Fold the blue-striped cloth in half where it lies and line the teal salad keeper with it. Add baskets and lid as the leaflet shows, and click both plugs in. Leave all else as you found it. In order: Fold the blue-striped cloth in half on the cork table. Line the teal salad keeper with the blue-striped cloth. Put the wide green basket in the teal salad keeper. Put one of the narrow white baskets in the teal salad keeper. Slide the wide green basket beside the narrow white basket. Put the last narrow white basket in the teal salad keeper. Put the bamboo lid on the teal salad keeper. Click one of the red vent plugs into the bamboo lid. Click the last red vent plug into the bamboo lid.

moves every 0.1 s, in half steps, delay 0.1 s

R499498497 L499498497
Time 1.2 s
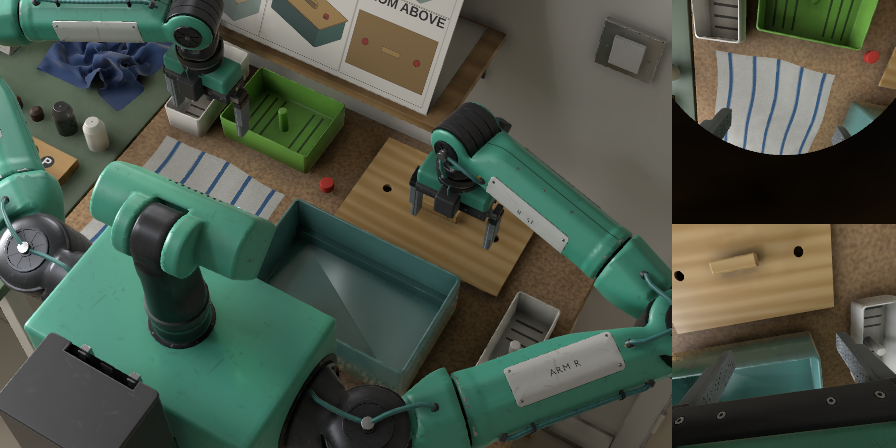C556 R537837468500600499586500449110e599793400 L445826513499600501586501450110e353786522

B495500500
B484500500
B469500500
B455500500
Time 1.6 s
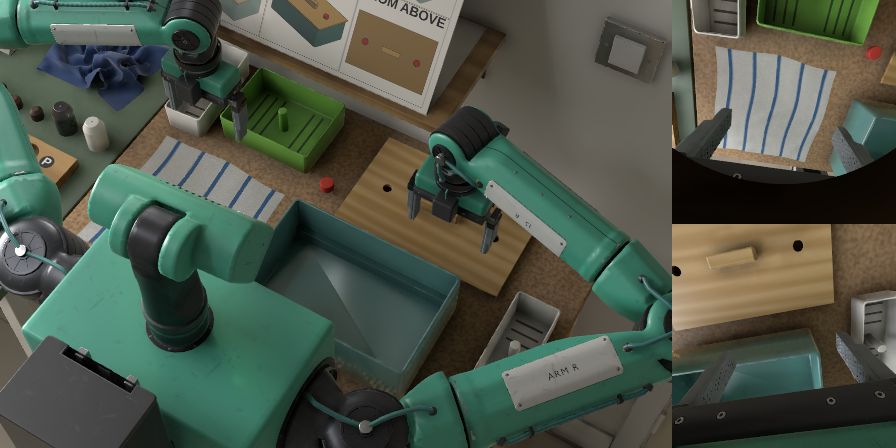C556 R536838465499600499586500449110e598793398 L444826510499600500586501450110e352786520

B445500501
B441500501
B444500500
B451500500
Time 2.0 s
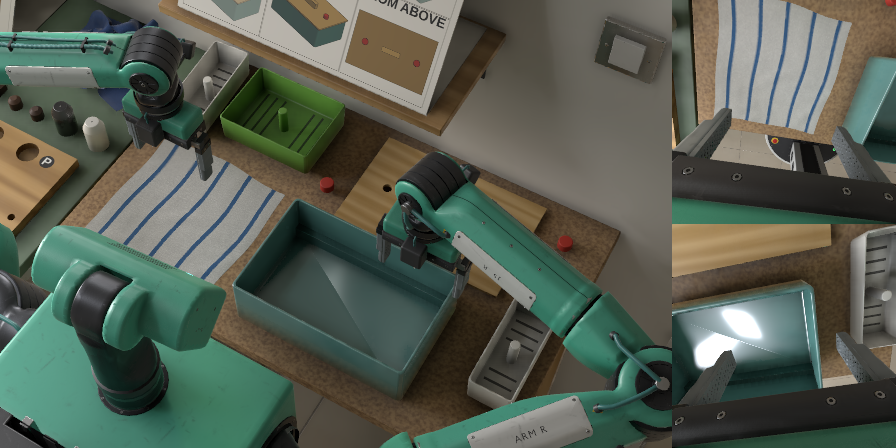C556 R523837444500600500586500450110e587793380 L431825489500600501586501450110e341786501

R502502504 B463500500
B478500500
hold
hold
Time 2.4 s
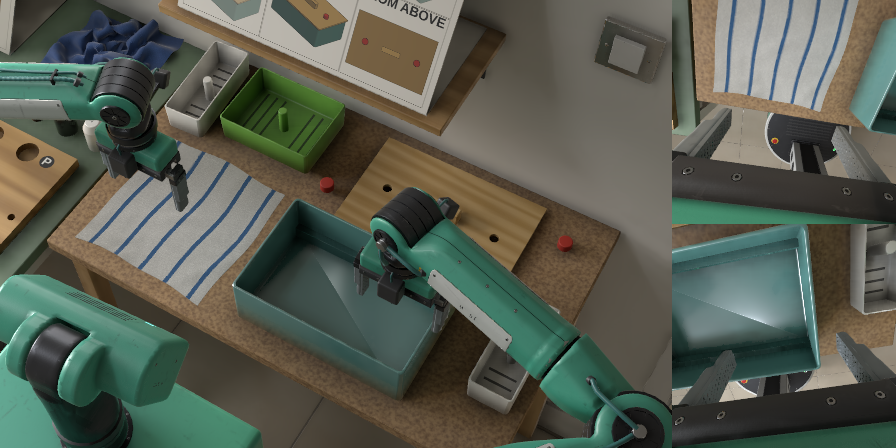C556 R517837433500600500586500449110e579793366 L424825477500600501586501450110e333786487

hold
hold
hold
R486500500500508500500 L494504499500508500500
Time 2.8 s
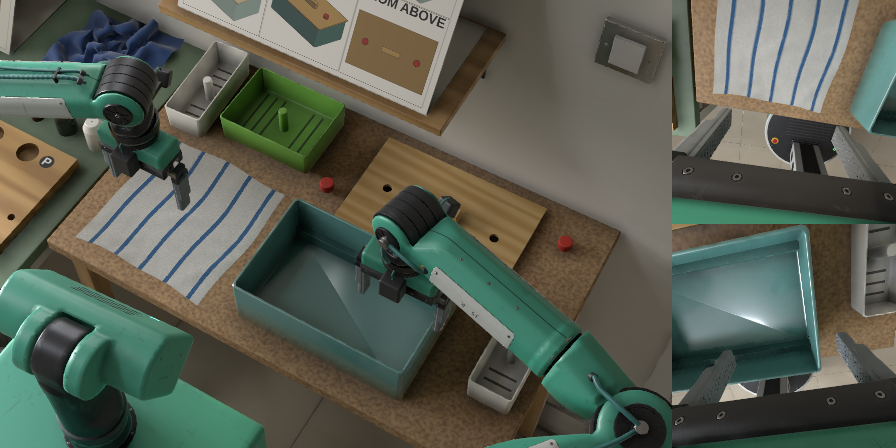C556 R517837434500600499586500450110e579793366 L425826478499600500586501450110e333786487

R471504508500516500500 L491512504500516500500
R452506513500524500500 L483518504500524500500
R439504514500532500494 L477520502500530500494
R431504516500536500500 L473524502500536500500
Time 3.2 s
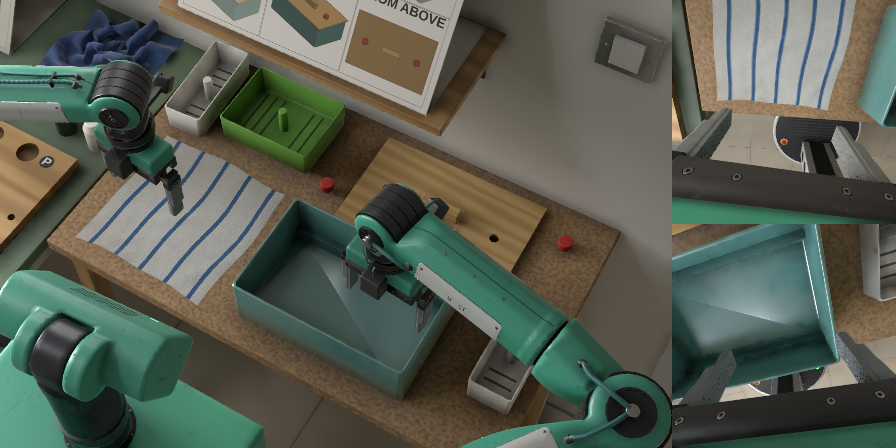C556 R510839436500600499579500439110e577793371 L423828479499600500579501439110e331788487

R428504517500536500490 L473526502500538500492
R430506518502536501500e467488560 L474526505501538498500
R430506518502538501491e463484559 L476526504501536498491
R431506516502538501500 L475526503500536500500
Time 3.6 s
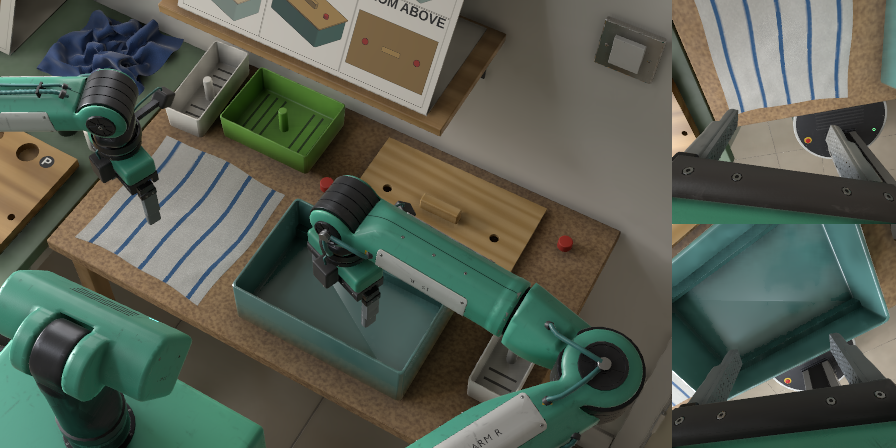C556 R496840440500600499560500420088e571790384 L417834480500600500559500420088e325792484

R428506517500538500492 L475524503500538500492
R431506516500536500500 L476524504500538500500
R431506516502536501492 L476524504500536500491
R431506516502538501500 L476526501500536500500
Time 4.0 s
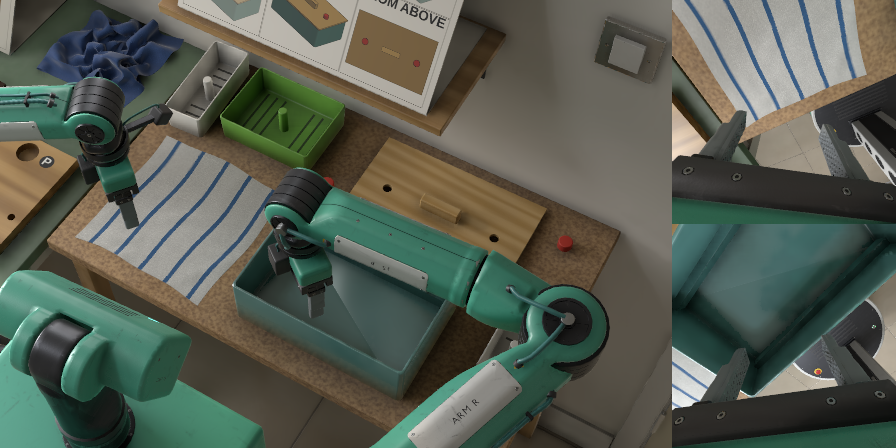C556 R481841444500600499536499407072e562788397 L412840482500600500536500407071e319797481

R429508515502538501491 L476526501503538499492e474508481
R431508516500536500500 L475526503502538501500
R431508516500536500492 L476524504500536500492
R433512517502538501500 L475524503500536500500
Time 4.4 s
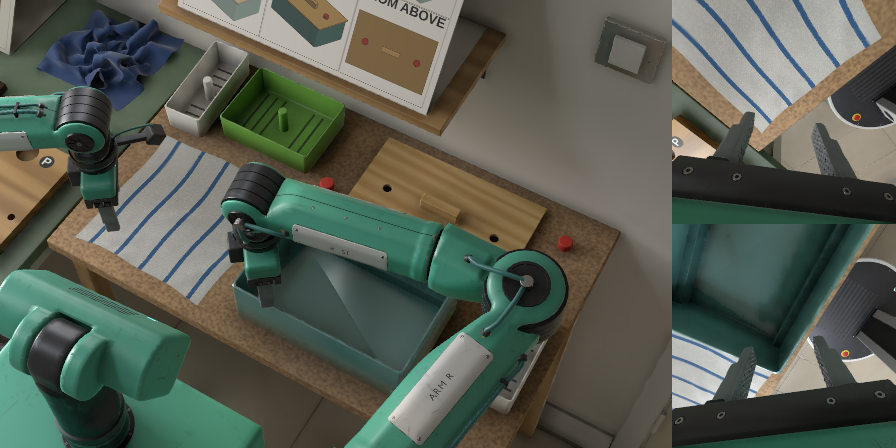C556 R466843448500600499509499400055e551786408 L406846483500600500509500400055e314799477

R436516516502538501492 L475524503501538498491
R437522518502536501500e445498539 L476524501500538500500
R439528519500536500495 L477524502500538500496
R442532521500538500500 L476524504500536500500
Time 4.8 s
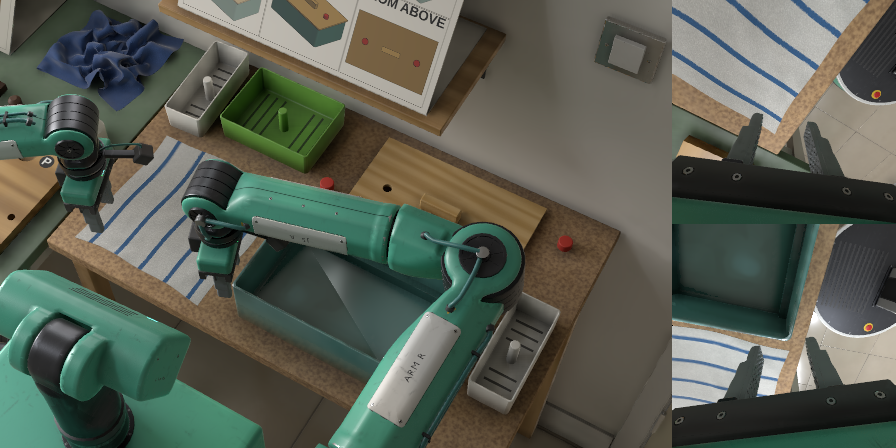C556 R452848452500600500482500402042e540785417 L401851484500600500481500402042e309802473

R444538522502538501500 L476524504500536500500
R447538521502536501500 L477524502503536499500
R451536522502532501500 L480522502503534499500
R462528516502526501500 L483516501500526500500
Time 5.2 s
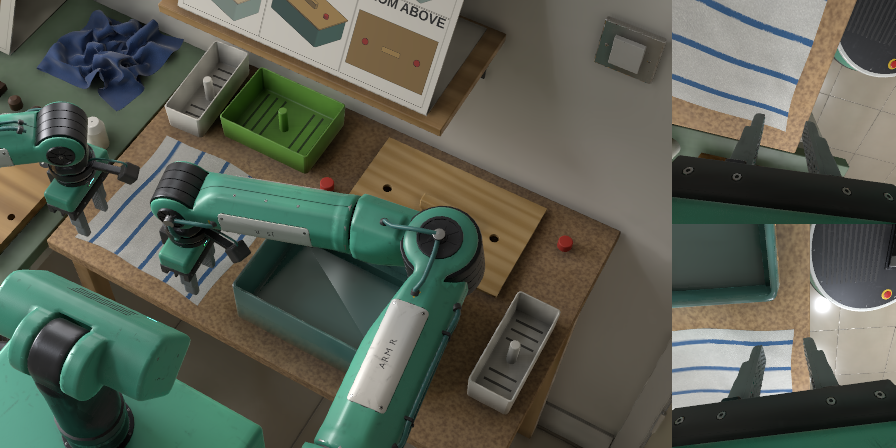C556 R441856457500600499456499410042e528788425 L396857485501600500456500410042e304804469

R475520510500518500500 L487510502500516500500
R489508503 L494504499500508500500
R498502499502502501500
R501498498 L502498497
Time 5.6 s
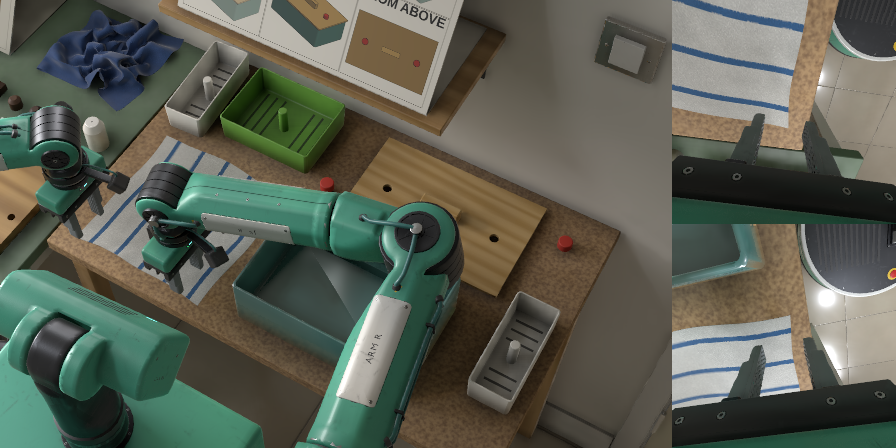C556 R436859459500600499447499415042e522790428 L394859485501600500447500415042e302805466

R501498498
hold
hold
R500496496
L502496497
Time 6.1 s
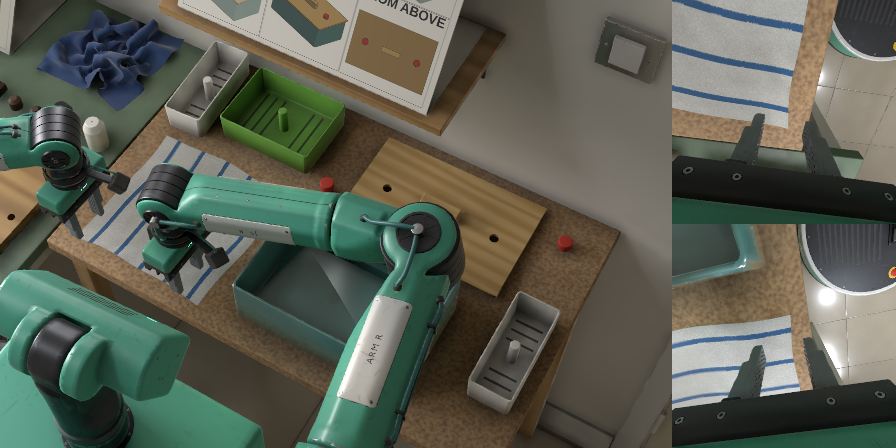C556 R436859459500600500447500415042e522790428 L394859485501600500447500415042e302805466

hold
hold
hold
R501506498 L499506497
R502522501 L500520500
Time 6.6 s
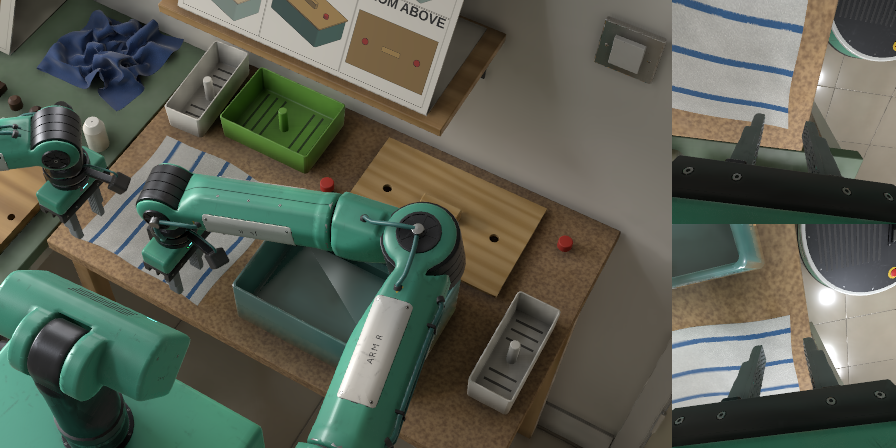C556 R436859459500600500447500415042e522790428 L394859485501600500447500415042e302805466

R502540501 L501536503
R501552503 L501548506
R502552504 L500548504
R502542501 L499538502
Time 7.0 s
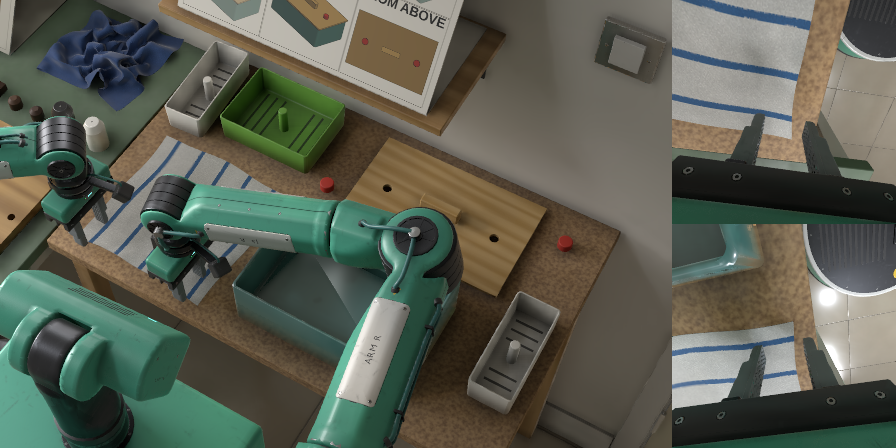C556 R436868460500600500447500415042e522794429 L394868486501600499447500415042e302807467

R501528498 L500524500
R499514497 L501514498
R501510498 L501508498
R501508498
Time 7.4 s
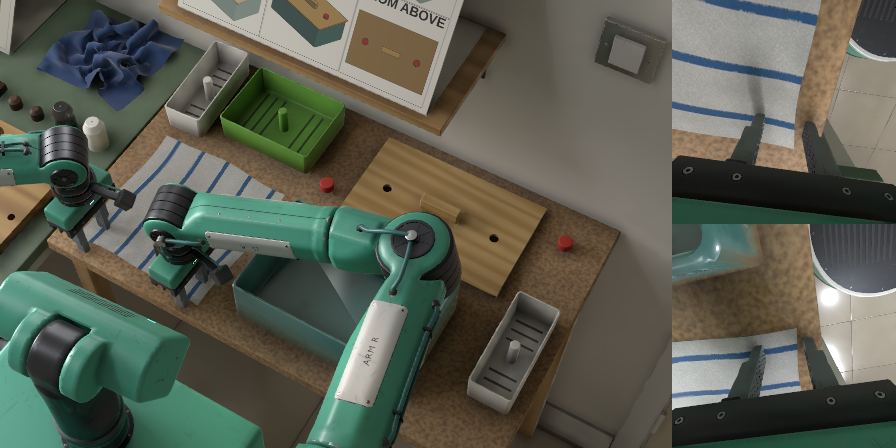C556 R437872461500600501447501415042e521797429 L394872487501600500447501415042e302808467

R501506498 L501506498
L501504498
R499504497497500501460 L501502498497500501460
R499504497499500502460
R499504497499500502500
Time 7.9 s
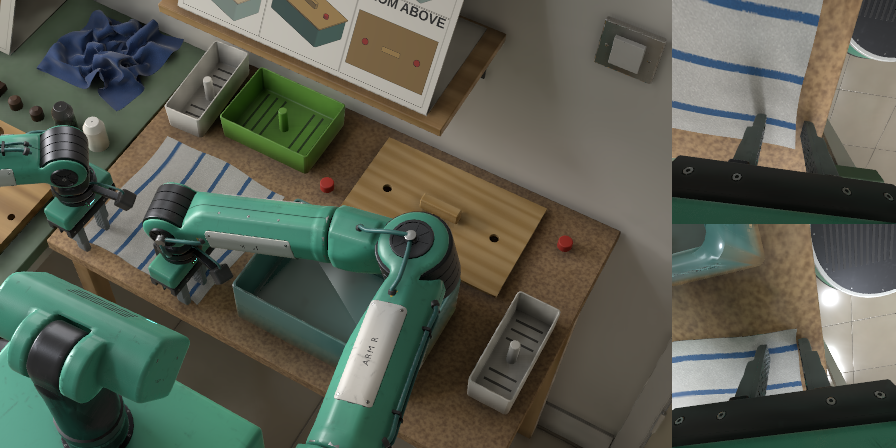C556 R437872461501600500447501415021e521797429 L394872487501600500447501415028e303808467

hold
R500502496
hold
hold
R500504496
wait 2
R503484499 L500482500
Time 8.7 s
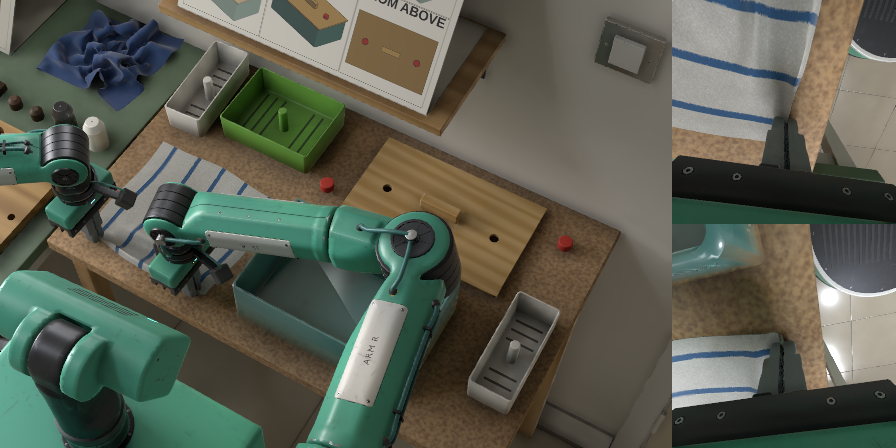C556 R437872461500600500447500415003e521797429 L394872487501600500447501415002e303808467

R506462506 L506460506
R513440517 L514440518
R521430530 L523432531
R533434546 L535436550
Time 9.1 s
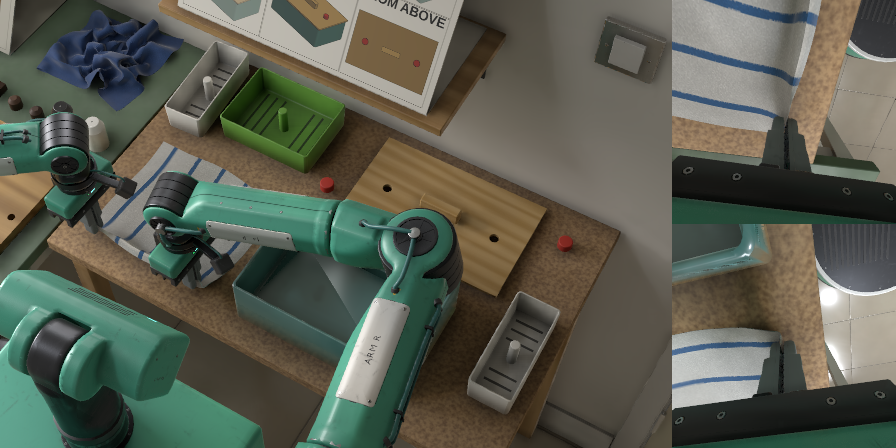C556 R438866463500600500447500415003e522794429 L395865489501600499447500415002e304807468

R544446562 L544448565
R550466576 L551466577e558488550
R552486579 L554486580e564486549
R548510577 L551510577
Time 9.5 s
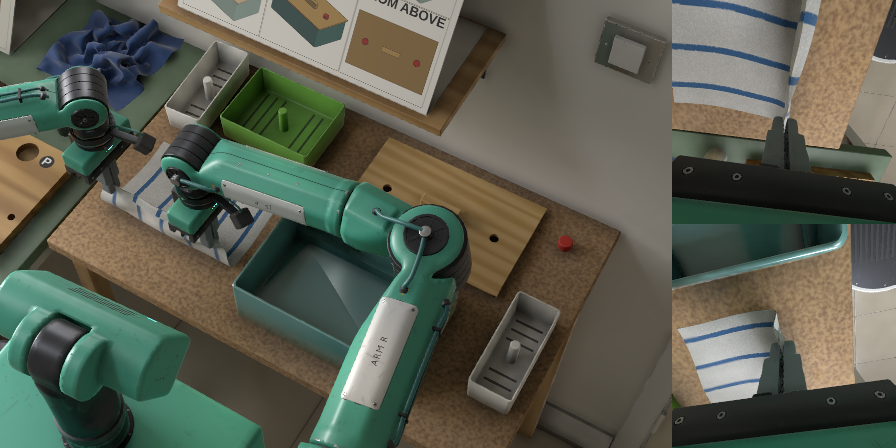C556 R446855476500600500447500415003e524790427 L404854502501600499447499415002e314804477

R543526567 L547526569
R534534552 L536534553503500499500
R524536536 L524536536
R516540524 L517540525
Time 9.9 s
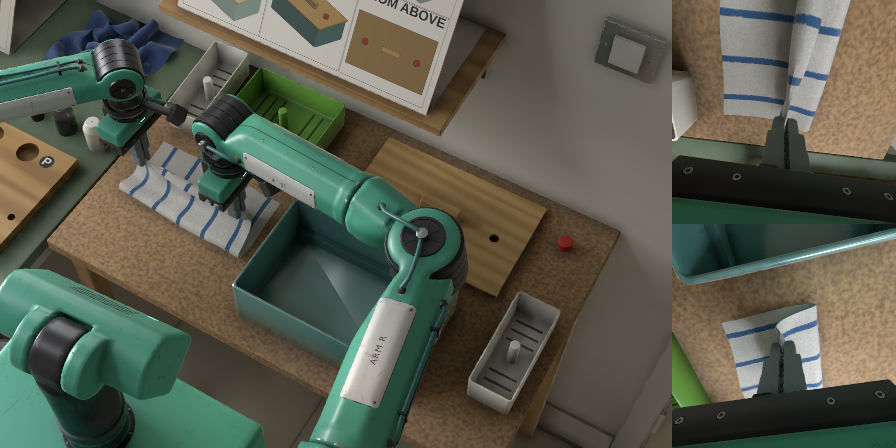C556 R455859490500600499447499415003e523794428 L414859517500600499447499415002e325804485

R513544517 L514544518
R509542512 L509544512
R506536509500500500513 L506538509500500500513
R503520502 L505520503
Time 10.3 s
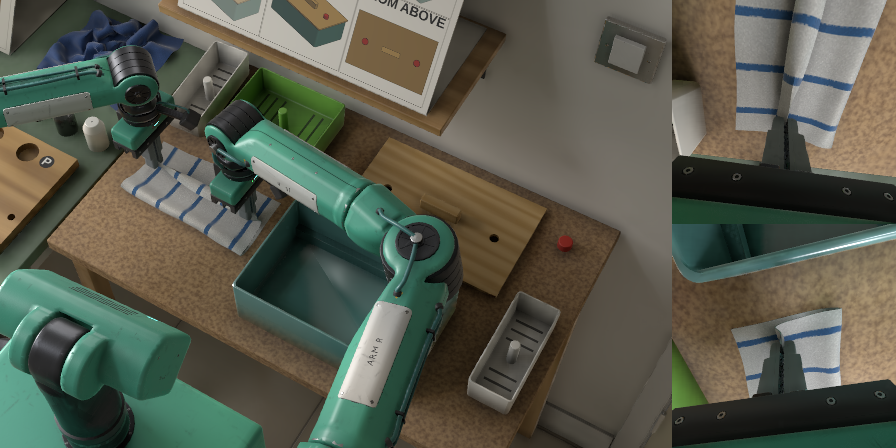C556 R458868495500600500447500415003e522800429 L417868522500600499447500415002e329808487

R503508502 L503506502
R503498502 L503498502
R504498505 L504496505
R510498514 L509496512
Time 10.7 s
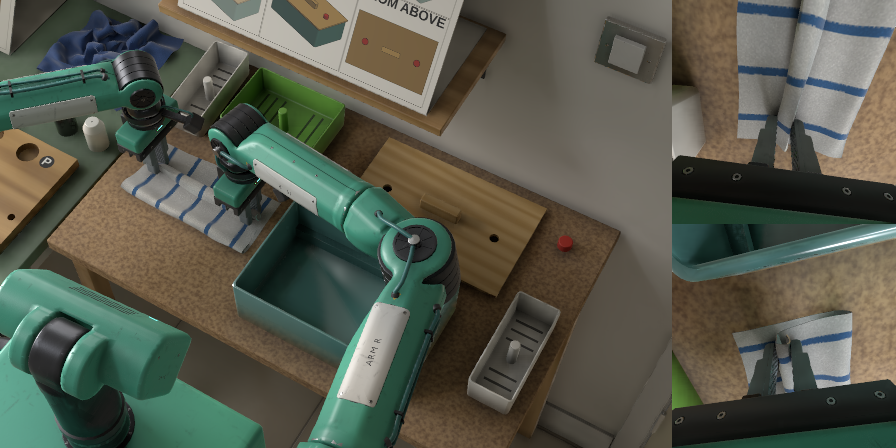C556 R459871496500600500447500415016e521802430 L418871523500600499447500415015e330809488

R517498525 L515498521
R526498535 L521498530502500501503
R528498539500500500503 L526498535
R526498535 L523498531e535498515
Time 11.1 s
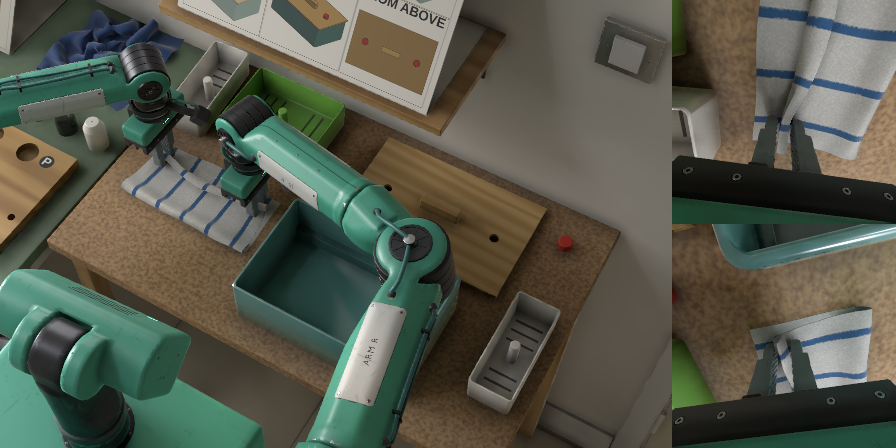C556 R462871501500600499447500415016e520802430 L420871527500600499447500415019e334809490

R517494525 L517496522e524494510
R508480510 L506480509501500498500
R499468494 L496466495
R489458479 L489458479500500500503
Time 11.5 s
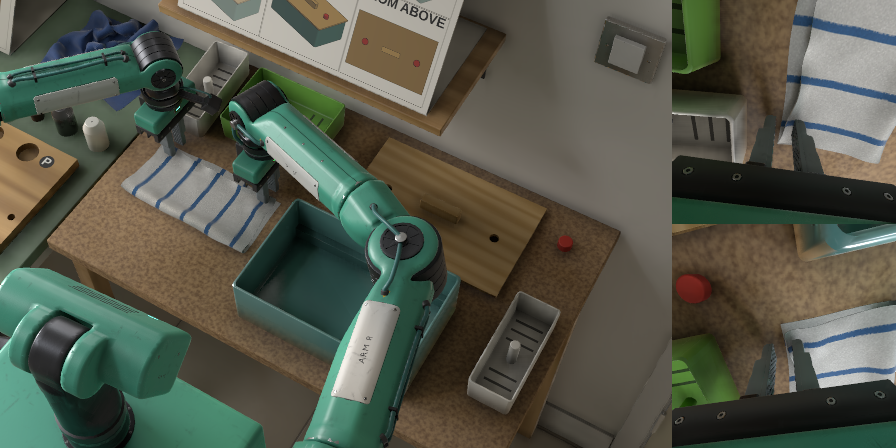C556 R465870507500600499447499415019e517803431 L424870533500600499447500415018e339808492

R480466464503500499511 L482468465500500500511
R469478448 L471478449
R460486432500500500518 L460484435500500500509
R455490425 L457488429
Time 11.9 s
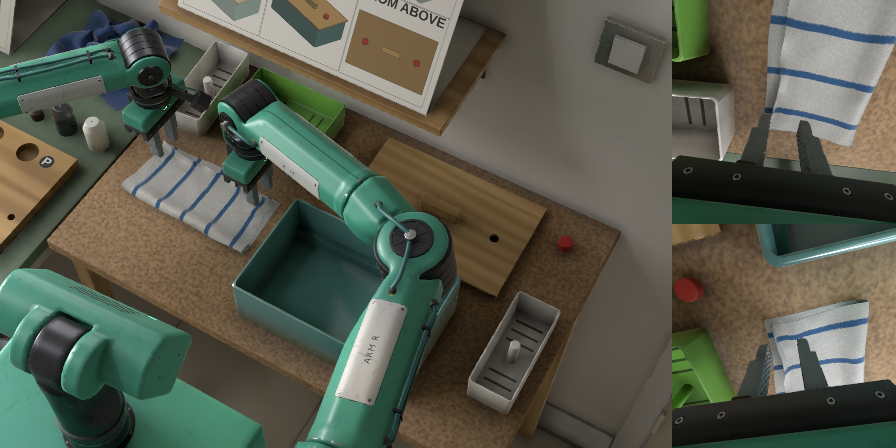C556 R461863501501600501447501415030e520798430 L420863526501600500447500415029e333806489

R456490428499500502504 L459490430500500500503
R468492442 L468494442e462496478
R478494460 L478494460e476496482
R489498479 L489496479e491496492
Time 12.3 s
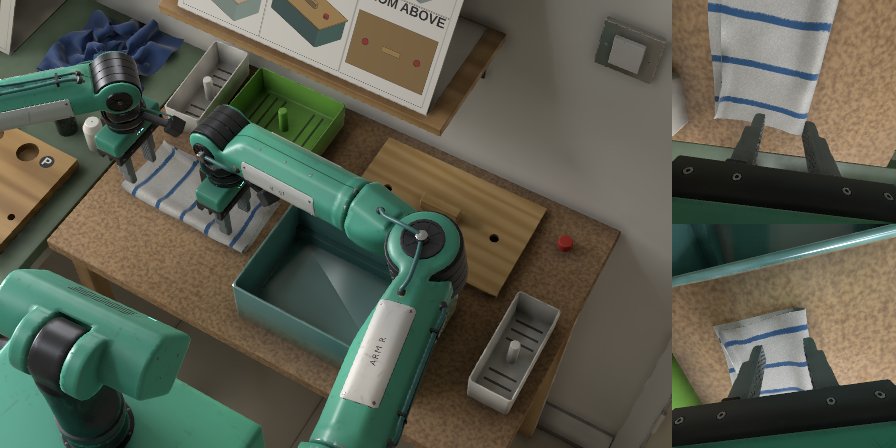C556 R453862487500600500447500415042e524795428 L411862513501600500447501415041e322806483

hold
hold
hold
R500500496 L499500497
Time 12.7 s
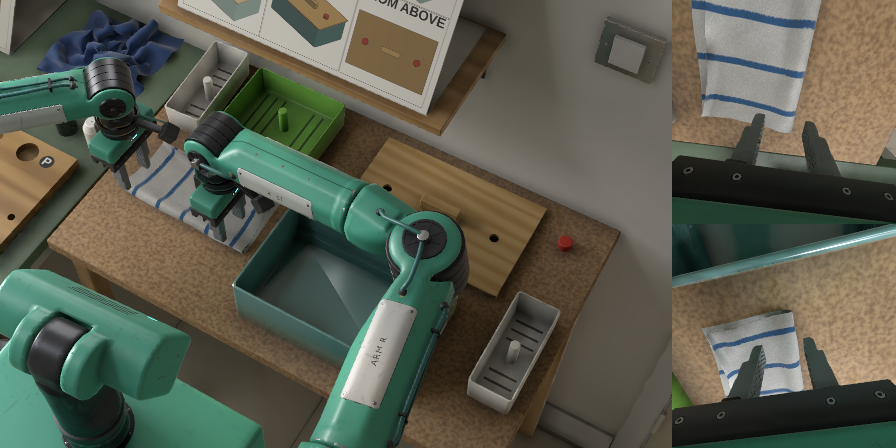C556 R451862485500600500447500415042e524795428 L410861511501600500447500415041e320805482

R501512494 L499510494
R504526490 L497524493
R503536488 L496536491
R503540488 L496542491
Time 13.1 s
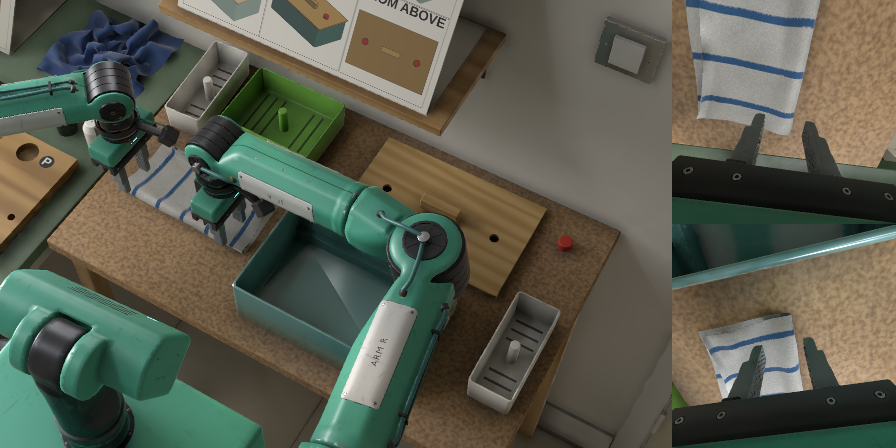C556 R451864484500600500447500415042e524797428 L410864510501600500447500415041e320806482

R502538489 L496536491
R504530490 L498528492
R503518492 L499516494
R501510494 L499510494
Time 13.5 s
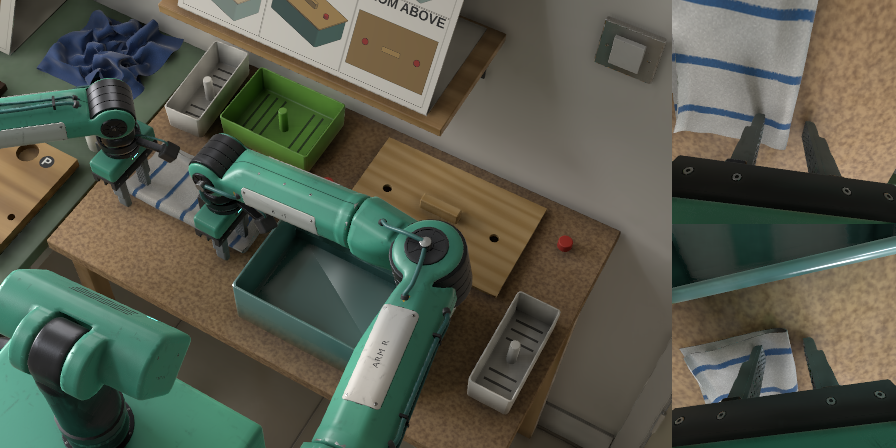C556 R452872482500600500447500415042e525801428 L409872509501600500447500415041e319808481

R500508496
R502506497 L499506497
R507506504 L504506505
R510504511497500501460 L510506511496500502460
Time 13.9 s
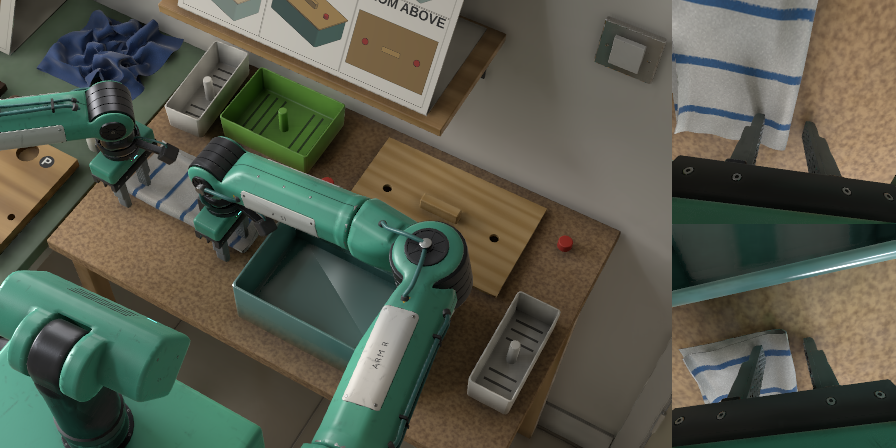C556 R452872482500600501447501415042e525801428 L409872509501600501447502415042e319809481

R510504511497502501460 L508504510497500501460
hold
hold
hold
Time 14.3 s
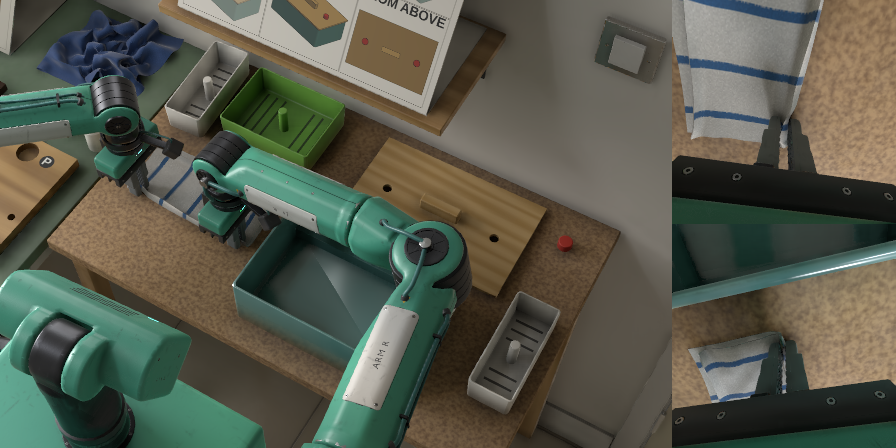C556 R453872484500600500447500415004e525801428 L410872511501600500447501415008e320809482

L499504497
hold
hold
R503482499 L500482500
R503456502500498500500 L502456501
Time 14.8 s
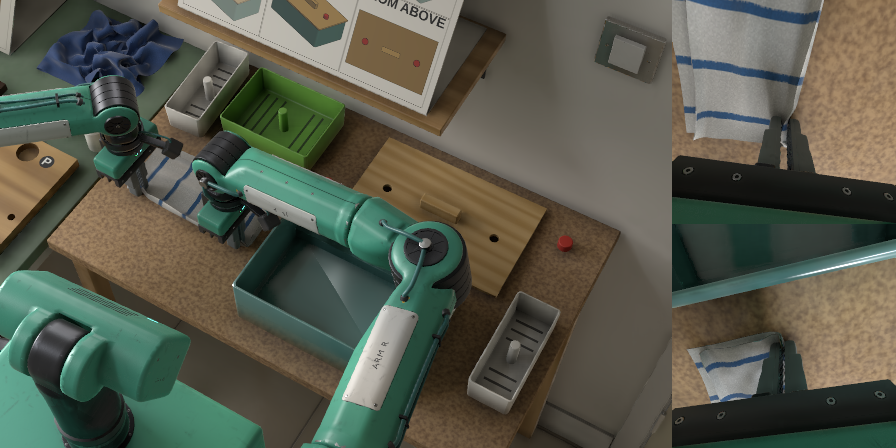C556 R453872484500600500446500416004e525801428 L410872511501600500447501415008e320809482

R505424503 L503424502
R506402501 L506400501
R506388501 L507388504
R509386501 L510388504499498502500e517466511
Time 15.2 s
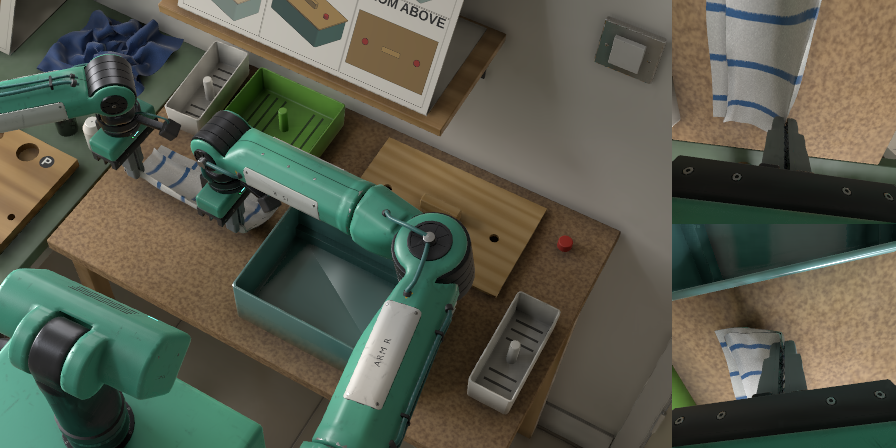C556 R454859485500600500447500415003e526794427 L411858512501600500447500415002e321805483

R517390499 L516390501e528460515
R529392495500498500500 L528392494e538458519
R544398485 L544398485
R559408478 L560408476
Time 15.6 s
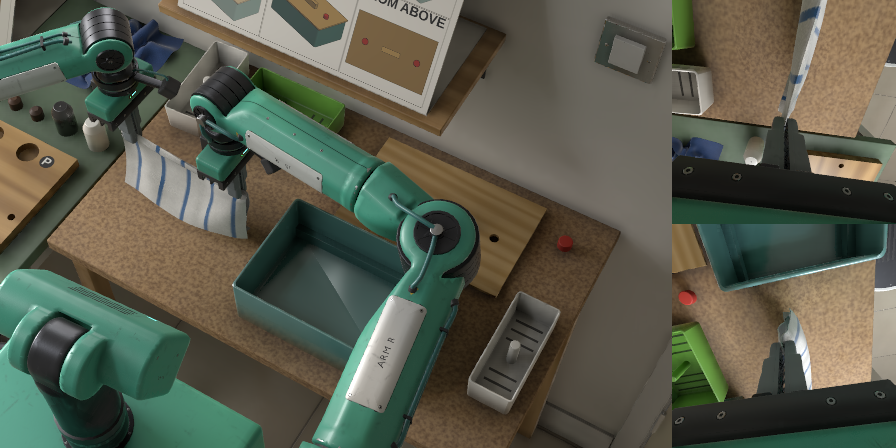C556 R457836485500600500448500415003e527782424 L414835512501600499448500415002e326797485

R575428467 L575428467502498501500
R587446458 L587448458
R595468453 L596468451e584474528
R599482451498498499500 L598484448e584474524
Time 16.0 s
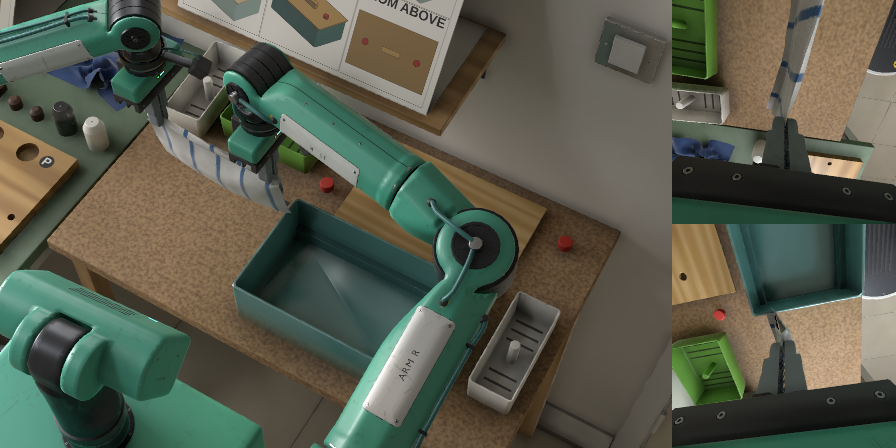C556 R472820479500600500448500415003e538775415 L429820506500600500448500414002e340790491

R601494447 L599494446
R602498446 L600498445498498499500
R601498447 L600498445
R599498446e564508424 L599498446e598484509
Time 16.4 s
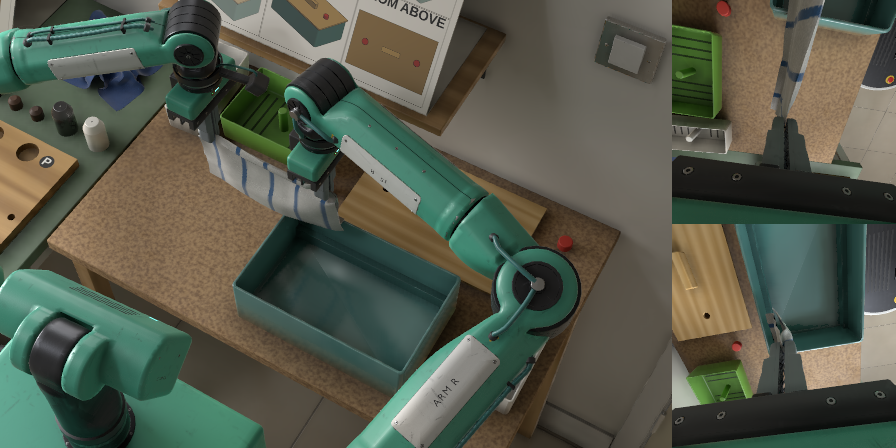C556 R493818469500600500449500414003e555776401 L450818495500600500449500414002e359785496

R599498446500498500500 L599498446e602482502
R599498446 L599498446e601484497
R594500450 L593498449
R581504456 L582502455
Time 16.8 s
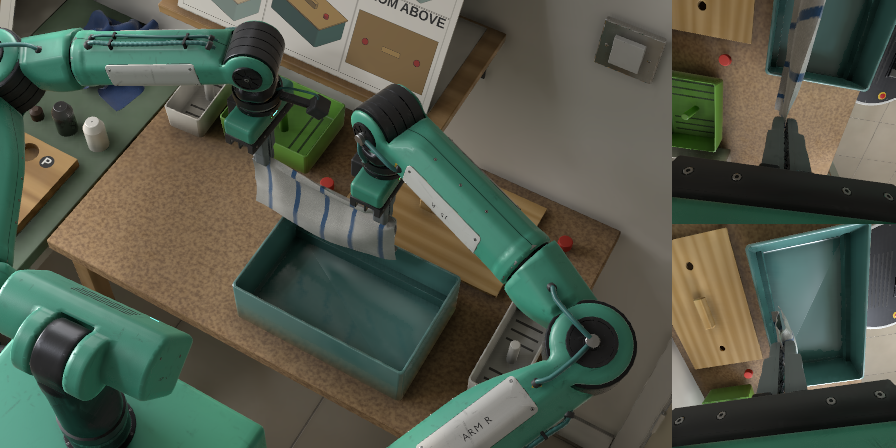C556 R514818458500600500449500414003e568778385 L471818484500600500449499414002e379782496

R558516468 L559516466501498498500
R536534480499500497500 L537534478
R517558492 L515560491
R503578495 L503580495e504542509
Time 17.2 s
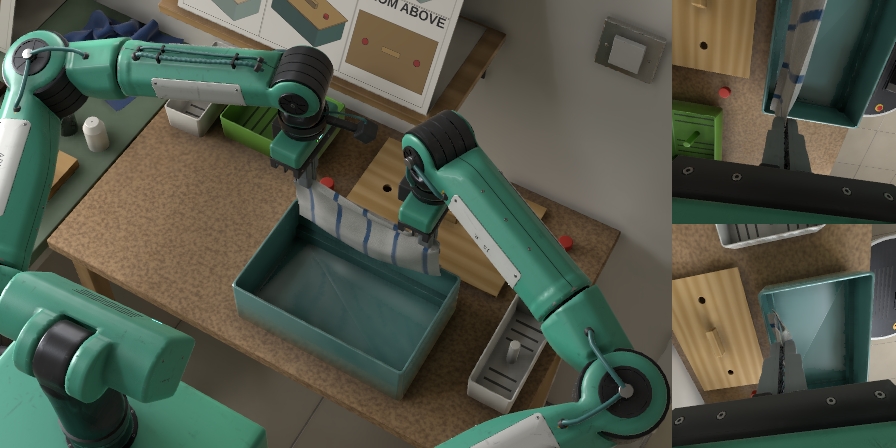C556 R527822451500600500449500414003e574783374 L485821477500600500450500413002e393782495

R491586488 L491586488e494542510
R484582476 L484582476e490536508
R477576462 L475576461
R471570452e512532481 L471570452
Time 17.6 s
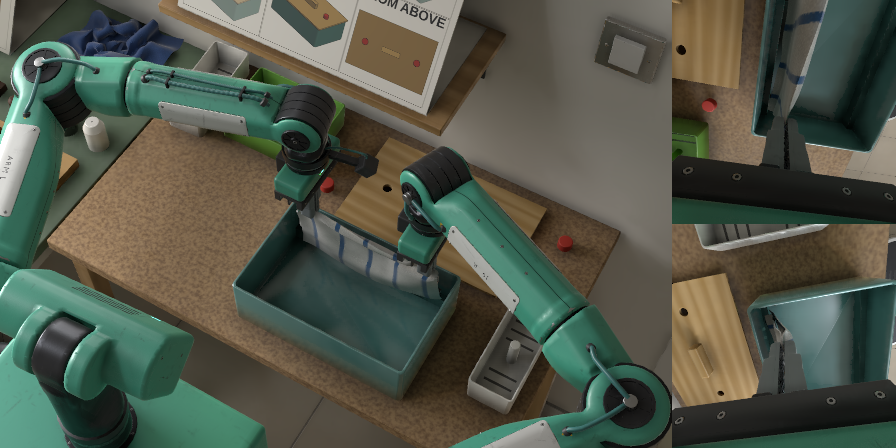C556 R527839448500600500449500414003e577791371 L484839474500600500450500413002e393790497

R469568448e509524482 L467568447
R468568449 L467568447
R470566450 L470566450
R471562452 L471562452
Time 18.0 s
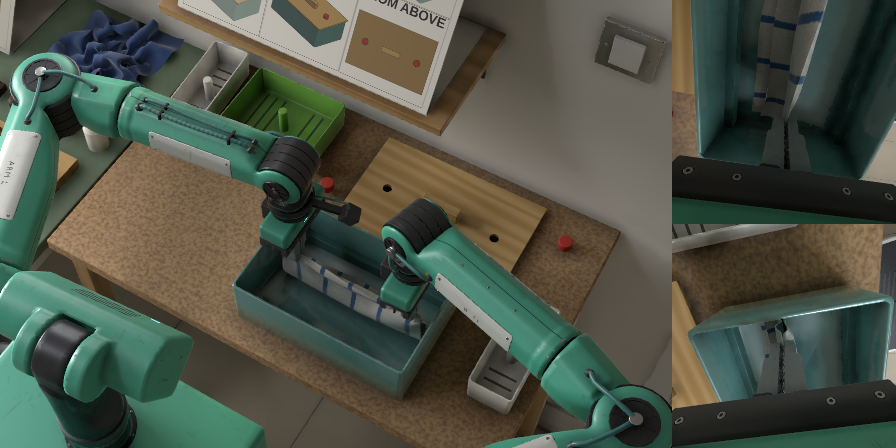C556 R521854438501600500449500414003e579796367 L478854464501600500450501413002e390797498

R476550459 L476552459
R480540468 L481540467
R484532473 L484532473
R486526477 L484526476
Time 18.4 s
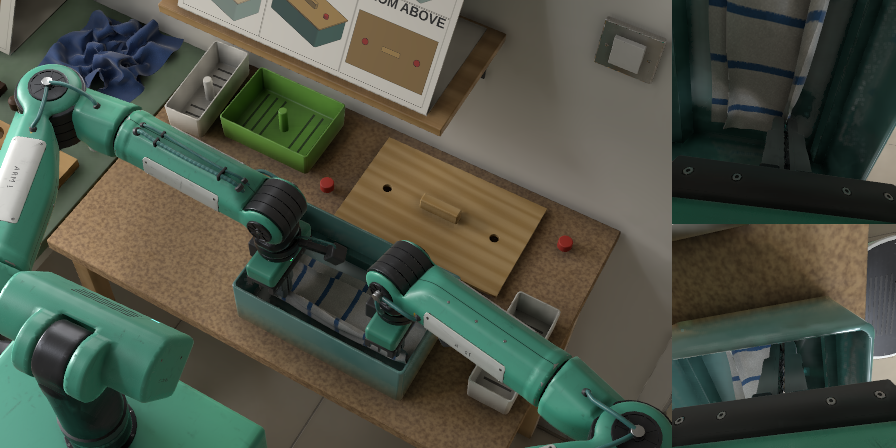C556 R516865430501600500449500414003e580802365 L473865456501600500450501413002e390804498

R491514488 L490514486
R496504495
hold
R498498499
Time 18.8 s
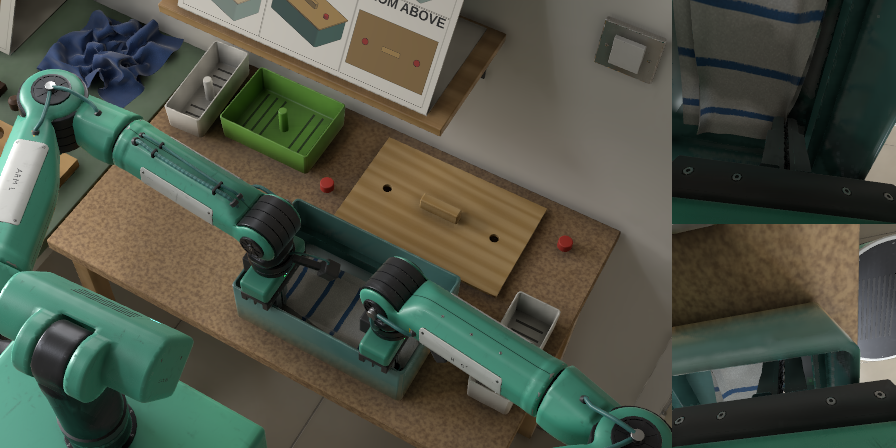C556 R514869427500600500449500414003e581804364 L471869453501600500450501414002e389806499

hold
hold
hold
R497498501 L497500501
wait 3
R498498499500498500522 L498500499500500500523
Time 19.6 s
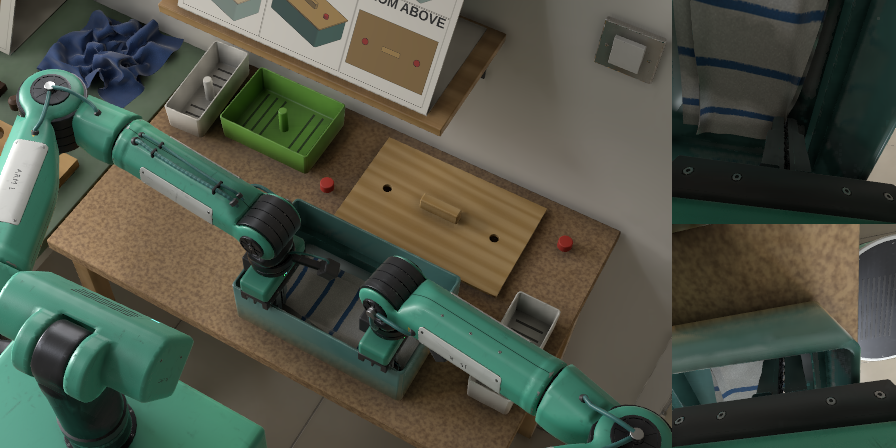C556 R514869427500600500449500414003e581804365 L471869453501600500450500414002e389806499

hold
L498498499
hold
hold
hold
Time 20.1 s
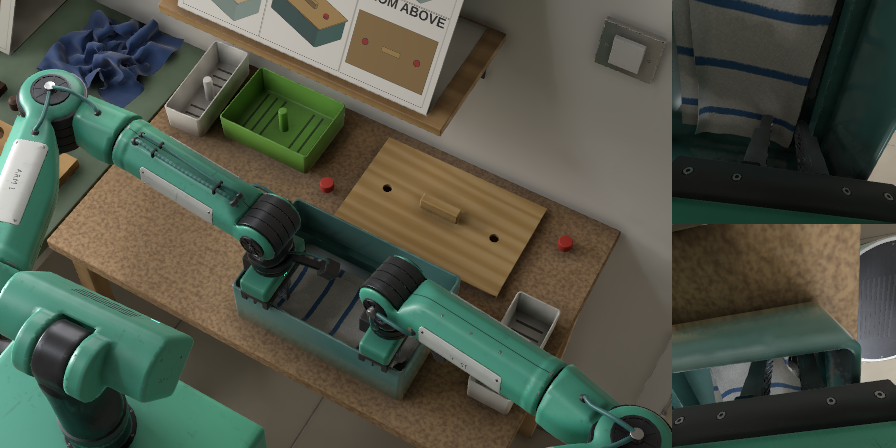C556 R514869427500600500450500413025e581804365 L471869453501600500450500414025e389806499

R498488499 L498488499
R497468501 L500468500
R498444503 L502444501498498499500e498466499
R498426503 L505424503499496497500
R501420503500498500500 L504418505501496498500
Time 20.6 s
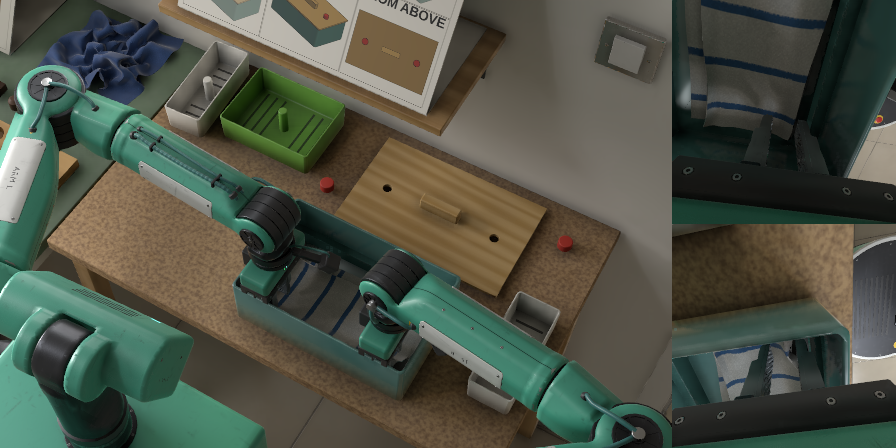C556 R514863428500600500450500413025e580801364 L472863453501600500450500413025e389802499

R502422504e497460498 L504420505501496498500
R510436504500498500500 L501438510499496497500
R519458500 L498460518499496497500
R539478498500494500500 L497480531500490496500
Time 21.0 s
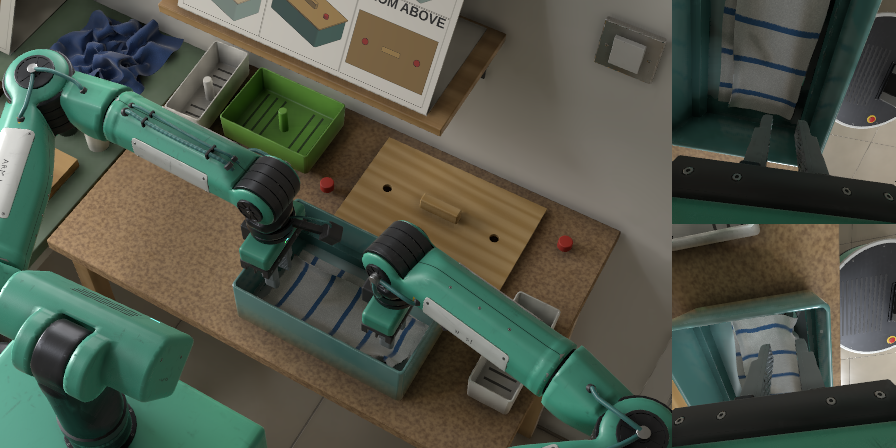C556 R515848428500600500451500413025e580793363 L473847454503600500453501412025e388794498

R561490496500490500500 L498490546501482491500
R579498495500486500500 L497494557500474486500
R586506497501482498500 L496496563499470483500
R585520499501480498503 L495496568500468481503
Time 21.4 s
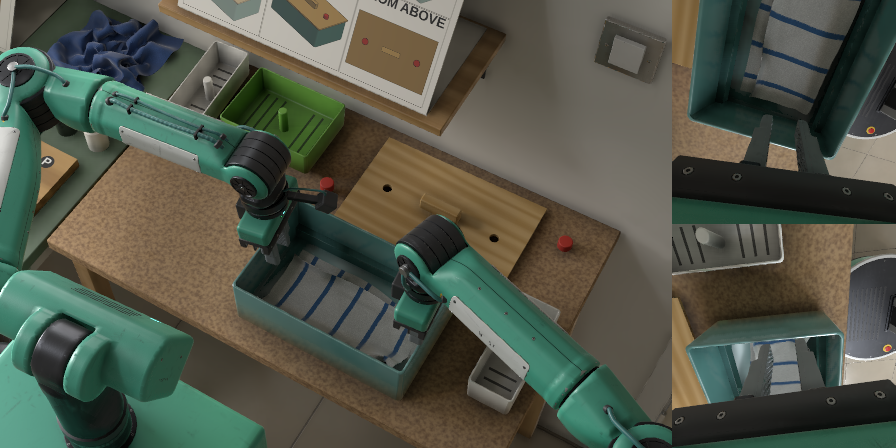C556 R527845428500600500457500410025e582795354 L472844464509600500464503407025e381795499

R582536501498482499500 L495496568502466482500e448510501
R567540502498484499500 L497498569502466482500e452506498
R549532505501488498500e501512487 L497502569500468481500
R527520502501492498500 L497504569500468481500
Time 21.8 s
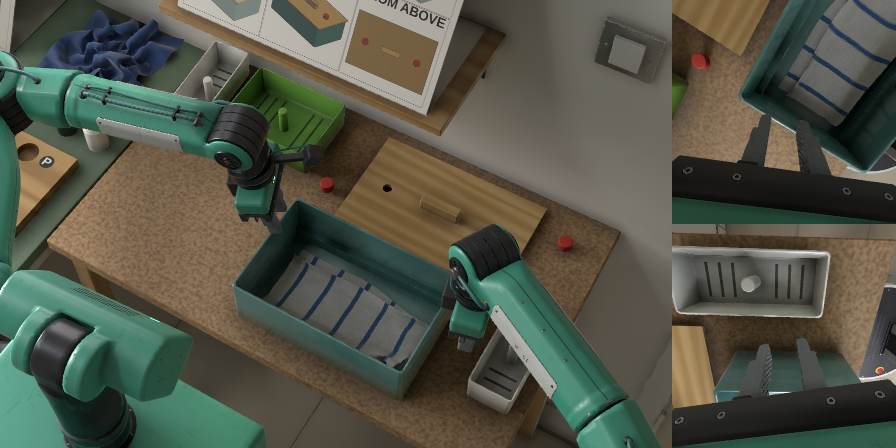C556 R544851428500600500469500405028e584799345 L472844478521598504488507401028e369797499

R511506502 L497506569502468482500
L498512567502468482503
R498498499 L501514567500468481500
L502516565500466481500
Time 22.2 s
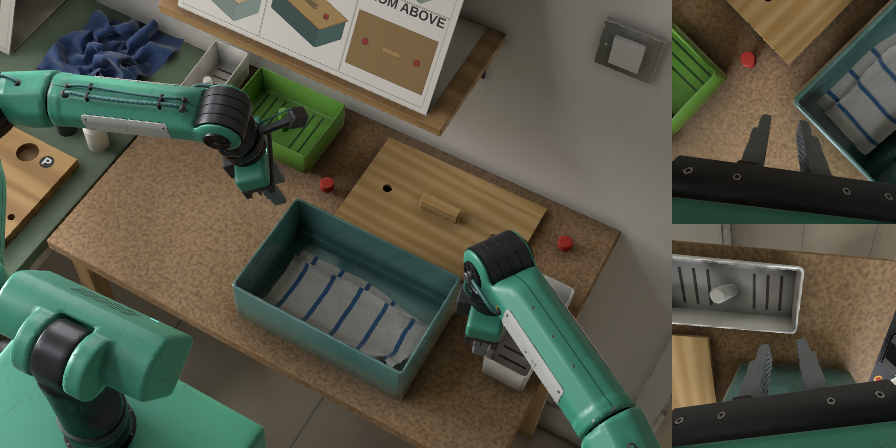C556 R548854429500600500473500404028e584800344 L472846493532594510512507401031e361800498

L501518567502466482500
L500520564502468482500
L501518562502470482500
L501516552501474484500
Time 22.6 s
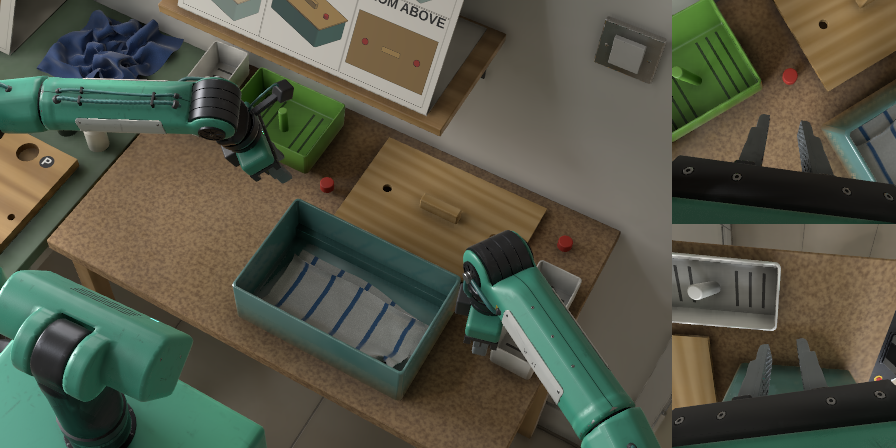C556 R548854429500600500473500404028e584800344 L473850507541589519536504407031e356806497

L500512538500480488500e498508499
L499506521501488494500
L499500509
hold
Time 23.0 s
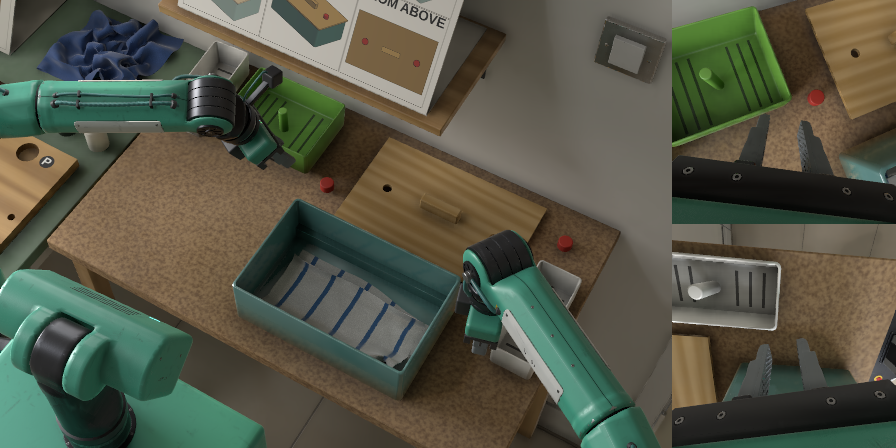C556 R548854429501600500473500404028e584800344 L473853515545586526549500413031e354808497

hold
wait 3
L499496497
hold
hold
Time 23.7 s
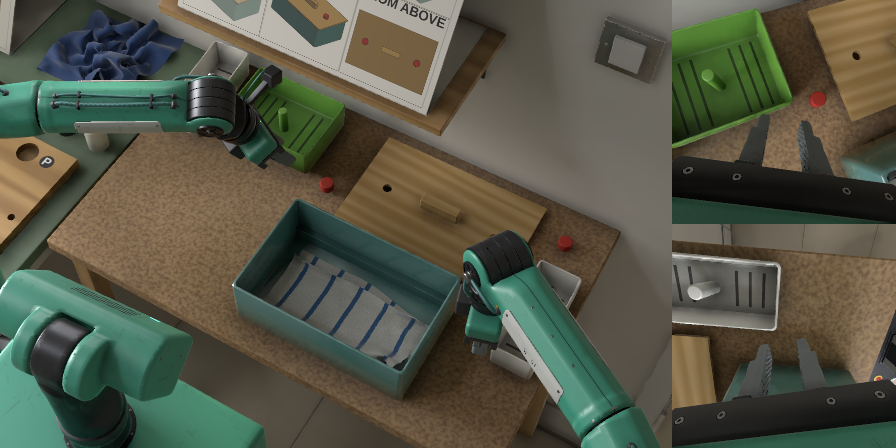C556 R548854429501600500473500404028e584800344 L473853516545585526550501413031e354808497

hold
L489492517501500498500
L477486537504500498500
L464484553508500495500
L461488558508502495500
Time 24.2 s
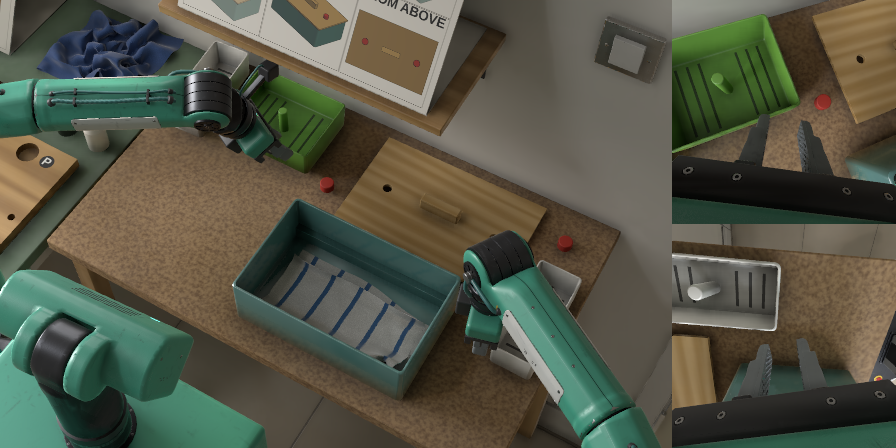C556 R548854429500600500473500404028e584800344 L471851519546585527550501413031e352808496

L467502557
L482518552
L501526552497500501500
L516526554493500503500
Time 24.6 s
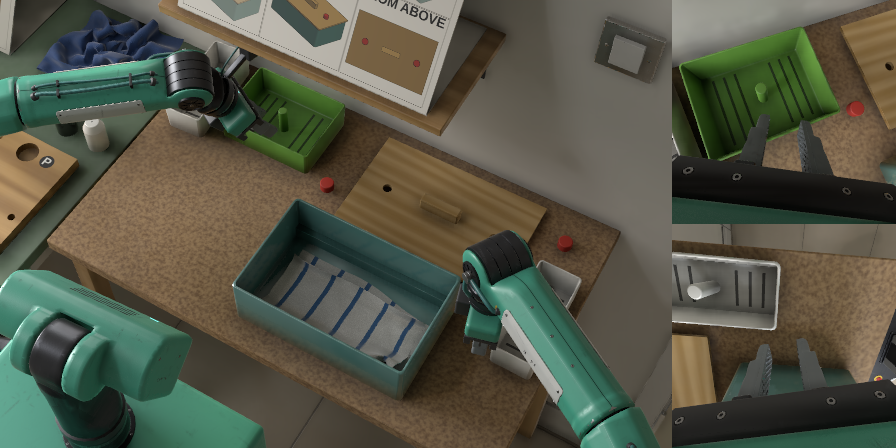C556 R548854429501600500473500404028e584800344 L465852531548583529549503413031e347809495

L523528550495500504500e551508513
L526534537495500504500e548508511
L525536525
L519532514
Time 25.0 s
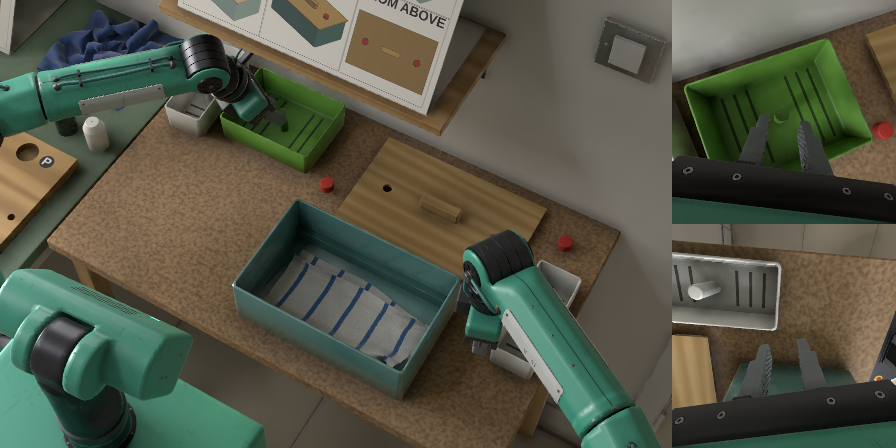C556 R548854429501600500473500404028e584800344 L470859542545585525548500412031e355811497

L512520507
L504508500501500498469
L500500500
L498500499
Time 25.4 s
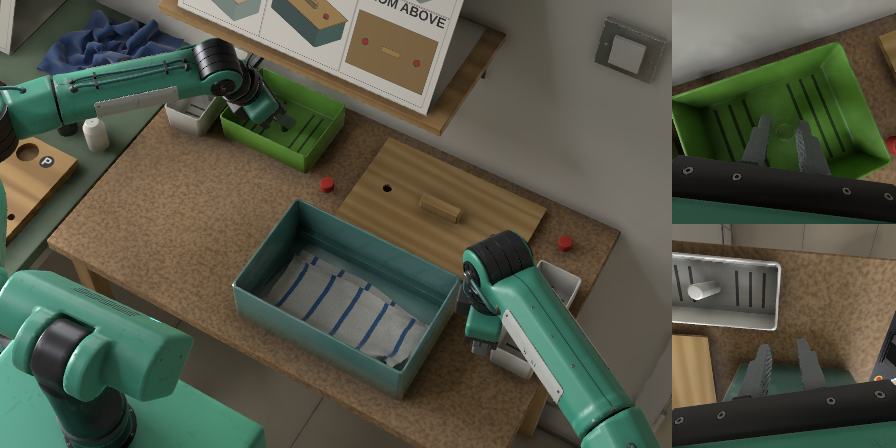C556 R548854429501600500473500404028e584800344 L473864544545586525548500412017e359814498

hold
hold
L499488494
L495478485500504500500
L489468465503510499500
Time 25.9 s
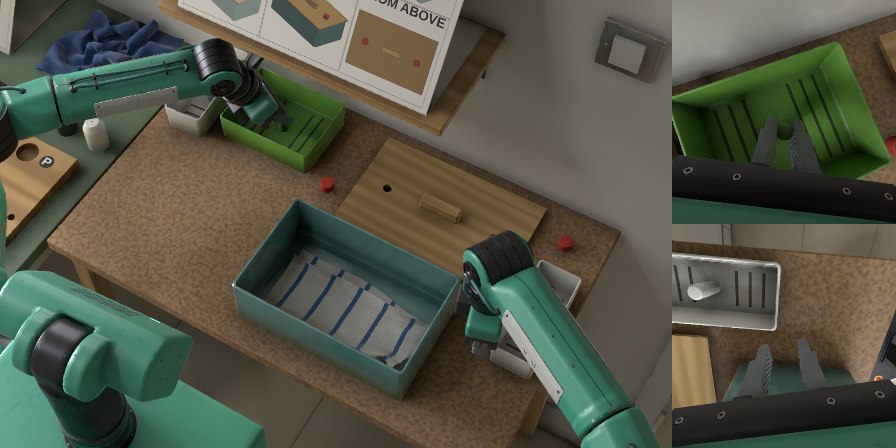C556 R548854429500600500473500404028e584800344 L473864544546585525548500412015e359814498

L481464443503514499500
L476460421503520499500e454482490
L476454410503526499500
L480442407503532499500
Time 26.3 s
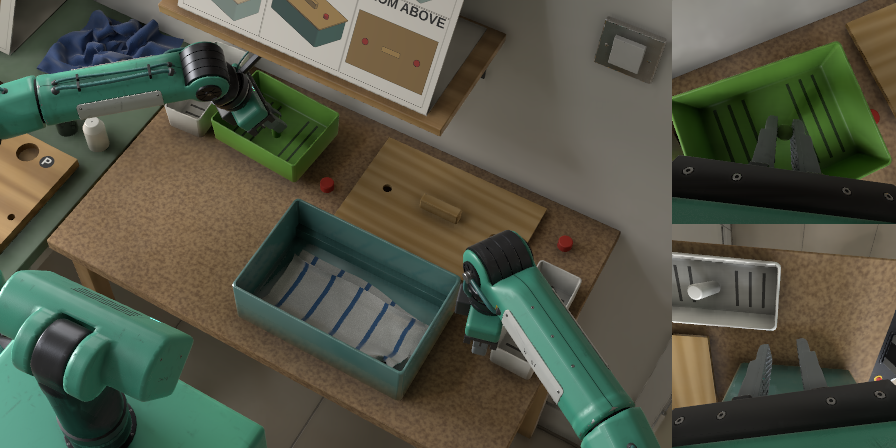C556 R548854429500600500473500404028e584800344 L469857533548585522540501408015e352811496

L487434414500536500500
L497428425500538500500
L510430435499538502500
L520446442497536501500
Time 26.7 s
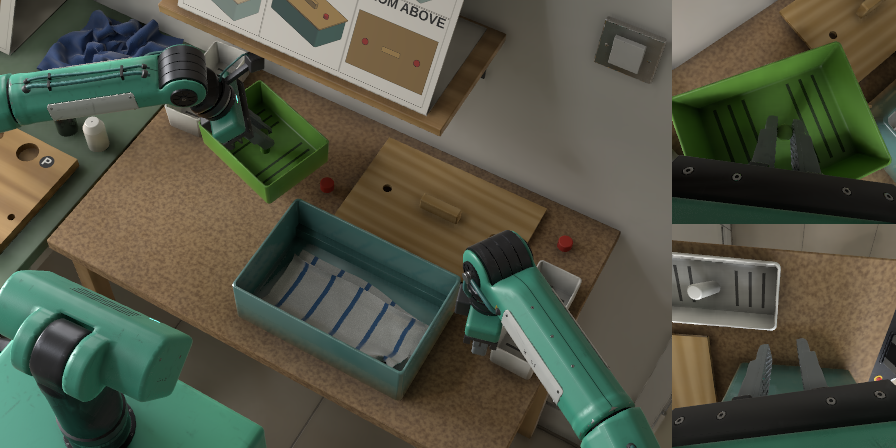C556 R548854429501600500473500404028e584800344 L467844516552584511516503401015e345807494

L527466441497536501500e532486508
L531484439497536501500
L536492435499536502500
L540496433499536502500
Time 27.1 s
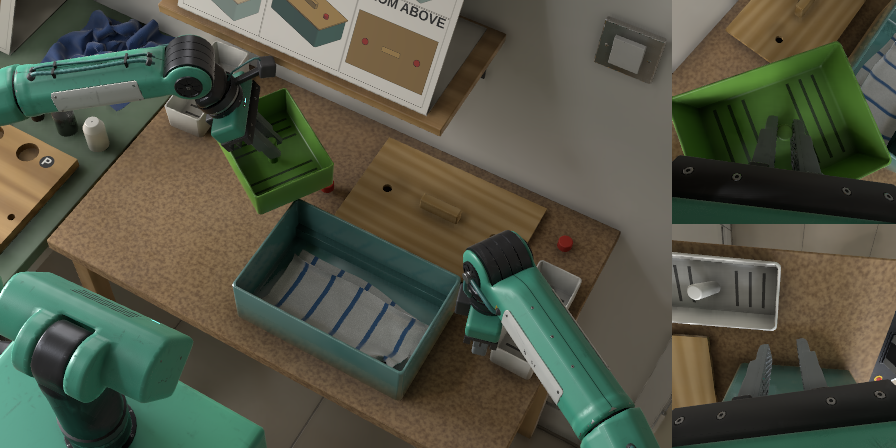C556 R548855429501600500473500404028e584801344 L472837504552585496490501400015e350804496

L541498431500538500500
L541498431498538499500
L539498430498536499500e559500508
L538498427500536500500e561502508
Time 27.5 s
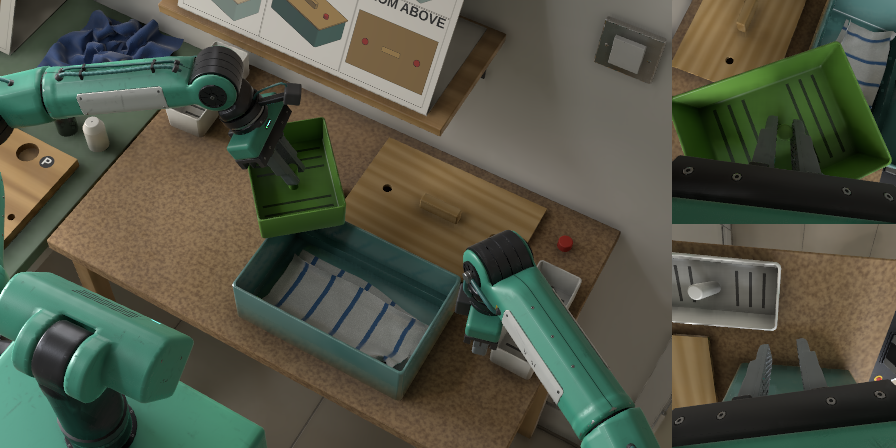C556 R548854429501600500473500404028e584800344 L480836489549585482464500407015e361806498

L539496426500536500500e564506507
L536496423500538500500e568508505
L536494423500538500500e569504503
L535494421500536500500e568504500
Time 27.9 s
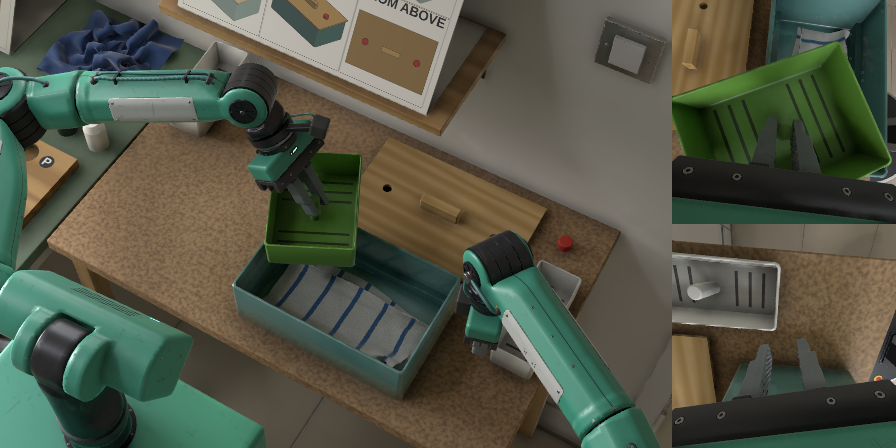C556 R548855429500600500473500404028e584800344 L489836474541586469440500420015e373806499

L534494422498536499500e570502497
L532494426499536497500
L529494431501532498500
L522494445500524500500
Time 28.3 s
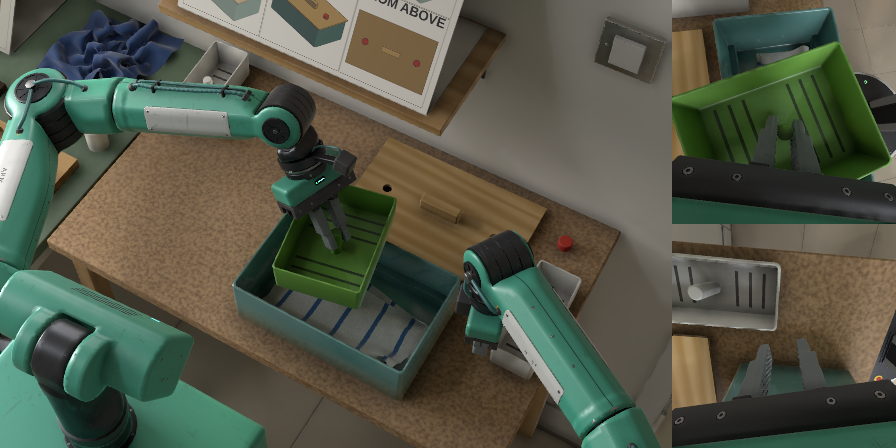C556 R548854429500600500473500404028e584800344 L496836458532585459421500439015e388806499

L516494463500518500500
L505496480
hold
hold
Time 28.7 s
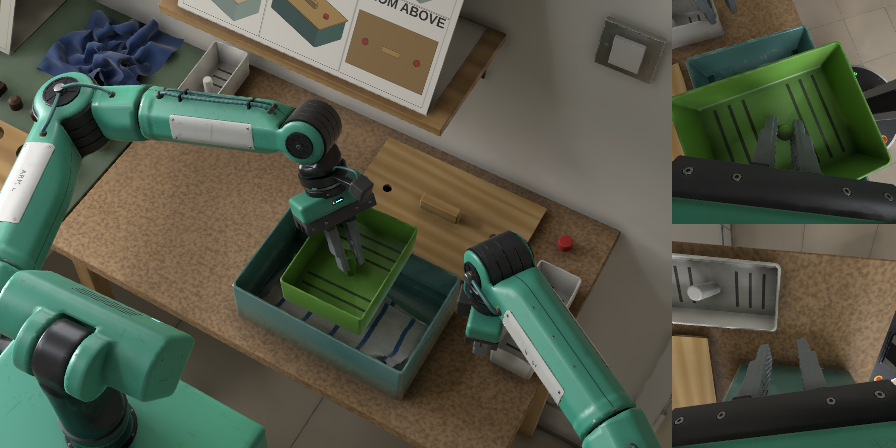C556 R548855429500600500473500404028e584800344 L500835449526586455413500450015e396806497

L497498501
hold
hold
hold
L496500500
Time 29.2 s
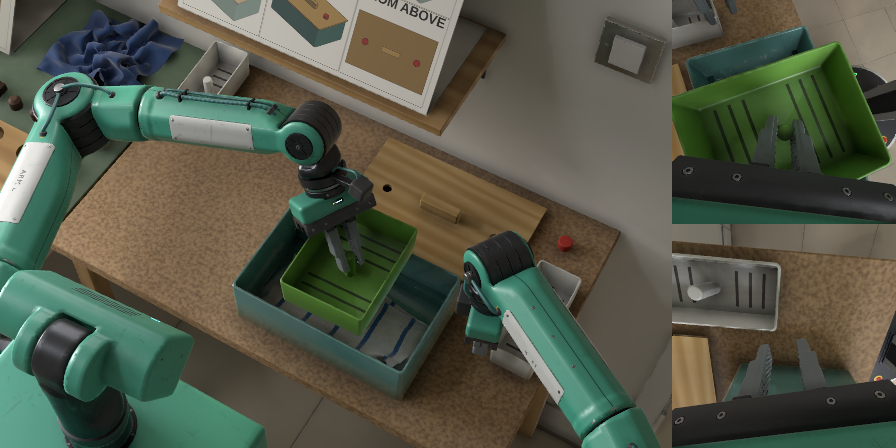C556 R548854429500600500473500404028e584800344 L500835449526586455414500450015e396806497

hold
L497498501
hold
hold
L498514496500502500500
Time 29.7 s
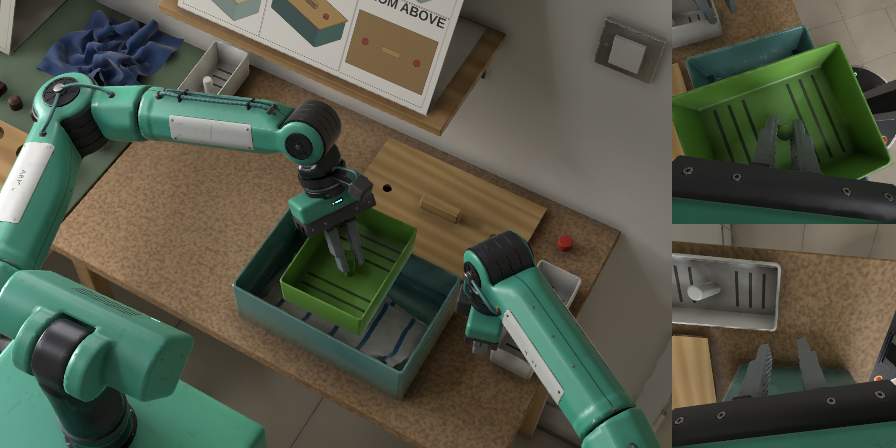C556 R548854429500600500473500404028e584800344 L500835450526586455414500450015e396807497

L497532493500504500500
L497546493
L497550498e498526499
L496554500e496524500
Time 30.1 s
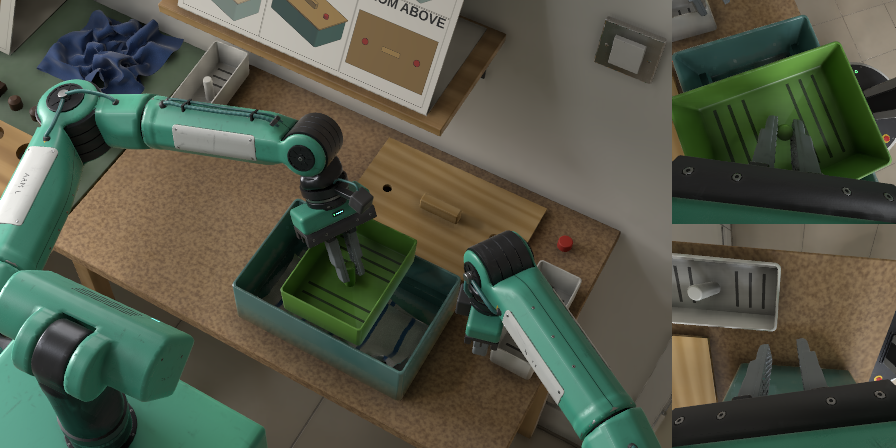C556 R548854429500600500473500404028e584800344 L500842449525585455413500451015e397810497

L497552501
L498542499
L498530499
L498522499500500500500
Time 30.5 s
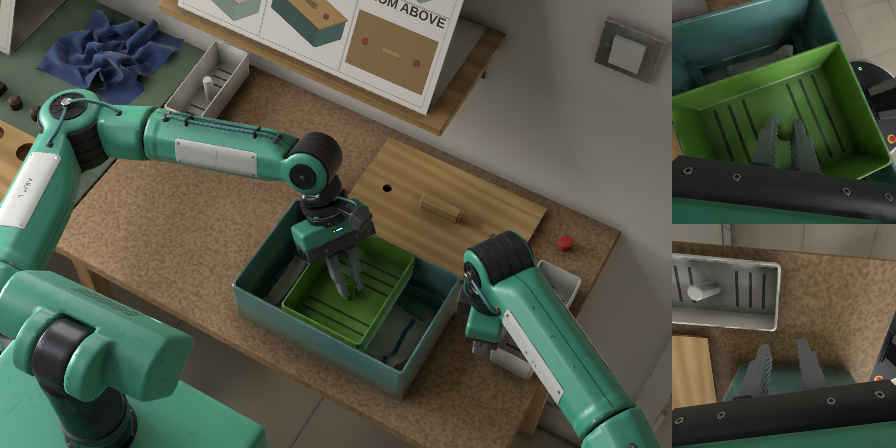C556 R548854429500600500473500404028e584800344 L500853449525585455413500451015e396815497

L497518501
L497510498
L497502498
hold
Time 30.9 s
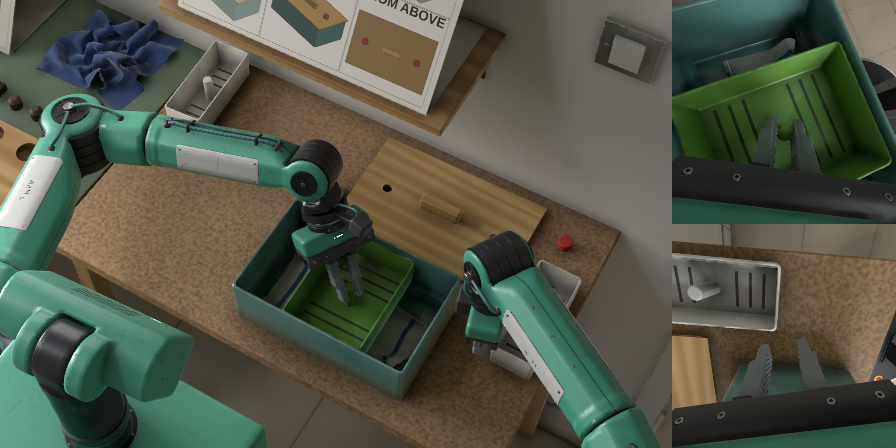C556 R548854429500600500473500404028e584800344 L500856449525585454413500451015e395818497

L497498501
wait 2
R512500507 L498498499500500500513
R531500519 L497494501
R550502533 L495478504
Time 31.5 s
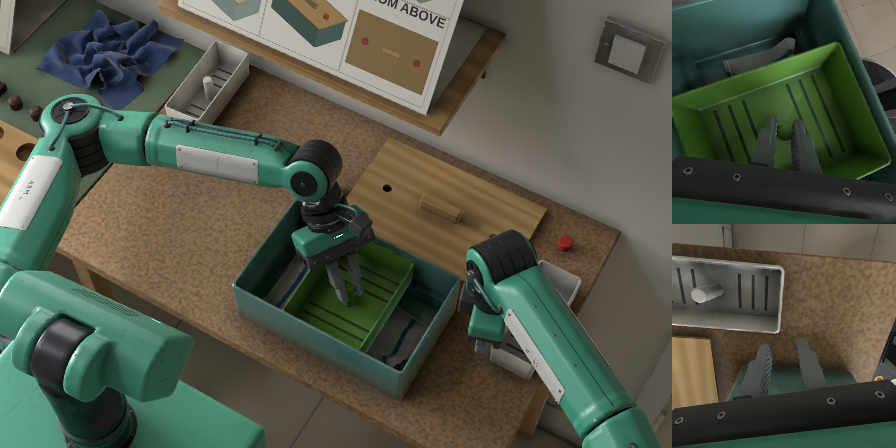C556 R550855430500600500473500404028e584800344 L500856449525586455413500451027e395818497

R562504541 L491460511500498500500
R569506545 L488446516500496500500e490468505
R565506543e496502533 L484444523500494500500
R552506534e496498528 L473456532500494500500
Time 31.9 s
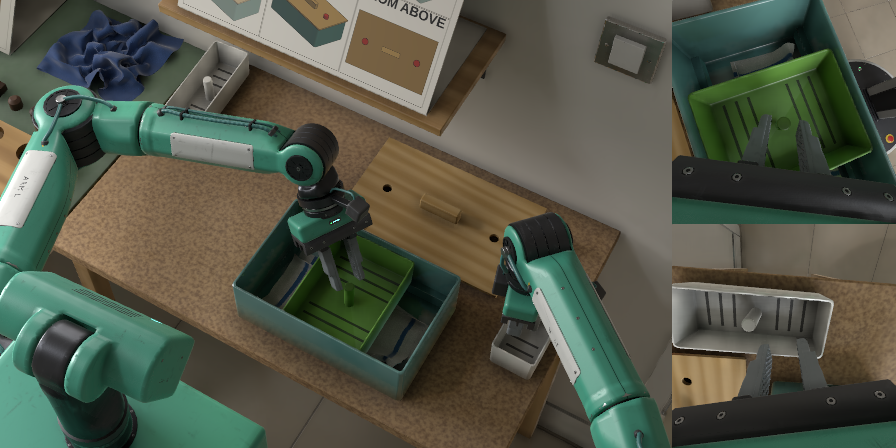C556 R563856439500600500473500404028e584801348 L499848452526586455414499450028e394814498

R535510524e497500524 L461470544502492501500
R520524513e499512513 L446486561502484501500
R512530507e499512509 L437490574503478502500
R502532504500500500500 L430498582503474502500
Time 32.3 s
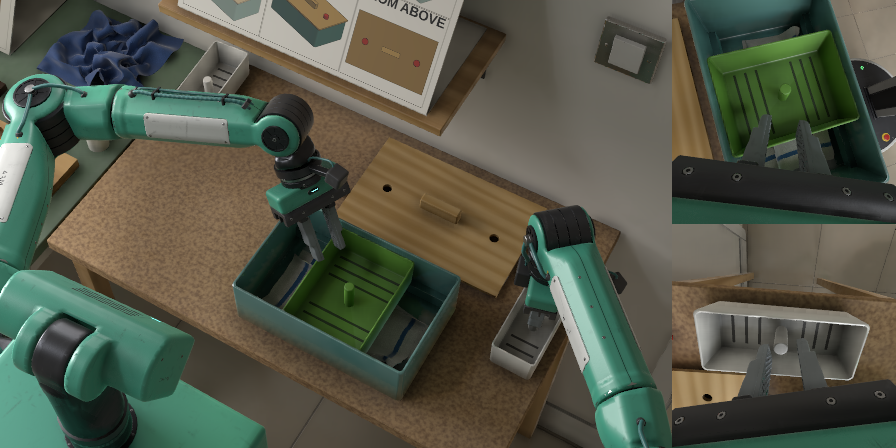C556 R571860443500600500473500404028e583802351 L490843463529586459419499442028e384809499

R499532502 L429502583503472502500
R498520499 L428506582502472504500
R498508499501500498472 L426510581502472504500
R498502499 L425516578503472502500
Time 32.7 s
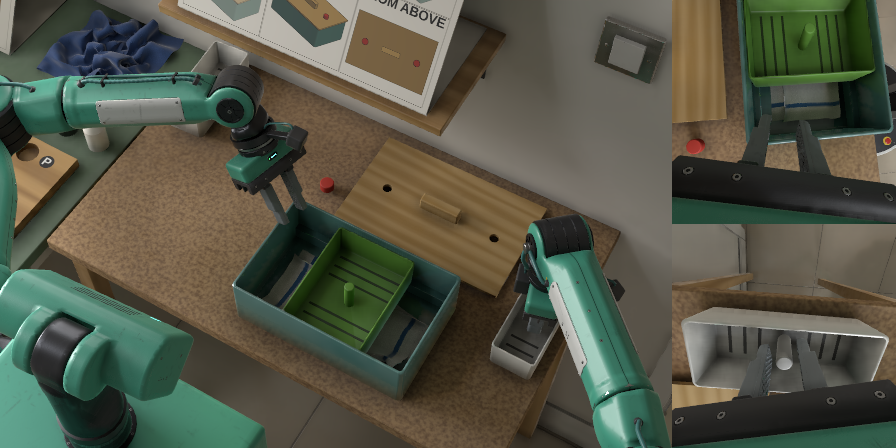C556 R571866444500600500473500404028e583804352 L476844480535588467432499427028e365809499

R498500499500500500500 L425520578503472502500e421504484
R498500499 L429522580505472503500e431500483
L430520582504472505500e436502481
L430520582502472504500e443504481
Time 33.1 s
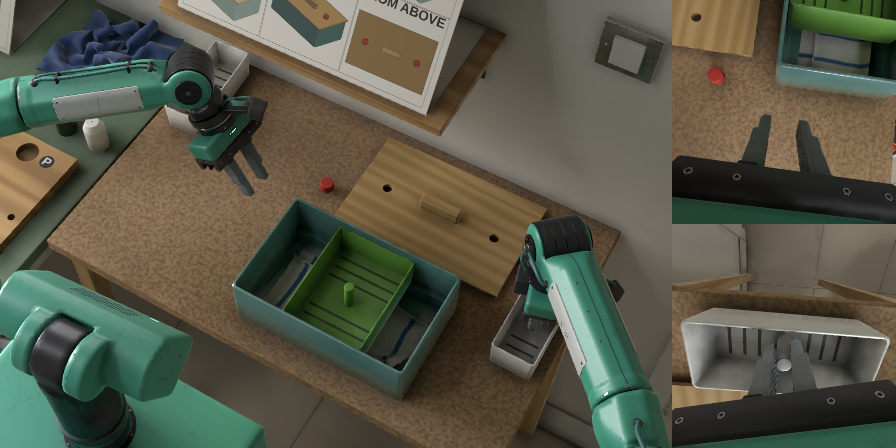C556 R571866444500600500473500404015e583804352 L461848497539589477448500414028e348810495

L430520582503472502500e444500480
L432520583503472502500
L434516586502470504500
L440512590502470504500
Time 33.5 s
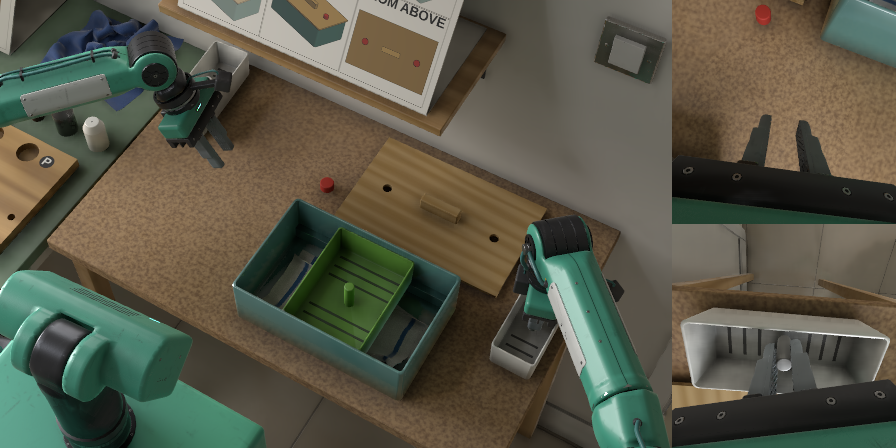C556 R571866444500600500473500404015e583804352 L447852515542590486467501406028e336810491

L446508594502472504500
L455504599502472504500
L466500604500472504500e520492510
L482496602500472504500
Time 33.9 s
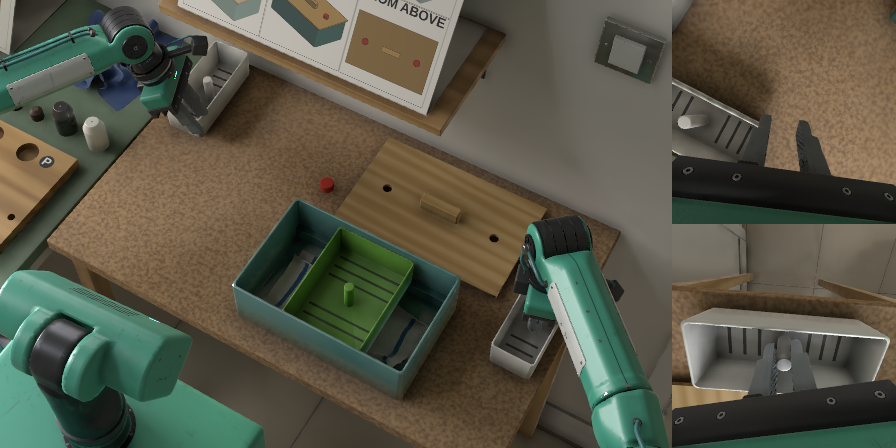C556 R571866444500600500473500404015e583804352 L436854536541591496487501401028e332811489

L493492595500474504500
L501492574500480504500
L504494550501486503500
L504496524
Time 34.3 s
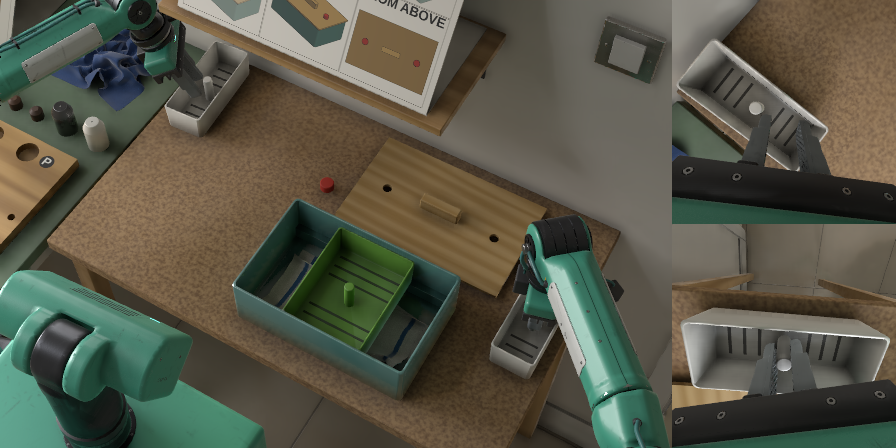C556 R571866444500600500473500404015e583805352 L434853554538592501504499400028e340809492

L500496507502498501500
hold
hold
hold
hold
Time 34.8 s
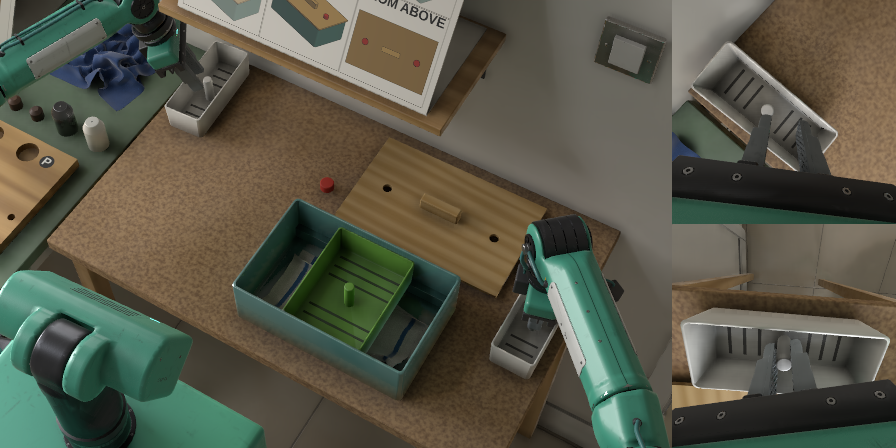C556 R571866444500600500473500404015e583805352 L435853556538593502505500400028e342809493

L502498497
hold
hold
hold
R493484496
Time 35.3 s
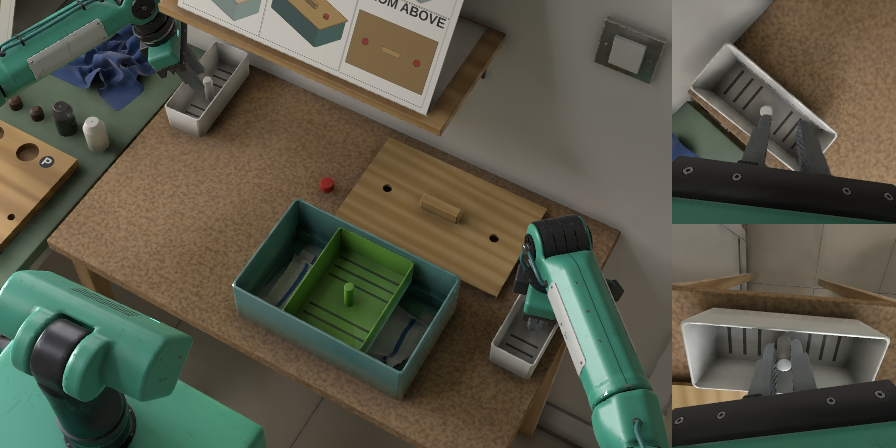C556 R571866444500600500473500404015e583805352 L435853556538593502505500400028e342809493

R485468493
R470448488 L499496497
R454436483
R440426479500498500500
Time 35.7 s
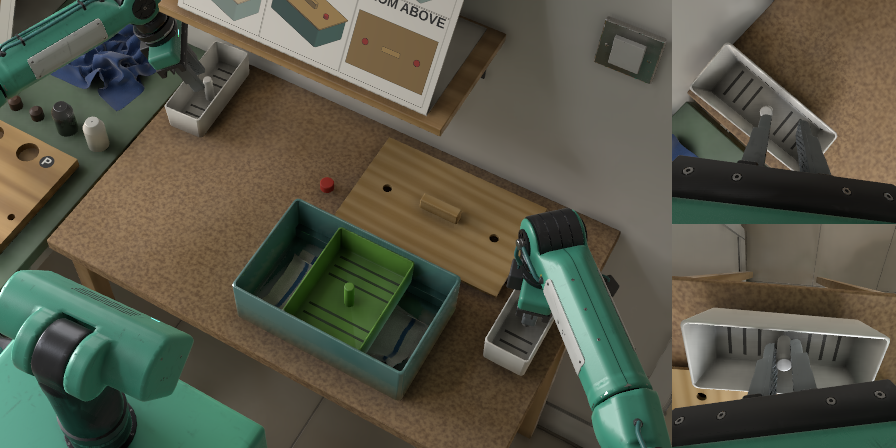C556 R567859442500600500473500404015e583803351 L435853556538593502505500400028e342809493

R432422477e497468505
R430424476e496464507
R434430478
R450446483
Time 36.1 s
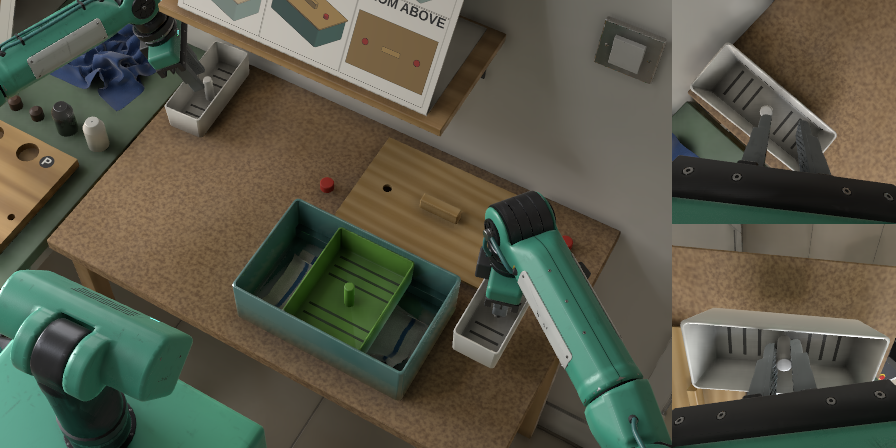C556 R553843438501600500473500404015e583796350 L435853556538593502505500400028e342809493

R465462488
R483482494
R493492496
hold
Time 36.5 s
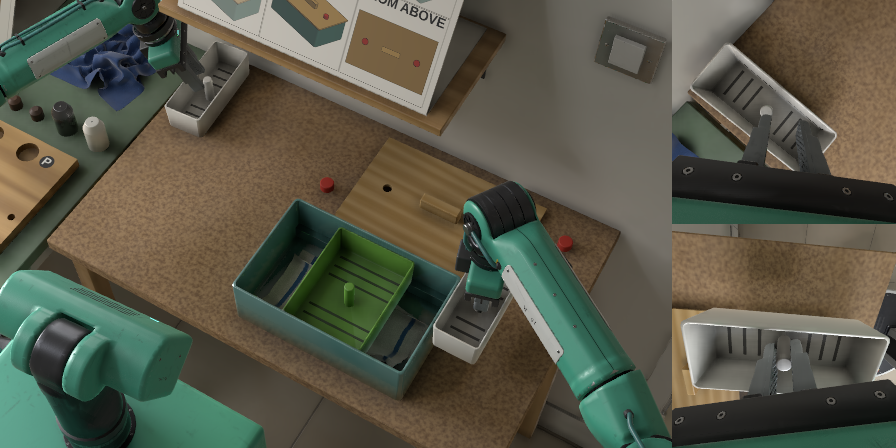C556 R546837436500600500474500404015e583793351 L435853556538593502505500400028e342809493

hold
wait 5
R482500498
R458500500
R430500503499500497500
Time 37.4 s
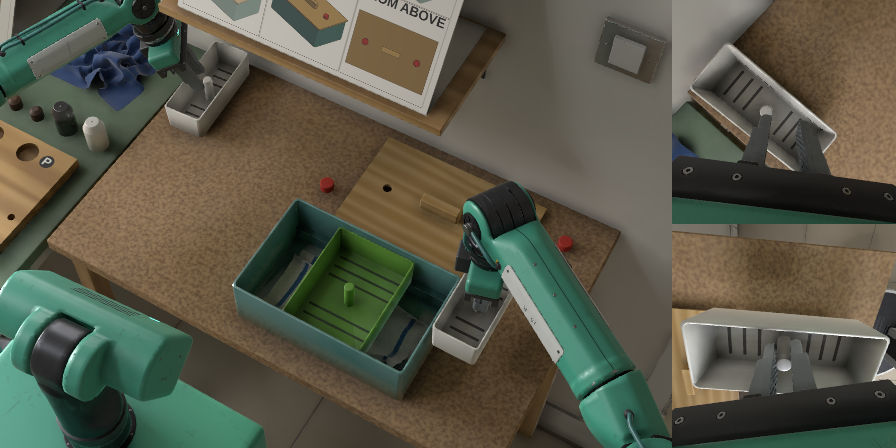C556 R545837436500600500473500404015e582793352 L435853556538593502505500400028e342809493

R414500505
R412500504e484486556
R422502504e485488550
R445510501e487496539
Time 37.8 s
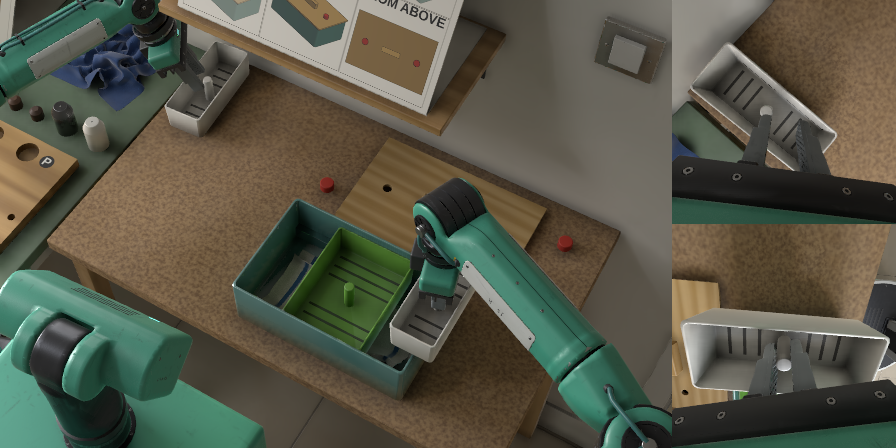C556 R529838437502600499473500404015e580791361 L435853556538593502505500400028e342809493

R465524499
R485540498
R495550497500498500500
R499556497
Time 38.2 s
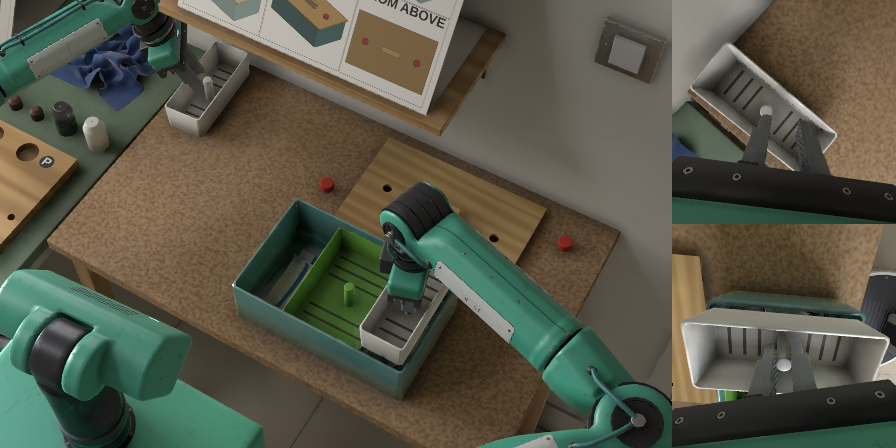C556 R521842438502600499473500404015e579792367 L435853556538593502505500400028e342809493

R501558498500500500500
R502562497
R500556496
R499544494
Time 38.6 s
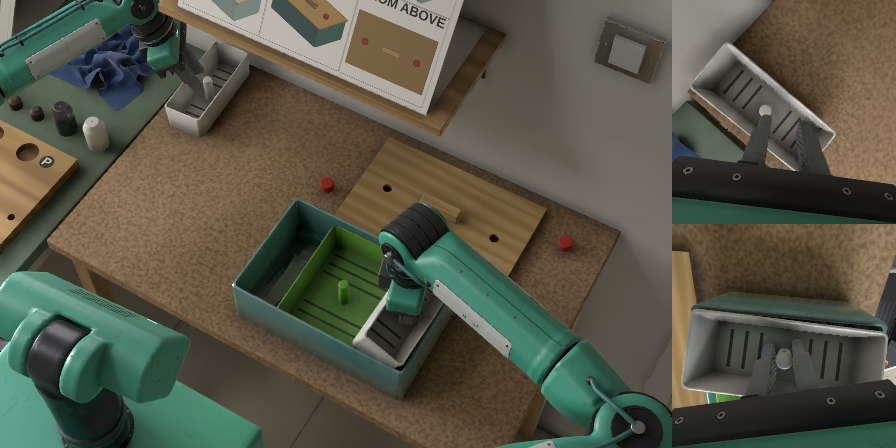C556 R521852438502600503473503404018e580797366 L435853555538592502505500400028e342809493

R500524496
hold
hold
R505512496
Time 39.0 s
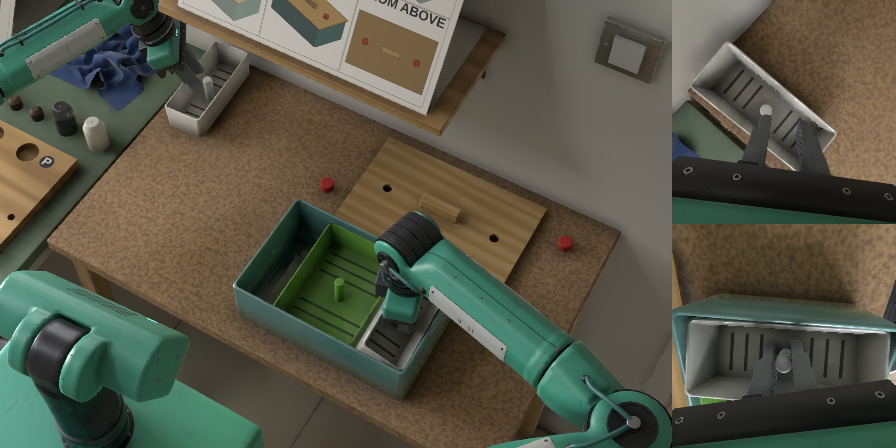C556 R520857438503600501473502404016e579799367 L435853555538592502505500400028e342809493

hold
R505510496
R504502498496498500500
R501494498497500493500
R503492499494502487500e486478529
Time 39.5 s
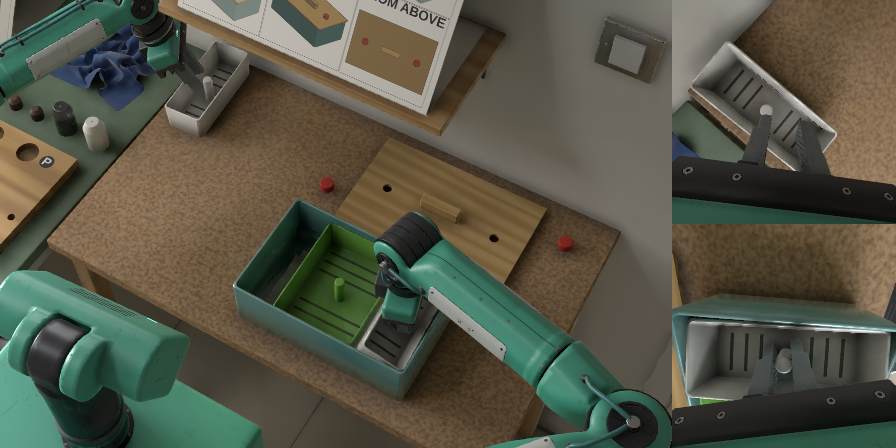C556 R520857438504600501473502404015e579799368 L435853556538592502505500400028e342809493

R502492497491502480500
R502496497491502476500
R505500496491502473500
R508506495489502472500
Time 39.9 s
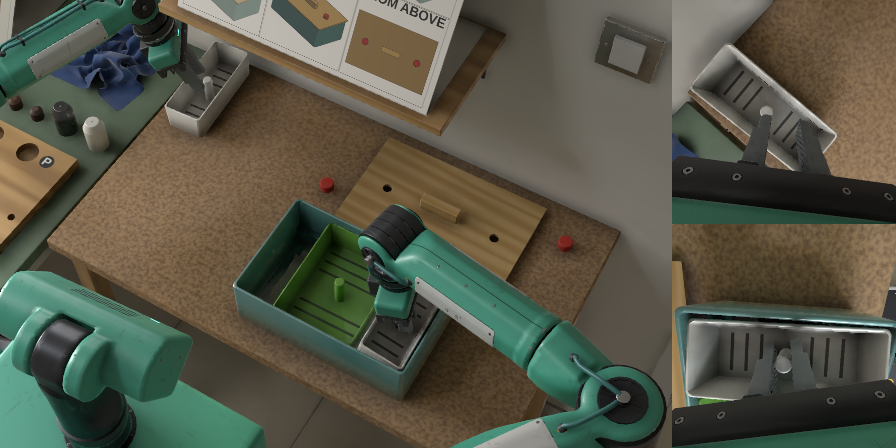C556 R521857438516599495471500404015e576795374 L435853556538593502505500400028e342809493

R508506495490502475500
R506506494493502481500e483486532
R505506496496502488500e486482522
R503508495e490482513
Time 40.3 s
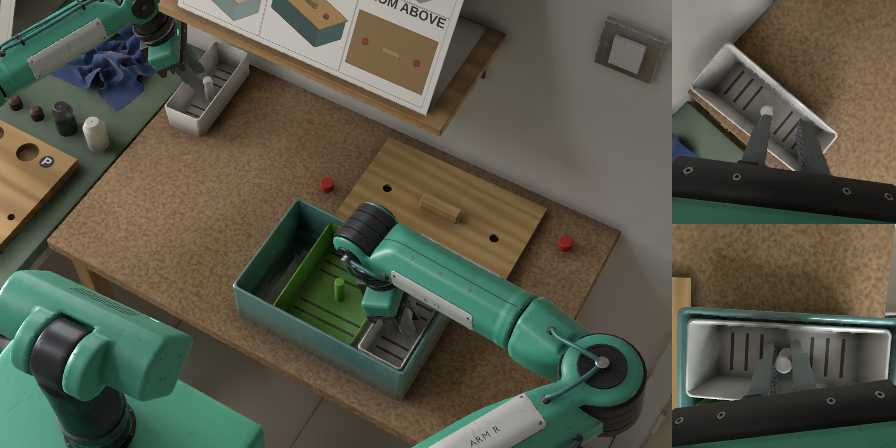C556 R523858437533594488470498405015e572792383 L435853556538593502505500400028e342809493

R500510496e494486506
hold
hold
hold
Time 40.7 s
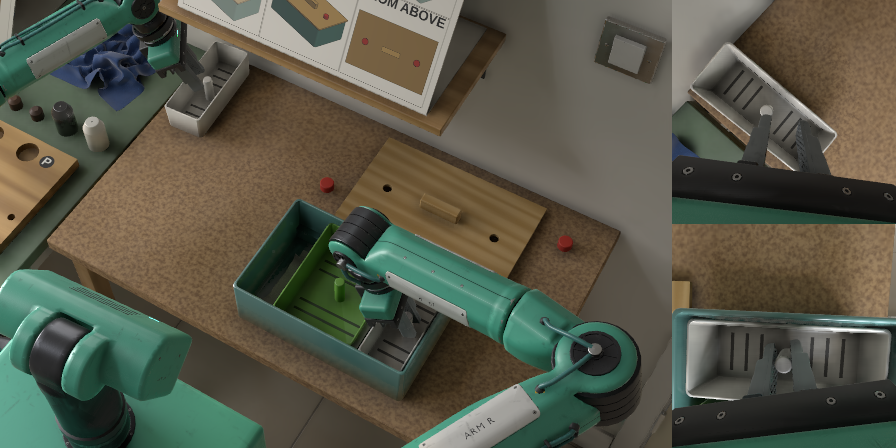C556 R523860437535593487469499405015e571788384 L435853556538592502505500400028e342809493

R501498498500500500500
hold
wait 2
R499500497500500500510
hold
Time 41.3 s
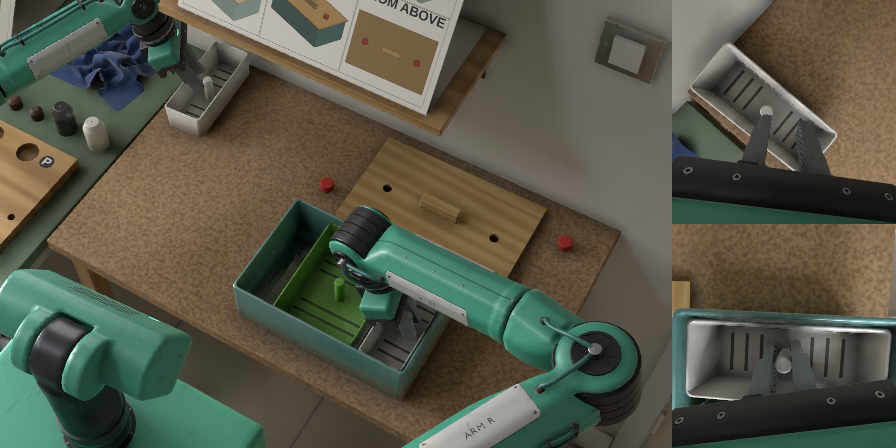C556 R523860437535593487469499405015e571788384 L435853556538593502505500400028e342809493

hold
hold
R499496497
R497484498500498504500
R493468500502498508500
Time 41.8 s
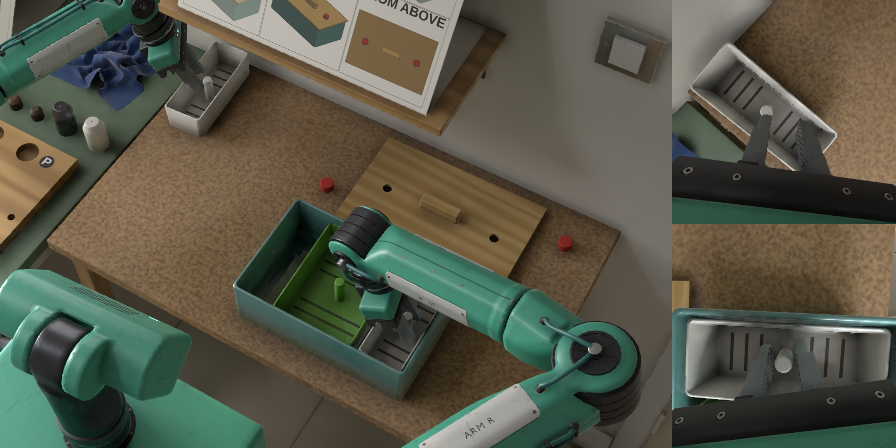C556 R523860437535593487469498405025e571788384 L435853556538593502505500400028e342809493

R489452503506498513503
R485444505507498516500
R479454508507498516500
R471474513505500515500
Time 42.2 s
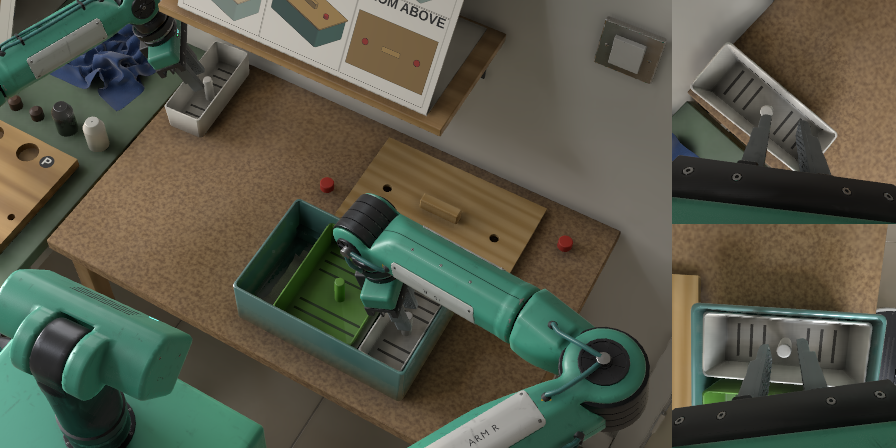C556 R520851438527596490471499404028e572786380 L435853556538592502505500400028e342809493

R454490525504498517500
R435498537506498520503e481508538
R423500544509498524500e478512543
R420500545509498524500e477516545
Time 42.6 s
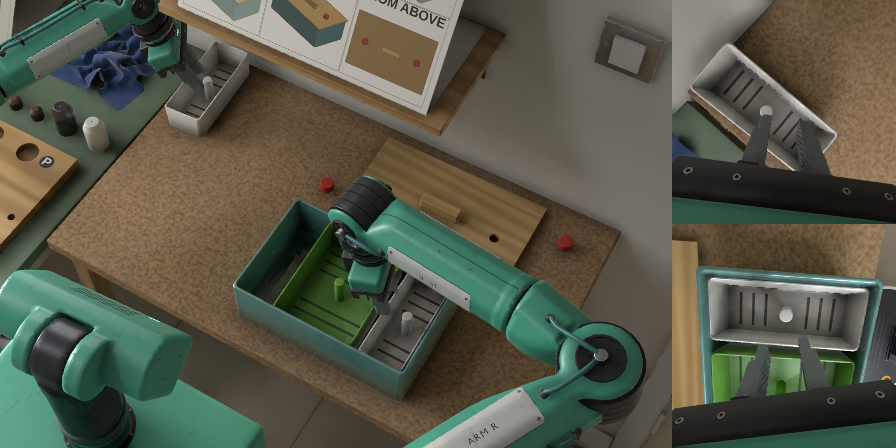C556 R511848443515599494472499404031e570786384 L435853556538593502505500400028e342809493

R433502536509498520500
R452508524506498513500
R474522515504498509500
R488538504
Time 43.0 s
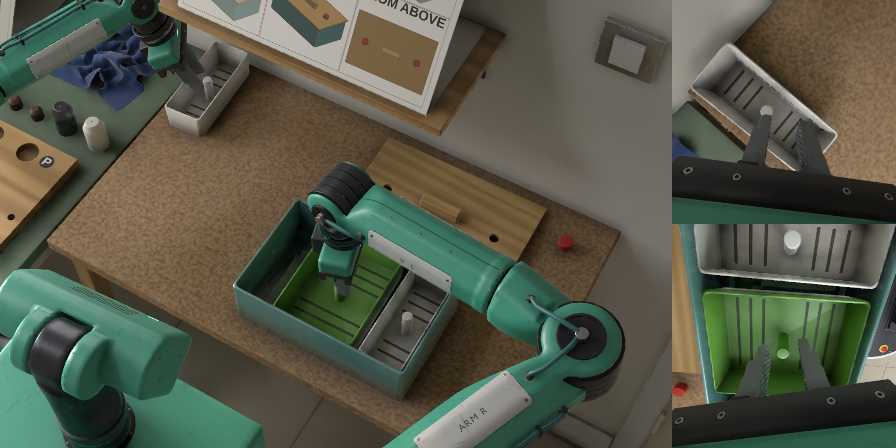C556 R497849452502600499473500404031e566789392 L435853556538592502505500400028e342809493

R498544499
R499540497
R501526498
R499512497
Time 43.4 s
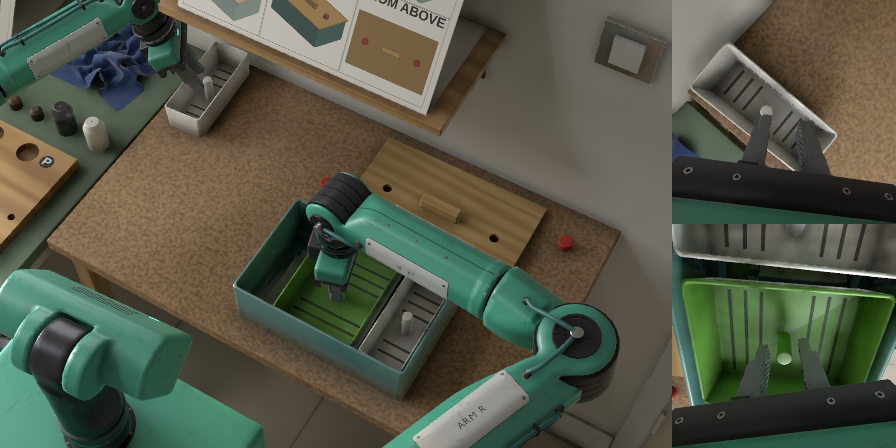C556 R496857453500600500474500403031e566794393 L435853556538593502505500400028e342809493

hold
R502500497
R502500497500500500469
hold
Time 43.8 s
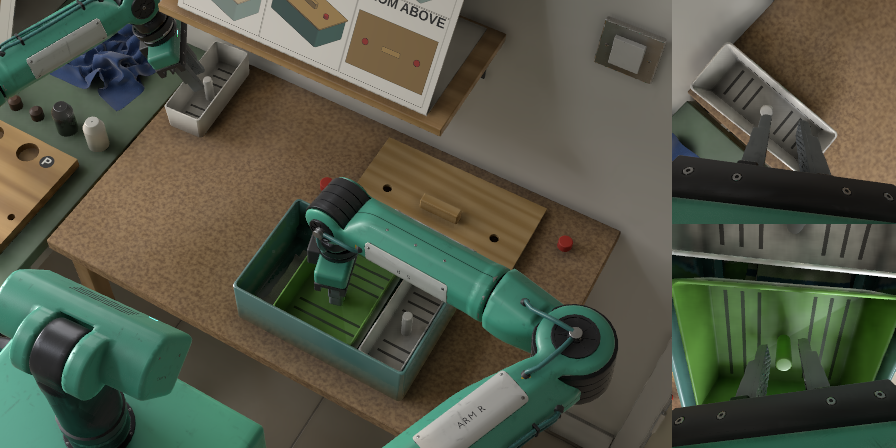C556 R496859453500600500474500403031e566795393 L435853556538592502505500400028e342809493

hold
hold
hold
R505498496
R511498493
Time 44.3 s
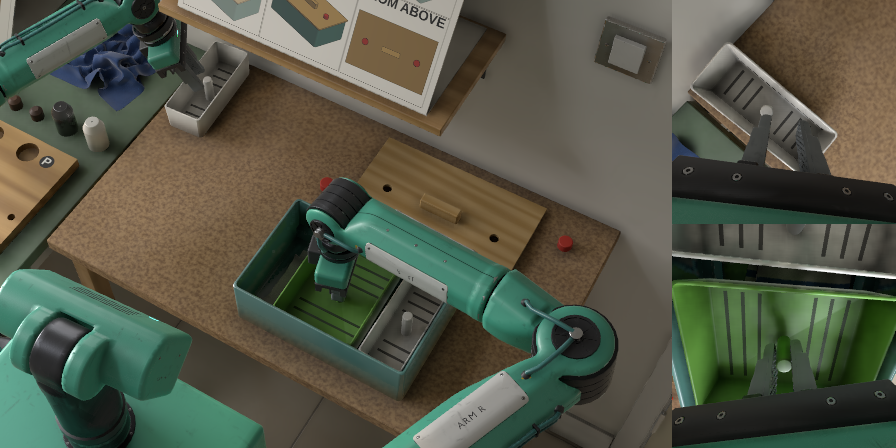C556 R496859452500600500474500403015e566795393 L435853556538592502505500400028e342809493

R514498490
R514498490
R509498494
hold
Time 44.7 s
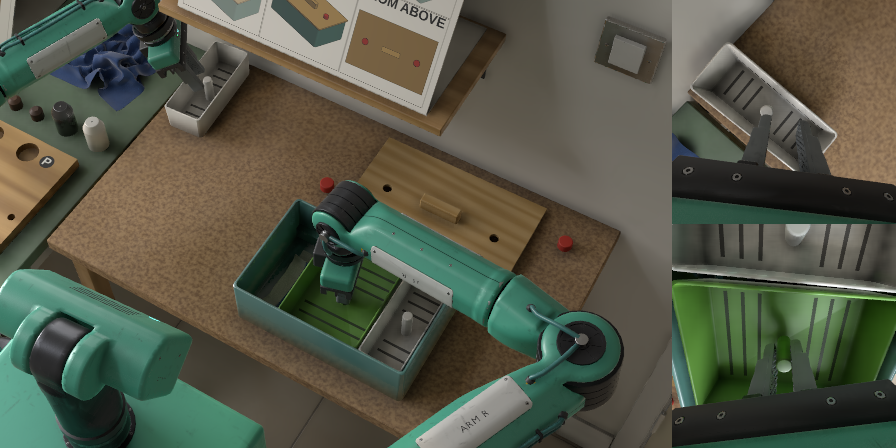C556 R498859451500600500474500403015e568795391 L435853556538593502505500400028e342809493

hold
R499498497501500498513 L501506510
R500494496 L502514523
R501476498 L505518526
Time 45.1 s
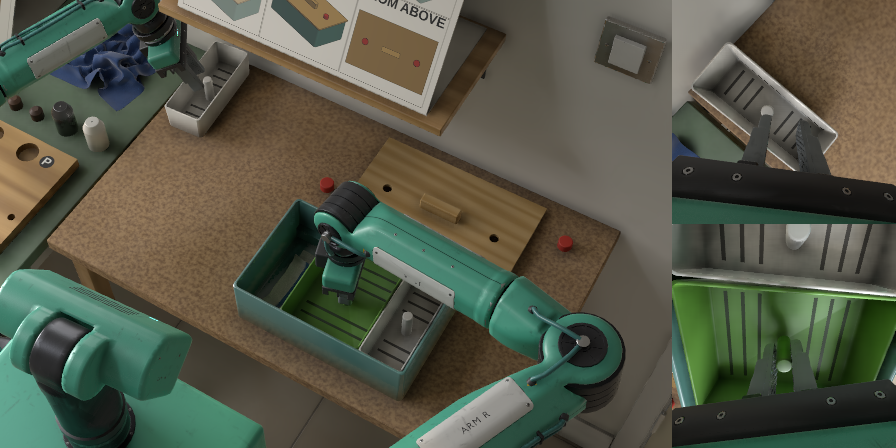C556 R498859451500600500474500403025e568795391 L435854556538592502505500400028e343809494

R501458498501502503500 L506516520
R504446498 L510522511
R510444499502502501500 L513530501
R525456509502502501500e508480484 L514532500
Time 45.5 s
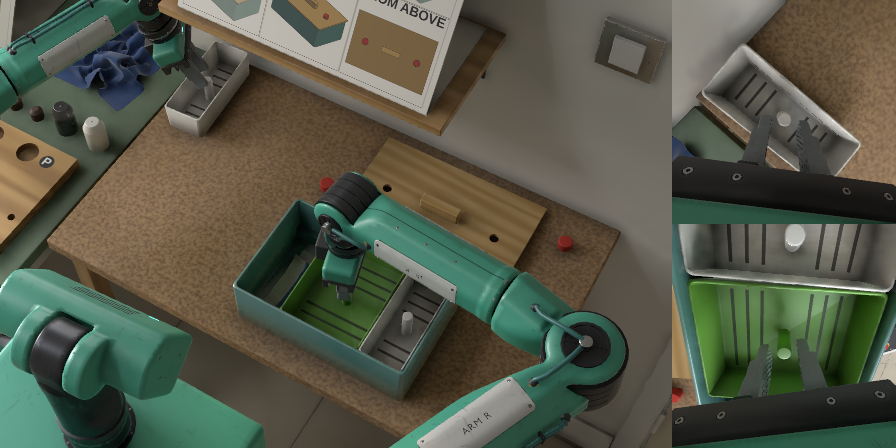C556 R499852451500600500473500404028e568792390 L436858561538592502505500400028e347811495

R544472516502502504503e512490477 L513528498
R567482525503506507500 L508516498
R584486531506508509500 L505506496500500500472
R593490539507510511500 L502500497
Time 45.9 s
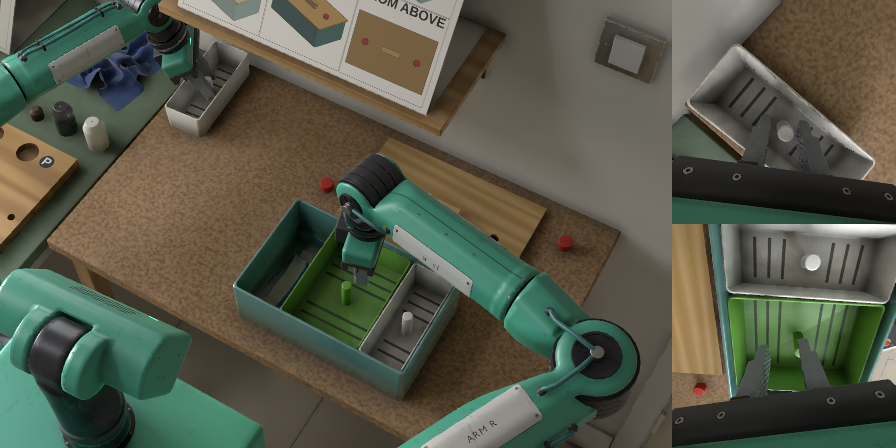C556 R507845455497600502471501404031e571790385 L439864561538592502505500400028e349814495

R594498546507510511505
R588510555507510511500 L501500498
R580522561507510511504
R564530571508512514500
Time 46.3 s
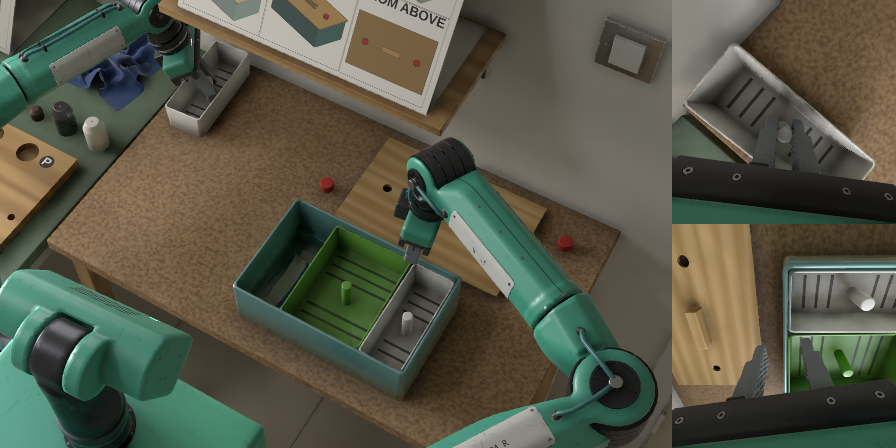C556 R526845465489599507464503407036e575794378 L439865561538592502505500400015e349814495

R549532580507514519500e486528534
R535528588507514519500e478528547
R525520589506514518500
R514514572505512515500
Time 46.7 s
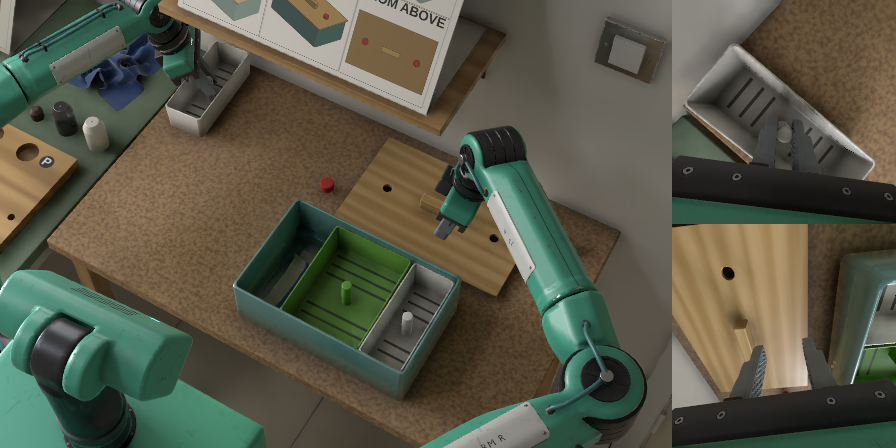C556 R538851481478597513455501411040e573800384 L439865561538592502505500400015e349814495

R507508549505508510503
R501502524504504505500
R500498507502502501500
hold
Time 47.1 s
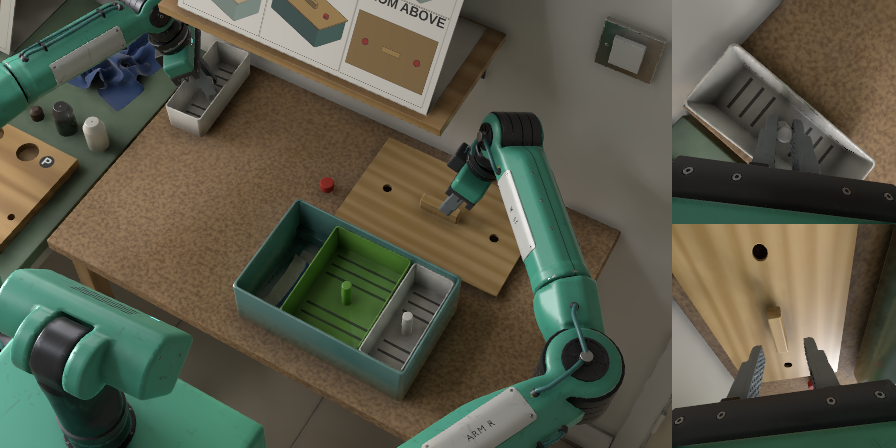C556 R541853492471594517450500414043e568804391 L439865561538592502505500400015e349814495

R499498497
hold
hold
hold
L500490493
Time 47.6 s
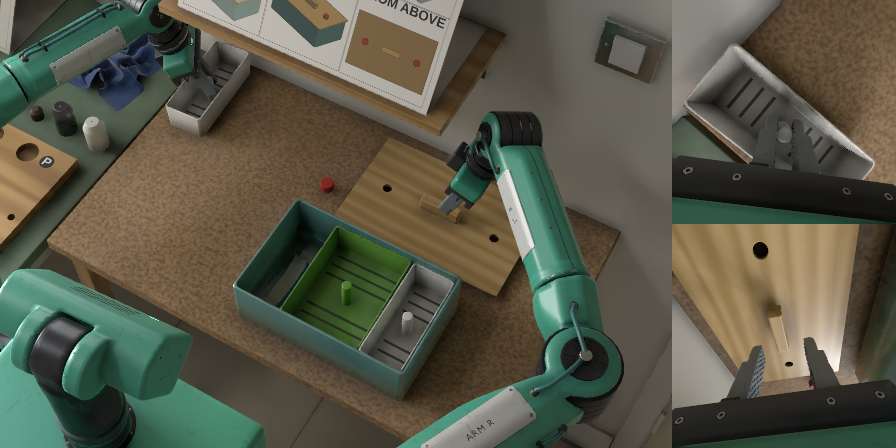C556 R540853493471594517449500414043e568804391 L439865561538592502505500400015e349814495

L503482483
L510478461
L517480435503502499500
L522486412e472494492
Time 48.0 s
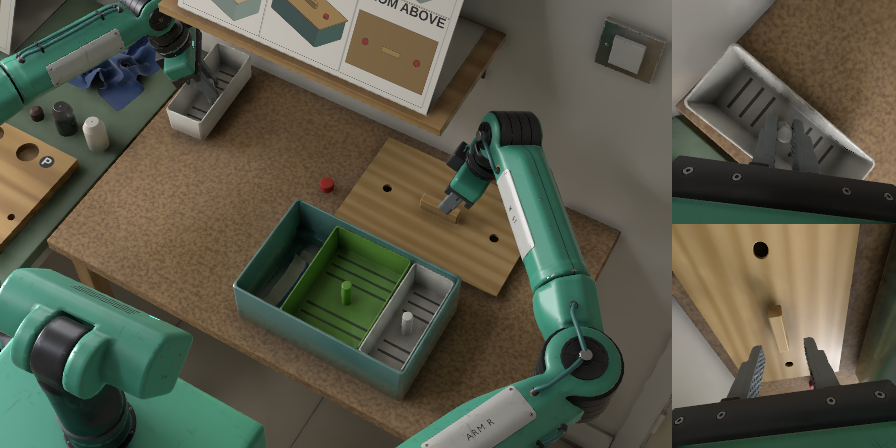C556 R540853493471594517449500414043e568804391 L440862556538592502505500400015e347813495

L528490398e475494491
L532488392e483494494
L534482392500502500500e486490496
L537474396
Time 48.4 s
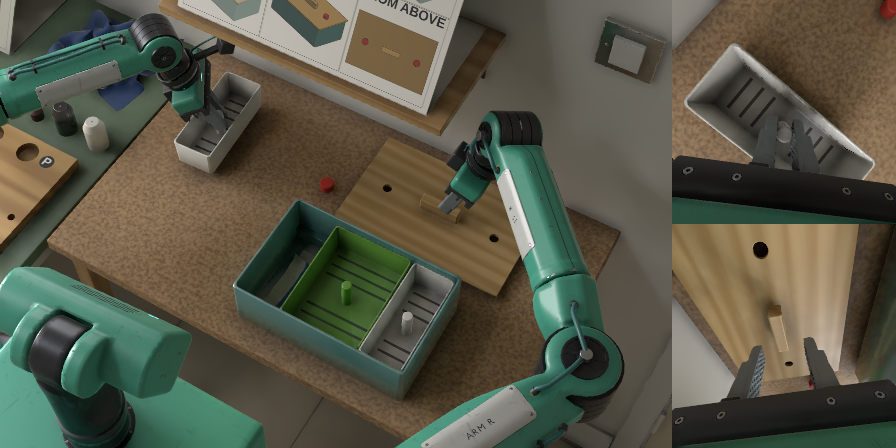C556 R540853493471594517449500414043e568803391 L446860536538592503505502400015e341812493

L541462400498502499500
L544452403498504499500
L546448406497504501500
L549446410
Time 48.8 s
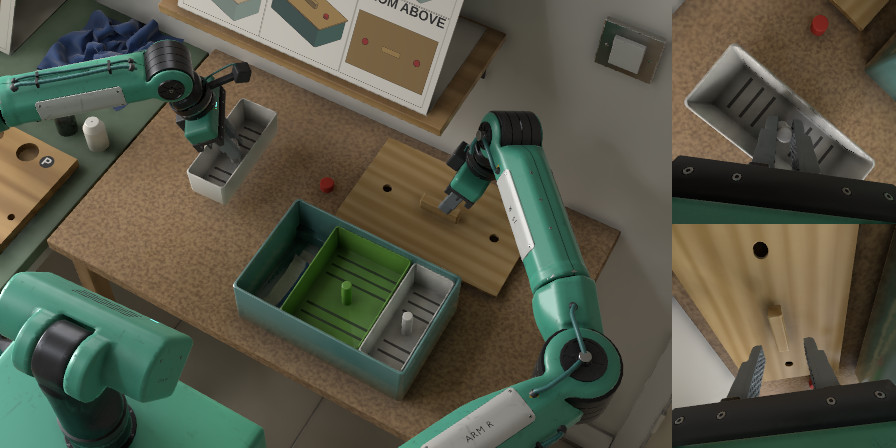C556 R540853493471594517449500414043e568805391 L454852515539592503503502400015e341809493

L548444412497502501500
L549446410e550472515
L552450410499504502500e559468515
L556458410500504500500e562472515
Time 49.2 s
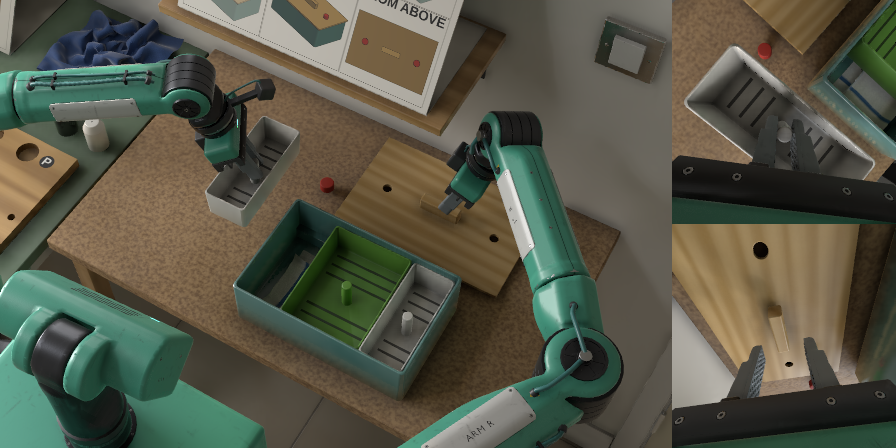C556 R540853493471594517449500414043e568804391 L465841497538593501502500400015e349804496

L557472408e570482513
L558480411e571484511
L555488416e575488509
L544494433498502499500e561490505
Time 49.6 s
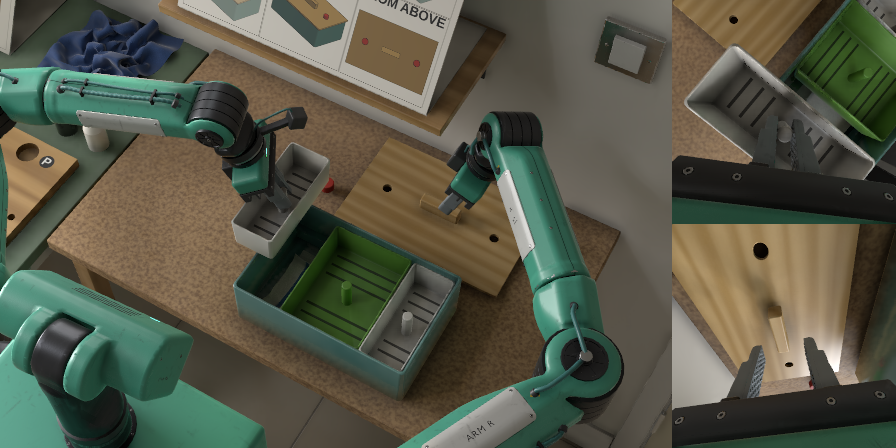C556 R541853493471594517449500414043e568804391 L477836478538593501501500400015e363799498

L530496452e543498503
L513498475e523498500
Le509502501
hold
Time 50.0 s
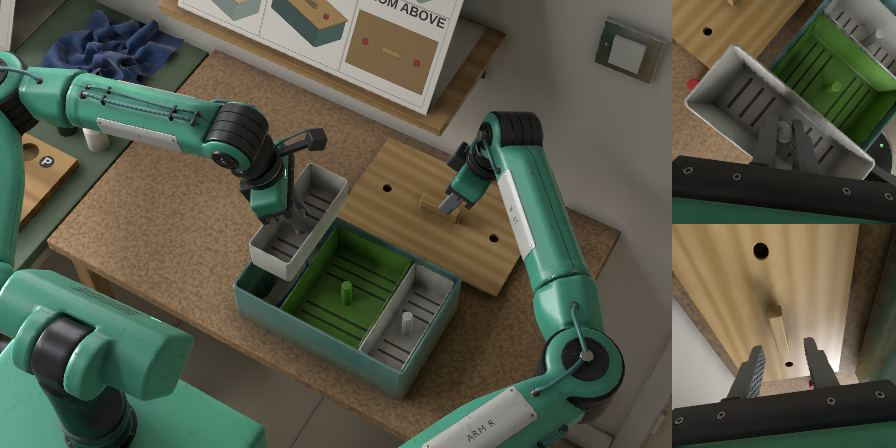C556 R541853493471594517449500414043e568804391 L482836470538593500500500400015e373797499

hold
hold
hold
L486500484
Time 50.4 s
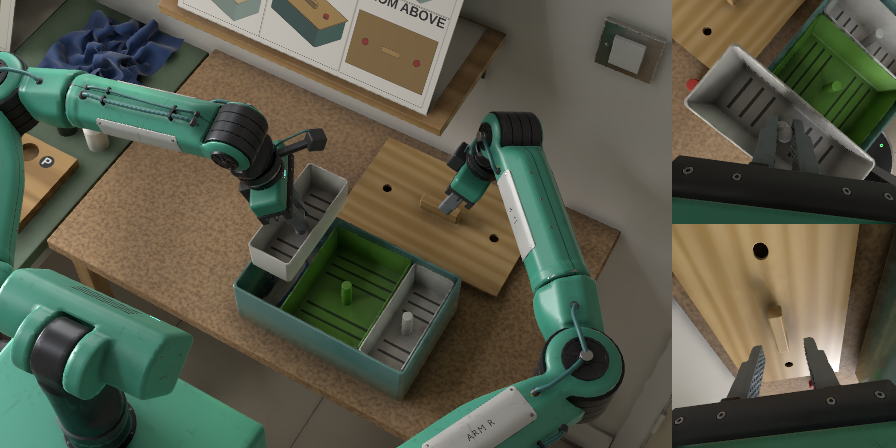C556 R541853493471594517449500414043e568804391 L482836470538592500500500400015e372797499

L476504471
L474514470
L480524476
L490540486
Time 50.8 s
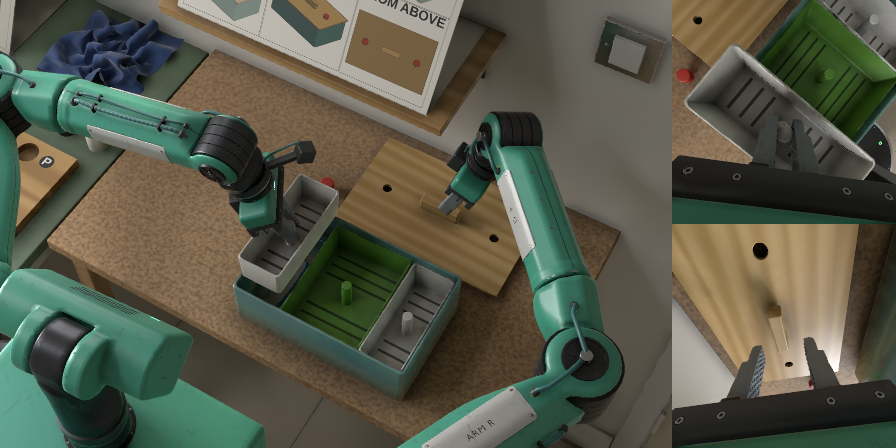C556 R540853492471594517449500414043e568804391 L478838465538592500500500400015e370798499

L496550495
L498558499
L498556499
L498546496e500522500
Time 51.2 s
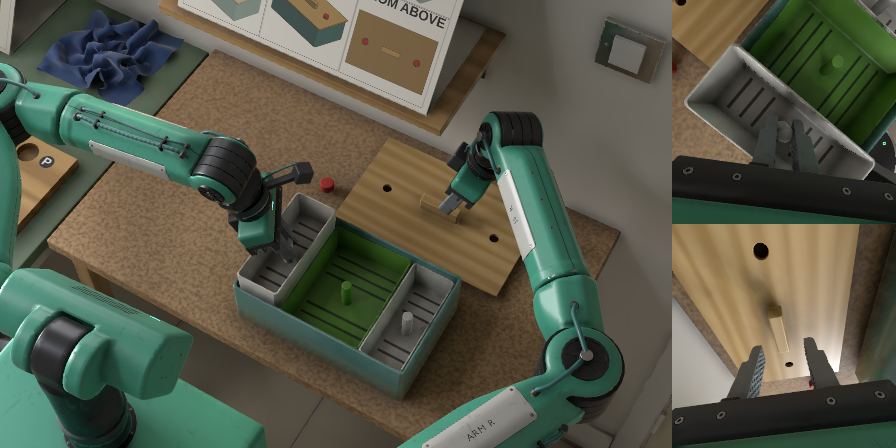C556 R541853493471594517449500414043e568804391 L477849465538592499500500400015e369804499

L498532496e500512500
L498524499
L498520499
L498512499
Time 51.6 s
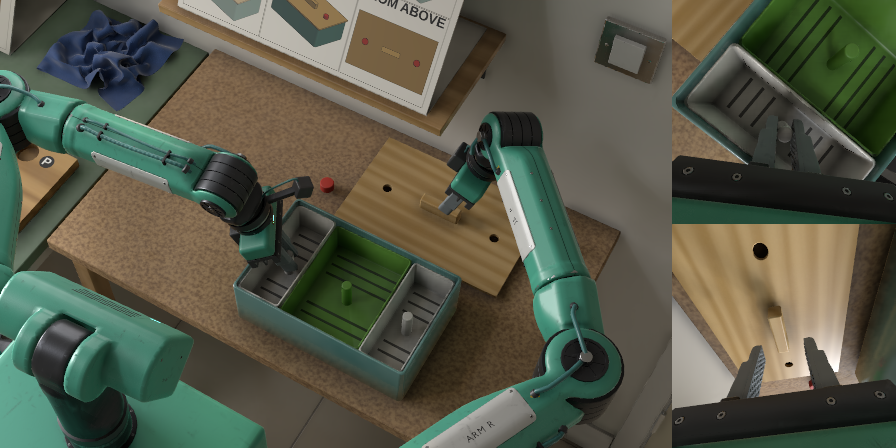C556 R541853493471594517449500414043e568805391 L477856464538592500500500400015e369807499

hold
hold
R496520507 L499502497500500500510
R489538514 L498500499
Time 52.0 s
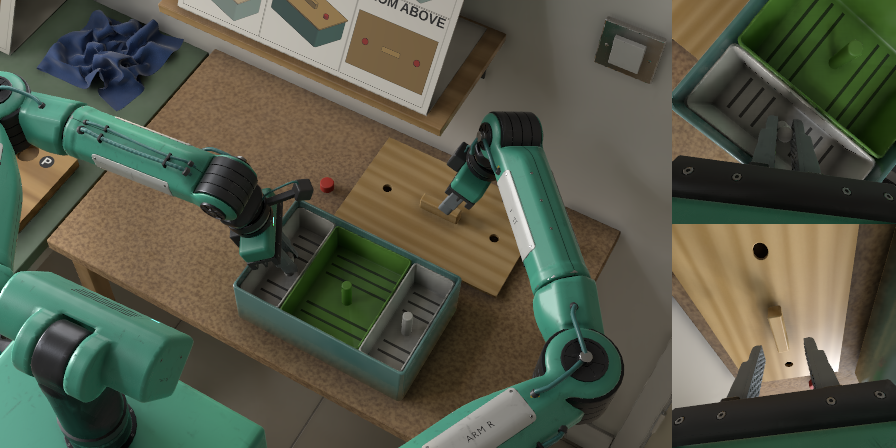C556 R541853493471594517449500414043e568804391 L477857465538592500500500400015e369808499

R486548515 L496484500499500502500
R485542512 L491462499
R488540509 L487446499501500503500
R487536506 L483440501500500504500
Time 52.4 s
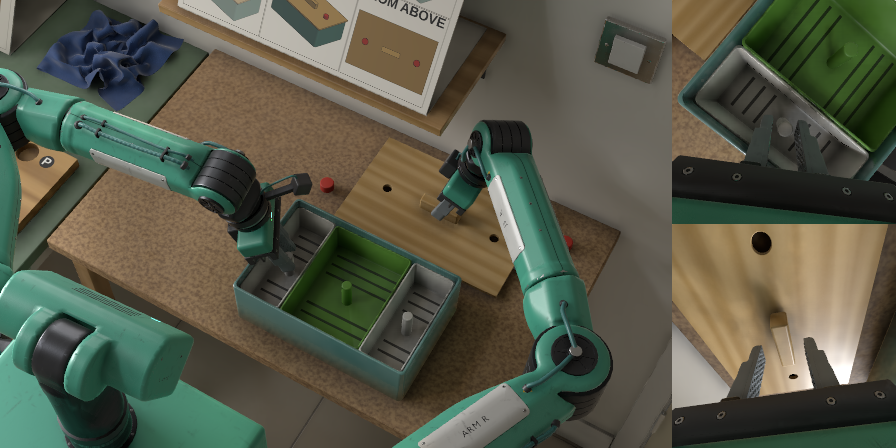C556 R538863496471594517449500414043e566809394 L476853465537593500500500400025e368806499

R491524504 L479452508500500504500
R494510501500500500460 L472466518499500506506
R498502499500500500460 L457476535500502514500
R498500499500500500469 L442478551501502522514e468478494
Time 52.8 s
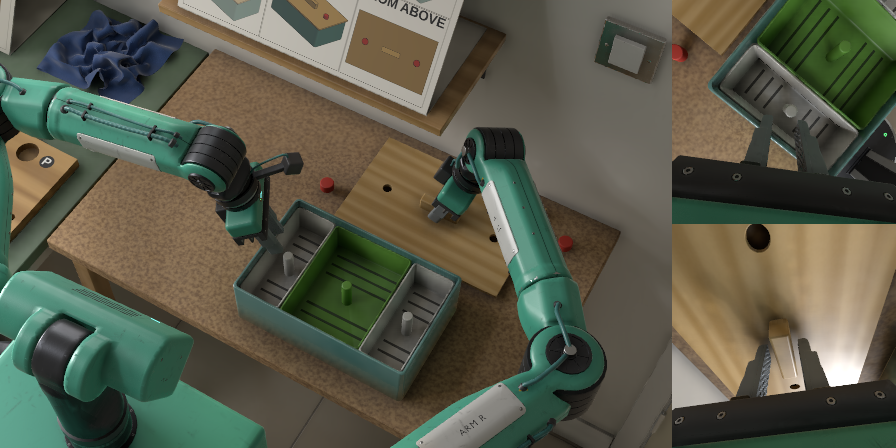C556 R537868497471594517449500414020e565812396 L471844468533594499500499400031e365801499

L431480561500500526500e465472492
L427480565501500529505
L428480563501500529500
L435480559501500529500
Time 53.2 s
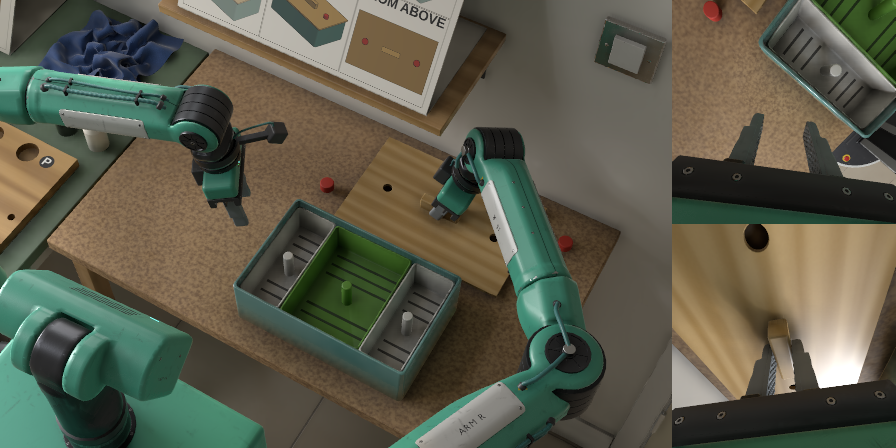C556 R537868497471594517449500414018e565811396 L457840481515599500499500400044e357796497

L449486544501500522500
L466490528500500514500
L482494514502500508500
hold
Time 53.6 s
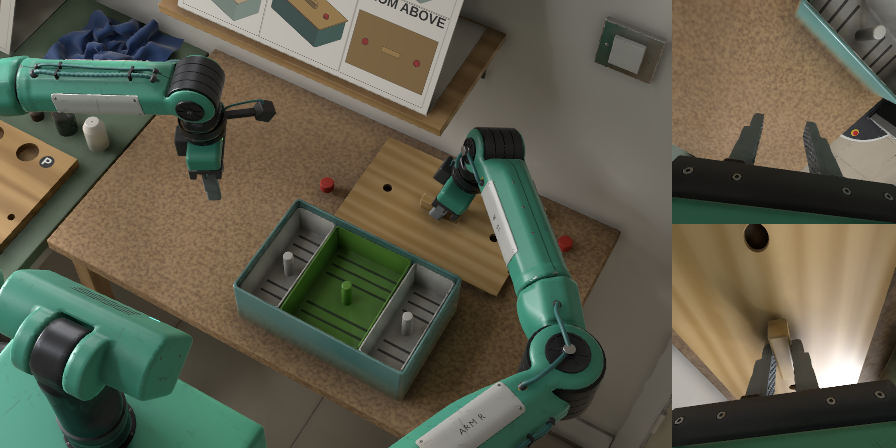C556 R537868497471594517449500414018e565811396 L447837489501600499499499400044e353794496

hold
hold
R503486495
R510470487
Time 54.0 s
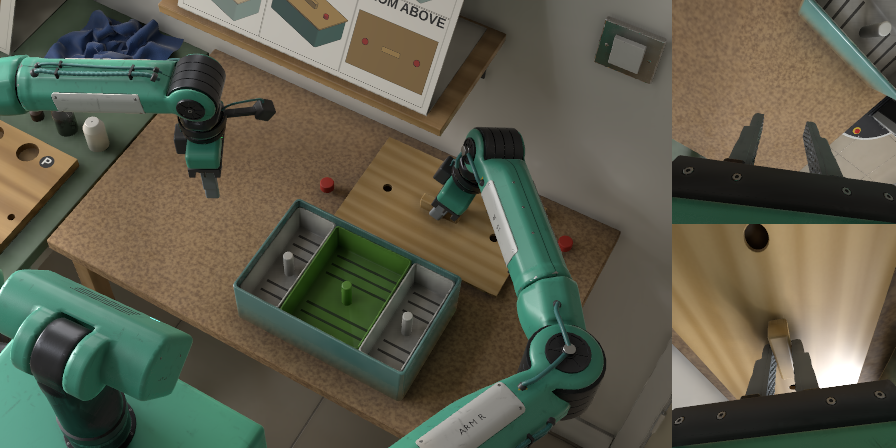C556 R537868497471594517449500414018e565811396 L447837490501600500499500400044e353794496

R526450476
R542436463
R554428451
R556426443499500502500
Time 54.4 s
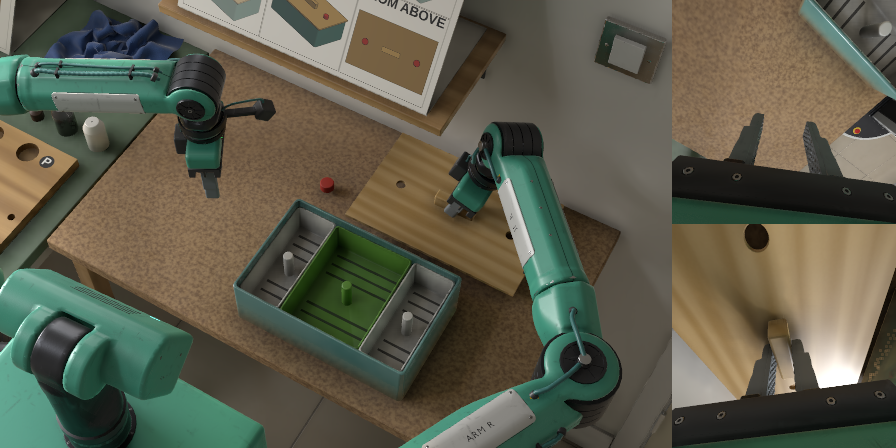C556 R543858491471594517449500414018e569808391 L447837490501600500499500400044e353794496

R545422443e525464452
R526426443
R499438441
R477456434
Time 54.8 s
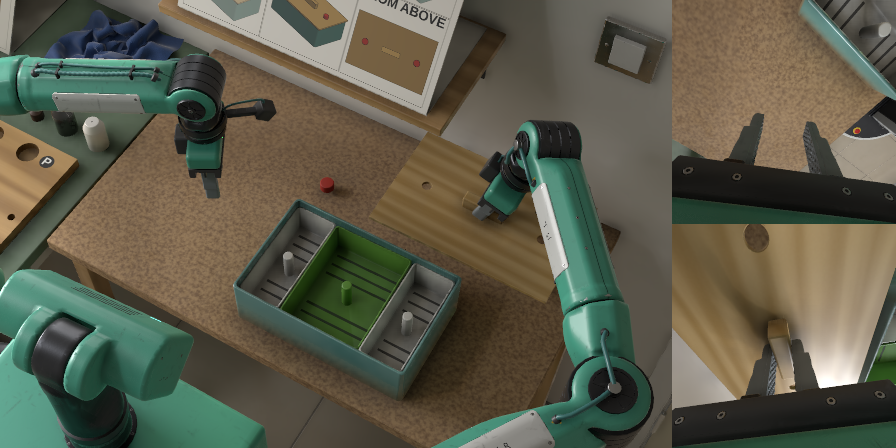C556 R551843480470594517449499414018e575801380 L447837490501600500499500400044e353794496

R459474422
R447488411
R440496411500500500500
R439498417e515498446
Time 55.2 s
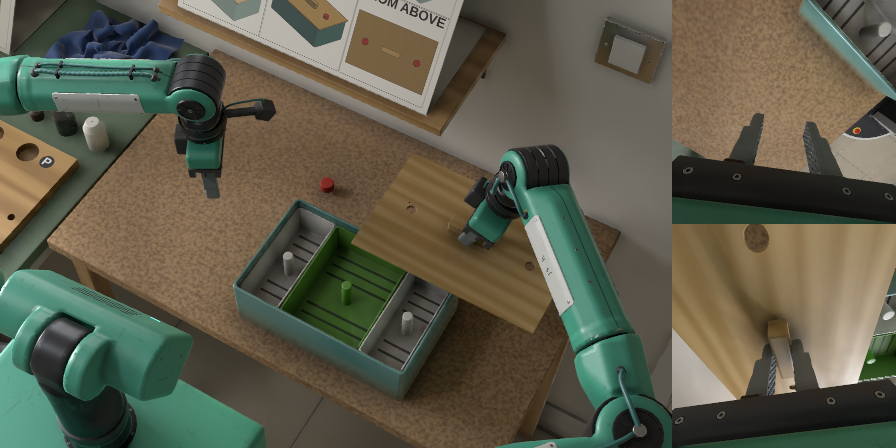C556 R542839463471594517449500414018e580799367 L447837490501600500499500400044e353794496

R449496435500498500500e509496463
R464496456e505496477
R480498478
R491498492500500500500
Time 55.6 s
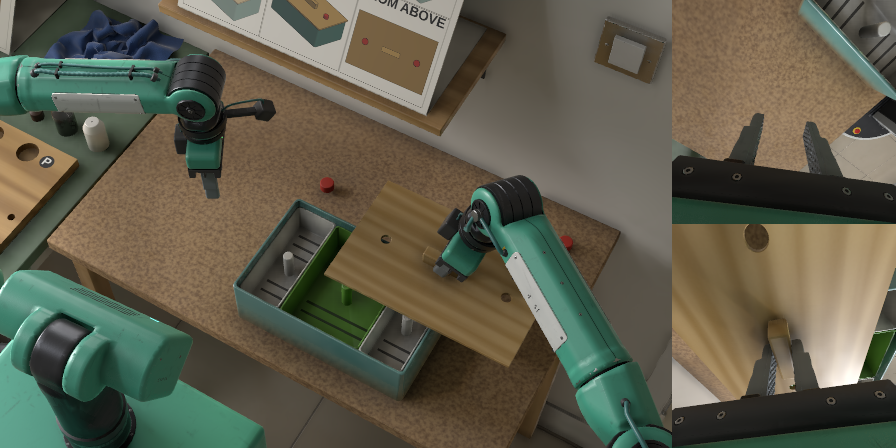C556 R533839452471594517450500414018e582798357 L447837490501600500499500400044e353794496

hold
hold
R480498497
R458498500502500501500
R431498502503500499500
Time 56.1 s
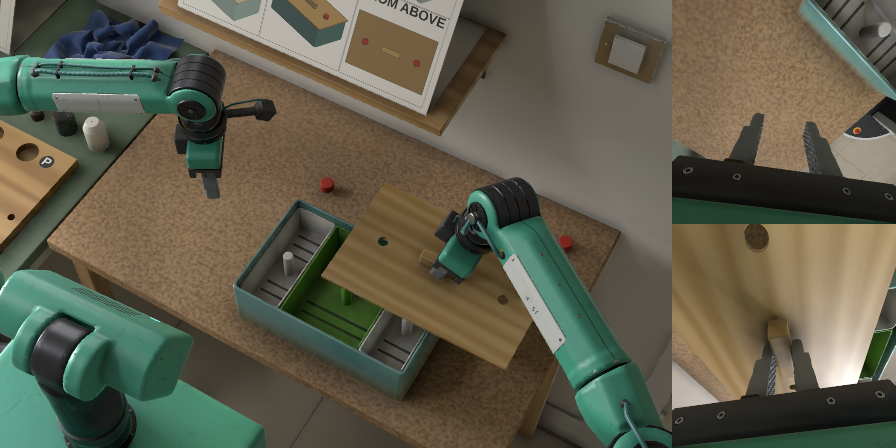C556 R532839451471594517449500414018e582798357 L447837490501600500499500400044e354794496

R412496502503500499500
R400496499504500500500
R398498500e484492552
R407498498504498500500e484490549
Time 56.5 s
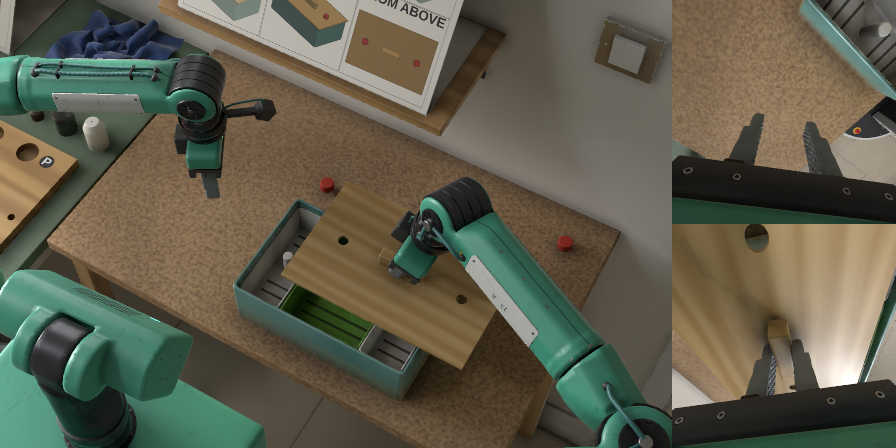C556 R515839452471594519449502414018e580797364 L447837490501600500499500400044e354794496

R421498498e484492544
R446504497e486496534
R471510498502500501500
R488512497
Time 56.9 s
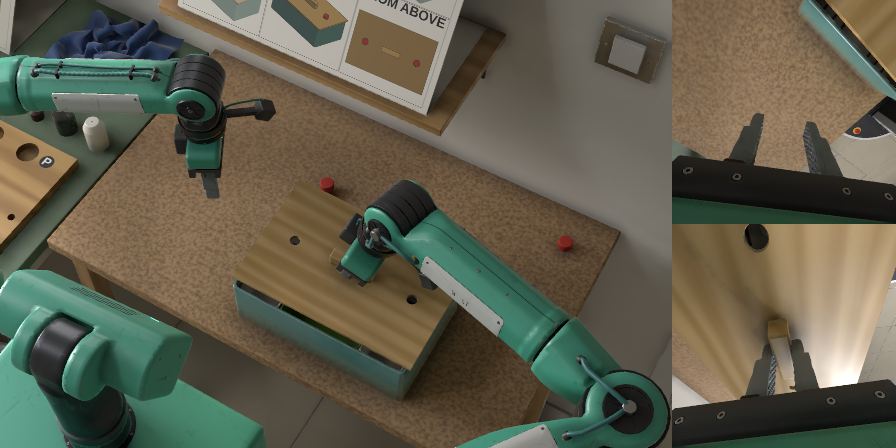C556 R499840452471594521450503414018e577795373 L447837490501600500499500400044e354794496

R497508498502500501500
R501506498
R502504497
R502502489
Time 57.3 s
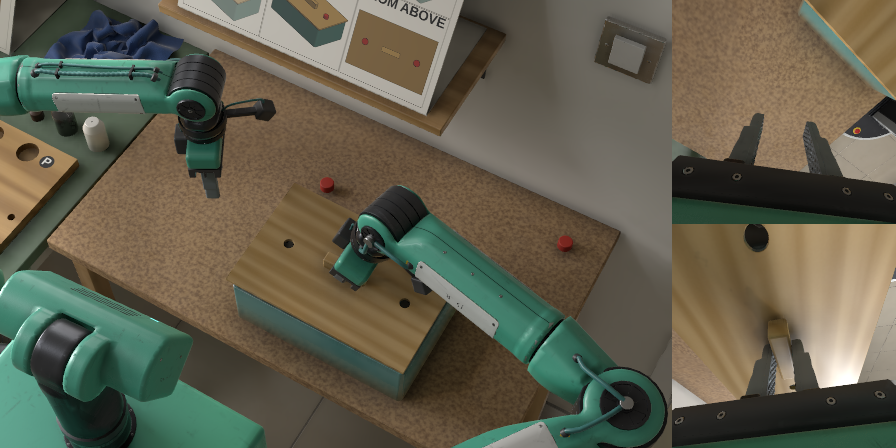C556 R497843452471593521450504414018e577796374 L447837490501600500499500400044e354794496

R503500483
R503502488498500499500
R500506496496500500500
R499512497491500499500
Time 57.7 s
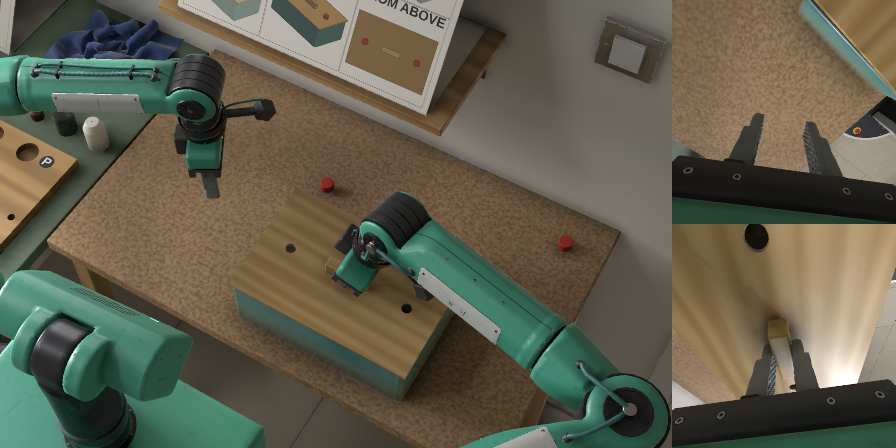C556 R498843451471593522449504414018e578797372 L447837490501600500499500400044e354794496

R498512499493500500500
R498508499
R498500499
R498498499
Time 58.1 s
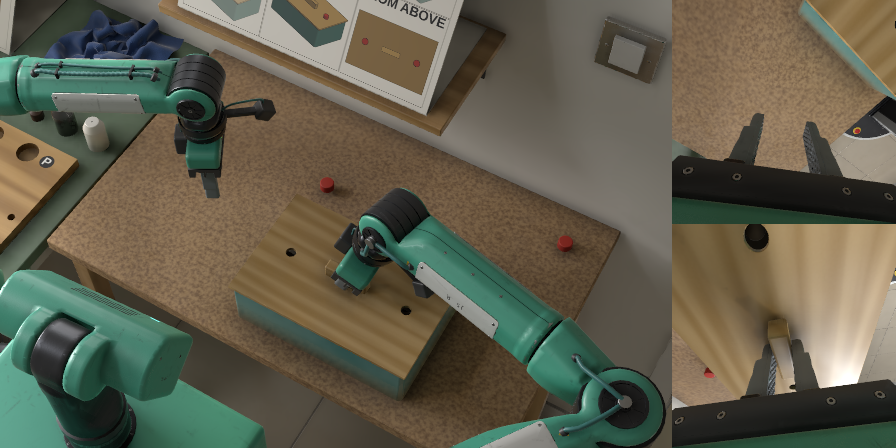C556 R498846451471594517449500414018e577798374 L447837490501600500499500400044e354794496

hold
hold
R498500499501500498514 L516512505500500496500
R498496499 L535528515499500490500e516510505
R502480497501498498500 L557546526501500484500e521524508
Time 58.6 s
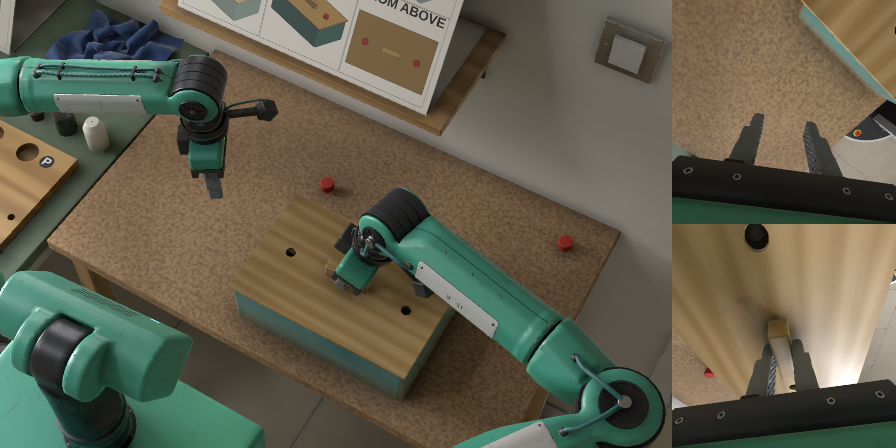C556 R498846451471594517449500414028e577798374 L449839491503600500499500400044e354794496

R508462495501496498500 L572554533502500478500
R517456496501494498500 L580562534501500475500
R527464502500492496500 L586562537500500474500
R543478510500488493500 L589558539501500475500
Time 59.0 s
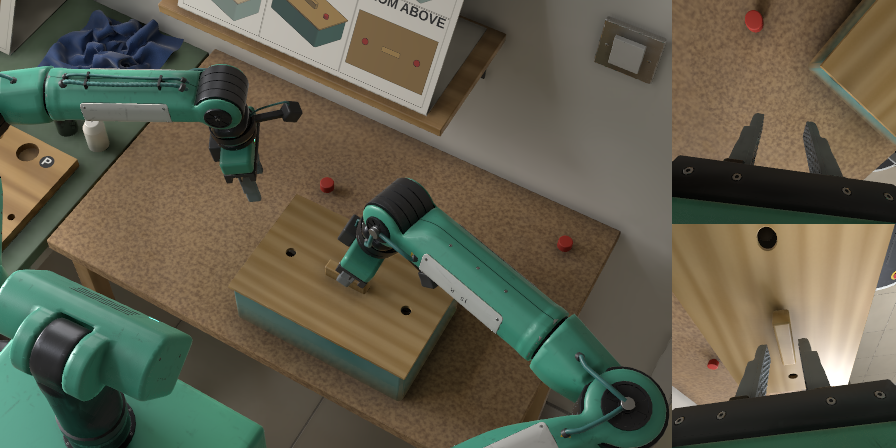C556 R500839451472594516452501412032e577795373 L464851497517598500499500400044e360801498

R557492519501480491500 L591550543501498475500e551542506
R570504524500472488500 L593536544500498477500e556530504
R579510528502468485503 L587520545500500481500
R585514530503468483500 L569510536501500487500
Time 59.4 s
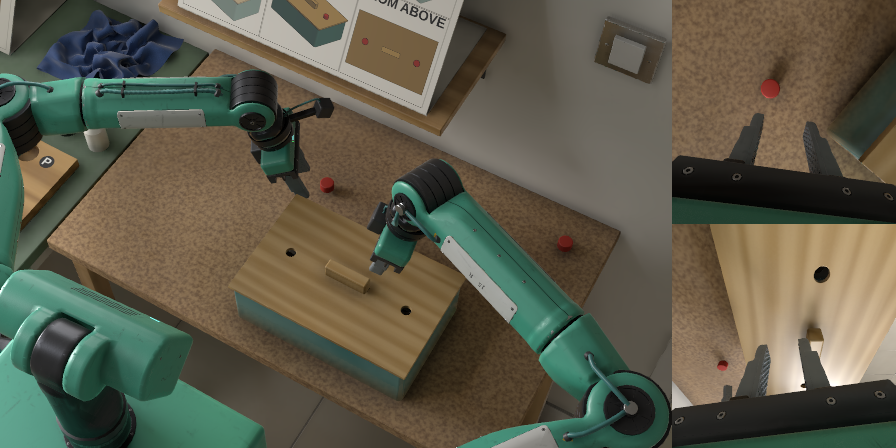C556 R513838455476596512467504406032e577794372 L483861507533594500499500400044e370809499

R585514530503468483503 L548502525501500491500
R583516530502466482500e497502508 L524498510
R581518532502466482500e495498511
R581520532502466482500 L500498500
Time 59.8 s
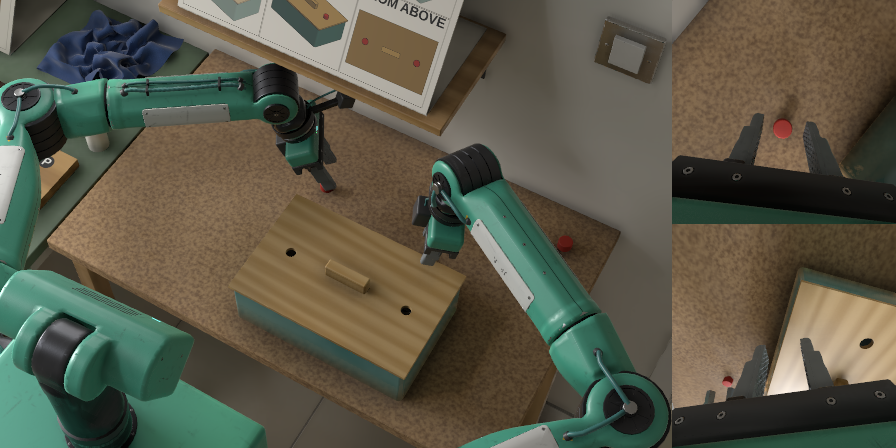C556 R531842462485598510492508401036e577796372 L492862511537593499499500400044e378812499

R581522529503466483504
R582524527503466483500
R581526525503466483500
R578528525502466482500
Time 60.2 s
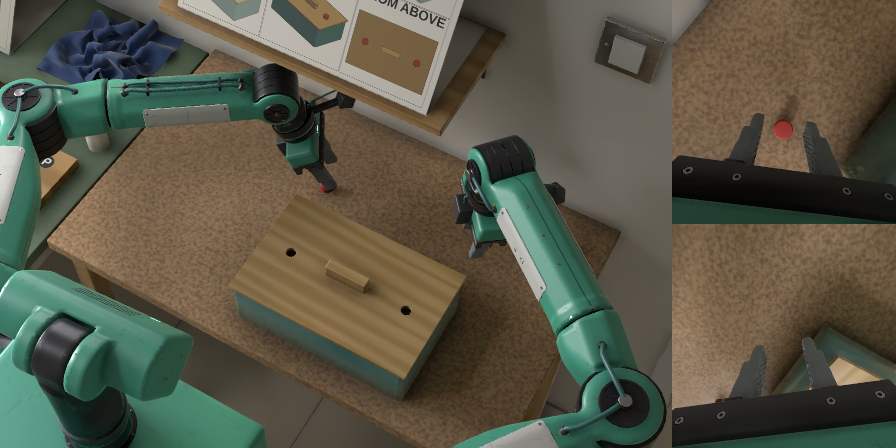C556 R548847468494599508518509402040e577797374 L492862511537593500499500400044e378812499

R578528525502468482503
R578530525503468483500
R578530525503466483500
R578530525503466483500
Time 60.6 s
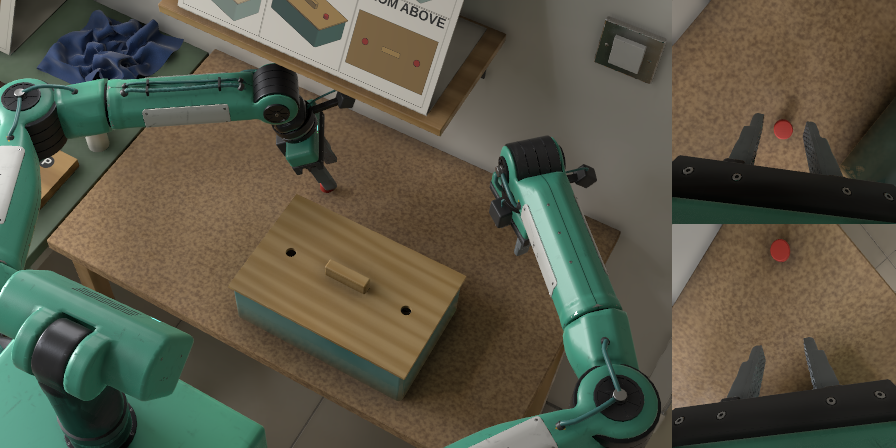C556 R565854474503599510542507409043e576799376 L492862511537593500499500400044e378812499

R577528527503466483500
R574528525502468485500
R568526523502470485500
R553520517503476488500
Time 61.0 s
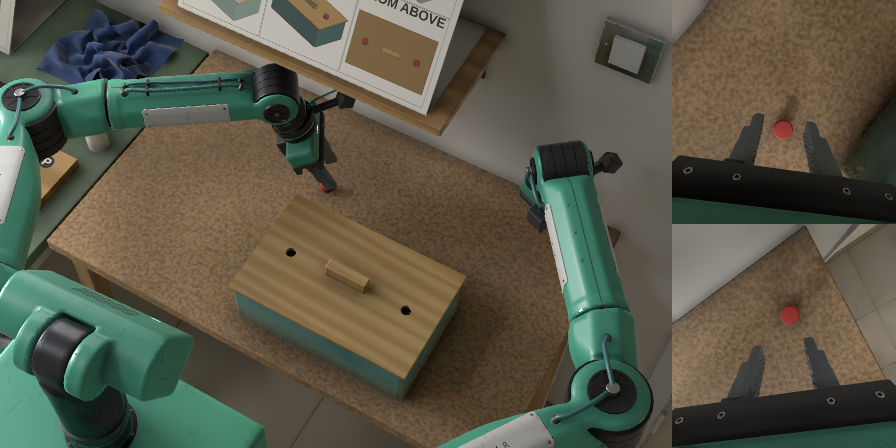C556 R582860479511599512563503422043e575802379 L492862511537593500499500400044e378812499

R538512512501484491500
R517504506500492496500
R503500502
hold
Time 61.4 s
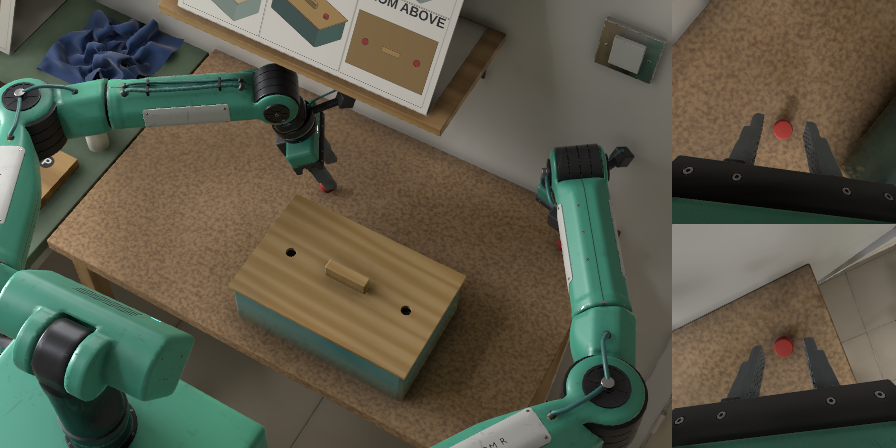C556 R589863482514598514571500429043e574804381 L492862511537593500499500400044e378812499

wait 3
L497498498
R497496498
hold
L498498499
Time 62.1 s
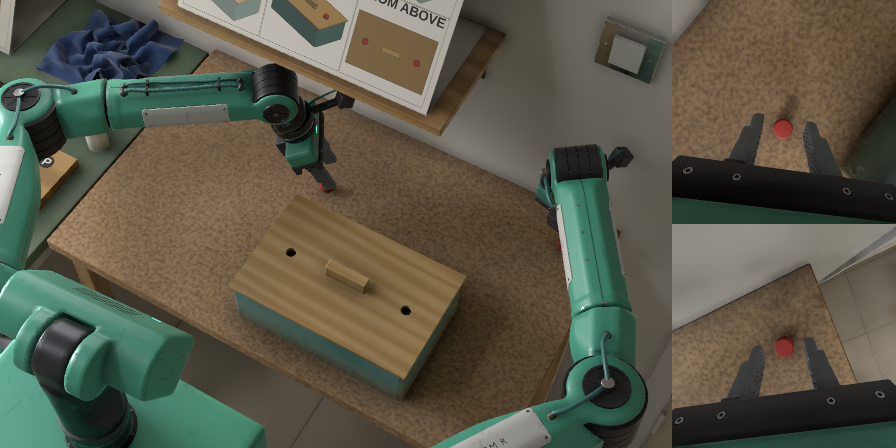C556 R588863482515598514570500429043e574804381 L492862511537593500499500400044e378812499

R498498499
hold
L495506497
L489518495
L490528496
L499530497
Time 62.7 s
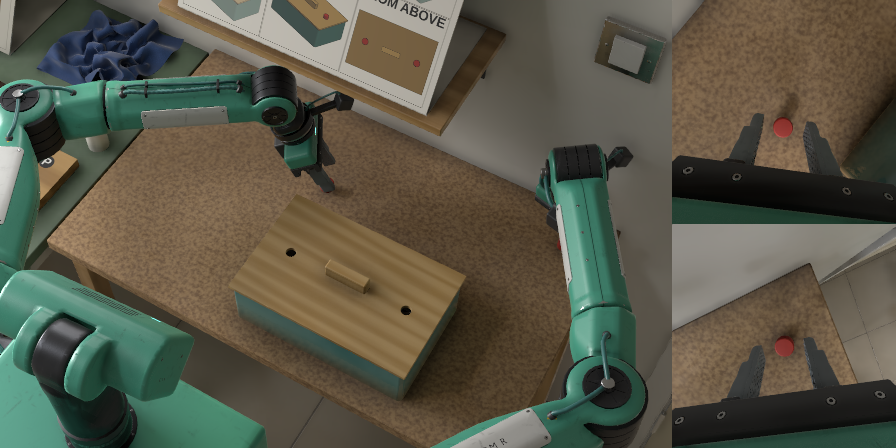C556 R588863482515598514570500429043e574804381 L491864511537593500499500400044e377813499

L504522498
L504512498
L501502498501500498460
L498500499501500498460
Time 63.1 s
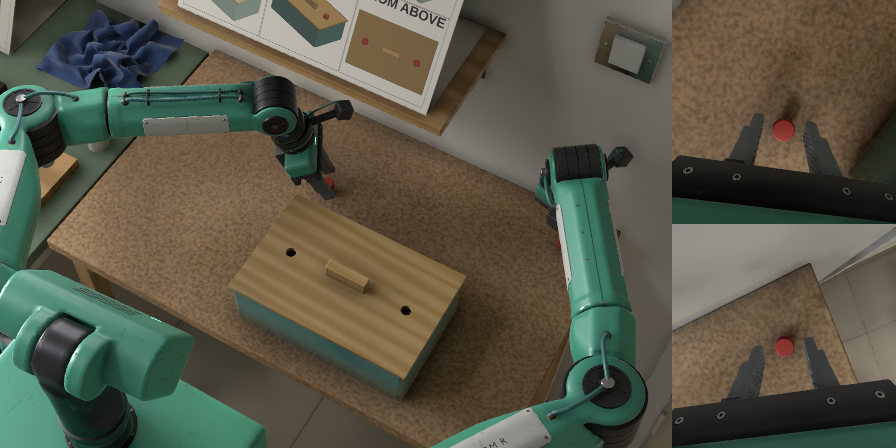C556 R588863482515598514570500429043e574804381 L492869511537593500499500400044e377816499

L498500499500500500462
hold
hold
hold
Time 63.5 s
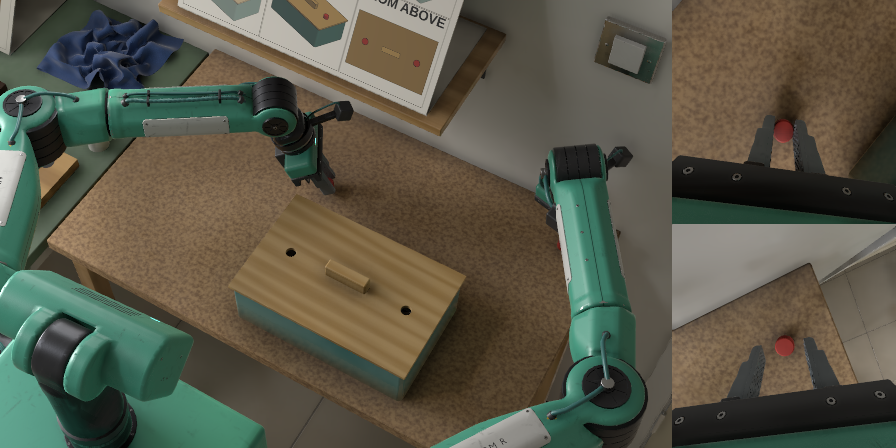C556 R588863482515598514570500429043e574804381 L492869511538593500499500400020e377816499

hold
L496484495501498498500
L492468490501494498500
L485452474504488498500
L479442458507484497500e476468501
L480434452505482496500e483462501
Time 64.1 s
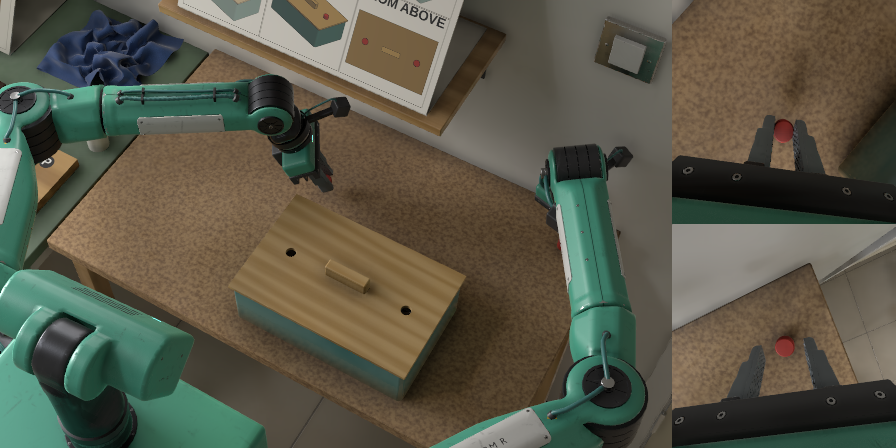C556 R588863482515598514570500429043e574804381 L490864508539592503504501400020e375813499

L487428452502480497500e492460502
L496422453501478498500
L499418452500476500500
L498430447497478501500
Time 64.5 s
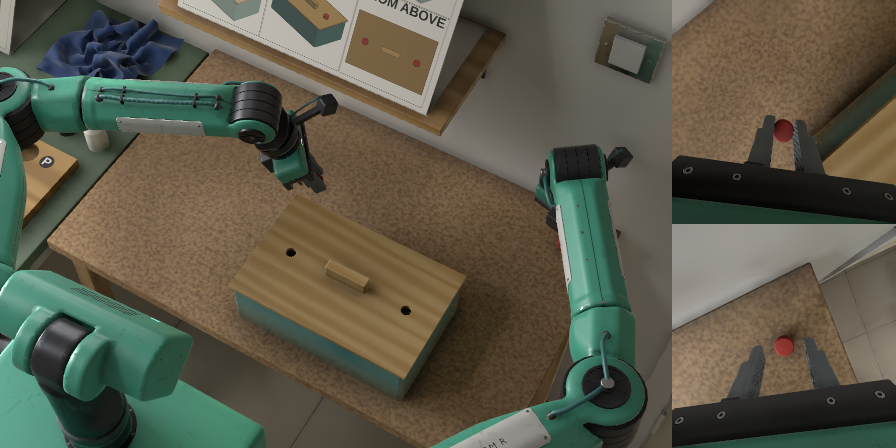C556 R588863481515598514570500429043e574804381 L488849499540591511518504402020e372805499

L491450435497478501500
L485472422497478501500
L479486409494478501500e515476498
L476494405493478503500e520478498
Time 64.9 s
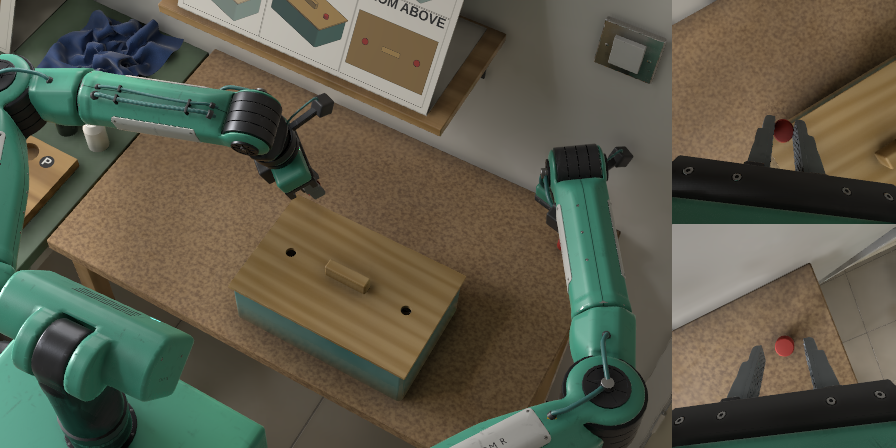C556 R588863482515598514570500429043e574804381 L486838486537591517535503406020e375798499

L475498411495480504500
L480500431496486502500
L485502453497490501500
L491502476
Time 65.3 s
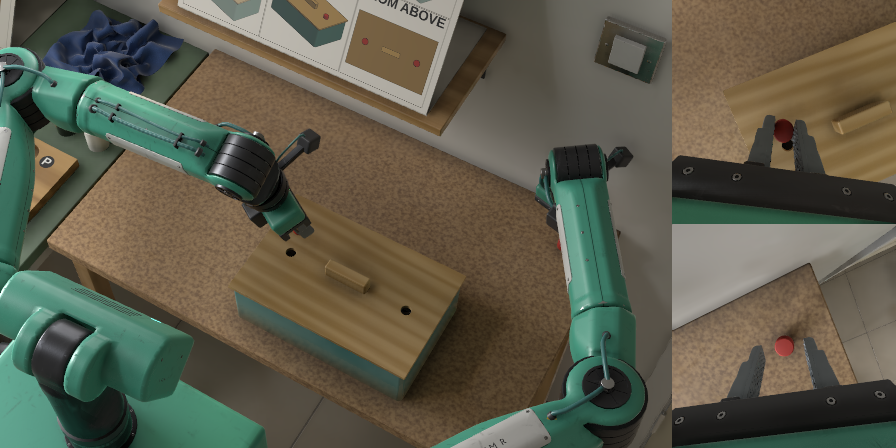C556 R588863481515598514570500429043e574804381 L482838468534592519547501412020e379794499

hold
hold
hold
L490510494
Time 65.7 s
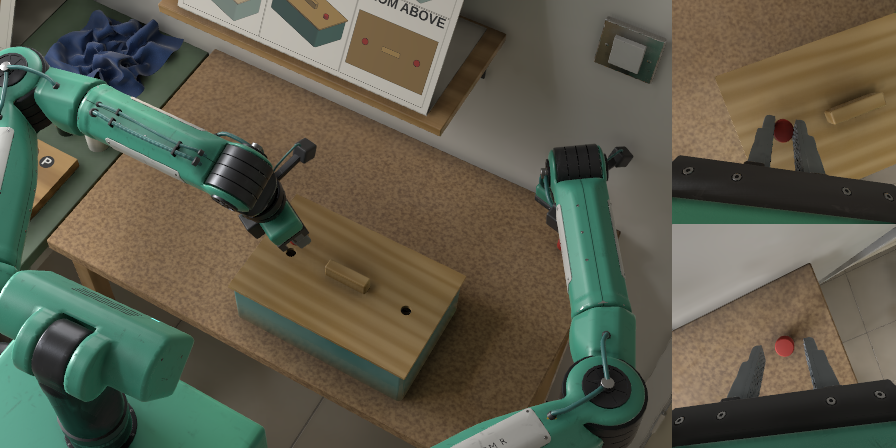C556 R588863482515598514570500429043e574804381 L481838465533593519549500413020e380794499

L482520491
L482524491
L489520495
L494518499
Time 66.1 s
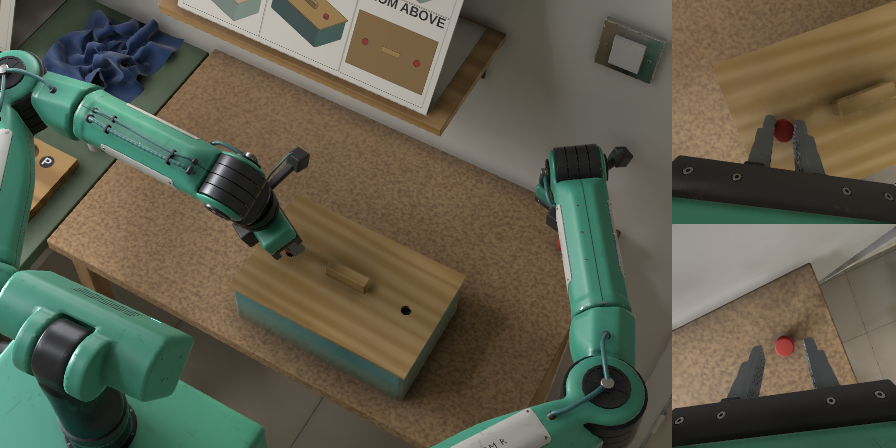C556 R588863482515598514570500429043e574804381 L478842464533592519549500413020e378796499

L498516499
L498516499
L498514499
L497518498
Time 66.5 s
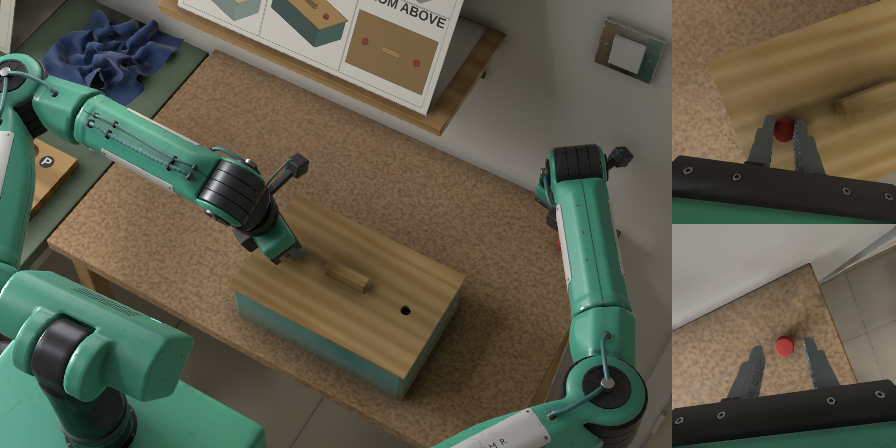C556 R588863481515598514570500429043e574804381 L478845464534592519549500413021e378798499

L497520498
L498508499
L497500498498500503500
L497498498
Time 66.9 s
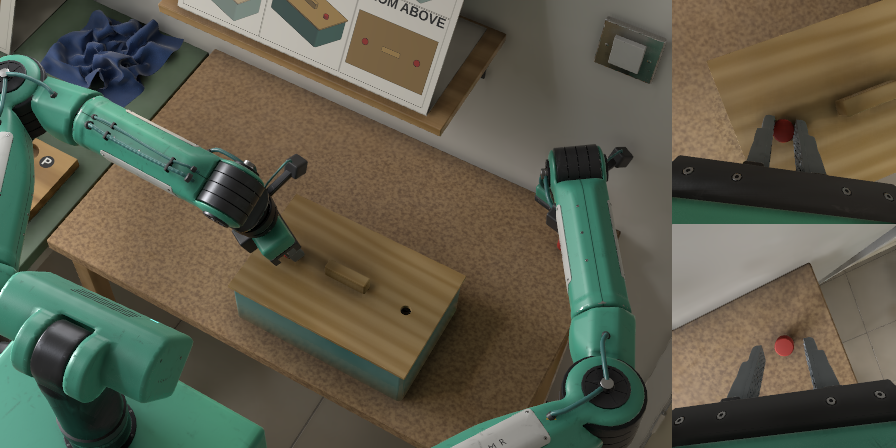C556 R588863481515598514570500429043e574804381 L478845464534592519549500413021e378799499

hold
L497496498
hold
R497500498 L497496498500500500512
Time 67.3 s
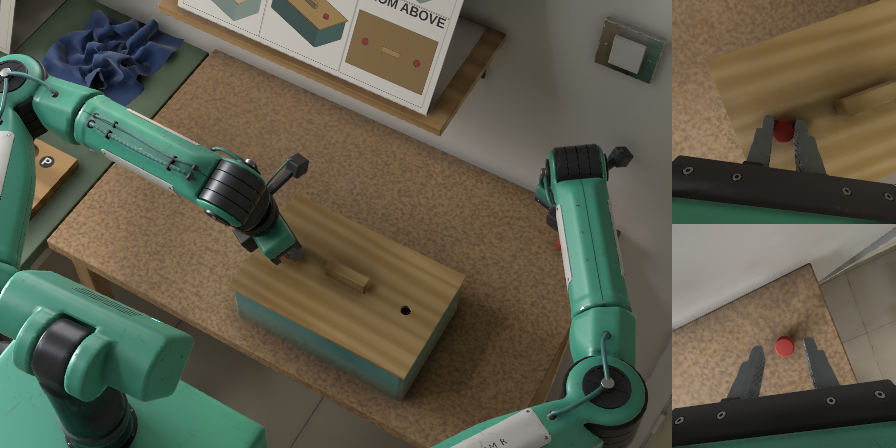C556 R588863482515598514570500429043e574804381 L478845464533592519549500413022e378799499

R495510497
R493522496 L497494498
R497526498 L492480497500500504500
R502524501 L488464497499500506500
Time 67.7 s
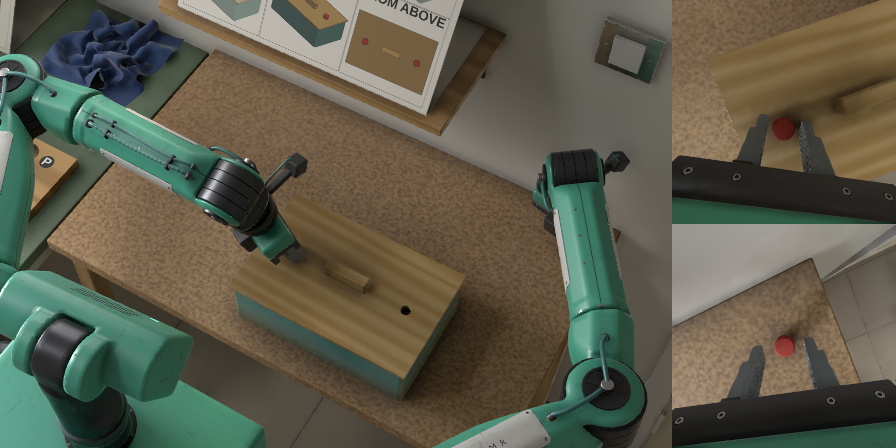C556 R588866481515598514570500429043e574805381 L478845464533593518549500413034e378798499

R502516501 L478464498496500507500e487478499
R498508499501500498460 L464478501495500508514e475484499
R496502500501500498460 L442488506489500517500e464486497
R498500499500500500461 L425492510484500525511e457492497
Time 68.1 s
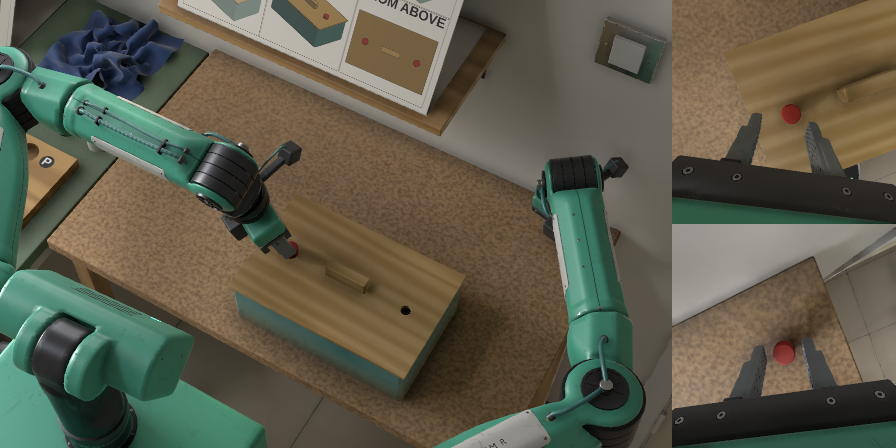C556 R588869482515598515570500429028e574807381 L472839464527595516549500413048e375794499

L415492511483500532500
L418492510483500532500
L432494507486500527500
L452496505489500517500
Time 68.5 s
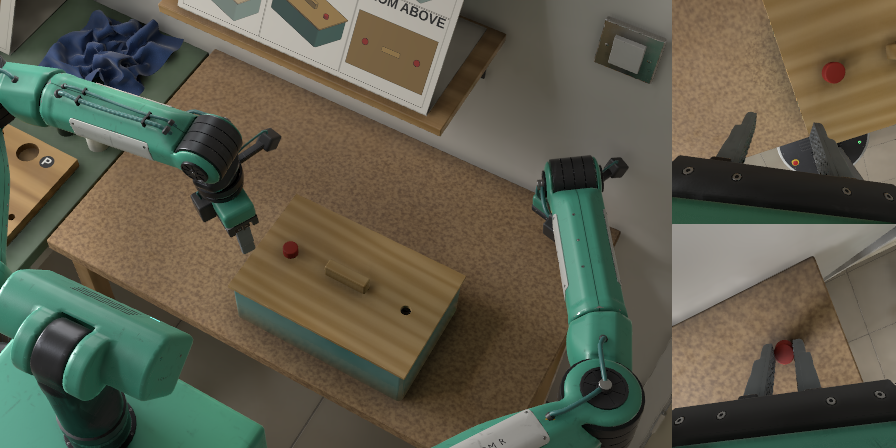C556 R588870482515598515570500429020e574807381 L456837466507600504549500413059e366792498

L475498503494500510500
hold
hold
hold
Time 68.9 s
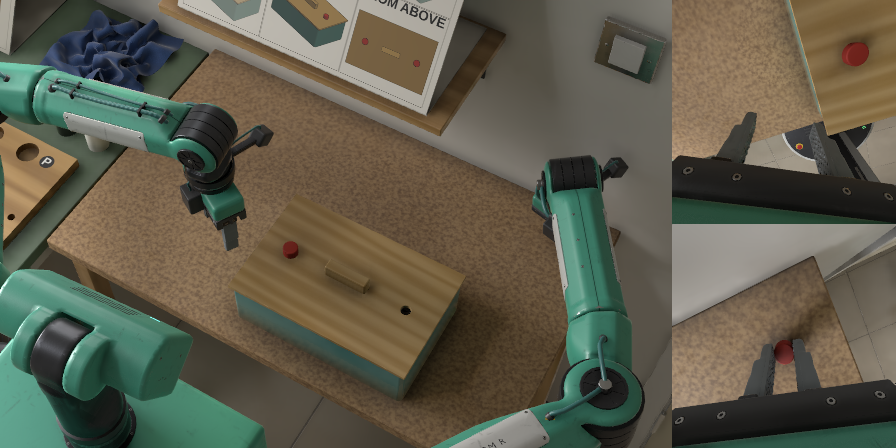C556 R588870482515598514570500429020e574807381 L451837467500600500549500413059e363793498

R493486496
R485470490
R468454480
R450446467 L497498498
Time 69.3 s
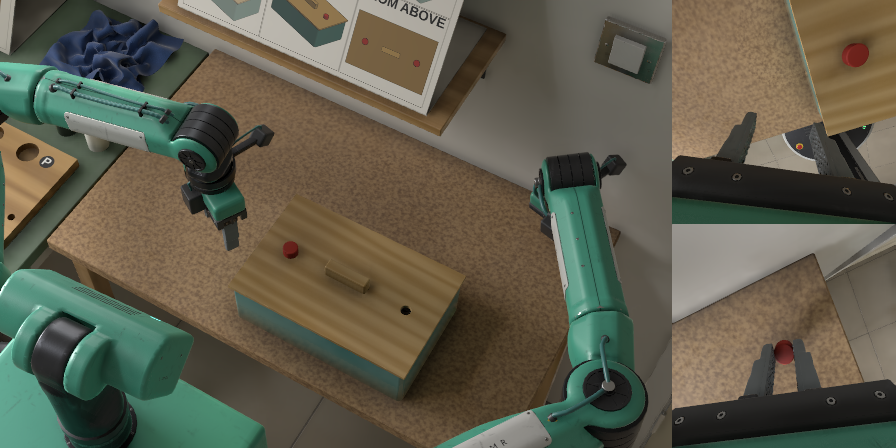C556 R586866480515598515570500429020e575805380 L451837467500600500549500413059e363793498

R432442458
R421442449
R415442447e509466470
R415444447
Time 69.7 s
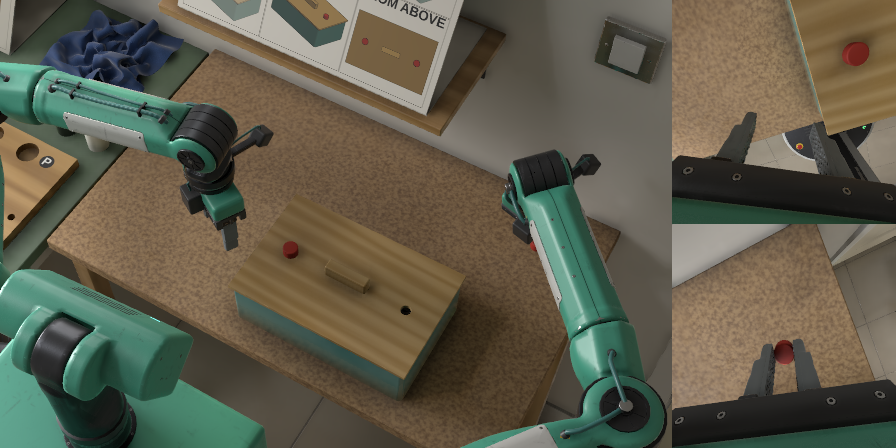C556 R572855472515598515570500429020e578800373 L451837467500600500549500413059e363793498

R413446446
R412450445
R411456442
R409464441
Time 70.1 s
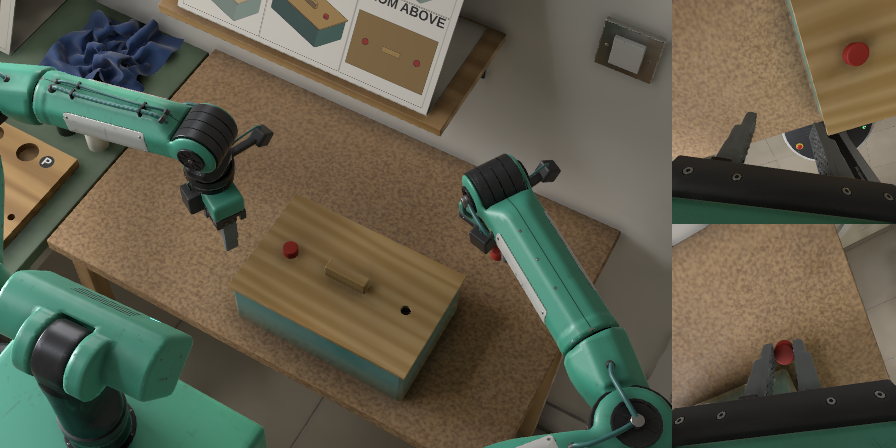C556 R554844461515598515570500429020e579794367 L451837467500600500549500413059e363793498

R406472439
R403480440
R408488440e497486505
R414494444e495482508
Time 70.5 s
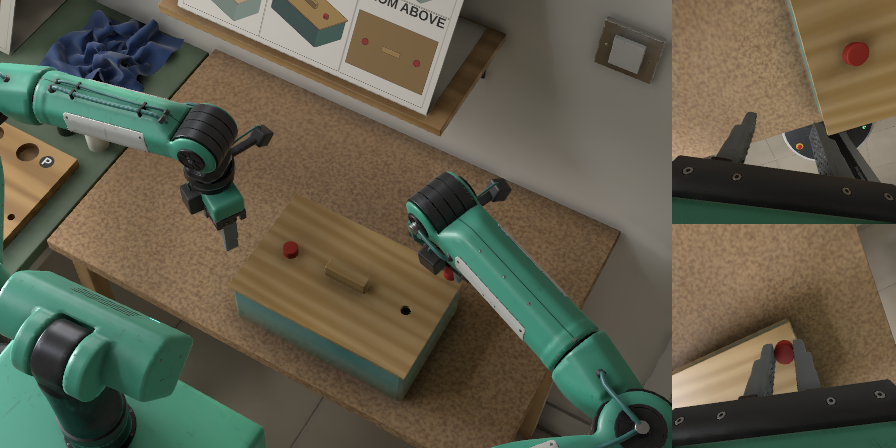C556 R535839448515598515570500429020e579791365 L451837467500600500549500413059e363793498

R431498455
R451498469
R475498484
hold
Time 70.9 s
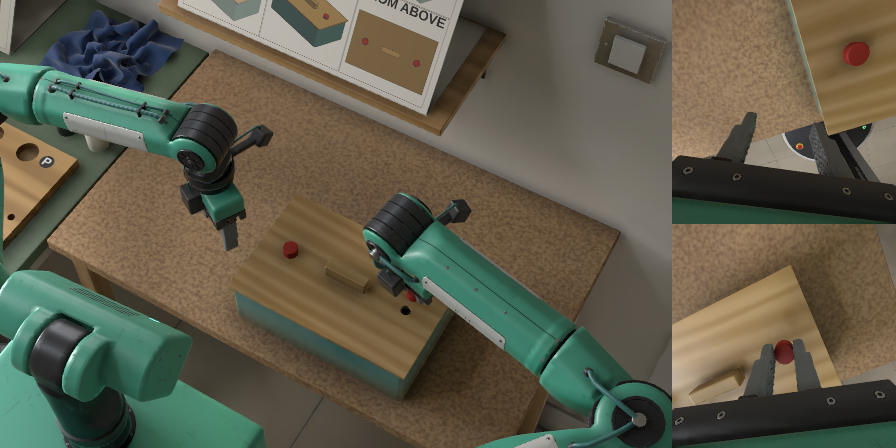C556 R522838440515598514570500429020e578788366 L451837467500600500549500413059e363793498

hold
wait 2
R491510492
R487520487
R489524488
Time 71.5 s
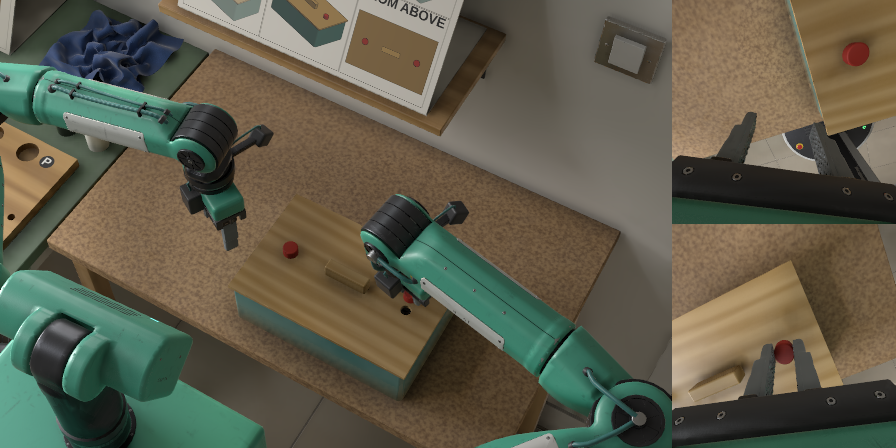C556 R522839440515598514570500429020e578788366 L451837467500600500549500413059e363793498

R495520492
R498518496
R498516496
R497516498
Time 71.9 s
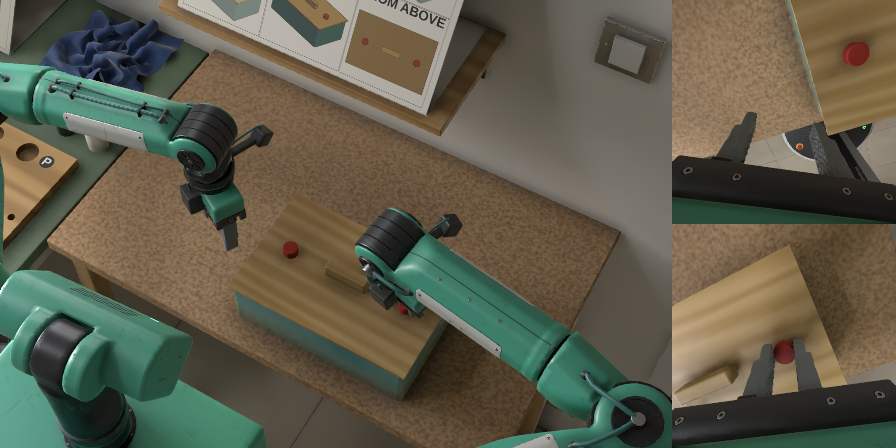C556 R520844438515598514570500429022e579791367 L451837467500600500549500413059e363793498

R498516499
R498516499
R498518499
R497508498
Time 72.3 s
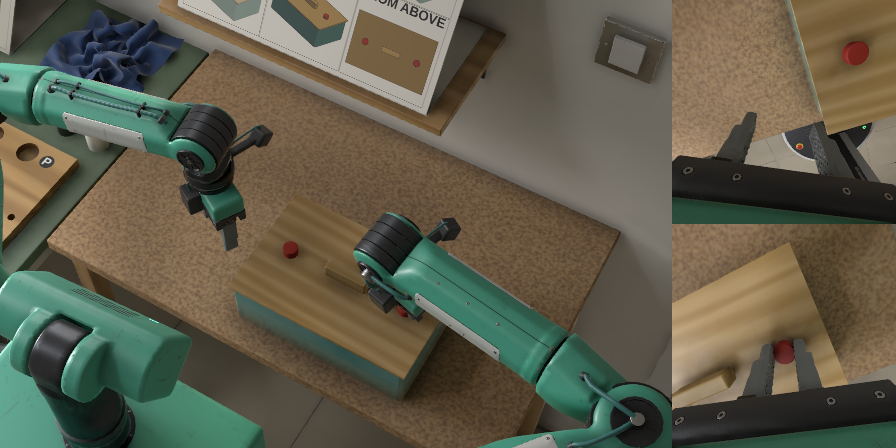C556 R520846438516598515570500429022e579791367 L451837467500600500549500413059e363793498

R497498498
R498496496
R498496496502500501500
hold
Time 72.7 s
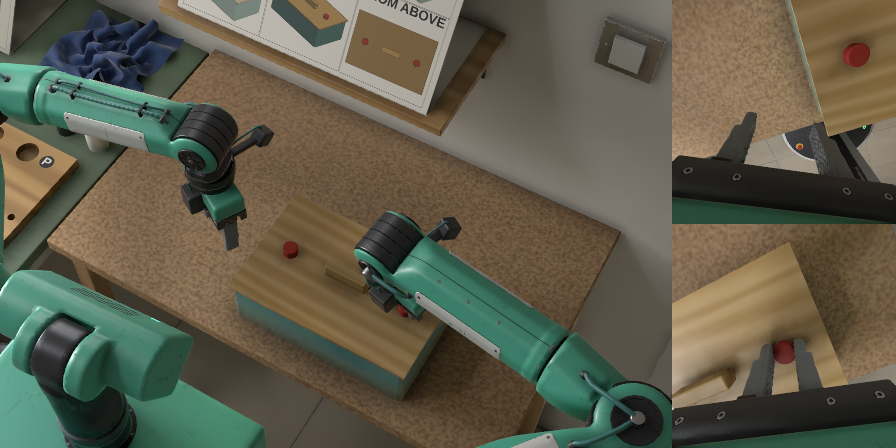C556 R520846438515598514570499429022e579791367 L451837467500600500549500413059e363793498

hold
R499498497500500500500 L499498497
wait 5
R499498497
hold
R499498497500500500512
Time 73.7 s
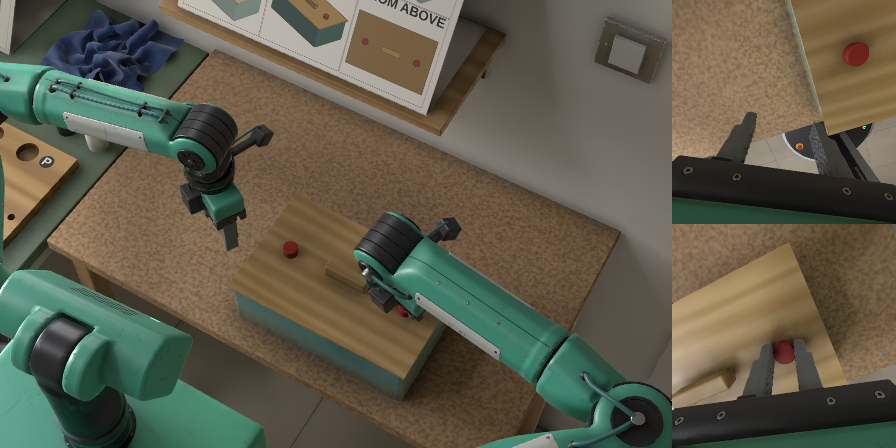C556 R520846438515598515570500429022e579791367 L451837467500600500549500413059e363793498

hold
hold
R497486498
R496466495
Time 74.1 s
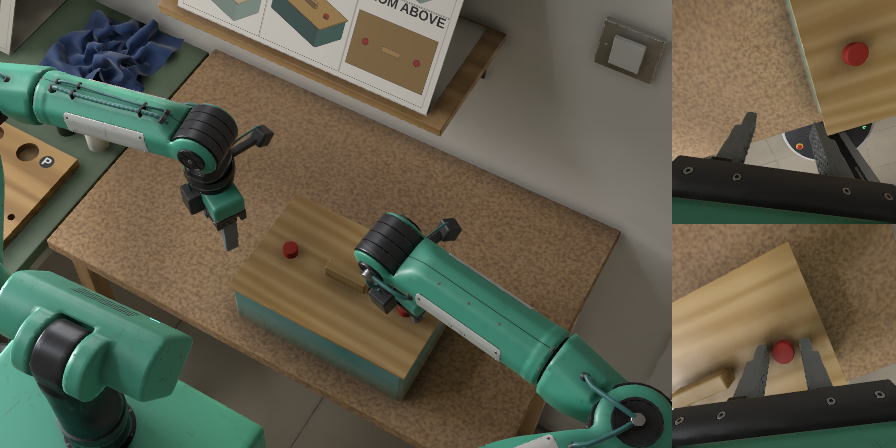C556 R520846438515598514570499429034e579792367 L451837467500600500549500413059e363793498

R498454485
R504458472500500500514
R513460452
R522456431500500500522
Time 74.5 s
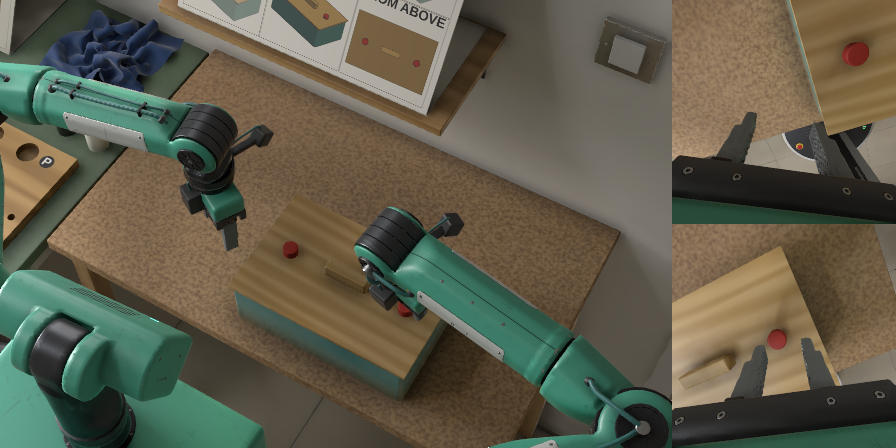C556 R521837434515598515570500429048e579788364 L451837467500600500549500413059e363793498

R525454419
R527454415
R524460428
R518470445e503494438
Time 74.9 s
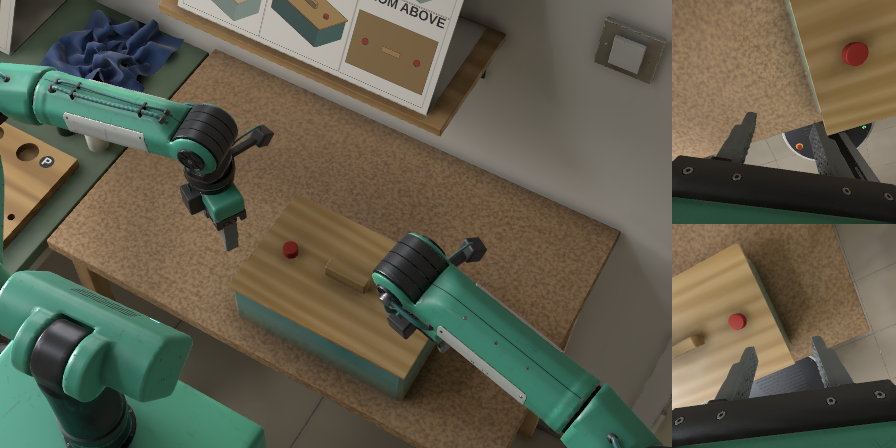C556 R526828418515598515570500429060e582787347 L451837467500600500549500413059e363793498

R508482468
hold
R499496497
hold
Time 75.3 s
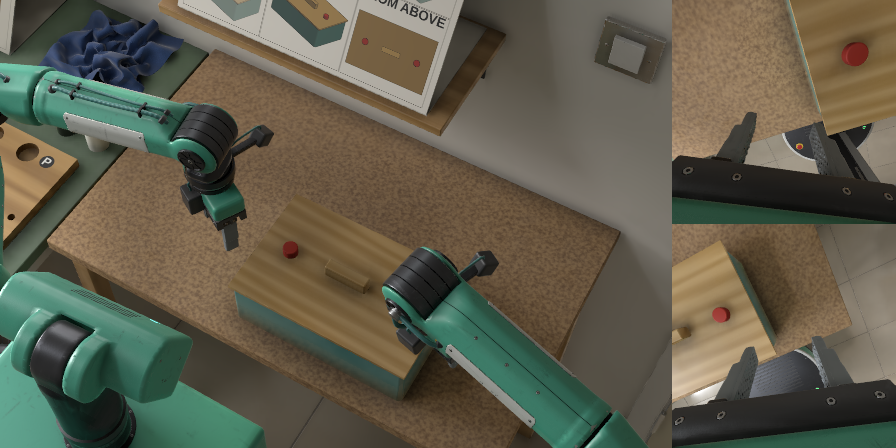C556 R528825412515598515570500429060e582786338 L451837467500600500549500413059e363793498

hold
hold
hold
hold
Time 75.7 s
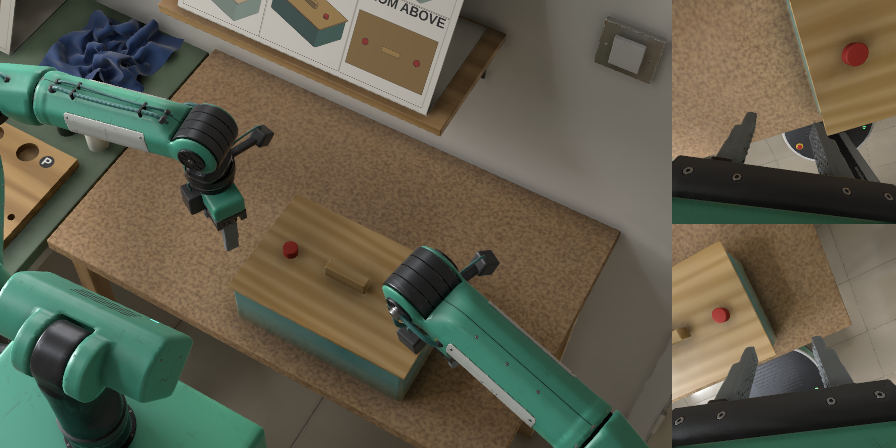C556 R528825412515598515570500429060e582786338 L451837467500600500549500413059e363793498

hold
hold
hold
hold
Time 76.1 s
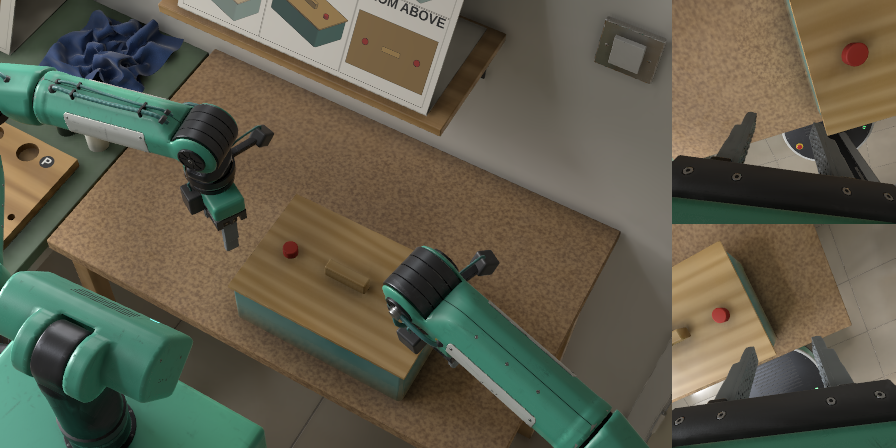C556 R528825412515598515570500429060e582786338 L451837467500600500549500413059e363793498

done
